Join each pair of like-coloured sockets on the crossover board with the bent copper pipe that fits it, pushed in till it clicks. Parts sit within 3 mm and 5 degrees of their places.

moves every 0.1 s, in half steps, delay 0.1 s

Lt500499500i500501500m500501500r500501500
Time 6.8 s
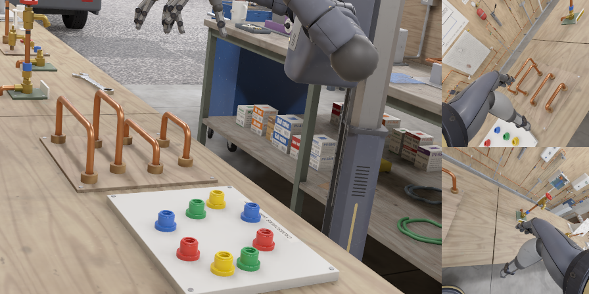C517 R464560710500600500400500497096t515488623i521606624m504606625r487607622l472604602e489523792 L491545607500600500600500503096t515512623i521394624m504394625r487393622l472396602e571548582

L496508502500494500500t500491501i500509501m500509500r500509500l500507504
L489522505500486500500t500488501i500513501m500512500r500512500l500509505
L483534506500482500500t500485501i500514501m500512500r500512500l501509504
L479540508500484500500t500487500i500512500m500512500r500512500l501510504
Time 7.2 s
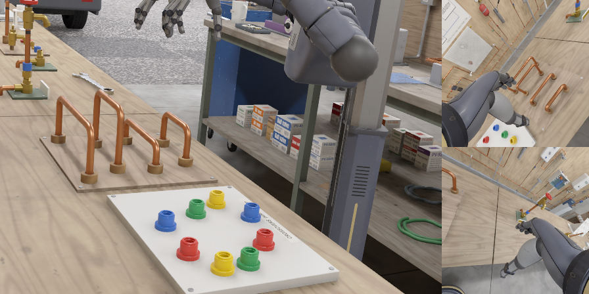C517 R464560710500600500400500497096t515488623i521606624m504606625r487607622l472604602e489523792 L489549607500600500599500511078t515500624i521408626m504405625r487405622l472404607e571548582

L477544508500488500500t500488500i500511500m500512500r500512500l500508502
L477544510500490500500t500487500i500511500m500512500r500512500l500513502
L479544508500492500500t500488500i500512500m500512500r500512500l500513500
L479544508500492500500t500490500i500510500m500512500r500512500l500511500
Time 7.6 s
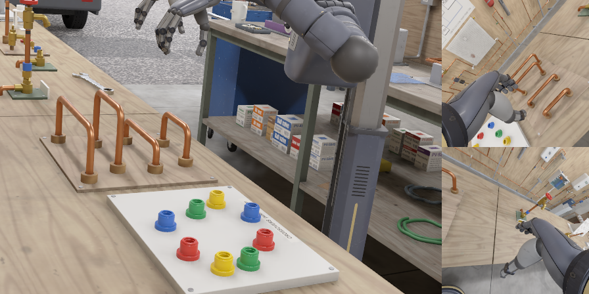C517 R464560710500600500400500497096t515488623i521606624m504606625r487607622l472604602e489523792 L484559609500600500598500519048t515484625i521422626m504420625r488420622l472419609e572548582

L479544508500494502500t500494499i500504499m500502499r500507500l500505500
L477542508500494502500t502475493i500514497m500507498r500504500l500503500
L477542508500494500500t500500499i500501500m500501500
L479542508500494500500t501484496i500510498m500507499
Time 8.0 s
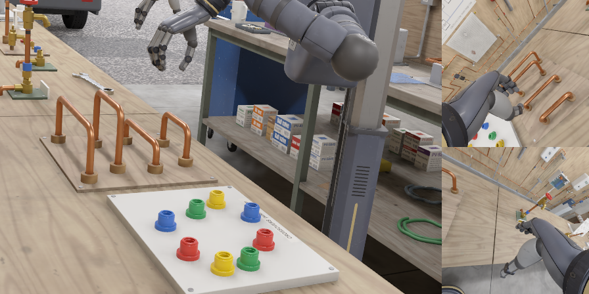C517 R464560710500600500400500497096t515488623i521606624m504606625r487607622l472604602e489523792 L480567610500600500597500523023t516468622i521433624m504428624r488427622l472425609e572547582

L479544510500494500500t499511503i500495501m500500501
L479544510500492502500i500496501
L479544508500492500500
L479544508500492500500
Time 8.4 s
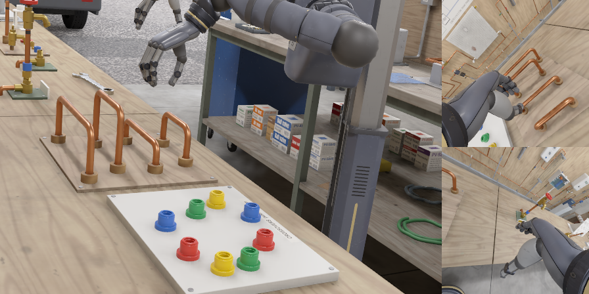C517 R464560710500600500400500497096t515488623i521606624m504606625r487607622l472604602e489523792 L474578612500600500596500529032t515476624i521429625m504429625r488428622l472426609e570538582

L477542508500492502500
L479542508500492502500
L479544506500490500500e465454510
L479544506500490500500e461462512
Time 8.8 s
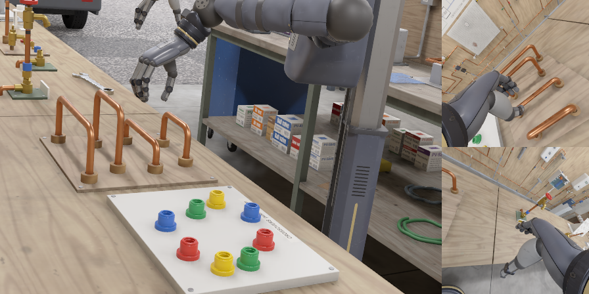C517 R464560710500600500400500497096t515488623i521606624m504606625r487607622l472604602e489523792 L470586613500600500594500534034t515477624i521429625m504429625r488428622l472426609e566529583

L481544506500488500500
L483544506500486502500
L487544507500488502500
L491540505500492500500
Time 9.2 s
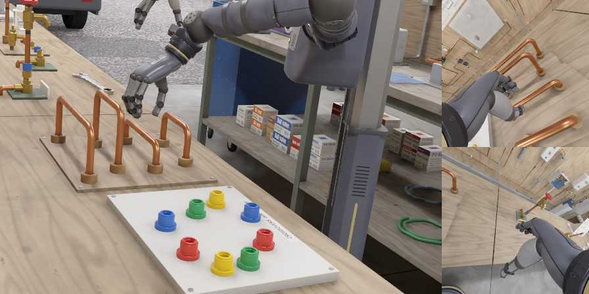C517 R464560710500600500400500497096t515488623i521606624m504606625r487607622l472604602e489523792 L466596615500600500591500542034t515477624i521429625m504429625r488428622l472426609e556521586

L496528502
L498512502500498500500
L500502500
hold
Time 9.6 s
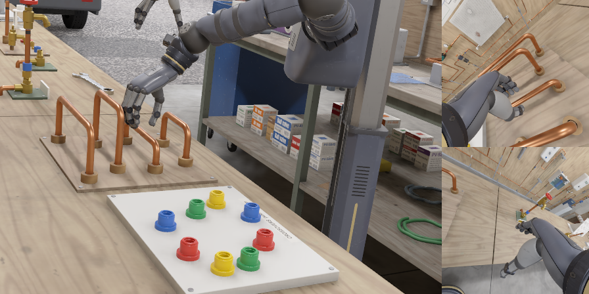C517 R464560710500600500400500497096t515488623i521606624m504606625r487607622l472604602e489523792 L465601615500600500589500545034t515477624i521429625m504429625r488428622l472426609e551520587

hold
hold
L500510500t500495500i500505500m500505500r500505500l500505500
L500524500
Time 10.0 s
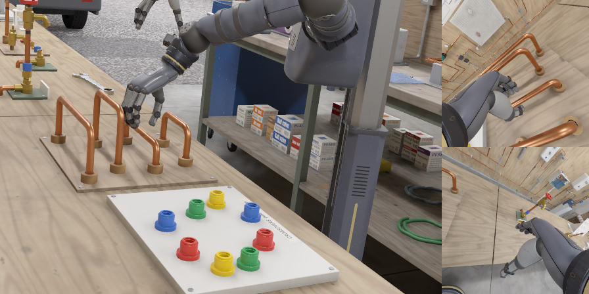C517 R464560710500600500400500497096t515488623i521606624m504606625r487607622l472604602e489523792 L465601615500600500589500545032t515477624i521430625m504429625r488429622l472427609e551520587

L500534500i500505500m500505500r500505500l500505500
L500536500t500496500i500505500m500505500r500505500l500505500
L500530502i500505500m500505500r500505500l500505500
L502520502t500497500i500506500m500505500r500505500l500505500
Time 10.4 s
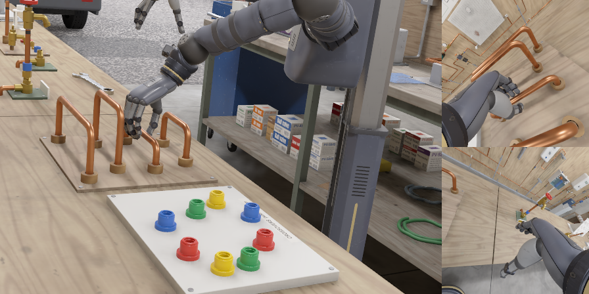C517 R464561710500600500400500497096t515488623i521606624m504606625r487607622l472604602e489523792 L465608615500600500589500545021t515472624i521436626m504436625r488435622l472433609e548521588

L500510500t500497500i500506500m500505500r500505500l500505500
Lt500496500i500506500m500505500r500505500l500505500
Lt500496500i500506500m500505500r500505500l500505500
Lt500496500i500506500m500505500r500505500l500505500
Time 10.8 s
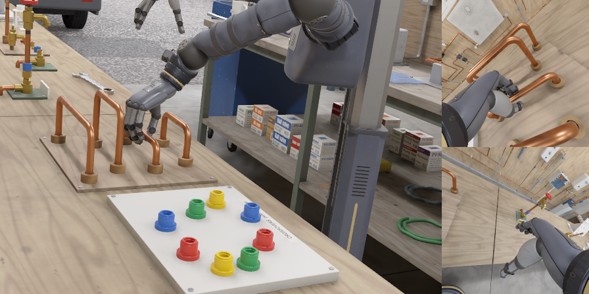C517 R464560710500600500400500497096t515488623i521606624m504606625r487607622l472604602e489523792 L465610615500600500589500545009t515467624i521444626m504443625r488442622l472440609e547522588

Lt500496500i500506500m500505500r500505500l501505500
Lt500496500m500505500r500506500l501506500
Lt500499500m500502500l501501500
Lt500495498i500504498m500500499r500506500l500501500
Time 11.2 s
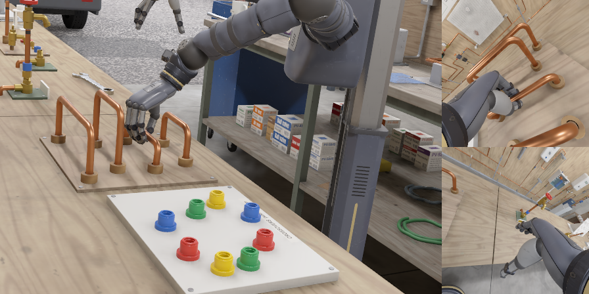C517 R464560710500600500400500497096t515488623i521606624m504606625r487607622l472604602e489523792 L465610615500600500589500545003t515466625i521448626m504448625r487449622l472445610e547522588

Lt501490497i499506498m500500499l500501500
Lt501488496i499506498m500501499
Li499505498l501502499
L502496502i499508497m500502499l501503499
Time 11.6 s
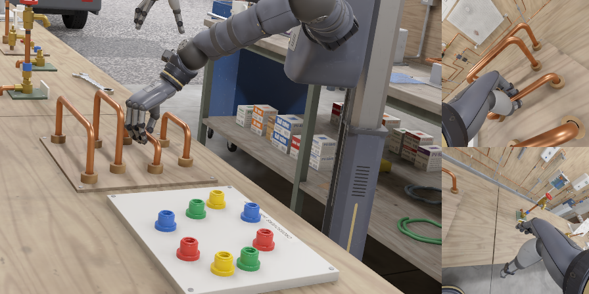C517 R464561710500600500400500497096t515488623i521606624m504606625r487607622l472604602e489523792 L465610615500600500589500545000t515464624i521449626m504448624r487452622l472445610e547522588

L502478502t501489497r500502499
L500458500i500506498l501502499
L500452500
L502456500
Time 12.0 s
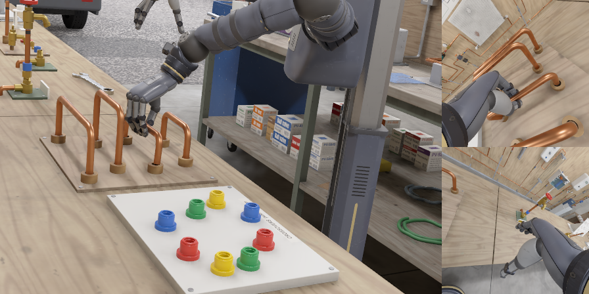C517 R464560710500600500400500497096t515488623i521606624m504606625r487607622l472604602e489523792 L465603615500600500589500545000t516463624i521449626m504450624r487453622l472446609e550520588

L502474500
L500490500t500490497i499508497l500499500
hold
hold
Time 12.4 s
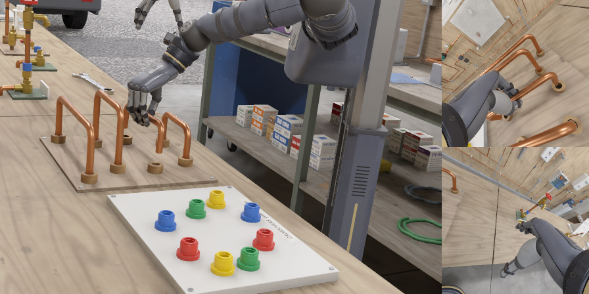C517 R464560710500600500400500497096t515488623i521606624m504606625r487607622l472604602e489523792 L466600615500600500589500545000t516463624i521449626m504450624r487453622l472445609e551520587

L508496485
L516492463
L526488438502500500500
L535488419502500498500
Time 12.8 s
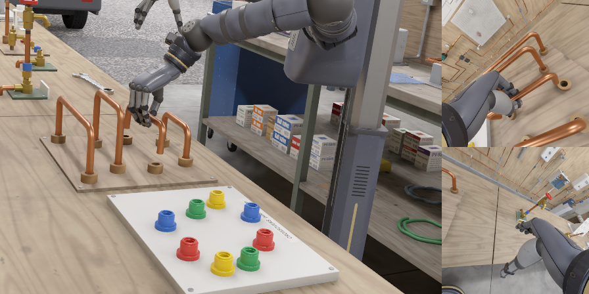C517 R464561711500600500400500497096t515488623i521606624m504606625r487607622l472604602e489523792 L468598608500600500589500545000t516463624i521450626m504450624r487453622l472445609e560526584

L537490417502502498500e595656480
L534490421e572666501
L539490414500500498500e559632516
L540486410
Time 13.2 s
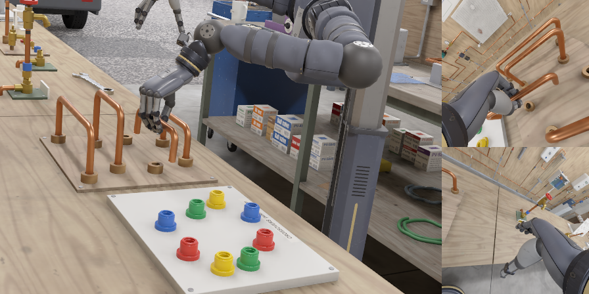C517 R464560710500600500400500497096t515488623i521606624m504606625r487607622l472604602e489523792 L475596593501600502590499544000t516463624i521450626m504450624r487453622l472445609e574551582

L544486404500500498500
L544486402500502498500
L543486400
L540486402500502498500
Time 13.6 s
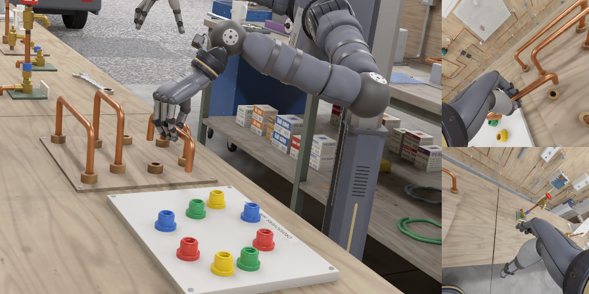C517 R464560710500600500400500497096t515488623i521606624m504606625r487607622l472604602e489523792 L486593569502600503590497543000t516463624i521450626m504450624r487453622l472445609e583568587

L540484404
L542484404500500498500
L542484404500500498500
L542484402e495480491
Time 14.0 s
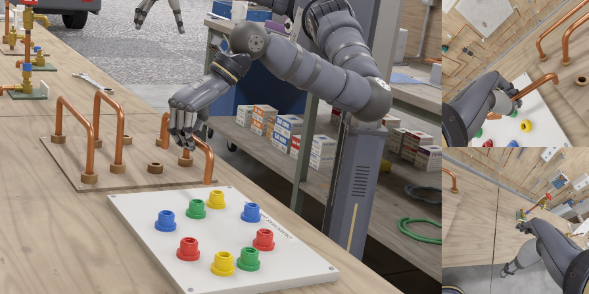C517 R464561710500600500400500497096t515488623i521606624m504606625r487607622l472604602e489523792 L494591551503600504590496543000t516463624i521450626m504450624r487453622l472445609e584569588

L542486402500502498500e491472489
L542488404e487468489
L540492404500500498500
L540498402500500498500
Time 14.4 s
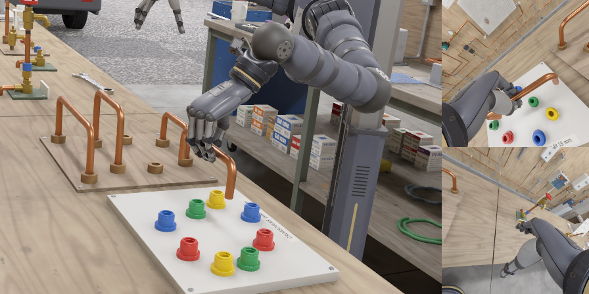C517 R464560710500600500400500497096t515488623i521606624m504606625r487607622l472604602e489523792 L504588528504600505591494542000t516463624i521450626m504450624r487453622l472445609e581561585

L537512411
L532532425500502498500
L524542446
L513538473
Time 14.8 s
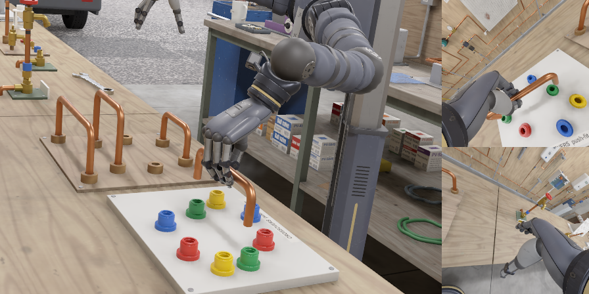C517 R464560710500600500400500497096t515488623i521606624m504606625r487607622l472604602e489523792 L511593513505600506591493541000t516463624i521450626m504450624r487453622l472445609e575554583

L505528492498498500500
hold
hold
hold
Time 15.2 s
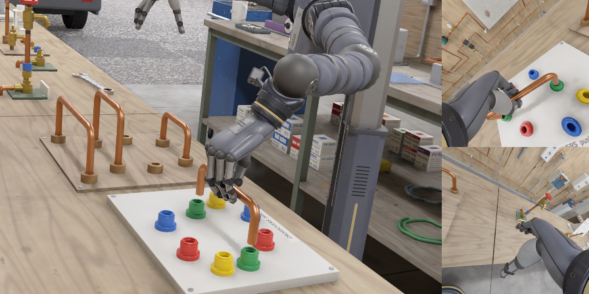C517 R464560710500600500400500497096t515488623i521606624m504606625r487607622l472604602e489523792 L512597511505600505591493542000t516463624i521450626m504450624r487453622l472445609e574552583

L500500502
hold
L498504502500498500500
L496510502
L498516500498498498500
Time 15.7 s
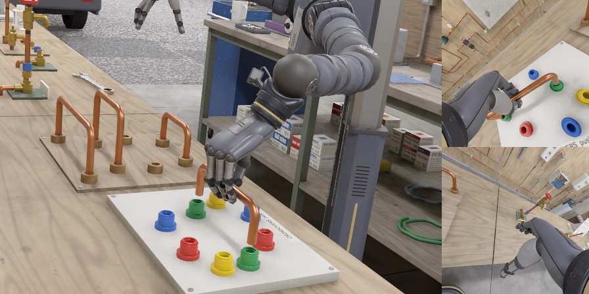C517 R464560710500600500400500497096t515488623i521606624m504606625r487607622l472604602e489523792 L512598511505600505590493542000t516463624i521450626m504450624r487453622l472445609e574553583

L500520500t499489496r501501499
L500522500500500500500
L500520502
L500510500
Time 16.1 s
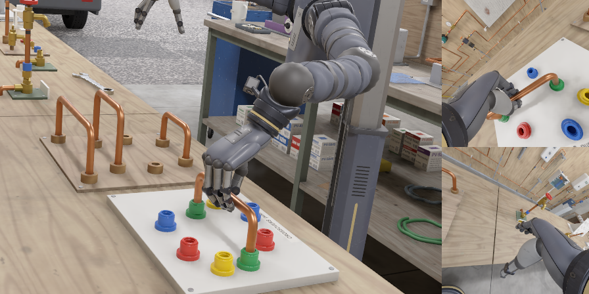C517 R464561710500600500400500497096t515488623i521606624m504606625r487607622l472604602e489523792 L511602511506600505590493543000t515463624i521450626m504450624r488453621l472444609e574554583

hold
hold
Lt500490497r500499500l500501500
L500500502t500493498i499505498r500499500
L500502502t500498499i500501499r500501500l500501500e502494498
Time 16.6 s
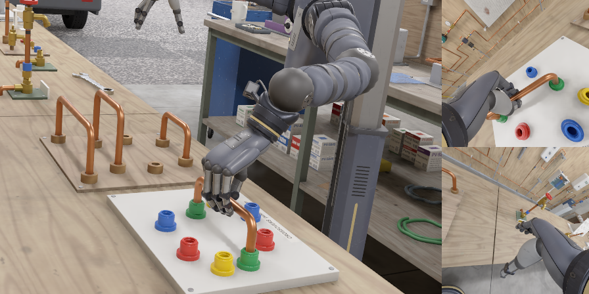C517 R464560710500600500400500497096t515488623i521606624m504606625r487607622l472604602e489523792 L511604511506600505590493543000t515463624i521449626m504450624r488453621l472444609e573555583

Lt500501500i500499500m500499500r500499500l500499500
Lt500502500i500498500m500497500r500498500l500497500
L502498500t500503500i500496500m500496500r500496500
L502494500t500504500i500494500m500494500r500495500l500494500
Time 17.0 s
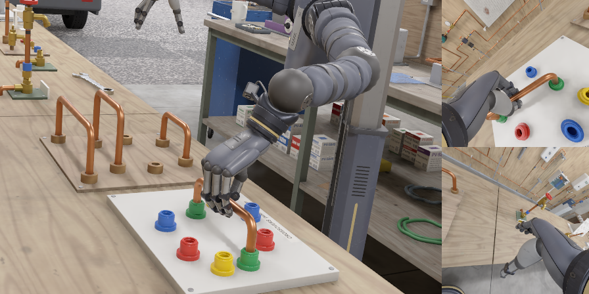C517 R464560710500600500400500497096t515488623i521606624m504606625r487607622l472604602e489523792 L511604511506600505590493543002t515465624i521448626m504448623r488451621l472443609e574554583

L502490500t500509500i500487500m500489501r499484500l500492500
L502480500498498504500i500490500r499484500l500492500
L506468501493498507500m500493501r500486499
L510464501493498507500t500500501m500497501r501496500
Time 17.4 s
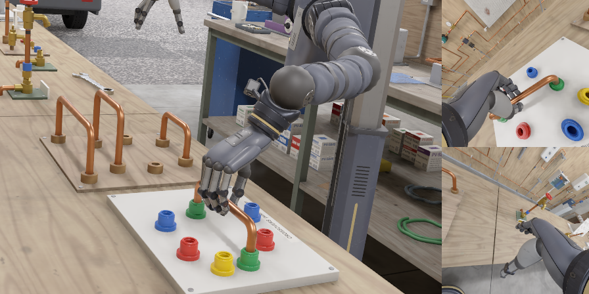C517 R464561710500600500400500497096t515488623i521606624m504606625r487607622l472604602e489523792 L511602511504600504590494543020t515472624i521437625m504438624r487437621l472435609e575554583

L508466499493498505500t500498501r501501500
L504480500496498504500l501500500
L502494500t500498500r500502500
hold
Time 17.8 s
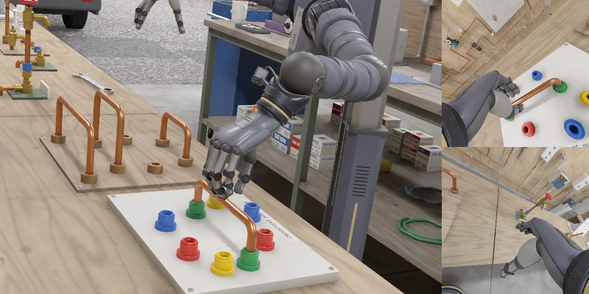C517 R464560710500600500400500497096t515488623i521606624m504606625r487607622l472604602e489523792 L513595511500600499589500545022t515472625i521435625m504435625r488434621l472433609e579558584

hold
L500500502t500494500i500505500m500505500r500504500l500505500
L500502502
L500504500t500494500i500505500m500505500r500504500l500505500
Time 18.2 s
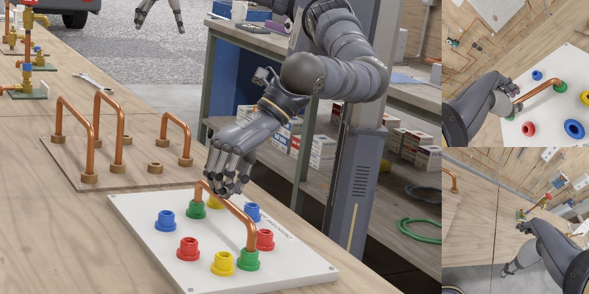C517 R464560710500600500400500497096t515488623i521606624m504606625r487607622l472604602e489523792 L513596511500600499589500545016t515469625i521438625m504438625r488437621l473436609e579558584

L500504500t500494500i500505500m500505500r500504500l500505500
L500504500t500495500i500505500m500505500r500504500l500505500
L500504500t500495500i500505500m500505500r500504500l500505500
L500504500t500494500i500506500m500505500r500504500l500505500
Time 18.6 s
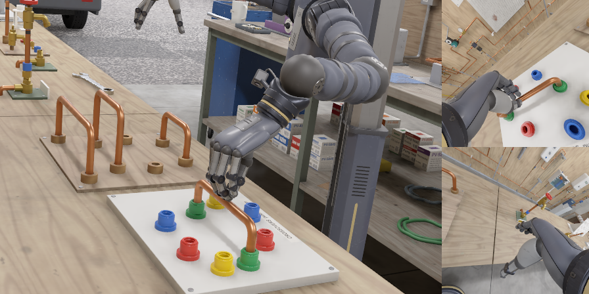C517 R464560710500600500400500497096t515488623i521606624m504606625r487607622l472604602e489523792 L513597511500600500589500545003t515462625i521444626m504444625r488442621l473442609e579558584

L500504500t500497499i500502500m500501500r500506500l500505500
L500514502t502483494i499508497m500504498r500506500
L500526502t505465481i498519491m501509495
L502536502t506460475i498523488m501511495
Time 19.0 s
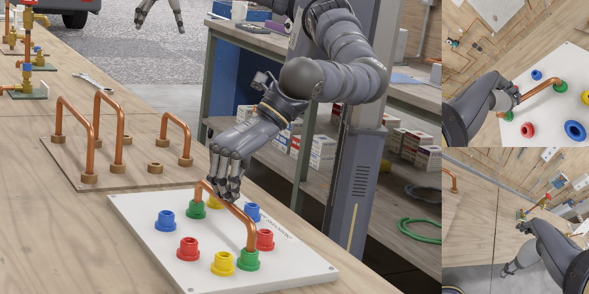C517 R464560711500600500400500497096t515488623i521606624m504606625r487607622l472604602e489523792 L512598510499600499590501545000t515455624i521448625m504449624r488449621l473447609e579559584

L504548500t506462476r500504500l500503500
L504560498t506467481i498518491m500508497
L504570498t505472485i498516492m500505498
L506570499t504476489i499513494m500503499
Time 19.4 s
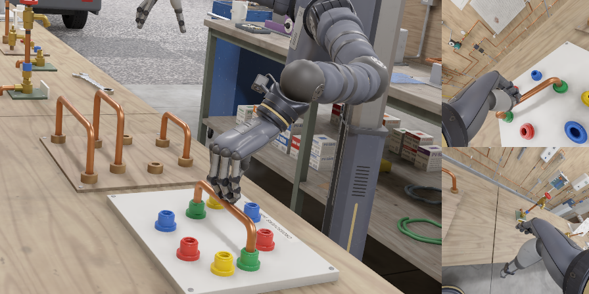C517 R465560712500600499400500497096t515488623i521606624m504606625r487607622l472604602e489523792 L512598511498600497589503544000t514455623i521448625m505451623r488452622l473450610e579559584

R491504487 L504570498t504482492i498510496m500502500
R491504487 Lt503487495i496508497m500501501
Lt503493498i498505498m500499501
L504566496t503496499i499503499m500499502
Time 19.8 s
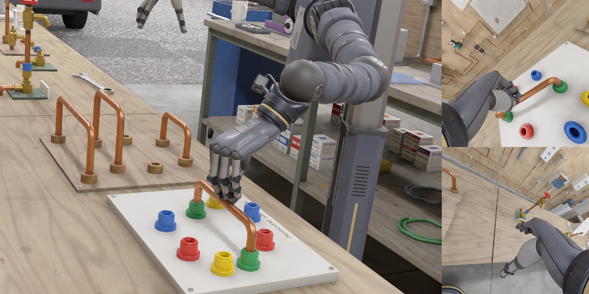C517 R465560712500600499400500497096t515488623i521606624m504606625r487607622l472604602e489523792 L512598511498600497590503544000t513455624i521448625m504451622r488453621l473450609e578559584

L503544494t502500499i500499499m500494502r499495501l499496500
L501522494t502510501i500492500m500488503r500491500l499491500
R491502485 L503506494t502516501i500487500m500486503r500480501l499484501
R495500491 L502496496t502517501m500483503r500485500l500488500
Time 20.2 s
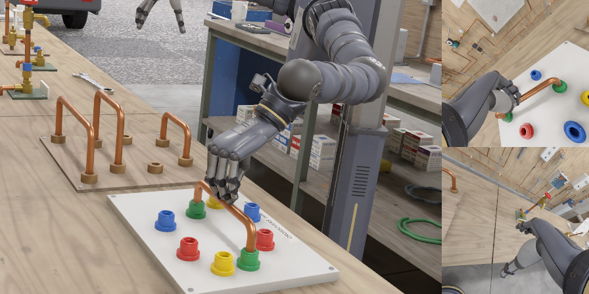C517 R464561711500600500400500497096t515488623i521606624m504606625r487607622l472604602e489523792 L512598511500600499590501544000t514459623i521443625m504446623r487446622l472444609e578559584

L502492500t501515501i500493500
R504498504 L504492502t500506500m500496500l501495499
L504502502t500501500
L502514500t500498500l500497500
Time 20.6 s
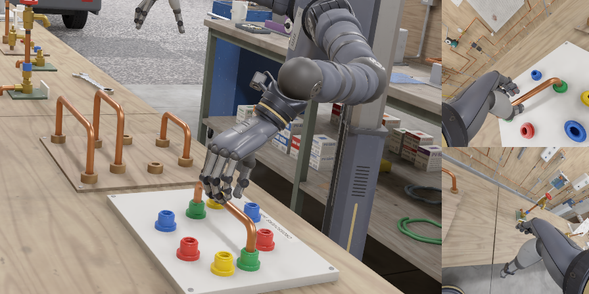C517 R464560711500600500400500497096t515488623i521606624m504606625r487607622l472604602e489523792 L512598510500600499590500545026t515475624i521434625m504433625r487434622l473433609e578559584

L500520498
L500520500e504498498
R500500502 L498512502e502496498
hold
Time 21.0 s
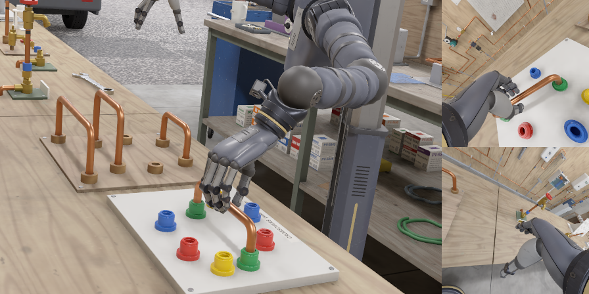C517 R464561710500600500400500497096t515488623i521606624m504606625r487607622l472604602e489523792 L512602510500600500589500545025t515473624i521434625m504433625r487433622l473431609e579559584

hold
hold
Lt500496500i500503500m500503500r500505500l500504500
Lt500495500i500504500m500504500r500506500l500505500
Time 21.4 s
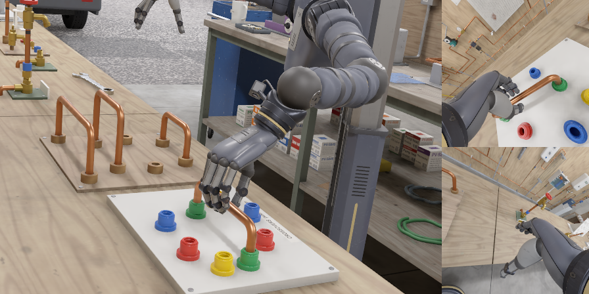C517 R464560710500600500400500497096t515488623i521606624m504606625r487607622l472604602e489523792 L512602510500600500589500545023t516472624i521434625m504434625r487434622l473432609e579559584

Lt499495500i500504500m500504500r500506500l500505500
Lt499496500i500504500m500504500r500506500l500505500
Lt500496500i500504500m500504500r500506500l500505500
Lt500500499i500505500m500504500r500501499l500505500
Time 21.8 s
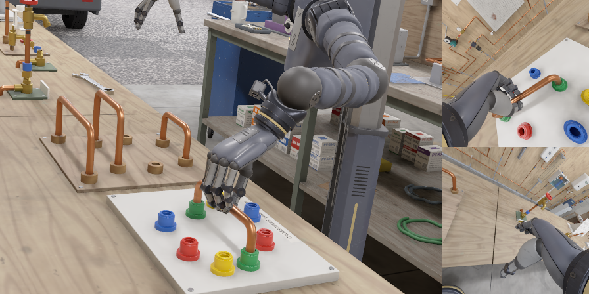C517 R464560710500600500400500497096t515488623i521606624m504606625r487607622l472604602e489523792 L512601510500600499589500545013t515468625i521439625m504439625r487441623l473439609e579559584

Li500505500m500504500l500506500
Lt500497499i500501500m500499500r501503499l500503500
Lt501492499i500502499m500500499r501501500
Lt501487497i500504498m500501499
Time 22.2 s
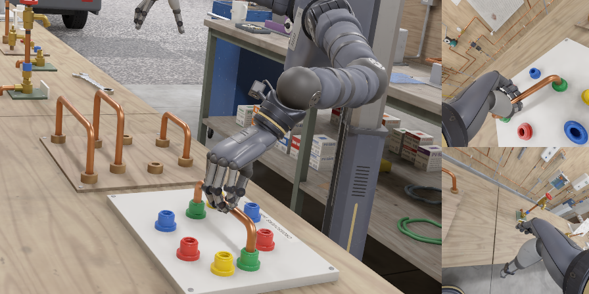C517 R464560710500600500400500497096t515488623i521606624m504606625r487607622l472604602e489523792 L512601510500600500590500545013t515468624i521441626m504440625r488441622l473443609e579559584

Lt501487497i500506498m500503499r500502499
L500498502r500503499
L500494500
L500494500
L500492500
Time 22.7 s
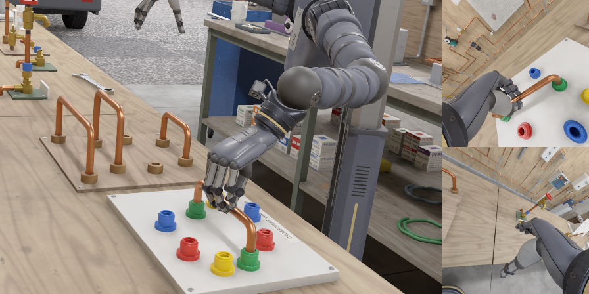C517 R464560710500600500400500497096t515488623i521606624m504606625r487607622l472604602e489523792 L512601510500600500590500545011t515466624i521440626m504440625r487440622l473443609e579559584

hold
L500492502
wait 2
L500496502t501491497i499505498m500502499
L500494502t500497499i500502499m500501499r500501500
L500478502t500501500i500499500m500499500r500499500l500499500
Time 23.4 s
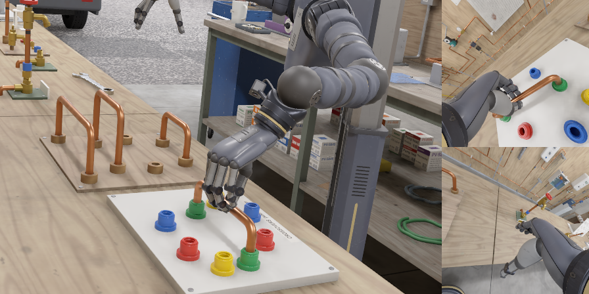C517 R464560710500600500400500497096t515488623i521606624m504606625r487607622l472604602e489523792 L512601510500600500590500545011t515467625i521441626m504440625r488441622l473443609e579559584

L499460508t500502500i500498500m500498500r500497500l500497500
L492460539t500504500i500496500m500496500r500496500l500496500
L485468571t500511500i500489500m500489500r500489500l500486500
L482478593i500490500r500489500l500489500
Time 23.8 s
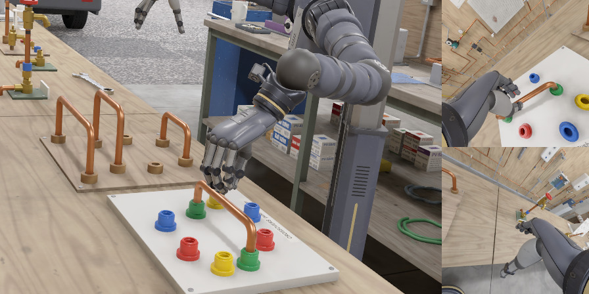C517 R464560710500600500400500497096t515488623i521606624m504606625r487607622l472604602e489523792 L510593518500600499589500545021t515471625i521436625m504435625r487436622l473437610e583562585

L479484604r500492499l500490500
L477492610502500500500l500495500e534534518
L475496610e529524515
L475498610e523520512
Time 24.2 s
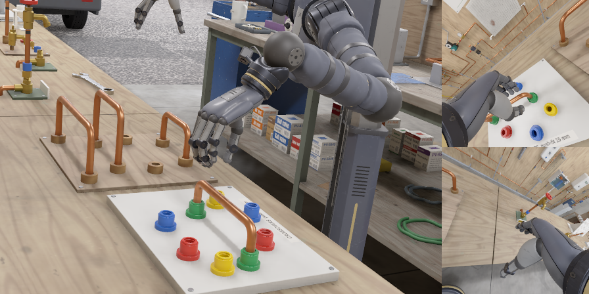C517 R464560710500600500400500497096t515488623i521606624m504606625r487607622l472604602e489523792 L506591537500600499589501545034t515478624i521429625m504428625r487428621l473427610e589569589

L475498610e515516510
L475498610e509510507
L475498610
L475496610
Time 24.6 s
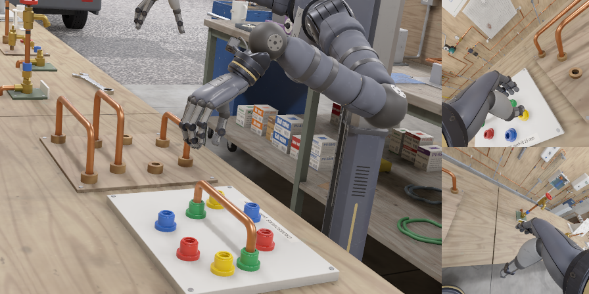C517 R464560710500600500400500497096t515488623i521606624m504606625r487607622l472604602e489523792 L500590561500600499589501545035t515478624i521429625m504428625r487428621l473427610e593572591

L475496610
L473496608
L475498608e479476486
L475498608e474466481
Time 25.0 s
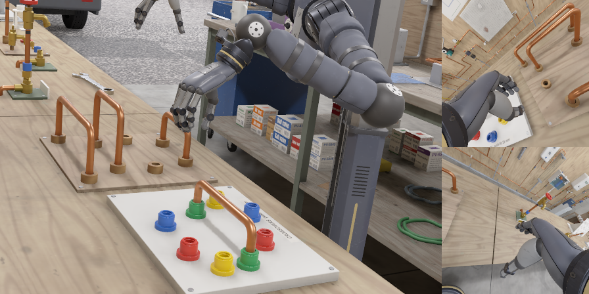C517 R464560710500600500400500497096t515488623i521606624m504606625r487607622l472604602e489523792 L494590584500600499589501545035t515478624i521429625m504428625r487428621l473427610e592572590

L475498608e462456478
L475498610e450442475
L475500608e440424474
L475506602e434402475
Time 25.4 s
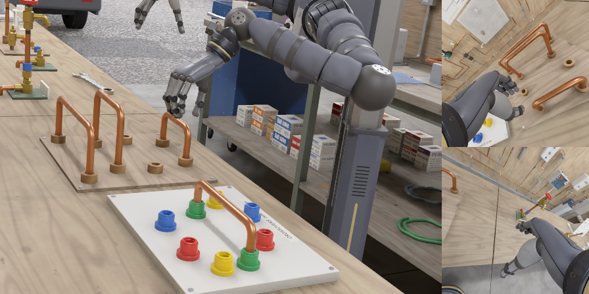C517 R464560710500600500400500497096t515488623i521606624m504606625r487607622l472604602e489523792 L488590610500600499589500545035t515478624i521429625m504428625r487428621l473427610e580558584

L479512590
L485522563
L492524535
L498516516
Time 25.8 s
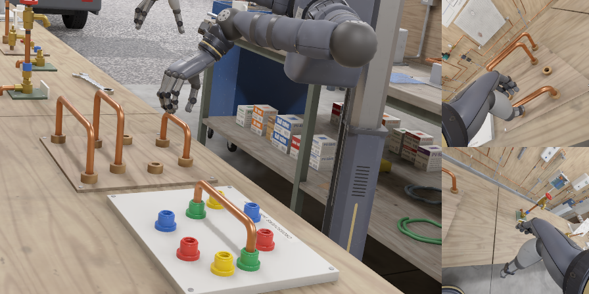C517 R464561711500600500400500497096t515488623i521606624m504606625r487607622l472604602e489523792 L485594624500600499589500545035t515478624i521429625m504428625r487428621l473427610e568538582

L500506504
hold
hold
L500510500t500495500i500504500m500504500r500504500l500503500
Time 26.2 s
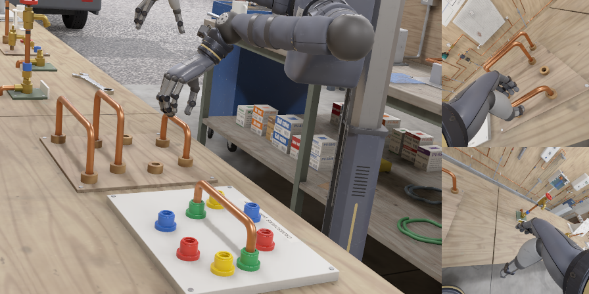C517 R464560710500600500400500497096t515488623i521606624m504606625r487607622l472604602e489523792 L485595625500600500589500545035t515478624i521429625m504428625r487428621l473427610e568538582

L500522500t500494500i500505500l500504500
L500534500t500494500i500505500m500505500r500504500l500504500
L500538500t500495500i500505500m500505500r500504500l500505500
L500532500t500496500i500505500m500505500r500504500l500505500
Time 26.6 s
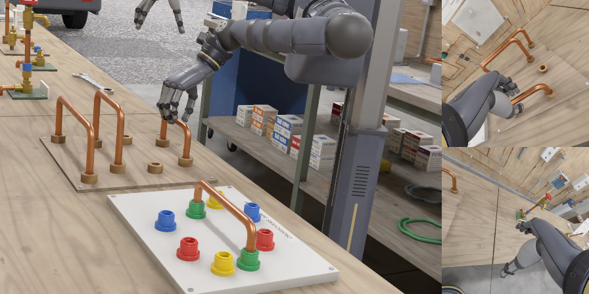C517 R464560710500600500400500497096t515488623i521606624m504606625r487607622l472604602e489523792 L484600625500600500589500545024t515472624i521434625m504433625r487432621l473431610e567537582

L500520500t500496500i500506500m500505500r500504500l500506500
Lt500495500i500506500m500505500r500504500l500506500
L502502500i500506500m500505500r500504500l500506500
Lt500495500i500506500m500505500r500504500l500506500
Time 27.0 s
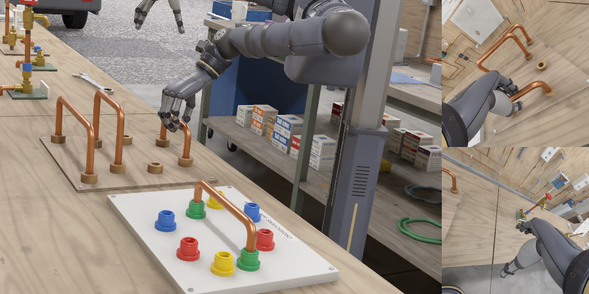C517 R464560710500600500400500497096t515488623i521606624m504606625r487607622l472604602e489523792 L484604625500600500589500545012t515467625i521441626m504439625r487437621l473438610e565536582

Lt500495500i500506500m500505500r500504500l500506500
Lt500495500i500506500m500505500r500504500l500506500
Lt499500500m500505500r500504500l500501499
Lt500498499m500502500r500505500l500501499
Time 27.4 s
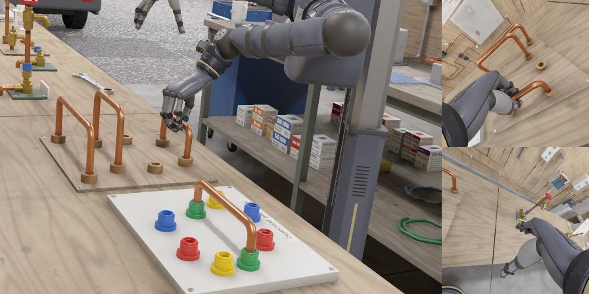C517 R464560710500600500400500497096t515488623i521606624m504606625r487607622l472604602e489523792 L485604625500600500589500545003t515464625i521446627m504446625r487443621l472444610e566536582

Lt501492497i499505498m500500499r500510500l500502499
Lt501487496i499506497m500500499l500501500
Lt501485495i499507497m500501499
Lt501487496r500502500l501502500
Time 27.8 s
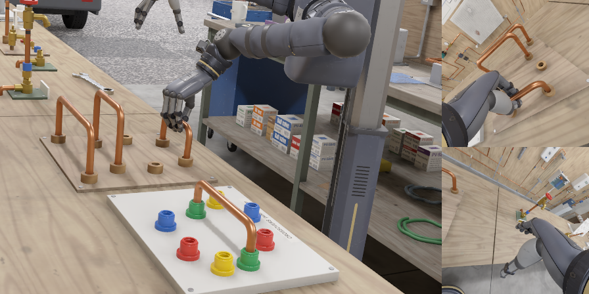C517 R464560710500600500400500497096t515488623i521606624m504606625r487607622l472604602e489523792 L485604625500600500590500545000t515462624i521449625m504447624r487451622l472444609e566536582

L500496500r501502499
L500478502r501503499l501503499
L500458502l501504499
L500452500r500502499
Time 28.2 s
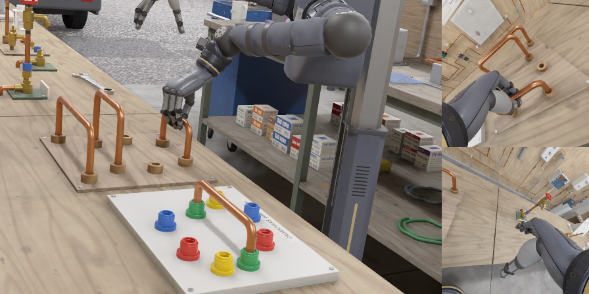C517 R464560710500600500400500497096t515488623i521606624m504606625r487607622l472604602e489523792 L484600625500600500590500544000t515461624i521449625m504448624r488452622l472444610e567537582

L500456500
L502474500
hold
hold
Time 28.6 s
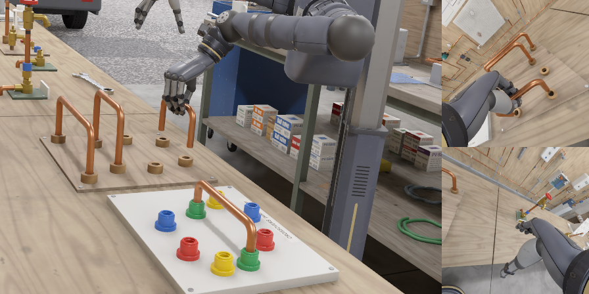C517 R464560710500600500400500497096t515488623i521606624m504606625r487607622l472604602e489523792 L485594624500600500589500545000t516461624i521448626m504448624r487453621l472446609e568538582

hold
L503496486500486500500
L507492469500474500500
L512488445500470500500
L518486423500470500500
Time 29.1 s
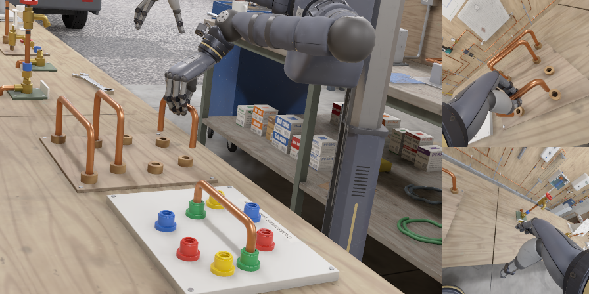C517 R464560710500600500400500497096t515488623i521606624m504606625r487607622l472604602e489523792 L485593621500600500585500553000t516461624i521448626m504448624r487453621l472446609e569539582

L522486408500472500500e555594508
L524484400500476500500e551584515
L527484396500476500500e547566517
L525484396500472500500t499490497
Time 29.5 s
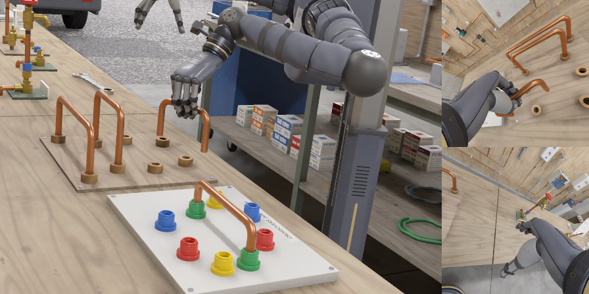C517 R464560710500600500400500497096t515488623i521606624m504606625r487607622l472604602e489523792 L490589600499600501571500570000t516461624i521448626m504448624r487453621l472446609e582560585

L525484396498468500500
L525484396498466500500
L525484396498466500500
L523482396500464500500e502494498
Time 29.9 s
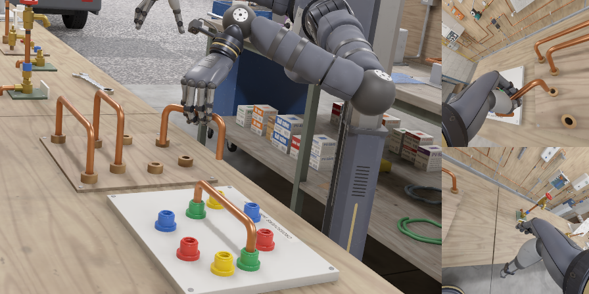C517 R464560710500600500400500497096t515488623i521606624m504606625r487607622l472604602e489523792 L496586578499600501553500585000t516461624i521448626m504448624r487453621l472446609e585566587

L523482396500464500500
L523482398498464500500
L523482398498464500500
L523482398498464500500
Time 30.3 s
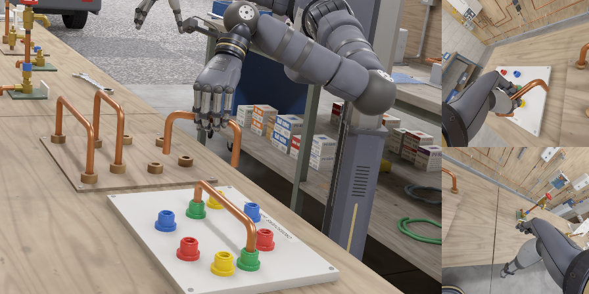C517 R464560710500600500400500497096t515488623i521606624m504606625r487607622l472604602e489523792 L501583556499600501528499596000t516461624i521448626m504448624r487453621l472446609e584564586

L523482396498466500500
L525482396498466500500e481466490
L523480396498466502500e477454488
L523482398498466502500
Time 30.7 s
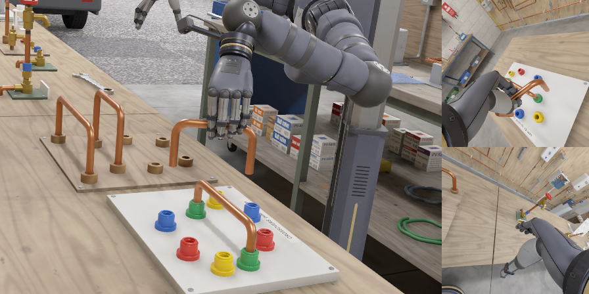C517 R464560710500600500400500497096t515488623i521606624m504606625r487607622l472604602e489523792 L507579533499600501503499600000t516461624i521448626m504448624r487453621l472446609e580557584

L523490398498466500500
L520498400498466500500
L519508410500466500500
L518520421498466500500
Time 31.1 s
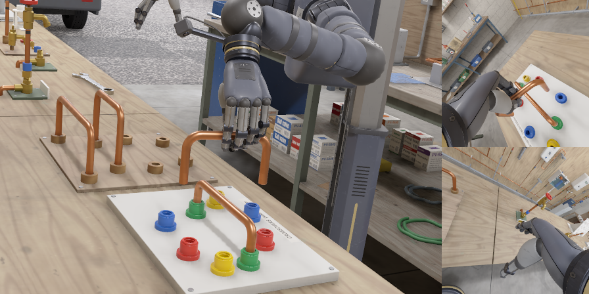C517 R464560710500600500400500497096t515488623i521606624m504606625r487607622l472604602e489523792 L512579512498600502478498598000t516461624i521448626m504448624r487453621l472446609e572543582

L512536439496474500500
L509548457496486502500
L502548476
L501540490
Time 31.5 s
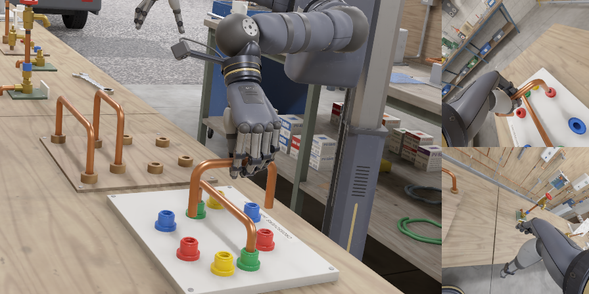C517 R464561710500600500400500497096t515488623i521606624m504606625r487607622l472604602e489523792 L515587500498600501463499593000t516461624i521448626m504448624r487453621l472446609e562534583

L500522498
L500506502
hold
hold
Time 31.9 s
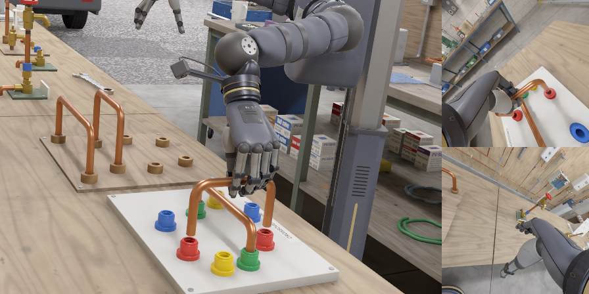C517 R464560710500600500400500497096t515488623i521606624m504606625r487607622l472604602e489523792 L515592500498600500464499593000t516461624i521448626m504448624r487453621l472446609e562534583

hold
hold
L500504502502500500500
L502508502504502502500
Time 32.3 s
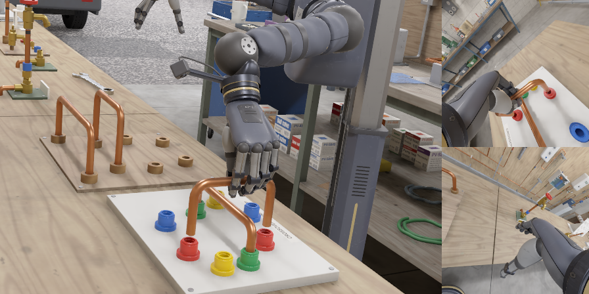C517 R464560710500600500400500497096t515488623i521606624m504606625r487607622l472604602e489523792 L515592500497600501464498593000t516461624i521448626m504448624r487453621l472446609e562534583

L502512502
L502516500
L500520500
L500520500
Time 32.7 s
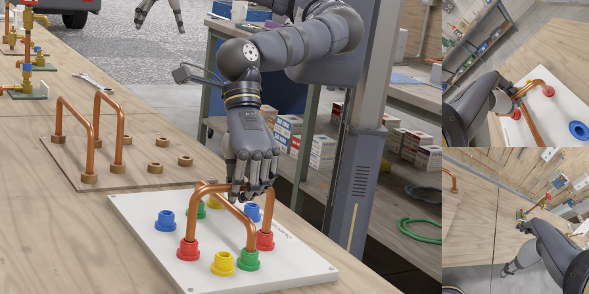C517 R464560710500600500400500497096t515488623i521606624m504606625r487607622l472604602e489523792 L515595500496600502464497593000t516461624i521448626m504448624r487453621l472446609e562535583

L500512500t499490497i500506498l501502499
hold
hold
L500498502
hold
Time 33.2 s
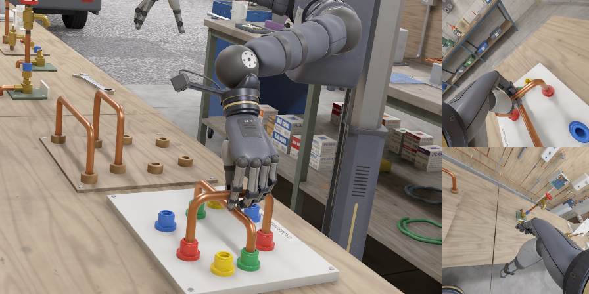C517 R464560710500600500400500497096t515488623i521606624m504606625r487607622l472604602e489523792 L515597500497600502464497593000t516461624i521448626m504448624r487453621l472446609e561535583

L500500502t499495499i500503499l501501500
L500502500t500499500i500501500l500500501
Lt500501500i500498500m500498500r500498500l500498500
Lt500502499i500497499m500497500r500497500l500497500
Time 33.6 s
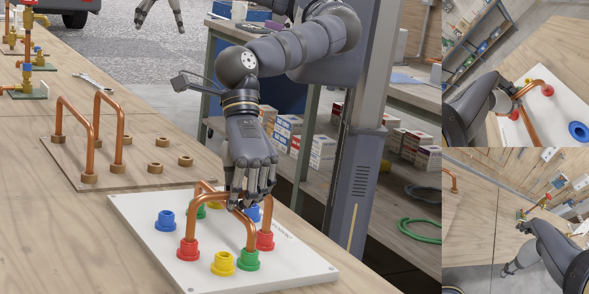C517 R464560710500600500400500497096t515488623i521606624m504606625r487607622l472604602e489523792 L515598500497600502464497593001t516463625i522446626m504448624r487453621l472446610e561535583

L502496502t500503499i500496499m500495500r500495500l498494500
L502494502t500508500i500490500m500492501r500488500l499491500
L502486502500496500500t499508500i500490500m500491501r500487500l500493500
L502474502498492498500m500493501r500487500l501493500
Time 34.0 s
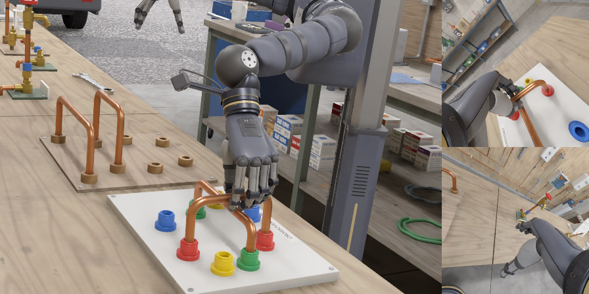C517 R464560710500600500400500497096t515488623i521606624m504606625r487607622l472604602e489523792 L515596500497600502463497593016t515470624i522438625m504439625r487441621l472437609e561535583

L500464504498488496500t500501500r500493500
L499464506499486494500i499500500
L500472504499490494500m500499500
L500486502498496498500r500501500
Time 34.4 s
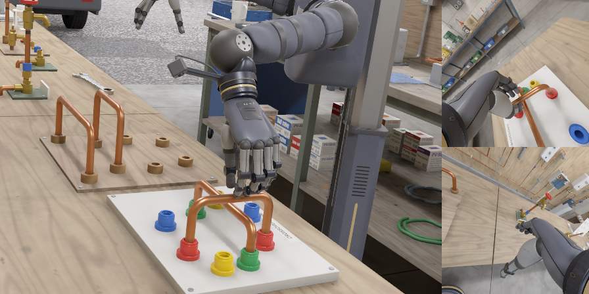C517 R464560710500600500400500497096t515488623i521606624m504606625r487607622l472604602e489523792 L515589501500600500456500590021t515471624i521435625m504436625r487434621l472433610e558532584

hold
hold
hold
hold
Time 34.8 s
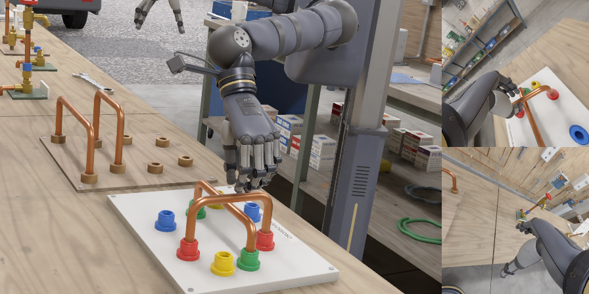C517 R464560710500600500400500497096t515488623i521606624m504606625r487607622l472604602e489523792 L515589501500600500455500589021t515471624i521435625m504435625r487435621l472433610e559532583

hold
hold
hold
hold
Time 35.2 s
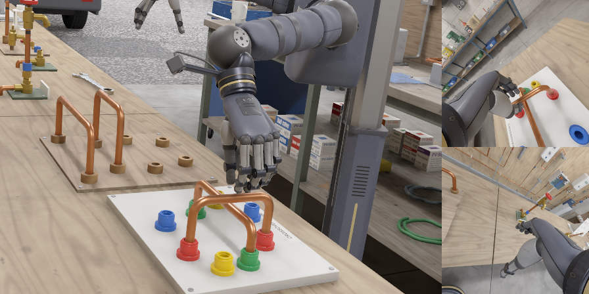C517 R464560710500600500400500497096t515488623i521606624m504606625r487607622l472604602e489523792 L515589501500600500455500590021t515471624i521435625m504435625r487435621l472433610e559532583

hold
hold
hold
Lt500497500i500503500m500503500r500503500l500504500
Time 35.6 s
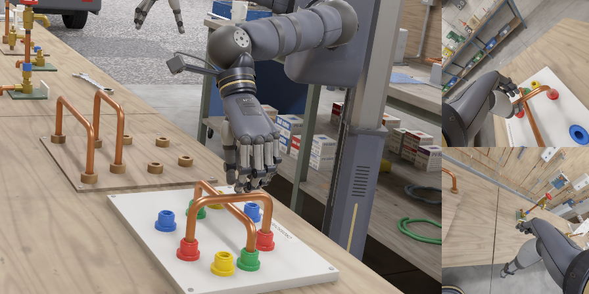C517 R464560710500600500400500497096t515488623i521606624m504606625r487607622l472604602e489523792 L515589501500600500455500590021t515471624i521435625m504435625r487435621l472433610e559532583

L500502500t500495500i500504500m500505500r500504500l500506500
L500504500i500505500m500505500r500504500l500506500
L500504502t499495500i500505500m500505500r500504500l500506500
L500504502t499496500i500505500m500505500r500504500l500506500
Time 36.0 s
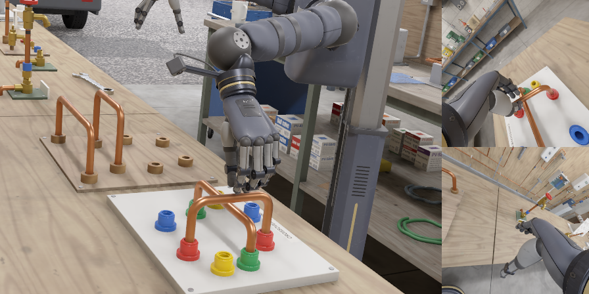C517 R464560710500600500400500497096t515488623i521606624m504606625r487607622l472604602e489523792 L515590501500600500455500590012t516466624i521440625m504440625r487439621l472439610e558532584

L502504500t500495500i500505500m500505500r500504500l500506500
L502504500t500495500i500505500m500505500r500505500l501505500
L500506500t500495500i500505500m500505500r500505500
L500512500m500502500r500505500
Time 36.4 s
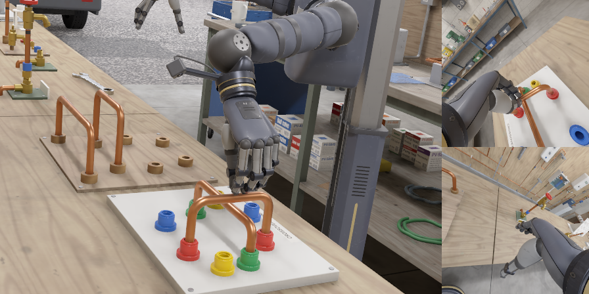C517 R464560710500600500400500497096t515488623i521606624m504606625r487607622l472604602e489523792 L515591501500600500455500590000t515461625i521446626m504446625r487445621l472446610e559532583

L500518500t501485494i500508497m500504498r500504500
L500526502t505466482i499519491m500507496
L500534500t508454469i498526486m501511495r500505500l499502500
L500544496t507460475i498522489m501510496l500504500
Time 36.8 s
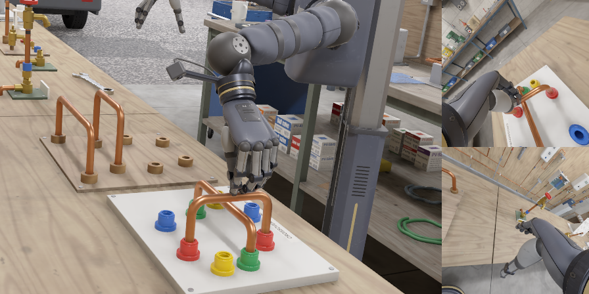C517 R464560711500600500400500497096t515488623i521606624m504606625r487607622l472604602e489523792 L515592502500600499456501590000t514457624i520450625m503449623r487449621l473447610e558532584

L503552494t507465480i499519490m502508497
L503552494t505472485i499518492m502504499
Lt504478489i498516493m501503499
L501552494t503483492i498514494m500502500
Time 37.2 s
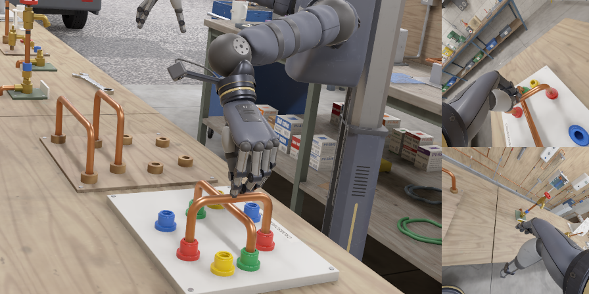C517 R465560712500600499400500497096t515488623i521606624m504606625r487607622l472604602e489523792 L515592502499600497455502589000t514453622i520446626m504452623r487453621l473451610e557533584

Lt502489495i500511495m500500501
L503548492t502492497i502510496m500499501
L503534490t502498499i501505498m500495502r500495501l498496500
L503516490t501510501i501496499m500487503r500491500l498487501
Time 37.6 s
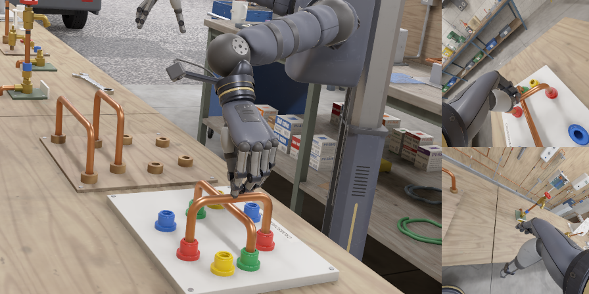C517 R465560712500600499400500497096t515488623i521606624m504606625r487607622l472604602e489523792 L515592502500600498455502589000t515453622i520445626m504452622r487453621l473451610e556533584

L503504490t500518502i501489500m500483503r499483500l499480501
L501492494t500518502i500488500m500482504r500486501l501486500
Li500491500m499482504r500487500l501493499
L502494504t500505500i500497500m500494501r501494500l501498499
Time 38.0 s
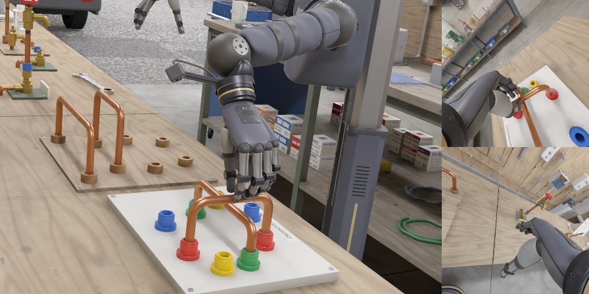C517 R464560710500600500400500497096t515488623i521606624m504606625r487607622l472604602e489523792 L515592500500600500455500590023t515472624i521434626m504434625r487436622l472433610e558532584

L502504504m500499500r500497500
L500512500m500502500
L500520498
L498518500
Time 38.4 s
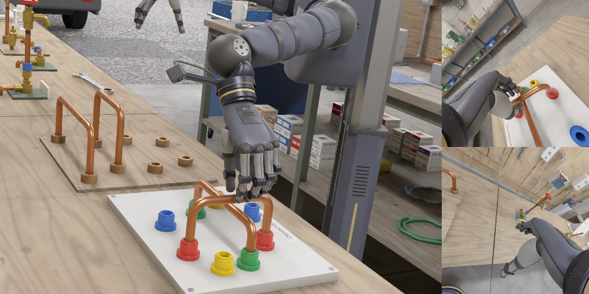C517 R464560711500600500400500497096t515488623i521606624m504606625r487607622l472604602e489523792 L516593501500600500455500590025t515473624i521433626m504433625r487433622l473431610e558533584

L500510500
hold
L500500502
hold
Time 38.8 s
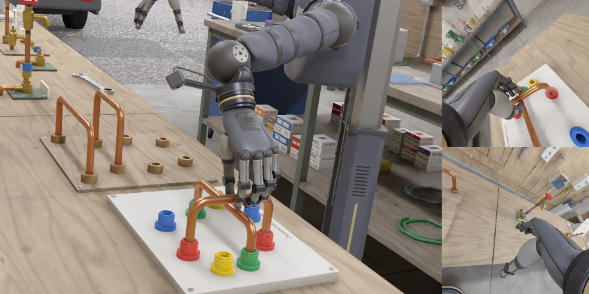C517 R464560710500600500400500497096t515488623i521606624m504606625r487607622l472604602e489523792 L516595500500600500455500589025t515473624i521433626m504434625r487433622l473431610e557533584

Lt500497500i500505500m500504500r500504500l500505500
Lt500496500i500506500m500505500r500505500
Lt500496500i500507500m500505500r500505500l500506500
Lt500496501i500507500m500505500r500505500l500506500
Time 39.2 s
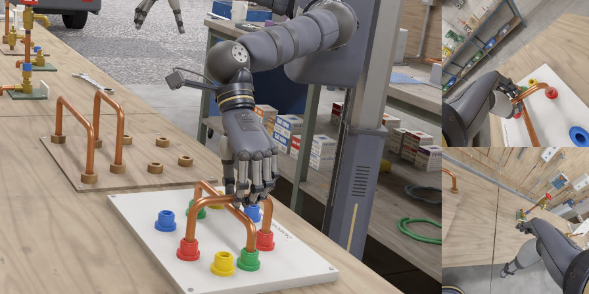C517 R464560710500600500400500497096t515488623i521606624m504606625r487607622l472604602e489523792 L515595500500600500455500590017t515470624i521438626m504438625r487437622l473436610e557533584

Lt500497501i500507500m500505500r500505500l500506500
Lt500496500i500502499m500506500r500505500l500506500
Li500504498m500501499r500508500l500506500
L500500502t500492497i499506497m500501498r500502499
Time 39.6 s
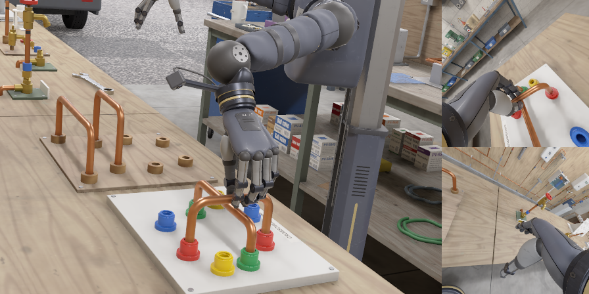C517 R464560710500600500400500497096t515488623i521606624m504606625r487607622l472604602e489523792 L516595500500600500455500590012t515468625i521441626m504441626r487442623l472444610e557533584

Lt501488496i499508498m500502498r501503499
Lt501486496i499508498m500503499r501504498
Lt501487496r501503499
L500498502
L500496502
L500494502
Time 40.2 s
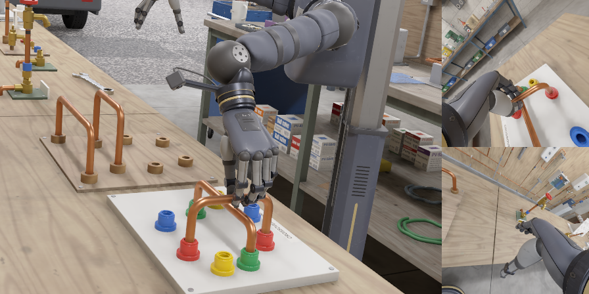C517 R464560710500600500400500497096t515488623i521606624m504606625r487607622l472604602e489523792 L516595500500600500456500590011t515467625i521442626m504441625r488442622l472446610e557533584

L500492502
hold
hold
L500496502t500491497i500506498m500502499r500503499
L500494502t500497499i500502499m500501499r500501500
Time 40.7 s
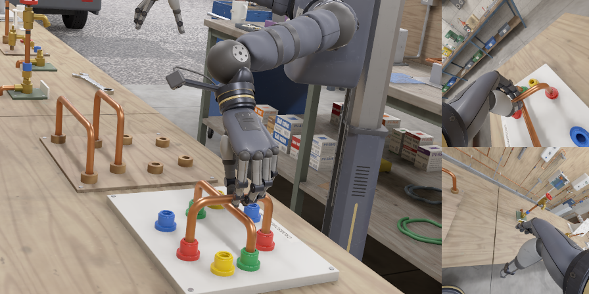C517 R464560710500600500400500497096t515488623i521606624m504606625r487607622l472604602e489523792 L516595500500600500456500590011t515467625i521442626m504441626r488442622l472446610e557533584

L500478502t500501500i500499500m500499500r500499500l500499500
L497464506t500502500i500498500m500498500r500498500l500497500
L488464517500510500500t500504500i500496500m500496500r500496500l500496500
L477472530500524498500t500511500i500488500m500489500r500489499l500485500
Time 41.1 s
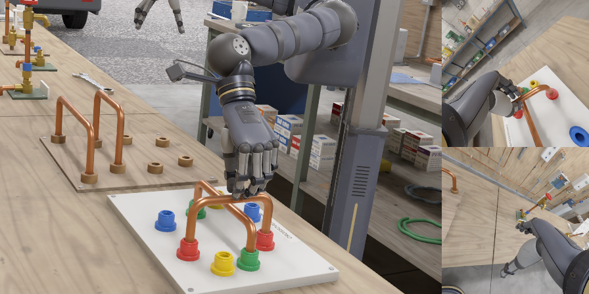C517 R464560710500600500400500497096t515488623i521606624m504606625r487607622l472604602e489523792 L515591501500600500456500590012t515468624i521441626m504440625r488441622l472445610e558532584

L461480550500532498500t500509500i500488499m500490500r500489499
L445484567500534500500t500506500i500492499r500491499
L434488578500532502500r500496500l500493499
L429492583502530500500
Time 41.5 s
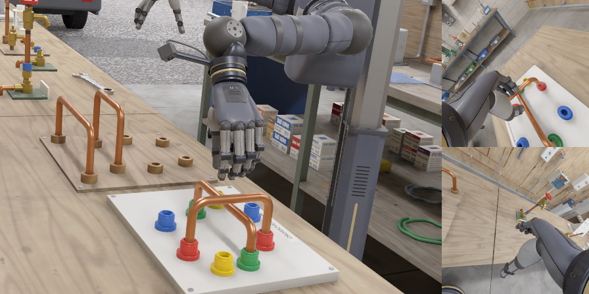C517 R464560710500600500400500497096t515488623i521606624m504606625r487607622l472604602e489523792 L505586512500600499478501598034t515478624i521429625m504429625r487429621l472431610e568537582

L429494585502530500500
L431496583500532500500
L431498581500534500500
L431498581502536500500
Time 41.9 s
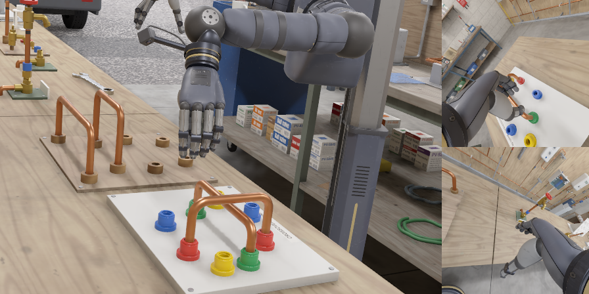C517 R464560710500600500400500497096t515488623i521606624m504606625r487607622l472604602e489523792 L492584528500600499498501600034t515478624i521429625m504429625r487428622l472427609e567536582

L431496581502538500500
L431496581502538500500
L431496583502538500500
L431496583500538502500
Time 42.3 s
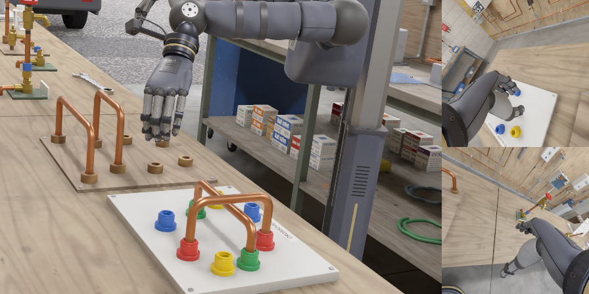C517 R464560710500600500400500497096t515488623i521606624m504606625r487607622l472604602e489523792 L477584545501600500525500597034t515478624i521429625m504429625r487428622l472427609e563530583

L431496581500538502500
L431498581502538500500
L431496581502538500500
L429496581500538502500
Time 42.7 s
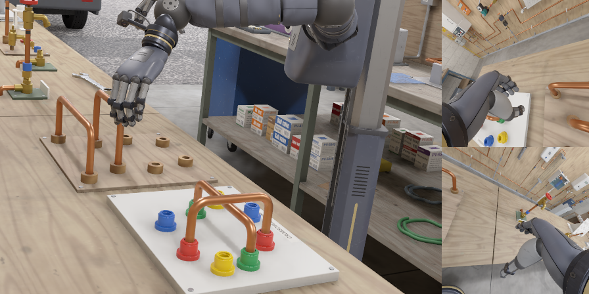C517 R464560710500600500400500497096t515488623i521606624m504606625r487607622l472604602e489523792 L460584565501600500554500584034t515478624i521429625m504429625r487428622l472427609e552520587

L429496583500534502500e447480523
L431498583502530500500
L431500583502528500500
L431504579500530502500
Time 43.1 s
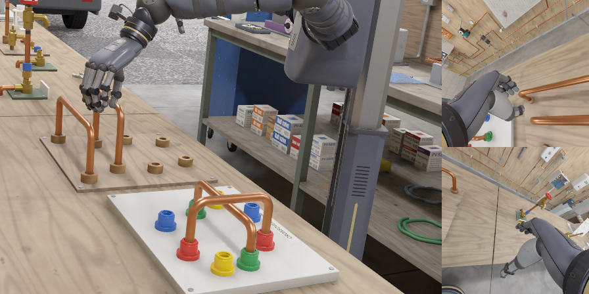C517 R464560710500600500400500497096t515488623i521606624m504606625r487607622l472604602e489523792 L447583580500600500571500570034t515478624i521429625m504429625r487428622l472427609e543517591

L440508572500534502500
L452514559500534500500
L468520539500526500500
L482522518500516502500
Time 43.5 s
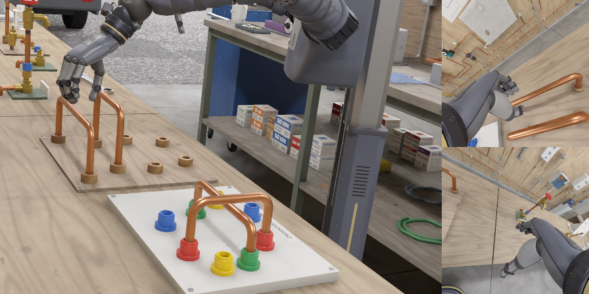C517 R464560711500600500400500497096t515488623i521606624m504606625r487607622l472604602e489523792 L433585595501600500586500552034t515478624i521429625m504429625r487428622l472427609e532515597

L493514507502508502500
hold
L502500500500500500500
hold
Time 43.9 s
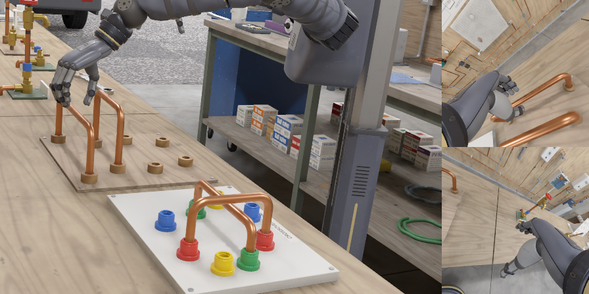C517 R464560710500600500400500497096t515488623i521606624m504606625r487607622l472604602e489523792 L431588598500600500589500545034t515478624i521429625m504429625r487428622l472427609e530516598

L500502500t500494500i500503500m500505500r500504500l500505500e498494504
L500512500i500504500r500505500e495494506
L500522500t500494500m500506500r500505500l500505500e491496507
L500532500t500495500i500504500m500506500r500505500l500505500e489498509
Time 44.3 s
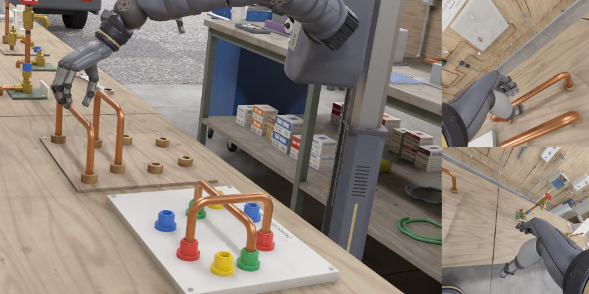C517 R464560710500600500400500497096t515488623i521606624m504606625r487607622l472604602e489523792 L431590598500600500589500545026t515473625i521432625m504433626r487432622l472431609e529516599

L500536500t500495500i500504500m500506500r500505500l500505500e487502509
L500532500t500496500i500504500m500506500r500505500l500505500
L500522500t500495500i500504500m500506500r500505500l500505500
L500508500t500495500i500504500m500506500r500505500l500504500
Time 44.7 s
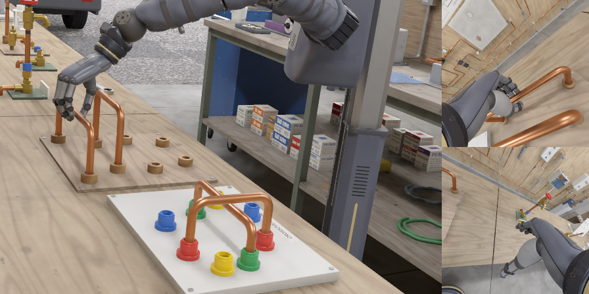C517 R464561710500600500400500497096t515488623i521606624m504606625r487607622l472604602e489523792 L431597598500600500589500545015t515468625i521436625m504441626r487438622l472437609e526516600

Lt500495500i500504500m500506500r500505500l500505500
Lt500495500i500504500m500506500r500505500l500504500
Lt500495500i500504501r500505500l500505500
Lt500500499i500504500r500505500l501499500
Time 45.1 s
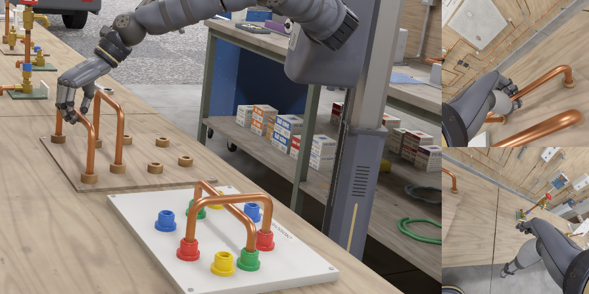C517 R464560710500600500400500497096t515488623i521606624m504606625r487607622l472604602e489523792 L431597598500600500589500545004t515463625i521440625m504447626r487444622l472441609e526517600

Li500506500r500504500l501499500
Lt500500499i500507499
Lt500498500i500502500m500501500r500504500
Lt500494499i500501499m501502499r500505500
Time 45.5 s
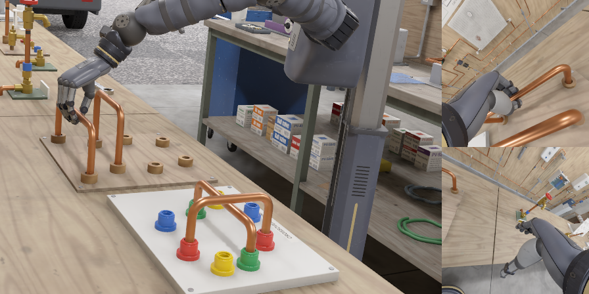C517 R464560710500600500400500497096t515488623i521606624m504606625r487607622l472604602e489523792 L431597598500600500589500545000t515463624i521447626m504449626r487448622l473441609e526517600

Lt501489497i500502498m501503498
Lt501488496i500504498m500503498r501504498l500501500
L500496500m500502499r501505497
L502478500
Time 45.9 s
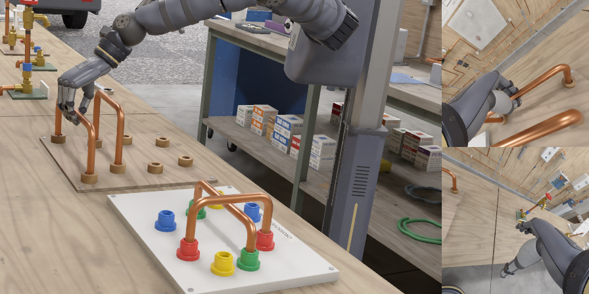C517 R464560710500600500400500497096t515488623i521606624m504606625r487607622l472604602e489523792 L431598598500600500590500545000t515460624i521448624m504452624r487450623l472441609e526517600

L502458500r501504498
L500448500l501502499
L502454500t500491497m500502499
L500472500i499505498r500501500
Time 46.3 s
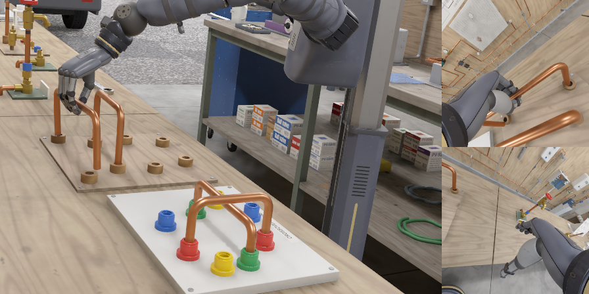C517 R464560710500600500400500497096t515488623i521606624m504606625r487607622l472604602e489523792 L431591598500600500590500545000t516459623i521447625m504452624r488452621l472442609e528514600

Ll500499500
Lt500493498
Lr500501499
L502496502
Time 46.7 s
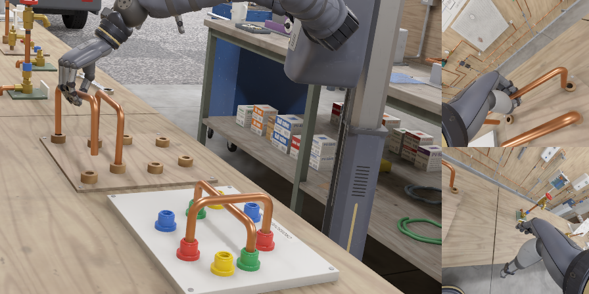C517 R464561710500600500400500497096t515488623i521606624m504606625r487607622l472604602e489523792 L431587598500600500589500545000t515459623i521447625m504452624r487453622l473442609e529513600

L502482502l500499500
L502464500t501492497
L502438498
L505418494
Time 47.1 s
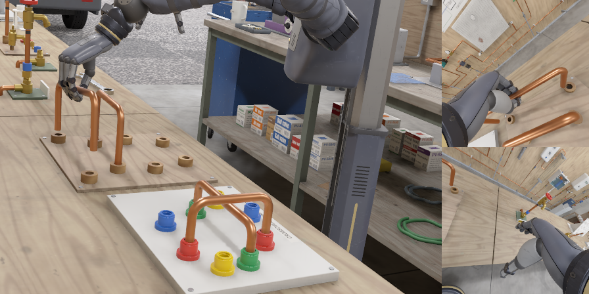C517 R464561710500600500400500497096t515488623i521606624m504606625r487607622l472604602e489523792 L431583598500600500589500545000t515459623i521447625m504452624r487453621l472441609e531511600

L513404487
L525402476
L538408462502504500500
L550422449502508500500
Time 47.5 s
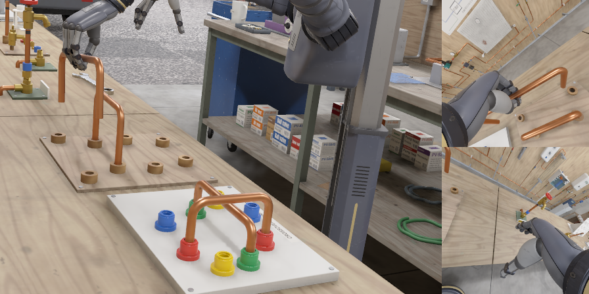C517 R464561710500600500400500497096t515488623i521606624m504606625r487607622l472604602e489523792 L434565595500600500589500545000t515459623i521447625m504452624r487453621l472441609e536507598

L561442436504512500500
L568458429504514500500
L572474425504514500500t500493498
L574484425504514500500
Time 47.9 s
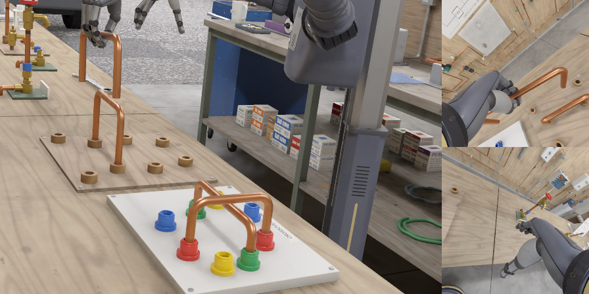C517 R464560710500600500400500497096t515488623i521606624m504606625r487607622l472604602e489523792 L448551580499600502593500536000t515459623i521447625m504452624r487453621l472441609e553512589

L574490423504512500500
L574492423504512500500
L574492423502512500500
L574492423502512500500
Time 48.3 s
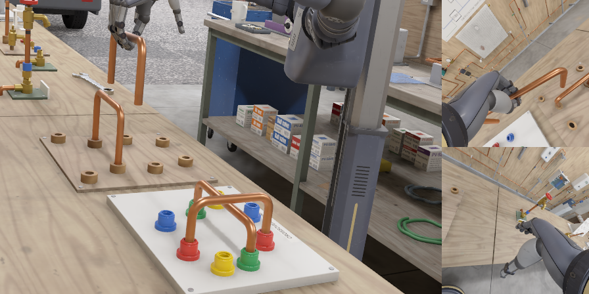C517 R464560710500600500400500497096t515488623i521606624m504606625r487607622l472604602e489523792 L462549566498600506596500529000t515459624i521447625m504452624r487453621l472441609e562521585

L574492423502512500500
L574492423504512498500
L572492423504512498500
L572492423502514500500
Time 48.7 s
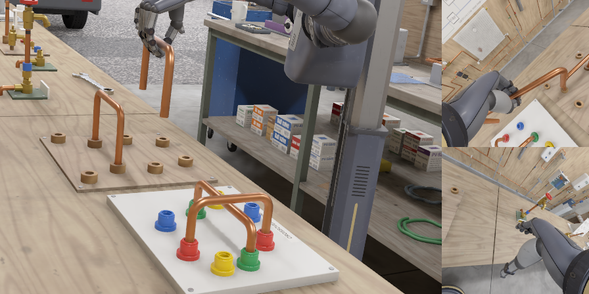C517 R464560710500600500400500497096t515488623i521606624m504606625r487607622l472604602e489523792 L480548548498600509598500519000t515459624i521447625m504452624r487453621l472441609e568530583

L574492423502514500500
L572494427502512500500
L556502441502510500500
L543508456502508500500
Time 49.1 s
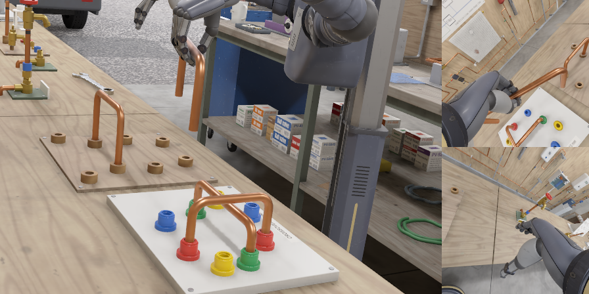C517 R464560710500600500400500497096t515488623i521606624m504606625r487607622l472604602e489523792 L494547533498599511599501511000t515459624i521447625m504452624r487453621l472441609e567527583

L534512463502508498500
L534514465502508498500
L525514474500506500500e418490520
L513510487e438504514
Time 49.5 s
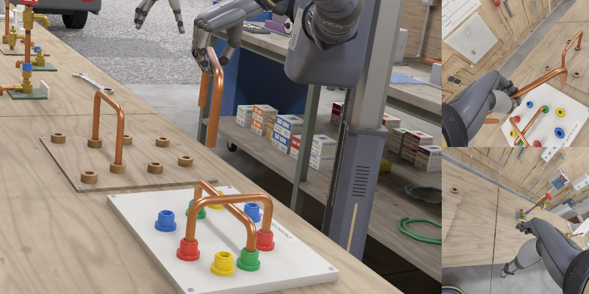C517 R464560710500600500400500497096t515488623i521606624m504606625r487607622l472604602e489523792 L503550524499599513600500504000t515459624i521447625m504452624r487453621l472441609e553521587

L504504496498500500500e471504507
L502498498e492502503
hold
hold
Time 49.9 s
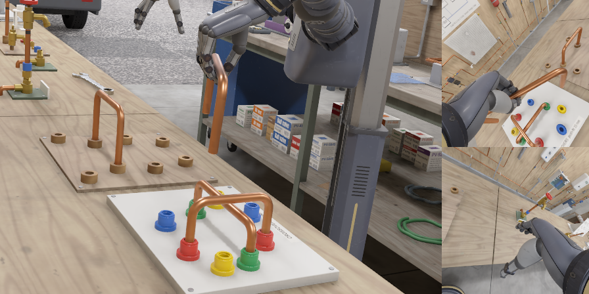C517 R464561710500600500400500497096t515488623i521606624m504606625r487607622l472604602e489523792 L504551523499599512600501503000t515459624i521447625m504452624r487453621l472441609e549522587

hold
hold
L498498504e488500501 B501500501
R502500498 L500498504500502500500e487502505 B502500504
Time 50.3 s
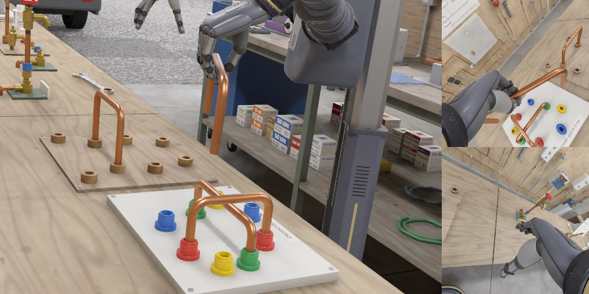C517 R464560710500600500400500497096t515488623i521606624m504606625r487607622l472604602e489523792 L504551523499599512600501503000t515459624i521447625m504452624r487453621l472441609e549522587

R501500494500498500500 Le496500504 B504500507
R501500492 L504498500 B504500508
R501500494 L502500500
R500498502 L496498504
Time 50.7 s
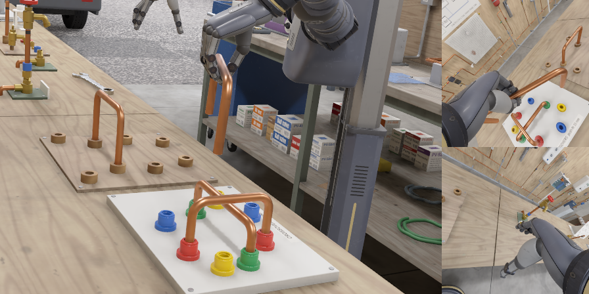C517 R463561707500600500400500494096t515488623i521606624m504606625r487607622l472604602e486523789 L506551522499599512600501504000t515459624i521447625m504452624r487453621l472441609e549522587

R501498510 L489496509500502500500
R501500512500502500500 L489496509
R499500508 L491498507
hold
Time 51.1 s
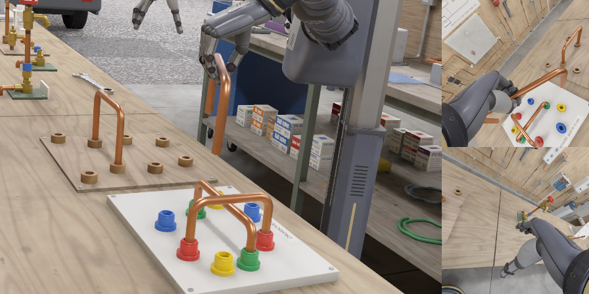C517 R463560708500600500400500495096t515488623i521606624m504606625r487607622l472604602e487523790 L504551523499599512600500503000t515459624i521447625m504452624r487453621l472441609e547522588

L500500500
hold
hold
hold
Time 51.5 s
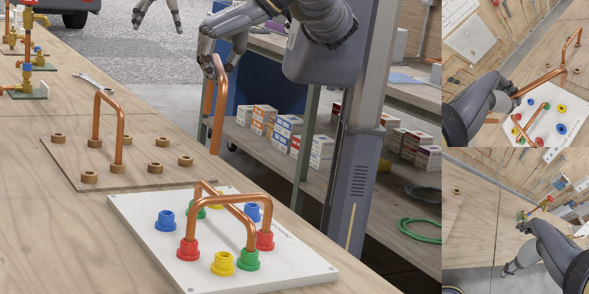C517 R463560708500600500400500495096t515488623i521606624m504606625r487607622l472604602e487523790 L504551523499599513600500503000t515459624i521447625m504452624r487453621l472441609e547522588

hold
B502500501
B511500509
B526501523
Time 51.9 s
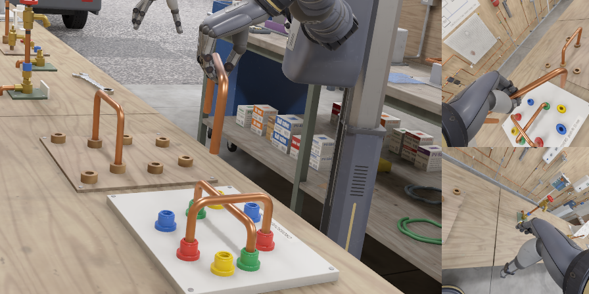C517 R462560708500600500400500495096t515488623i521606624m504606625r487607622l472604602e484523789 L504551523499599513600501504000t515459624i521447625m504452624r487453621l472441609e546522587

L496502498 B540501536
R488506495 B548502541
L492504497 B546502539
B537501532
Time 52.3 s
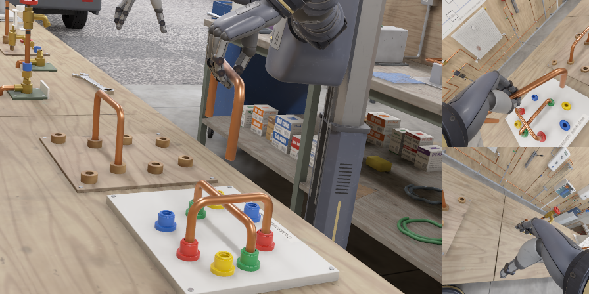C517 R450560696500600500401500486096t515488623i521606624m504606625r487607622l472604602e466523779 L507551515498599512599501512000t515459624i521447625m504452624r487453621l472441609e545522583

B520500516
R513492509 L509490509
L509490509
hold
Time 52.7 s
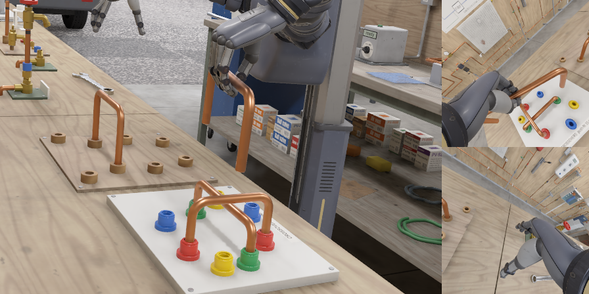C517 R440561686501600501402501480096t515488623i521606624m504606625r487607622l472604602e452523771 L509552509498599513598500518000t515459624i521447625m504452624r487453621l472441609e542522580

hold
hold
hold
hold
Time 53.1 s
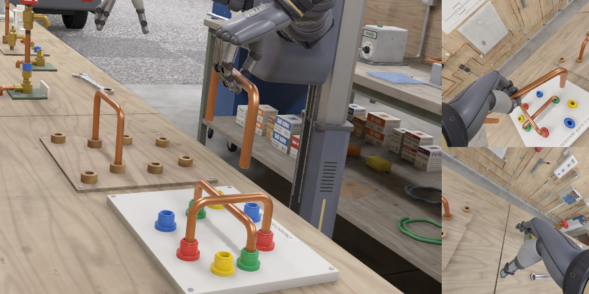C517 R441561686500600500402500480096t515488623i521606624m504606625r487607622l472604602e453523771 L509552509497599512598500518000t515459624i521447625m504452624r487453621l472441609e542522580

hold
hold
hold
hold
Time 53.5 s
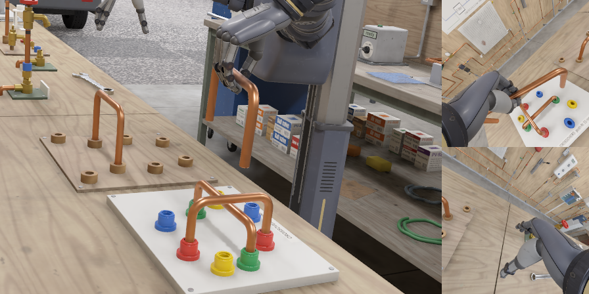C517 R442560687500600500402500480096t515488623i521606624m504606625r487607622l472604602e453523771 L510551510497599512598501518000t515459624i521447625m504452624r487453621l472441609e542522580

hold
hold
hold
hold
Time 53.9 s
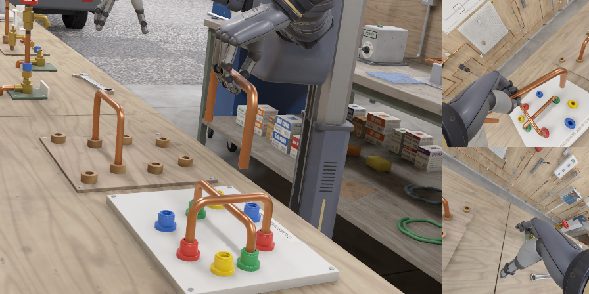C517 R441560687500600500402500480096t515488623i521606624m504606625r487607622l472604602e453523771 L510551510497599512598500518000t515459624i521447625m504452624r487453621l472441609e542522580

L502506500500502500500e557502492
L501516506500504500500e588514485
L503520508500506500500e563526490
L507540513502510498500e539532494
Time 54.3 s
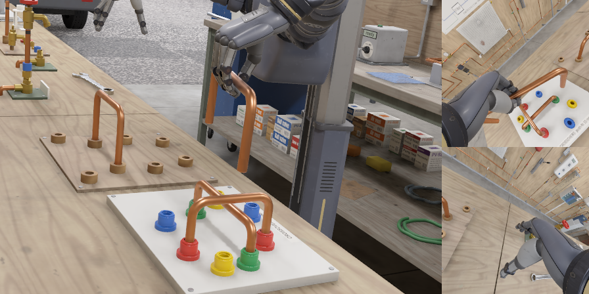C517 R441561687500600500402500480096t515488623i521606624m504606625r487607622l472604602e453523771 L510553510497599512599500517000t515459624i521447625m504452624r487453621l472441609e552523579

L504560519502514498500e541538492
L504578521502518498500
L506584519504518498500
L507580513502510498500
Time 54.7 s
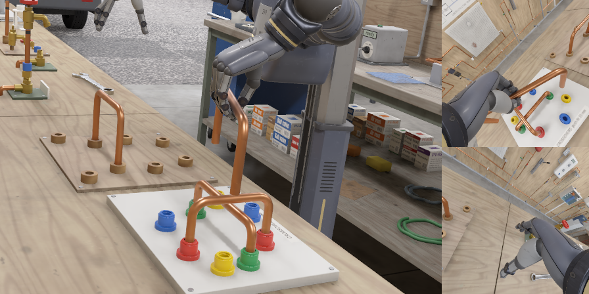C517 R441560687500600500402500480096t515488623i521606624m504606625r487607622l472604602e453523771 L511567514501599514600498505000t515459624i521447625m504452624r487453621l472441609e561533577

L505570509
L504554504
L502538502
L500518502
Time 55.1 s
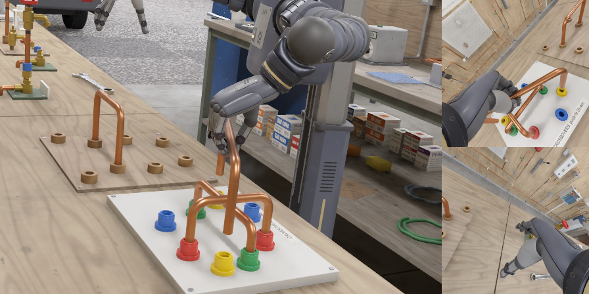C517 R442560687500600500402500480096t515488623i521606624m504606625r487607622l472604602e453523771 L512582515502599515600498503000t515459624i521447625m504452624r487453621l472441609e565538577

hold
L500498500
hold
hold
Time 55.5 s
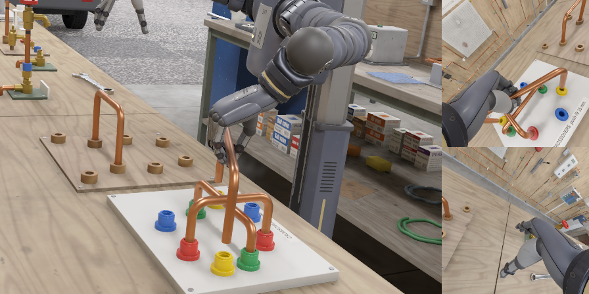C517 R441560687500600500402500480096t515488623i521606624m504606625r487607622l472604602e453523771 L512583515502599515600498503000t515459624i521447625m504452624r487453621l472441609e566539578

hold
hold
L500496502
hold
hold
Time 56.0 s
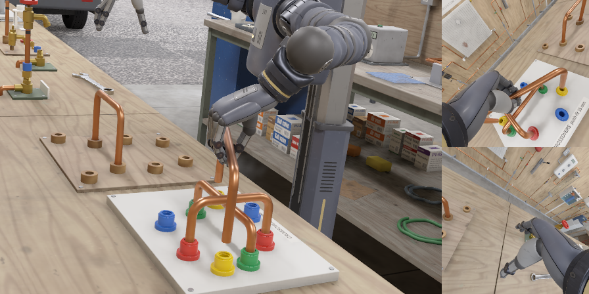C517 R441560687500600500402500480096t515488623i521606624m504606625r487607622l472604602e453523771 L512583515502599515600498503000t515459624i521447625m504452624r487453621l472441609e566539578

hold
L500506500
L500514500
L500516500500502498500
L500514500
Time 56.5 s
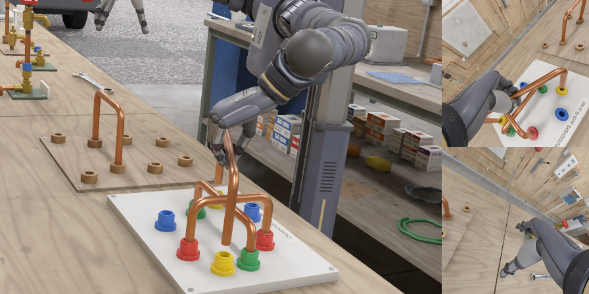C517 R441560687500600500402500480096t515488623i521606624m504606625r487607622l472604602e453523771 L512585515502599515600498503000t515459624i521447625m504452624r487453621l472441609e565538577

L500516500
L500518500
L500518500
L500518500
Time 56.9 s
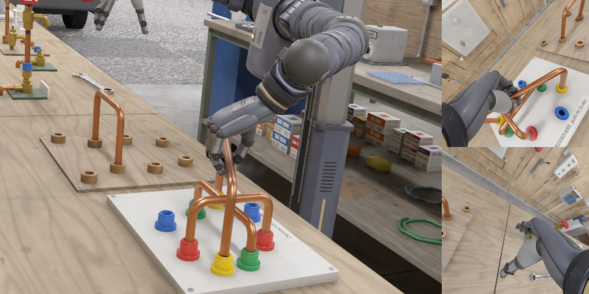C517 R441560687500600500402500480096t515488623i521606624m504606625r487607622l472604602e453523771 L512589515503599515600497502000t515459624i521447625m504452624r487453621l472441609e564539577

L500510502
hold
hold
L500500500t500494498i500503499m500501500
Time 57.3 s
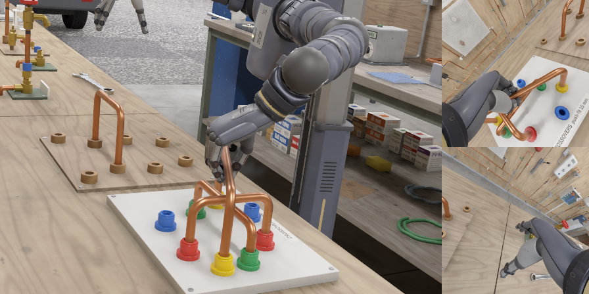C517 R441560687500600500402500480096t515488623i521606624m504606625r487607622l472604602e453523771 L512591515503599515600497502000t515459624i521447625m504452624r487453621l472441609e564539577

L500502500t500498500i500501500
Lt500501500i500499500m500499500r500499500l500499500
L500498502t500502500i500498500m500498500r500497500l500498500
L500494502t500503500i500497500m500496500r500496500l500496500
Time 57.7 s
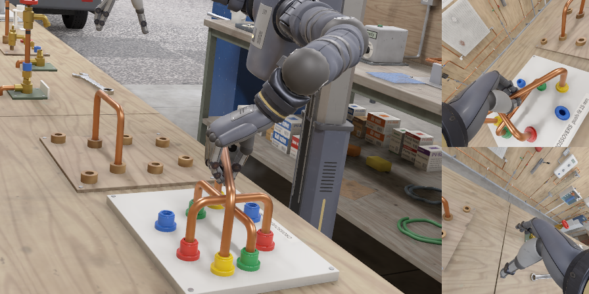C517 R441560687500600500402500480096t515488623i521606624m504606625r487607622l472604602e453523771 L512591515503599515600497502000t515460624i521446625m504452625r487453621l472441609e564539577

L502490502t500504500i500496500m500495500r500495500l500495500
L502480500494498501500t500511500i500489500m500486500r500484500l500491500
L500470500484498502500t500512500m500487501r499482501l501495500
L498464498479498504500t500509500i500495501m500489501r500485500l501498500
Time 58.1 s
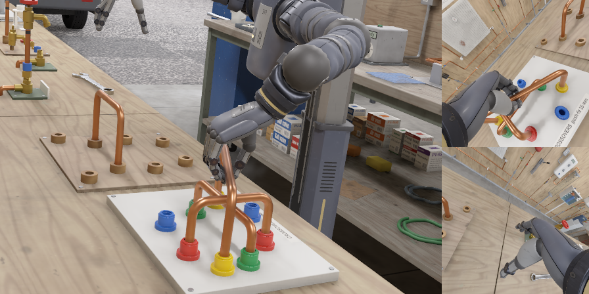C517 R441560687500600500402500480096t515488623i521606624m504606625r487607622l472604602e453523771 L512589515503599514600497502008t515466624i521441625m504445625r487445621l472434609e566540578

L500464496479496504500t500502500m500495500r501496500
L502478498486498503500t500498500i500501500m500499500r501502500
hold
hold
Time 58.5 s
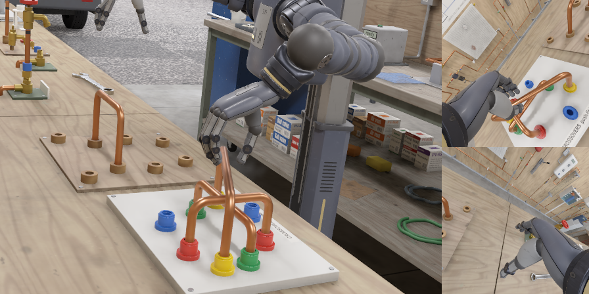C517 R442560687500600500402500480096t515488623i521606624m504606625r487607622l472604602e453523771 L512583514500600500600500504023t515473624i521435626m504434625r488433621l473432609e574547579

hold
L500502500t500496500i500504500m500504500r500504500l500503500
Li500505500m500505500r500505500l500504500
L500504500t500496500i500505500m500505500r500505500l500504500
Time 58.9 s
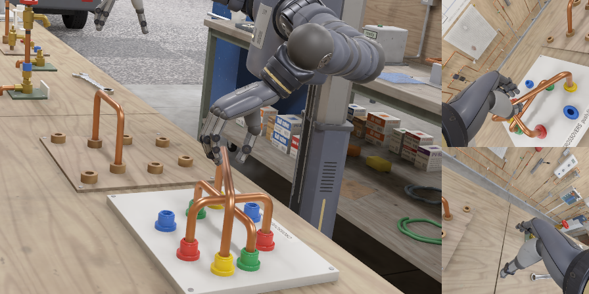C517 R441560687500600500402500480096t515488623i521606624m504606625r487607622l472604602e453523771 L512583514500600500600500504020t515471624i521436625m504436625r488435622l473433609e574548579

L500504500t500496500i500505500m500505500r500505500l500504500
L500504500t500496500i500505500m500505500r500505500l500504500
L500504502t500496500i500505500m500505500r500505500l500504500
L500504502t500496500i500505500m500505500r500505500l500504500
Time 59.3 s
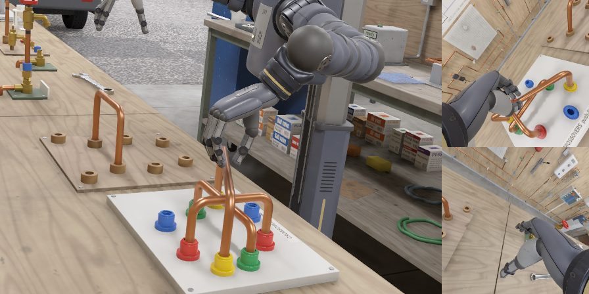C517 R441560687500600500402500480096t515488623i521606624m504606625r487607622l472604602e453523771 L512584514500600500600500504008t515465624i521443626m504442625r488442622l472439609e574548579

L500504500t500496500i500505500m500505500r500505500l500504500
L500512500t500496500m500504500r500504500l500504500
L502522500t500496500l500504500
L504532500t500498500i500502499m500500501l500504500
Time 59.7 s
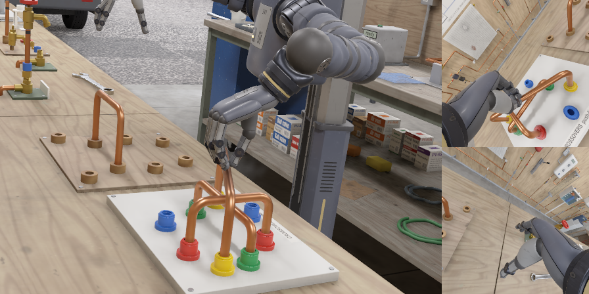C517 R441560687500600500402500480096t515488623i521606624m504606625r487607622l472604602e453523771 L511585514499600499600501504000t515461624i521448626m504450625r488448622l472444609e574548579

L506542501t502483493i499510496m500503499
L508550499t503472487i499517493m501505498r500504500l500505500
L510558499t503477490i499512495m501504499
L510558497t502484494i501508497m500503500
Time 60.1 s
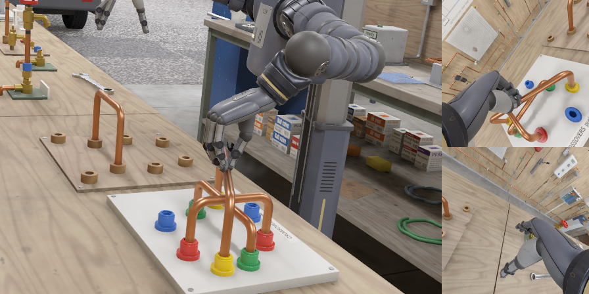C517 R442560688500600500402500480096t515488623i521606624m504606625r487607622l472604602e453523771 L510586515498600497600502504000t514460624i518452625m504450623r488451622l472449609e574548579

L511558495507498495500t503489496i502504498m500502501l501501500
Lt503492498i501502499m500501502
hold
L513554493t503492498m500500502
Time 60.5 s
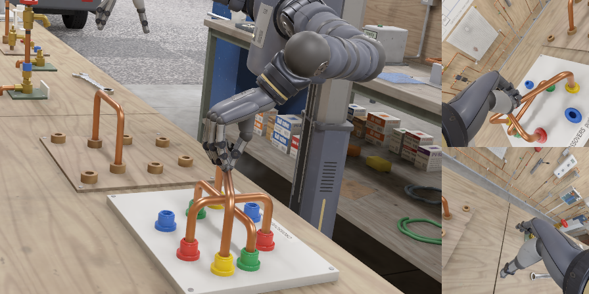C517 R442560689500600500402500480096t515488623i521606624m504606625r487607622l472604602e453523771 L510586515498600497600502505000t513461624i521452624m504451622r488453622l472451609e574548579

L511538493t503496499i500497501m500496503r499496500l499496501
L509518495t502505500i501489502m500488503r500491500l499487501
L507504495t502511500i501484501m500483503r499479502l499485501
L504494496t502513500i500484500m500482503r500485500l500485500
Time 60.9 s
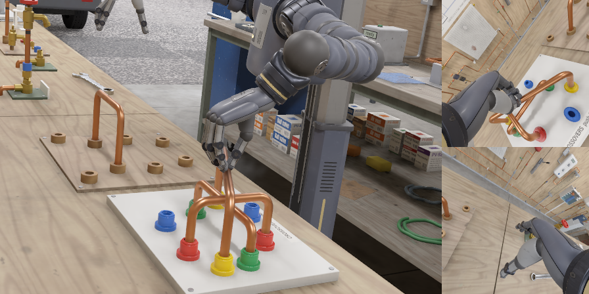C517 R441560687500600500402500480096t515488623i521606624m504606625r487607622l472604602e453523771 L511586515500600499600500504001t514461624i522446626m504446624r487447622l471443610e574548579

Lt501512500i499489499m500491500r500490499l501492499
Lt500504500i499496500m500498500l501495499
L500504504
L500514500t500498500
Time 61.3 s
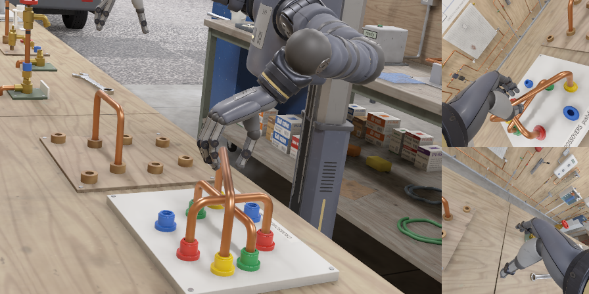C517 R441560687500600500402500480096t515488623i521606624m504606625r487607622l472604602e453523771 L511585515500600500600500505026t515474624i521433626m504433625r487433621l472431609e574548579

L500520498
L500518498t500499500
L500510500
hold
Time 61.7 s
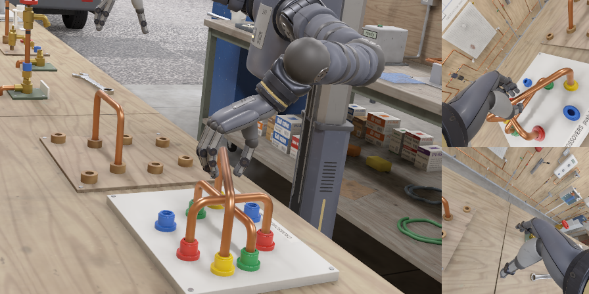C517 R441560687500600500402500480096t515488623i521606624m504606625r487607622l472604602e453523771 L511589514500600500600500505024t515473624i521433626m504434625r487433621l472431609e574549579

L500500502
hold
Lt500497500i500505500m500504500r500504500l500504500
Lt500496500i500506500m500505500l500505500
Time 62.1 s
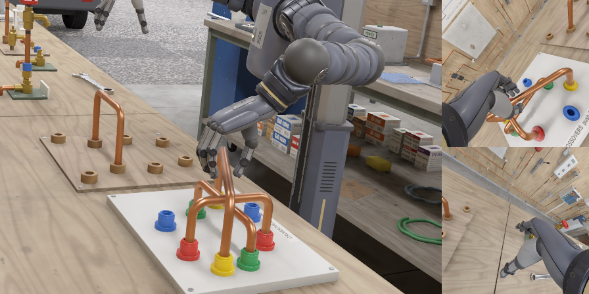C517 R441560687500600500402500480096t515488623i521606624m504606625r487607622l472604602e453523771 L511589514500600500600500505023t515472624i521434626m504435625r487434621l472432609e574549579

Lt500496500i500506500m500505500r500504500l500505500
Lt500496500i500506500m500505500r500505500l500505500
Lt500497500i500506500m500505500l500505500
Lt500501500i500503500m500505500r500505500l500505500
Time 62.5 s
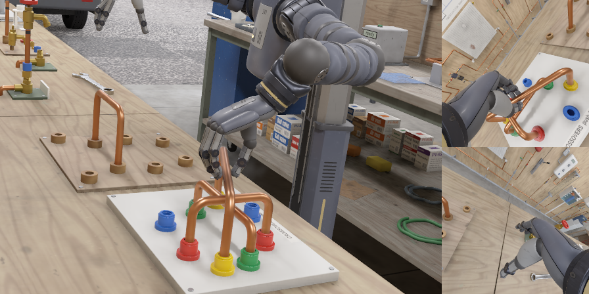C517 R441560687500600500402500480096t515488623i521606624m504606625r487607622l472604602e453523771 L511589514500600500600500505013t515468624i521441626m504441626r487440621l472439609e574549579

Lt500498499i500503498m500501499r500507500l500507500
Lt501492498i500505498
Lt501487496i500506497m500501498r501501500
Lm500502499r501503499
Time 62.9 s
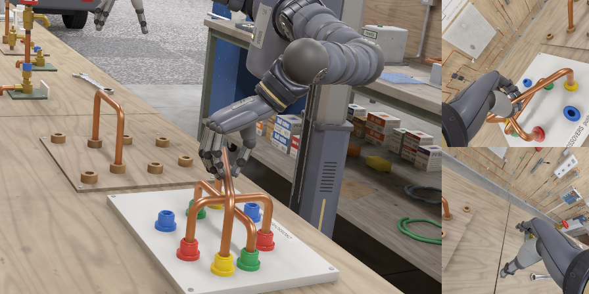C517 R441560687500600500402500480096t515488623i521606624m504606625r487607622l472604602e453523771 L511589514500600500600500504012t515469624i521442625m504441625r487443622l472445609e574549579

Lt501488497i499506498m500503499
L502498500t501489497i499507498
L502496500
L502494500
hold
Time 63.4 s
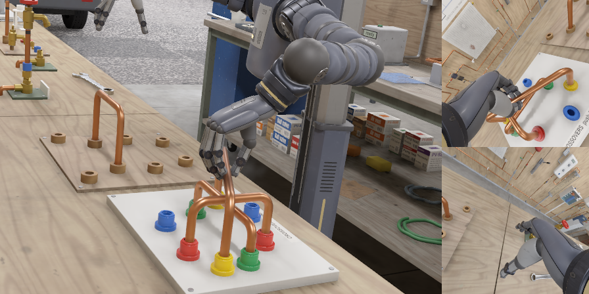C517 R441560687500600500402500480096t515488623i521606624m504606625r487607622l472604602e453523771 L511589514500600500600500504011t515467624i521442626m504441625r487442623l472446609e574549579

hold
Lt500492498i500505498m500502499r500503499
Lt500497500i500502500m500501500r500501500
L500478502t500501500i500499500m500499500r500499500l500499500
L497462506t500502500i500498500m500498500r500498500l500497500
L481458528500494500500t500504500i500497500m500496500r500496500l500496500
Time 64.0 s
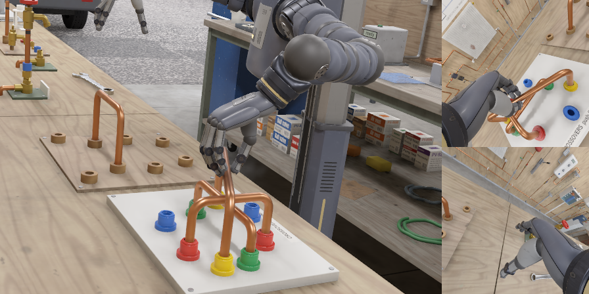C517 R441560687500600500402500480096t515488623i521606624m504606625r487607622l472604602e453523771 L511585514500600500600500505013t515468624i521441626m504440625r487441623l472444609e574548579

L464464557500490500500t500511500i500488500m500489500r501490499l500487500
L450474575500488500500t500508500m500490500r501489499l500488500
L443484585500488500500r500491499l501490500
L441490588500490500500t500502500l501492500
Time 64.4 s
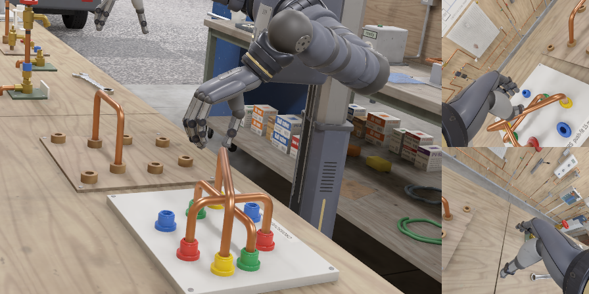C517 R441560687500600500402500480096t515488623i521606624m504606625r487607622l472604602e453523771 L501579529500600500599500513033t515477624i521429626m504429626r488430622l472432609e579555581

L440494590502492500500e510504503
L440496590502492500500e506496501
L438496590500490500500e498492498
L439496588500488502500e490486495
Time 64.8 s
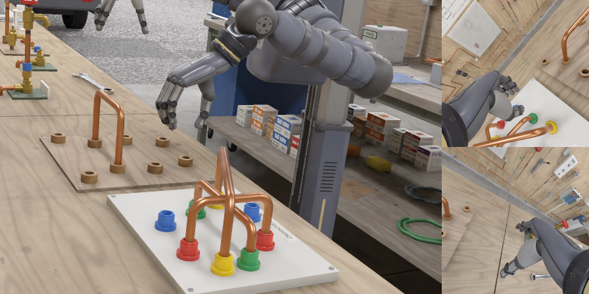C517 R441560687500600500402500480096t515488623i521606624m504606625r487607622l472604602e453523771 L490578545500600500598500518034t515478624i521429626m504429626r487428622l473426609e580555582

L441498588502488502500
L443498589502488500500
L441496588502488500500
L438496590500488500500
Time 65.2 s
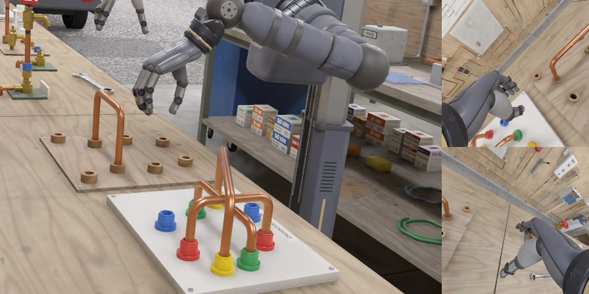C517 R441560687500600500402500480096t515488623i521606624m504606625r487607622l472604602e453523771 L477578564500600500596500527034t515478624i521429626m504429626r487428622l473426609e577551580

L440496590500488500500
L440496590502490502500
L441498588502492502500
L441500588500492500500
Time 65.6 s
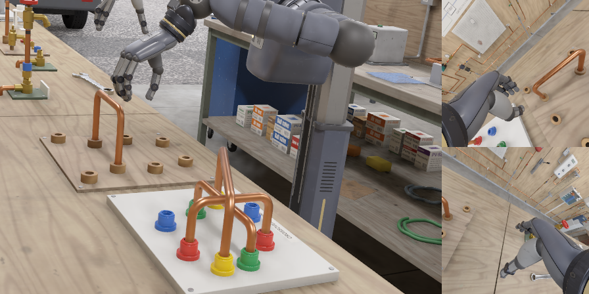C517 R441560687500600500402500480096t515488623i521606624m504606625r487607622l472604602e453523771 L464577583500600500594500534034t515478624i521429626m504429626r487428622l473426609e567540578

L441502588500490500500e417432505
L443506583502488500500e414444511
L450514573502488500500e420452516
L467520551500492502500e442460516
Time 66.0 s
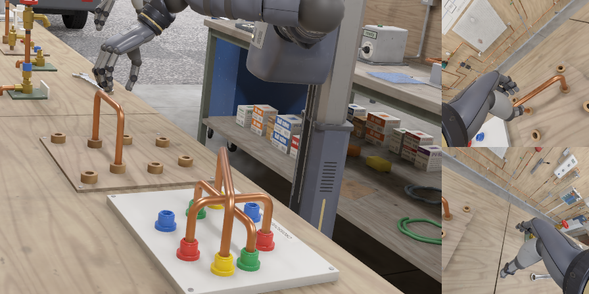C517 R441560687500600500402500480096t515488623i521606624m504606625r487607622l472604602e453523771 L450579603501600500591499542034t515478624i521429626m504429626r487428622l473426609e546523579

L483524528500494502500e467472513
L495514510e485486507
L500504502
hold
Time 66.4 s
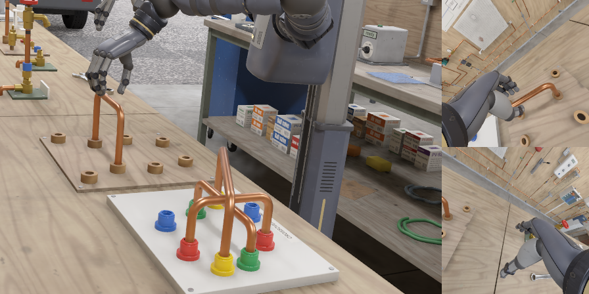C517 R441560687500600500402500480096t515488623i521606624m504606625r487607622l472604602e453523771 L447582606500600500589500545034t515478624i521429626m504429626r487428622l473426609e541519581

hold
L500510500t500496500i500506500m500505500r500504500l500504500
L500522500t500495500r500505500
L500534500t500495500i500507500m500506500r500505500l500504500e494498501
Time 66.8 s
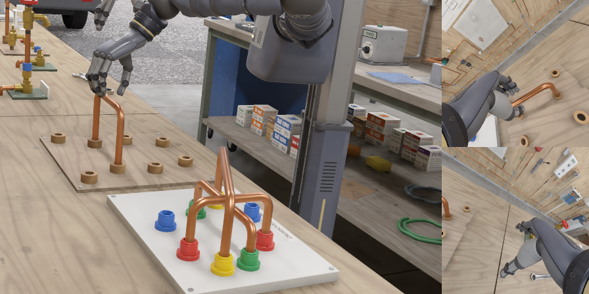C517 R441560687500600500402500480096t515488623i521606624m504606625r487607622l472604602e453523771 L448583606500600500590500545030t515476624i521432626m504431626r487430622l473428609e541519581

L500538500t500496500i500507500m500506500r500505500l500505500e489492505
L500530500t500496500i500507500m500506500r500505500l500505500
L500520500t500496500i500507500m500506500r500505500l500505500
Lt500496500i500507499m500506499r500505500l500505500
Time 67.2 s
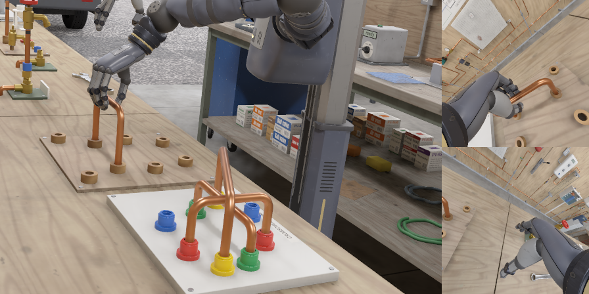C517 R441560687500600500402500480096t515488623i521606624m504606625r487607622l472604602e453523771 L447591606500600500590500545015t515470624i521441626m504439626r487437622l472435609e539519582

Lt500496500i500507499m500506499r500505500l500505500
L500500500t500496500i500506500m500505500r500505500l500505500
Lt500496500m500504500r500505500l500506500
Lt500495500m500504500r500505500l500506500
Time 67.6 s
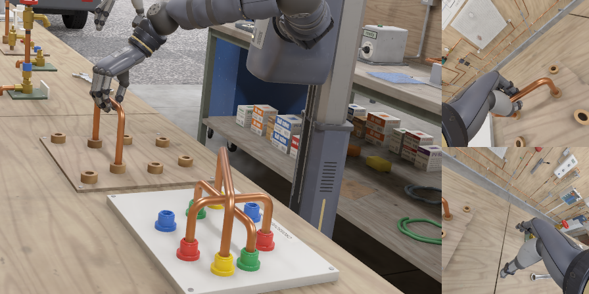C517 R441560687500600500402500480096t515488623i521606624m504606625r487607622l472604602e453523771 L447591606500600500590500545005t515466624i521447626m504445625r487443622l472440609e539519582

Lt500499500i500504499m500500499r500507500l500508500
Lt500495498i499506498m500500499r500508500l500508500
Lt501490496i499508497m500501499l501502499
Lt501486495l502502499
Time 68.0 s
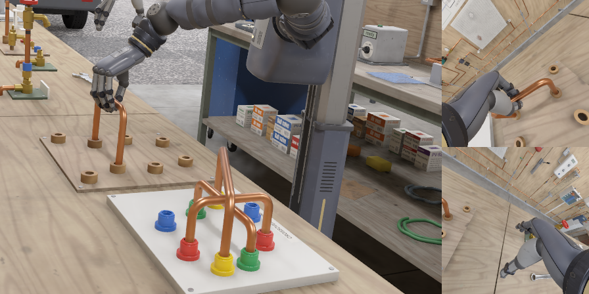C517 R441560687500600500402500480096t515488623i521606624m504606625r487607622l472604602e453523771 L447591606500600500590500544003t515467625i521450626m504447624r487451622l471448610e539519582

Ll502502499
Ll501502499
L502494502t500490497
L502478502
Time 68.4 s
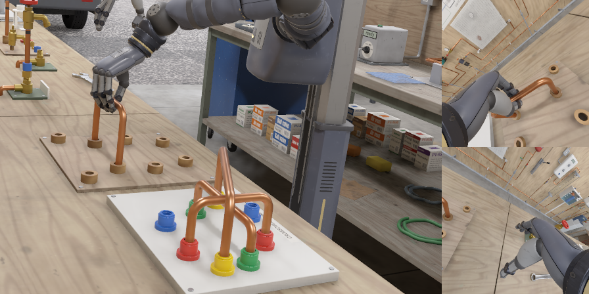C517 R441560687500600500402500480096t515488623i521606624m504606625r487607622l472604602e453523771 L447591606500600500590500544000t516464624i521451625m504449624r487453622l472447610e539519582

L500458500
L500450500
L500454500
L500472502
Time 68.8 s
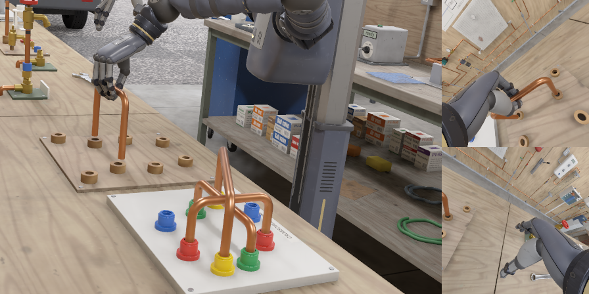C517 R441560687500600500402500480096t515488623i521606624m504606625r487607622l472604602e453523771 L448583606500600500590500544000t516464624i521450625m504449624r487453622l472447609e541517582

hold
L500500500
hold
hold
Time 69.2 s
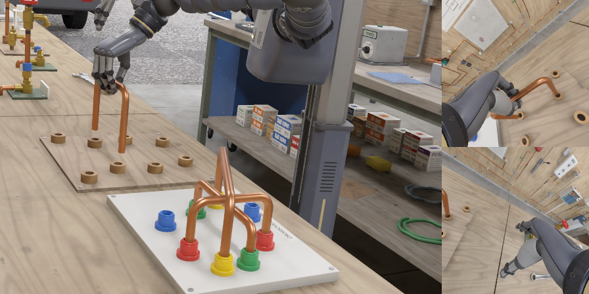C517 R441560687500600500402500480096t515488623i521606624m504606625r487607622l472604602e453523771 L447581606500600500590500545000t516464624i521450625m504449624r487453622l472447609e541516582

hold
L502500500
hold
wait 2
L505486494500492500500
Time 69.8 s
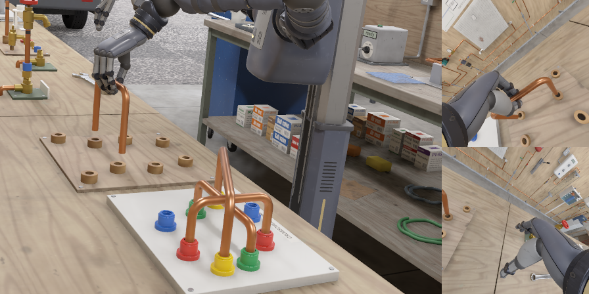C517 R441560687500600500402500480096t515488623i521606624m504606625r487607622l472604602e453523771 L448581606500600500590500545000t516464624i521450625m504449624r487453622l472447609e541516582

L512472485500484500500
L523462470500474500500
L535460455500466500500
L544456440500464500500
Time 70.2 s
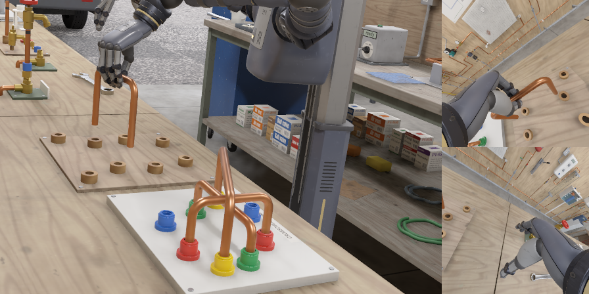C517 R441560687500600500402500480096t515488623i521606624m504606625r487607622l472604602e453523771 L452574600500600500580500560000t516464624i521450625m504449624r487453622l472447609e546516581

L552454429500466500500
L556454423500468500500
L556456421500470498500
L554460425500468498500
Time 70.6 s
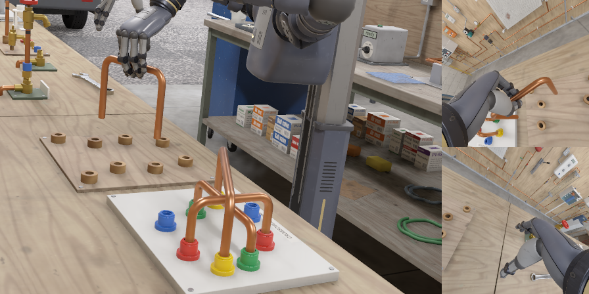C517 R441560687500600500402500480096t515488623i521606624m504606625r487607622l472604602e453523771 L464565584499600501564500577000t516464624i521450625m504449624r487453622l472447609e557523579

L552462429500464500500
L551462431500462500500
L551462431500462498500
L552462429498462498500
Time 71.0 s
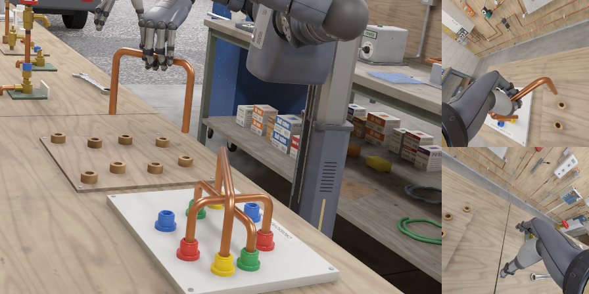C517 R441560687500600500402500480096t515488623i521606624m504606625r487607622l472604602e453523771 L475557570499600502541499591000t516464624i521450625m504449624r487453622l472447609e563529578

L550462429498462498500
L549464431500462500500
L551462431500462500500
L551462431498462500500
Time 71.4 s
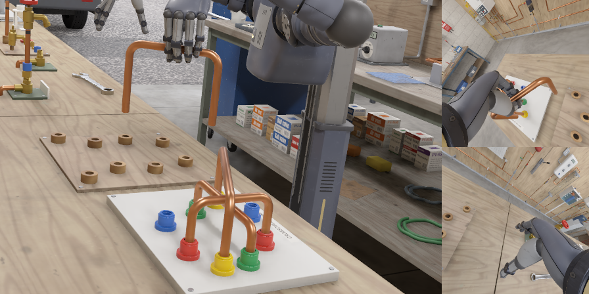C517 R441560687500600500402500480096t515488623i521606624m504606625r487607622l472604602e453523771 L484551557499600502518499598000t516464624i521450625m504449624r487453622l472447609e565530578

L549464431498462498500
L547470434500462498500e494498499
L545476438500462500500e492498499
L542488444500462500500e498490502
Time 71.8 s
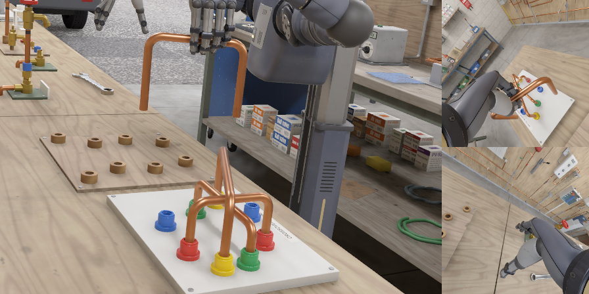C517 R441560687500600500402500480096t515488623i521606624m504606625r487607622l472604602e453523771 L495544543498600502490498599000t516464624i521450625m504449624r487453622l472447609e565530578

L537494450498464500500e500488502
L533506455498466498500e494498499
L528522461500470498500e500506500
L528548463500482500500
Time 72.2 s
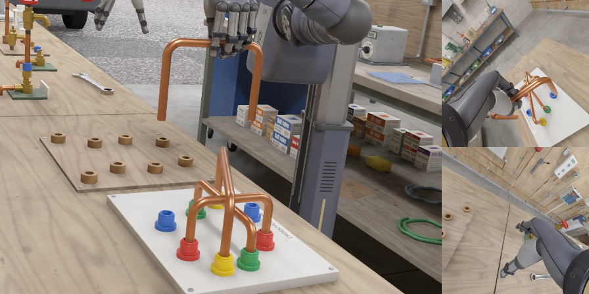C517 R441560687500600500402500480096t515488623i521606624m504606625r487607622l472604602e453523771 L503544532498600501464498593000t516464624i521450625m504449624r487453622l472447609e564529578

L526566466
L519588476
L511600487
L502600496
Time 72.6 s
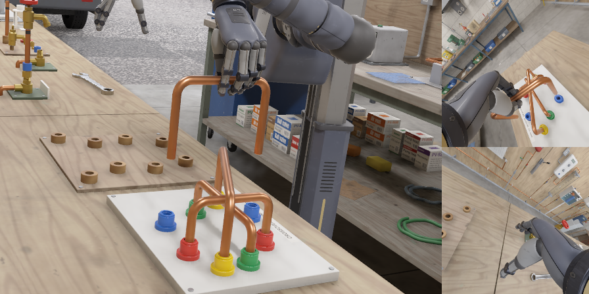C517 R442560687500600500402500480096t515488623i521606624m504606625r487607622l472604602e453523771 L508563525498600501460498592000t516464624i521450625m504449624r487453622l472447609e568541578

L500588500
L500568502
L500546502
L500522502
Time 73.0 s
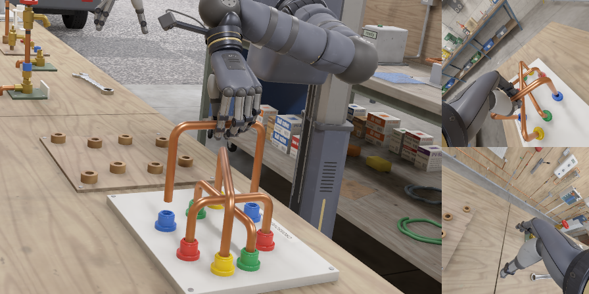C517 R441560687500600500402500480096t515488623i521606624m504606625r487607622l472604602e453523771 L507578525498600501460498592000t516464624i521450625m504449624r487453622l472447609e571548579

hold
hold
hold
hold
Lt499490497i499504498l502501499
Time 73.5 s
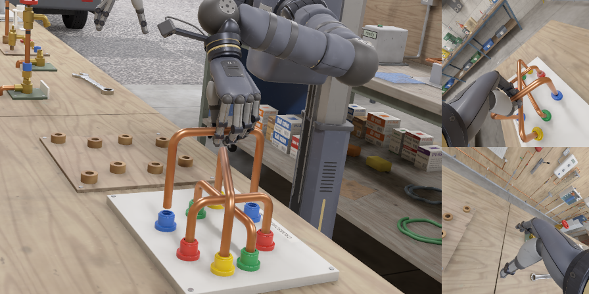C517 R441560687500600500402500480096t515488623i521606624m504606625r487607622l472604602e453523771 L507579525498600501460498592000t516464624i521450625m504449624r487453622l472447609e571549579

hold
hold
L500500502
L500504502498500500500t499492498i500506499l501500500
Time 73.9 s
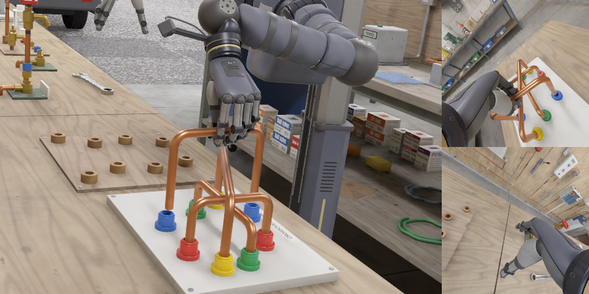C517 R441560687500600500402500480096t515488623i521606624m504606625r487607622l472604602e453523771 L507579525498600501460498592000t515462623i521450625m504449624r487453622l473447609e571549579

L502512502
L502518500
L500520500
L500520502
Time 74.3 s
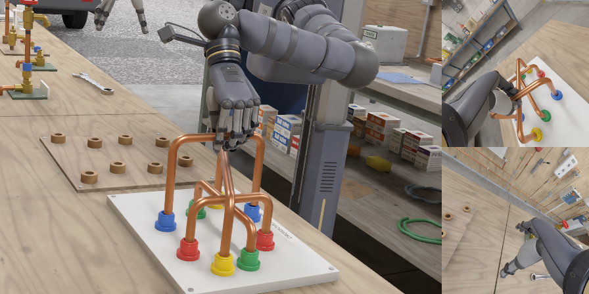C517 R441560687500600500402500480096t515488623i521606624m504606625r487607622l472604602e453523771 L507583525498600500460499592000t515463624i521449626m504449624r487453622l473446609e572551579

L502514502l499500500
Lt501492498i499506498m500501500
Lt501493498
Li499507497
Li499508497m500501500
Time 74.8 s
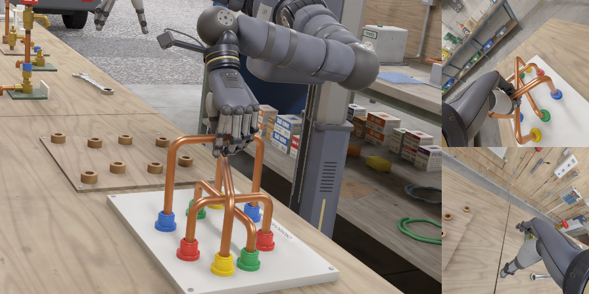C517 R441560687500600500402500480096t515488623i521606624m504606625r487607622l472604602e453523771 L508584526498600500460499592000t514460623i521450626m504449624r487453622l472446609e572551579

L500492500
L500484500m500501500
L500478500500502500500
L500478502
L500484502
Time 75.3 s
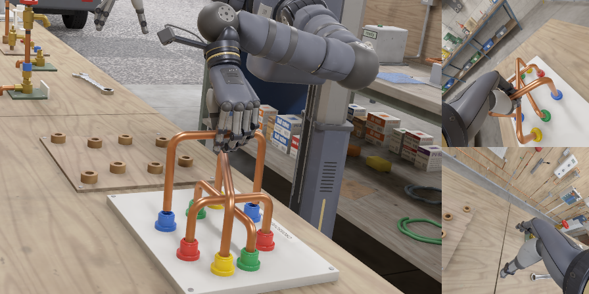C517 R441560687500600500402500480096t515488623i521606624m504606625r487607622l472604602e453523771 L508581525498600500461499592000t514460623i521450625m504450624r487453622l472446609e572550579

hold
hold
hold
L502506502498492502500
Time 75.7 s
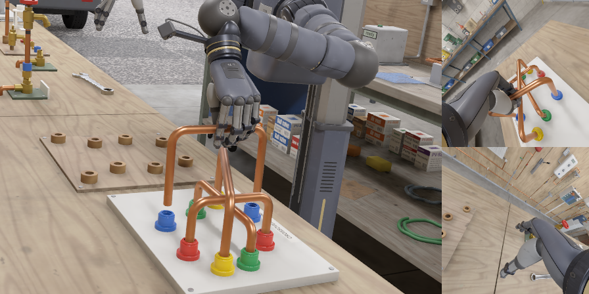C517 R441560687500600500402500480096t515488623i521606624m504606625r487607622l472604602e453523771 L508580526498600500461499592000t514460623i521450625m504450624r487453622l472446609e571550579

L502514504498484504500
L500518504500488504500
L500518502
L500518500
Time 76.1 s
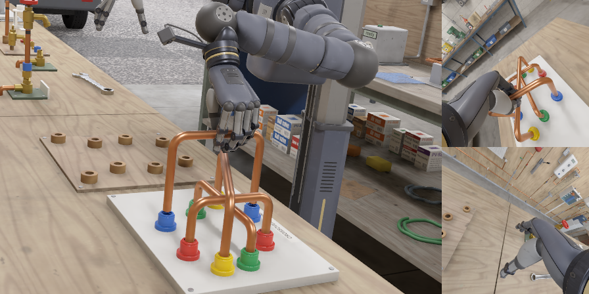C517 R441560687500600500402500480096t515488623i521606624m504606625r487607622l472604602e453523771 L507583526496600499454499589000t514460623i521450625m504450624r487453622l472446609e571550579

L500516500t502493498
hold
hold
hold
L502508502500500500500t502494498i500506498
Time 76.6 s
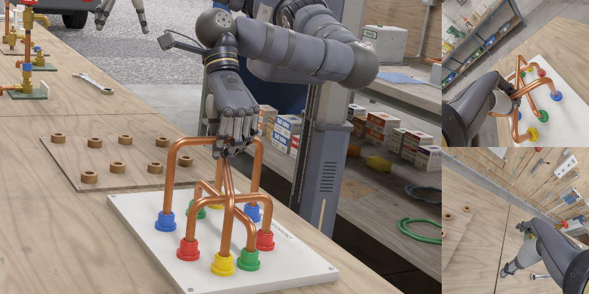C517 R442560687500600500402500480096t515488623i521606624m504606625r487607622l472604602e453523771 L507585526496600499454499589000t514460623i521450625m504450624r487453622l472446609e572551579

Lt501498499i500502499
L500508502t500501500i500499500m500499500r500499500l500499500
L500506502t500502500i500498500m500497500r500497500l500497500
L500502502t500502500i500494501m500495501r500496500l500496500
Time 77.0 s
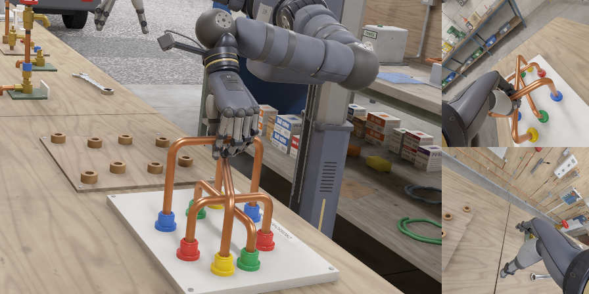C517 R442560687500600500402500480096t515488623i521606624m504606625r487607622l472604602e453523771 L508585526496600499454499589000t514463624i521450625m504451623r487453622l472446609e572551579

L500498502t500503500i500494501m500494502r500495500l500495500
L500482504500500498500t501510500i500487499m500485503r500485500l500490500
L502464504500502496500t502511500i500479499m500483503r500487500
L499454506500504496500t502510500i500480498m500489501r500490500l500494500
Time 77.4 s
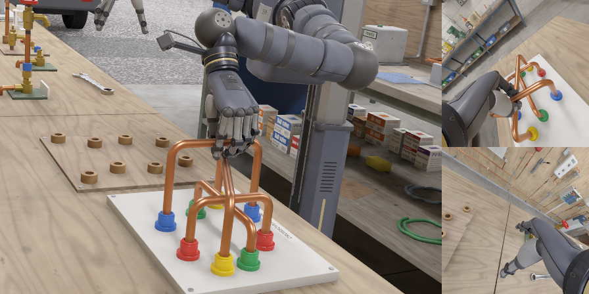C517 R441560687500600500402500480096t515488623i521606624m504606625r487607622l472604602e453523771 L507584526497600499454499589014t514471624i521443626m504440625r487441622l472437609e571550579

L499458506500502496500t501502500i500494499m500498500r500496500
L500476504t500496500i500503500l500499500
L500492502502500498500i500506500
hold
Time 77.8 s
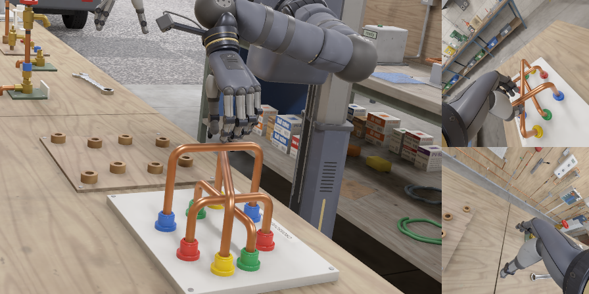C517 R441560687500600500402500480096t515488623i521606624m504606625r487607622l472604602e453523771 L507577527500600500455500589025t515474624i521433625m504435625r487435622l472433609e570547578

hold
hold
Li500501501
Lt500498501i500502501m500503501r500504500l500504500
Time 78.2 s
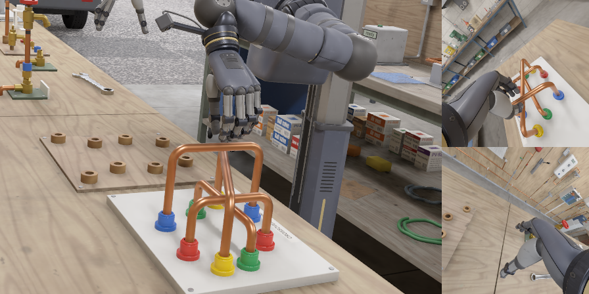C517 R441560687500600500402500480096t515488623i521606624m504606625r487607622l472604602e453523771 L507577527500600500455500589022t515471624i521435625m504435625r487435622l472433609e570547578

L500502500t500497500i500504500m500504500r500505500l500505500
L500504500t500496500i500506500m500505500r500505500l500505500
L500504500t500495500i500506500m500505500r500505500l500505500
L500504500i500505500m500505500r500505500l500505500
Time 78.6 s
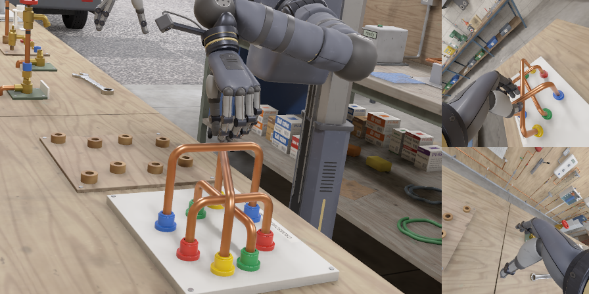C517 R441560687500600500402500480096t515488623i521606624m504606625r487607622l472604602e453523771 L507577527500600500455500589015t515469624i521438625m504439625r487439622l472438609e570547578

Lt500496500i500506500m500505500r500505500l500505500
L502504500t500495500i500506500m500505500r500506500l501505500
L502504500i500506500m500505500r500505500l501505500
L500506500t499495500m500505500
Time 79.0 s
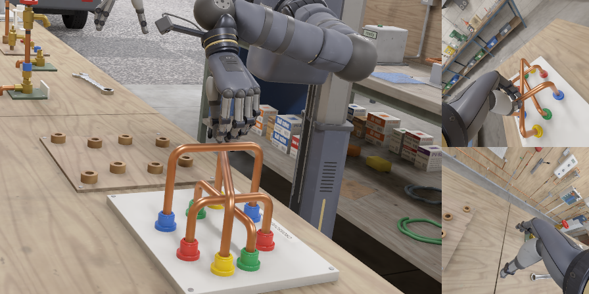C517 R441560687500600500402500480096t515488623i521606624m504606625r487607622l472604602e453523771 L508578527500600500455500589002t516463624i521446626m504446626r487447622l472444609e570547578

L500512502t499495500l500502500
L500520502t500495498i500504498m500501499
L500530500t503477490i499513494m500504498e504502500
L500540498t505463480i498523489m500508497r500504500l500503500
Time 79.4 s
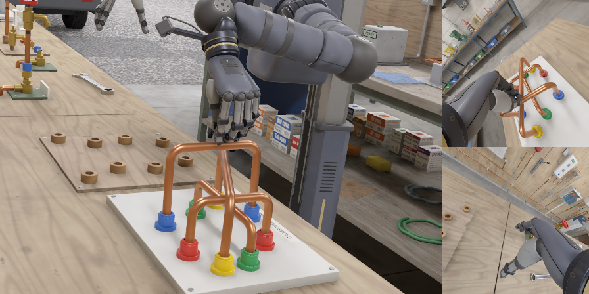C517 R442560687500600500402500480096t515488623i521606624m504606625r487607622l472604602e453523771 L508579528500600500455500589000t515460625i521450625m504451623r487449622l473447609e570547579

L500550496t504468484i498518492m500507498l500504500
L501558494502500498500t504474488i498514494m501505499
L503560494t504479491i499510495m502503500
Lt503485495i499507497m501503501
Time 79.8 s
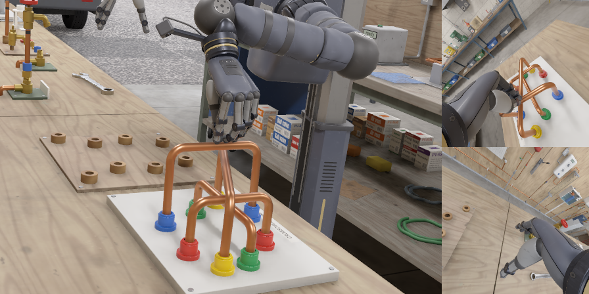C517 R442560688500600500402500480096t515488623i521606624m504606625r487607622l472604602e453523771 L507579528499600498455502589000t513459624i521453625m503451622r487452622l472451609e571547579

L501560494t502491498i498504499m500501502
Lt502493498i499503499
L501556494i499503499m500500502
L501538492t502497499i500499500m500496503r500495501l499495501
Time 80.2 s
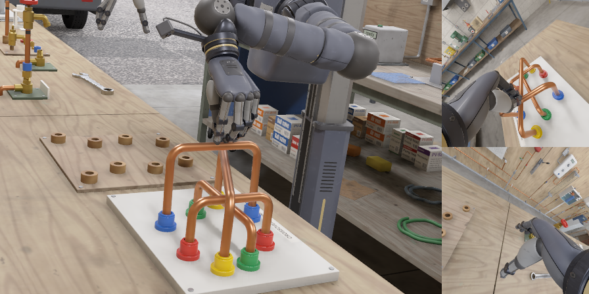C517 R442560688500600500402500480096t515488623i521606624m504606625r487607622l472604602e453523771 L508579528499600498455502590000t513460624i521452625m504451622r487453622l472451609e571547579

L501520492t502506499i500489501m500488503r499487501l498489501
L501506492t501512500i501483502m500486503r500484500l499483501
L501494494t501513500i501481501m500484503r501489499l500488500
Lt501511501i500485499m500491501r501491499l501493499
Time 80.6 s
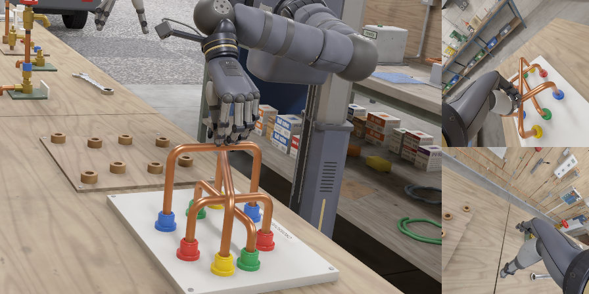C517 R441560687500600500402500480096t515488623i521606624m504606625r487607622l472604602e453523771 L508580527500600500455500590012t515467624i521441626m504440625r487440622l471438610e570547578

L502492504t501504500i499495499l501495499
L502504504i499500499
L500514500t500499500i500502500
L498520498
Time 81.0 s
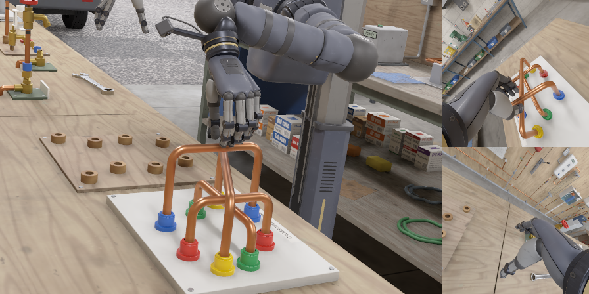C517 R442560687500600500402500480096t515488623i521606624m504606625r487607622l472604602e453523771 L508579527500600500455500589026t515474624i521432625m504433625r488433621l472432609e570547579

L500518498
L500510502
hold
L500500502
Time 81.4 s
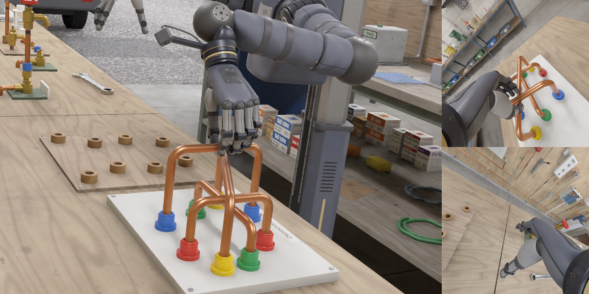C517 R441560687500600500402500480096t515488623i521606624m504606625r487607622l472604602e453523771 L508583527500600500455500589025t515473624i521434625m504433625r488433621l472431609e571548579

hold
hold
hold
hold
L500502500
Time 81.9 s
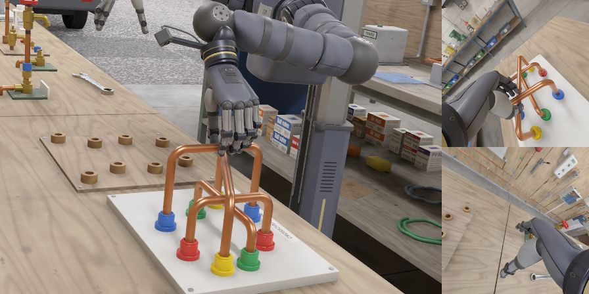C517 R441560687500600500402500480096t515488623i521606624m504606625r487607622l472604602e453523771 L508583527500600500455500589025t515473624i521434625m504433625r488433621l472431609e571548579

L500502500
hold
hold
Lt500495500i500504500m500505500r500504500l500506500
hold
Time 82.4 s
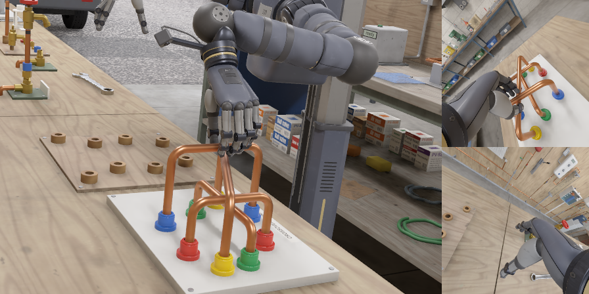C517 R441560687500600500402500480096t515488623i521606624m504606625r487607622l472604602e453523771 L508583527500600500455500589024t515473624i521434625m504433625r488433621l472431609e571548579

Lt500495500i500504500m500506500r500504500l500506500
Lt500496500i500504500m500506500r500504500l501506500
Lt500496500i500504500m500506500r500504500l500506500
Lt500501500i500505500m500501500r500504500l500506500
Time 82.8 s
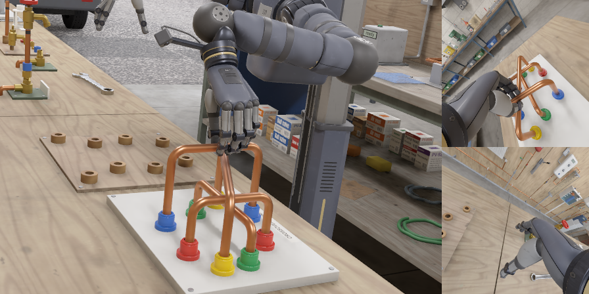C517 R441560687500600500402500480096t515488623i521606624m504606625r487607622l472604602e453523771 L508583527500600500455500589013t515468625i521440625m504441626r488439621l472441609e571548579

Li500505500m500500499r500504500l500506500
Lt500495498i500501499m500503498r500506500l500503500
Lt501489497i500502498m500505498r500501500
Lt501485496i500504498r500501499
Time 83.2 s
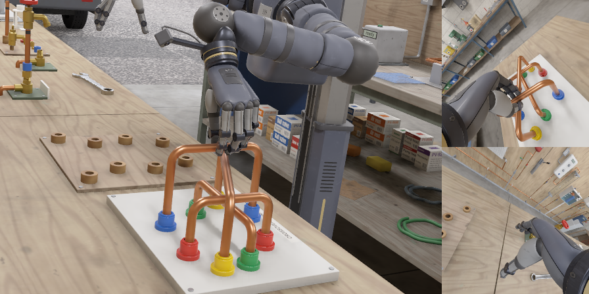C517 R442560687500600500402500480096t515488623i521606624m504606625r487607622l472604602e453523771 L508583526500600500455500589012t515468624i521441625m504441625r487442622l472446610e571548579

L500498502r500503499
L500496500t501488497r500503499
L500494500m500505498
L500492500r501503499
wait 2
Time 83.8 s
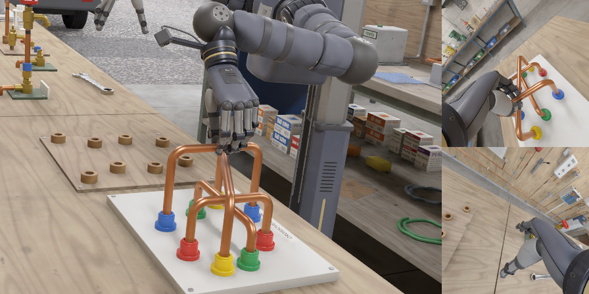C517 R441560687500600500402500480096t515488623i521606624m504606625r487607622l472604602e453523771 L508583526500600500456500590011t515467625i521441625m503441626r488441622l472445609e571548579

L500494502t501490497i499503499m501504499r500502499
Lt500497499i500501499m500501499r500501500
L500480502t500501500i500499500m500499500r500499500l500499500
L500458502t500502500i500498500m500498500r500498500l500497500
L503434508t500503500i500496500m500496500r500496500l500496500
L505422513t500510500i500489501m500489500r500489500l500487500
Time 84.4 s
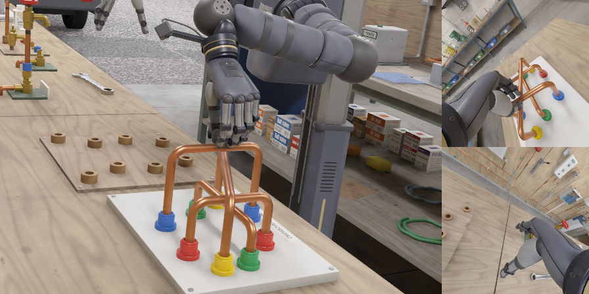C517 R441560687500600500402500480096t515488623i521606624m504606625r487607622l472604602e453523771 L508578527500600500456500590013t515468625i521440625m504440626r487441622l472444609e570547578

L507438515t500516500i500482501m500482500r500483500l500477500
L508460517t500522500i500476500m500480500r500477500l501475500
Re500500498 L508474519t500525500i500474500m500476500r500474499l500476498e504496500
L506482517t500526499i500476499m500474499r500477499l500476493e506490499
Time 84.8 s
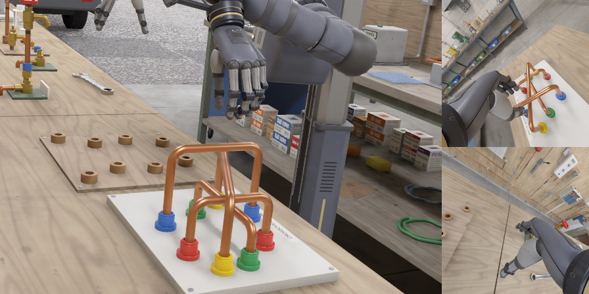C517 R441560687500600500402500480096t515488623i521606624m504606625r487607622l472604602e453523771 L509565530500600500455500589054t515488625i521417626m504419626r487419622l472418610e570544578

L503488510t500520498i500484499m500478499r500480499l500482493e506488499
L501494506i500490498l500488495e502492498
L500498502r500493500e502498498
Le498500500
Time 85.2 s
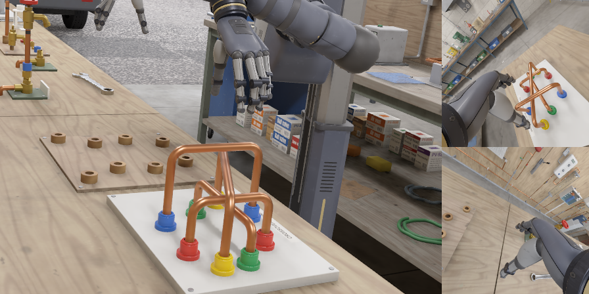C517 R441560687500600500402500480096t515488623i521606624m504606625r487607622l472604602e453523771 L510562532500600500455500589096t515511623i521397625m503395625r487396621l472397603e570543578

hold
hold
hold
hold
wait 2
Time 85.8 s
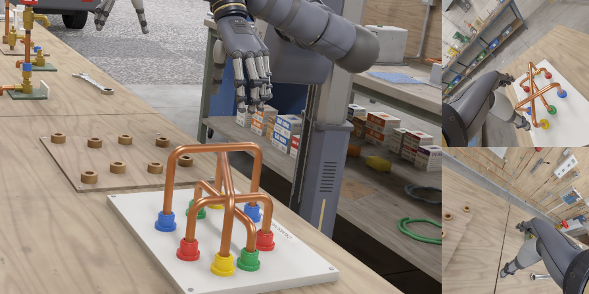C517 R441560687500600500402500480096t515488623i521606624m504606625r487607622l472604602e453523771 L510563532500600500455500589096t515512623i521394624m503394625r487393622l472397603e570543578

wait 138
Re500502500 L505498511500506500500e514502503
L512496519500514500500e526508503
L519492530500520500500e536512506
L524488539500526500500e543520510
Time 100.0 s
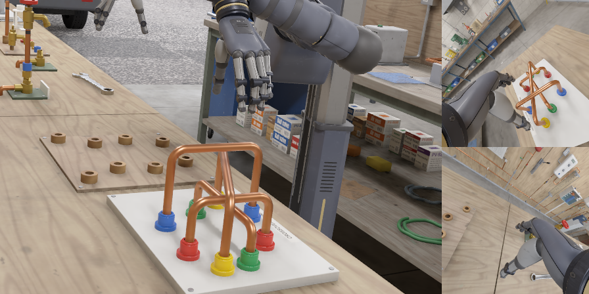C517 R441560687500600500402500480096t515488623i521606624m504606625r487607622l472604602e453523771 L511562535500600500461500592096t515512623i521394624m503394625r487393622l472397603e575544579

L528488543500530500500e545522513
L528488545500532500500
L526488545500532500500
L526488545502532500500
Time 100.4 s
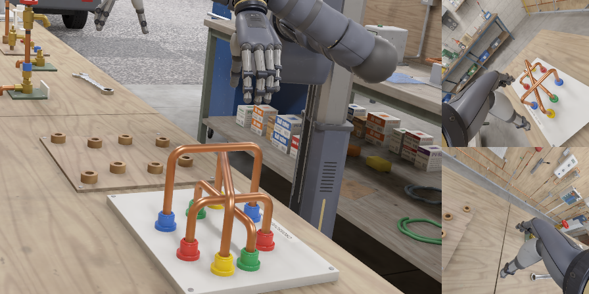C517 R441560687500600500402500480096t515488623i521606624m504606625r487607622l472604602e453524771 L516560543500600499480501598096t515512623i521394624m503394625r487393622l472397603e582548581

L524490541502528500500
L521492534500524500500
L512494521500516500500
L505498509
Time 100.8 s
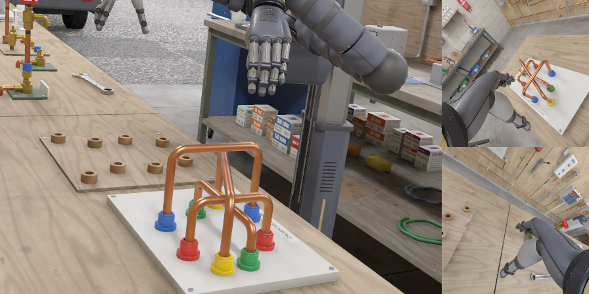C517 R441560687500600500402500480096t515488623i521606624m504606625r487607622l472604602e453524771 L521558551500600499501501600096t515512623i521394624m503394625r487393622l472397603e588554585

hold
hold
hold
hold
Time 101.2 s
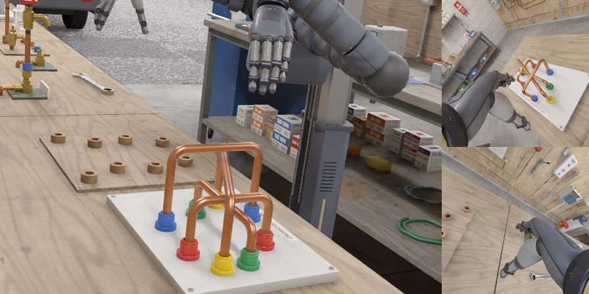C517 R441560687500600500402500480096t515488623i521606624m504606625r487607622l472604602e453524771 L522558552500600500504500600096t515512623i521394624m503394625r487393622l472397603e589554585

hold
hold
hold
hold
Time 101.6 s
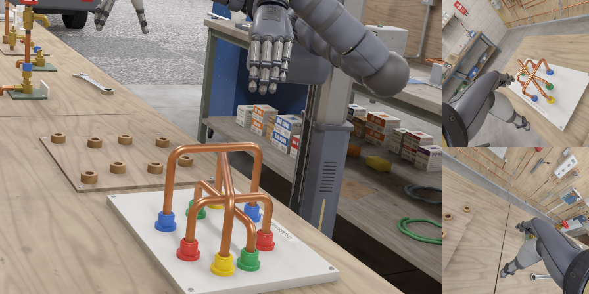C517 R441560687500600500402500480096t515488623i521606624m504606625r487607622l472604602e453523771 L522558552500600500504500600096t515512623i521394624m503394625r487393622l472397603e589554585

hold
hold
hold
hold
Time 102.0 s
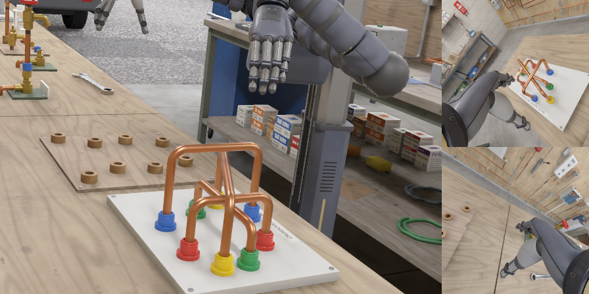C517 R441560687500600500402500480096t515488623i521606624m504606625r487607622l472604602e453524771 L522558552500600500503500600096t515512623i521394624m503394625r487393622l472397603e589554585

done
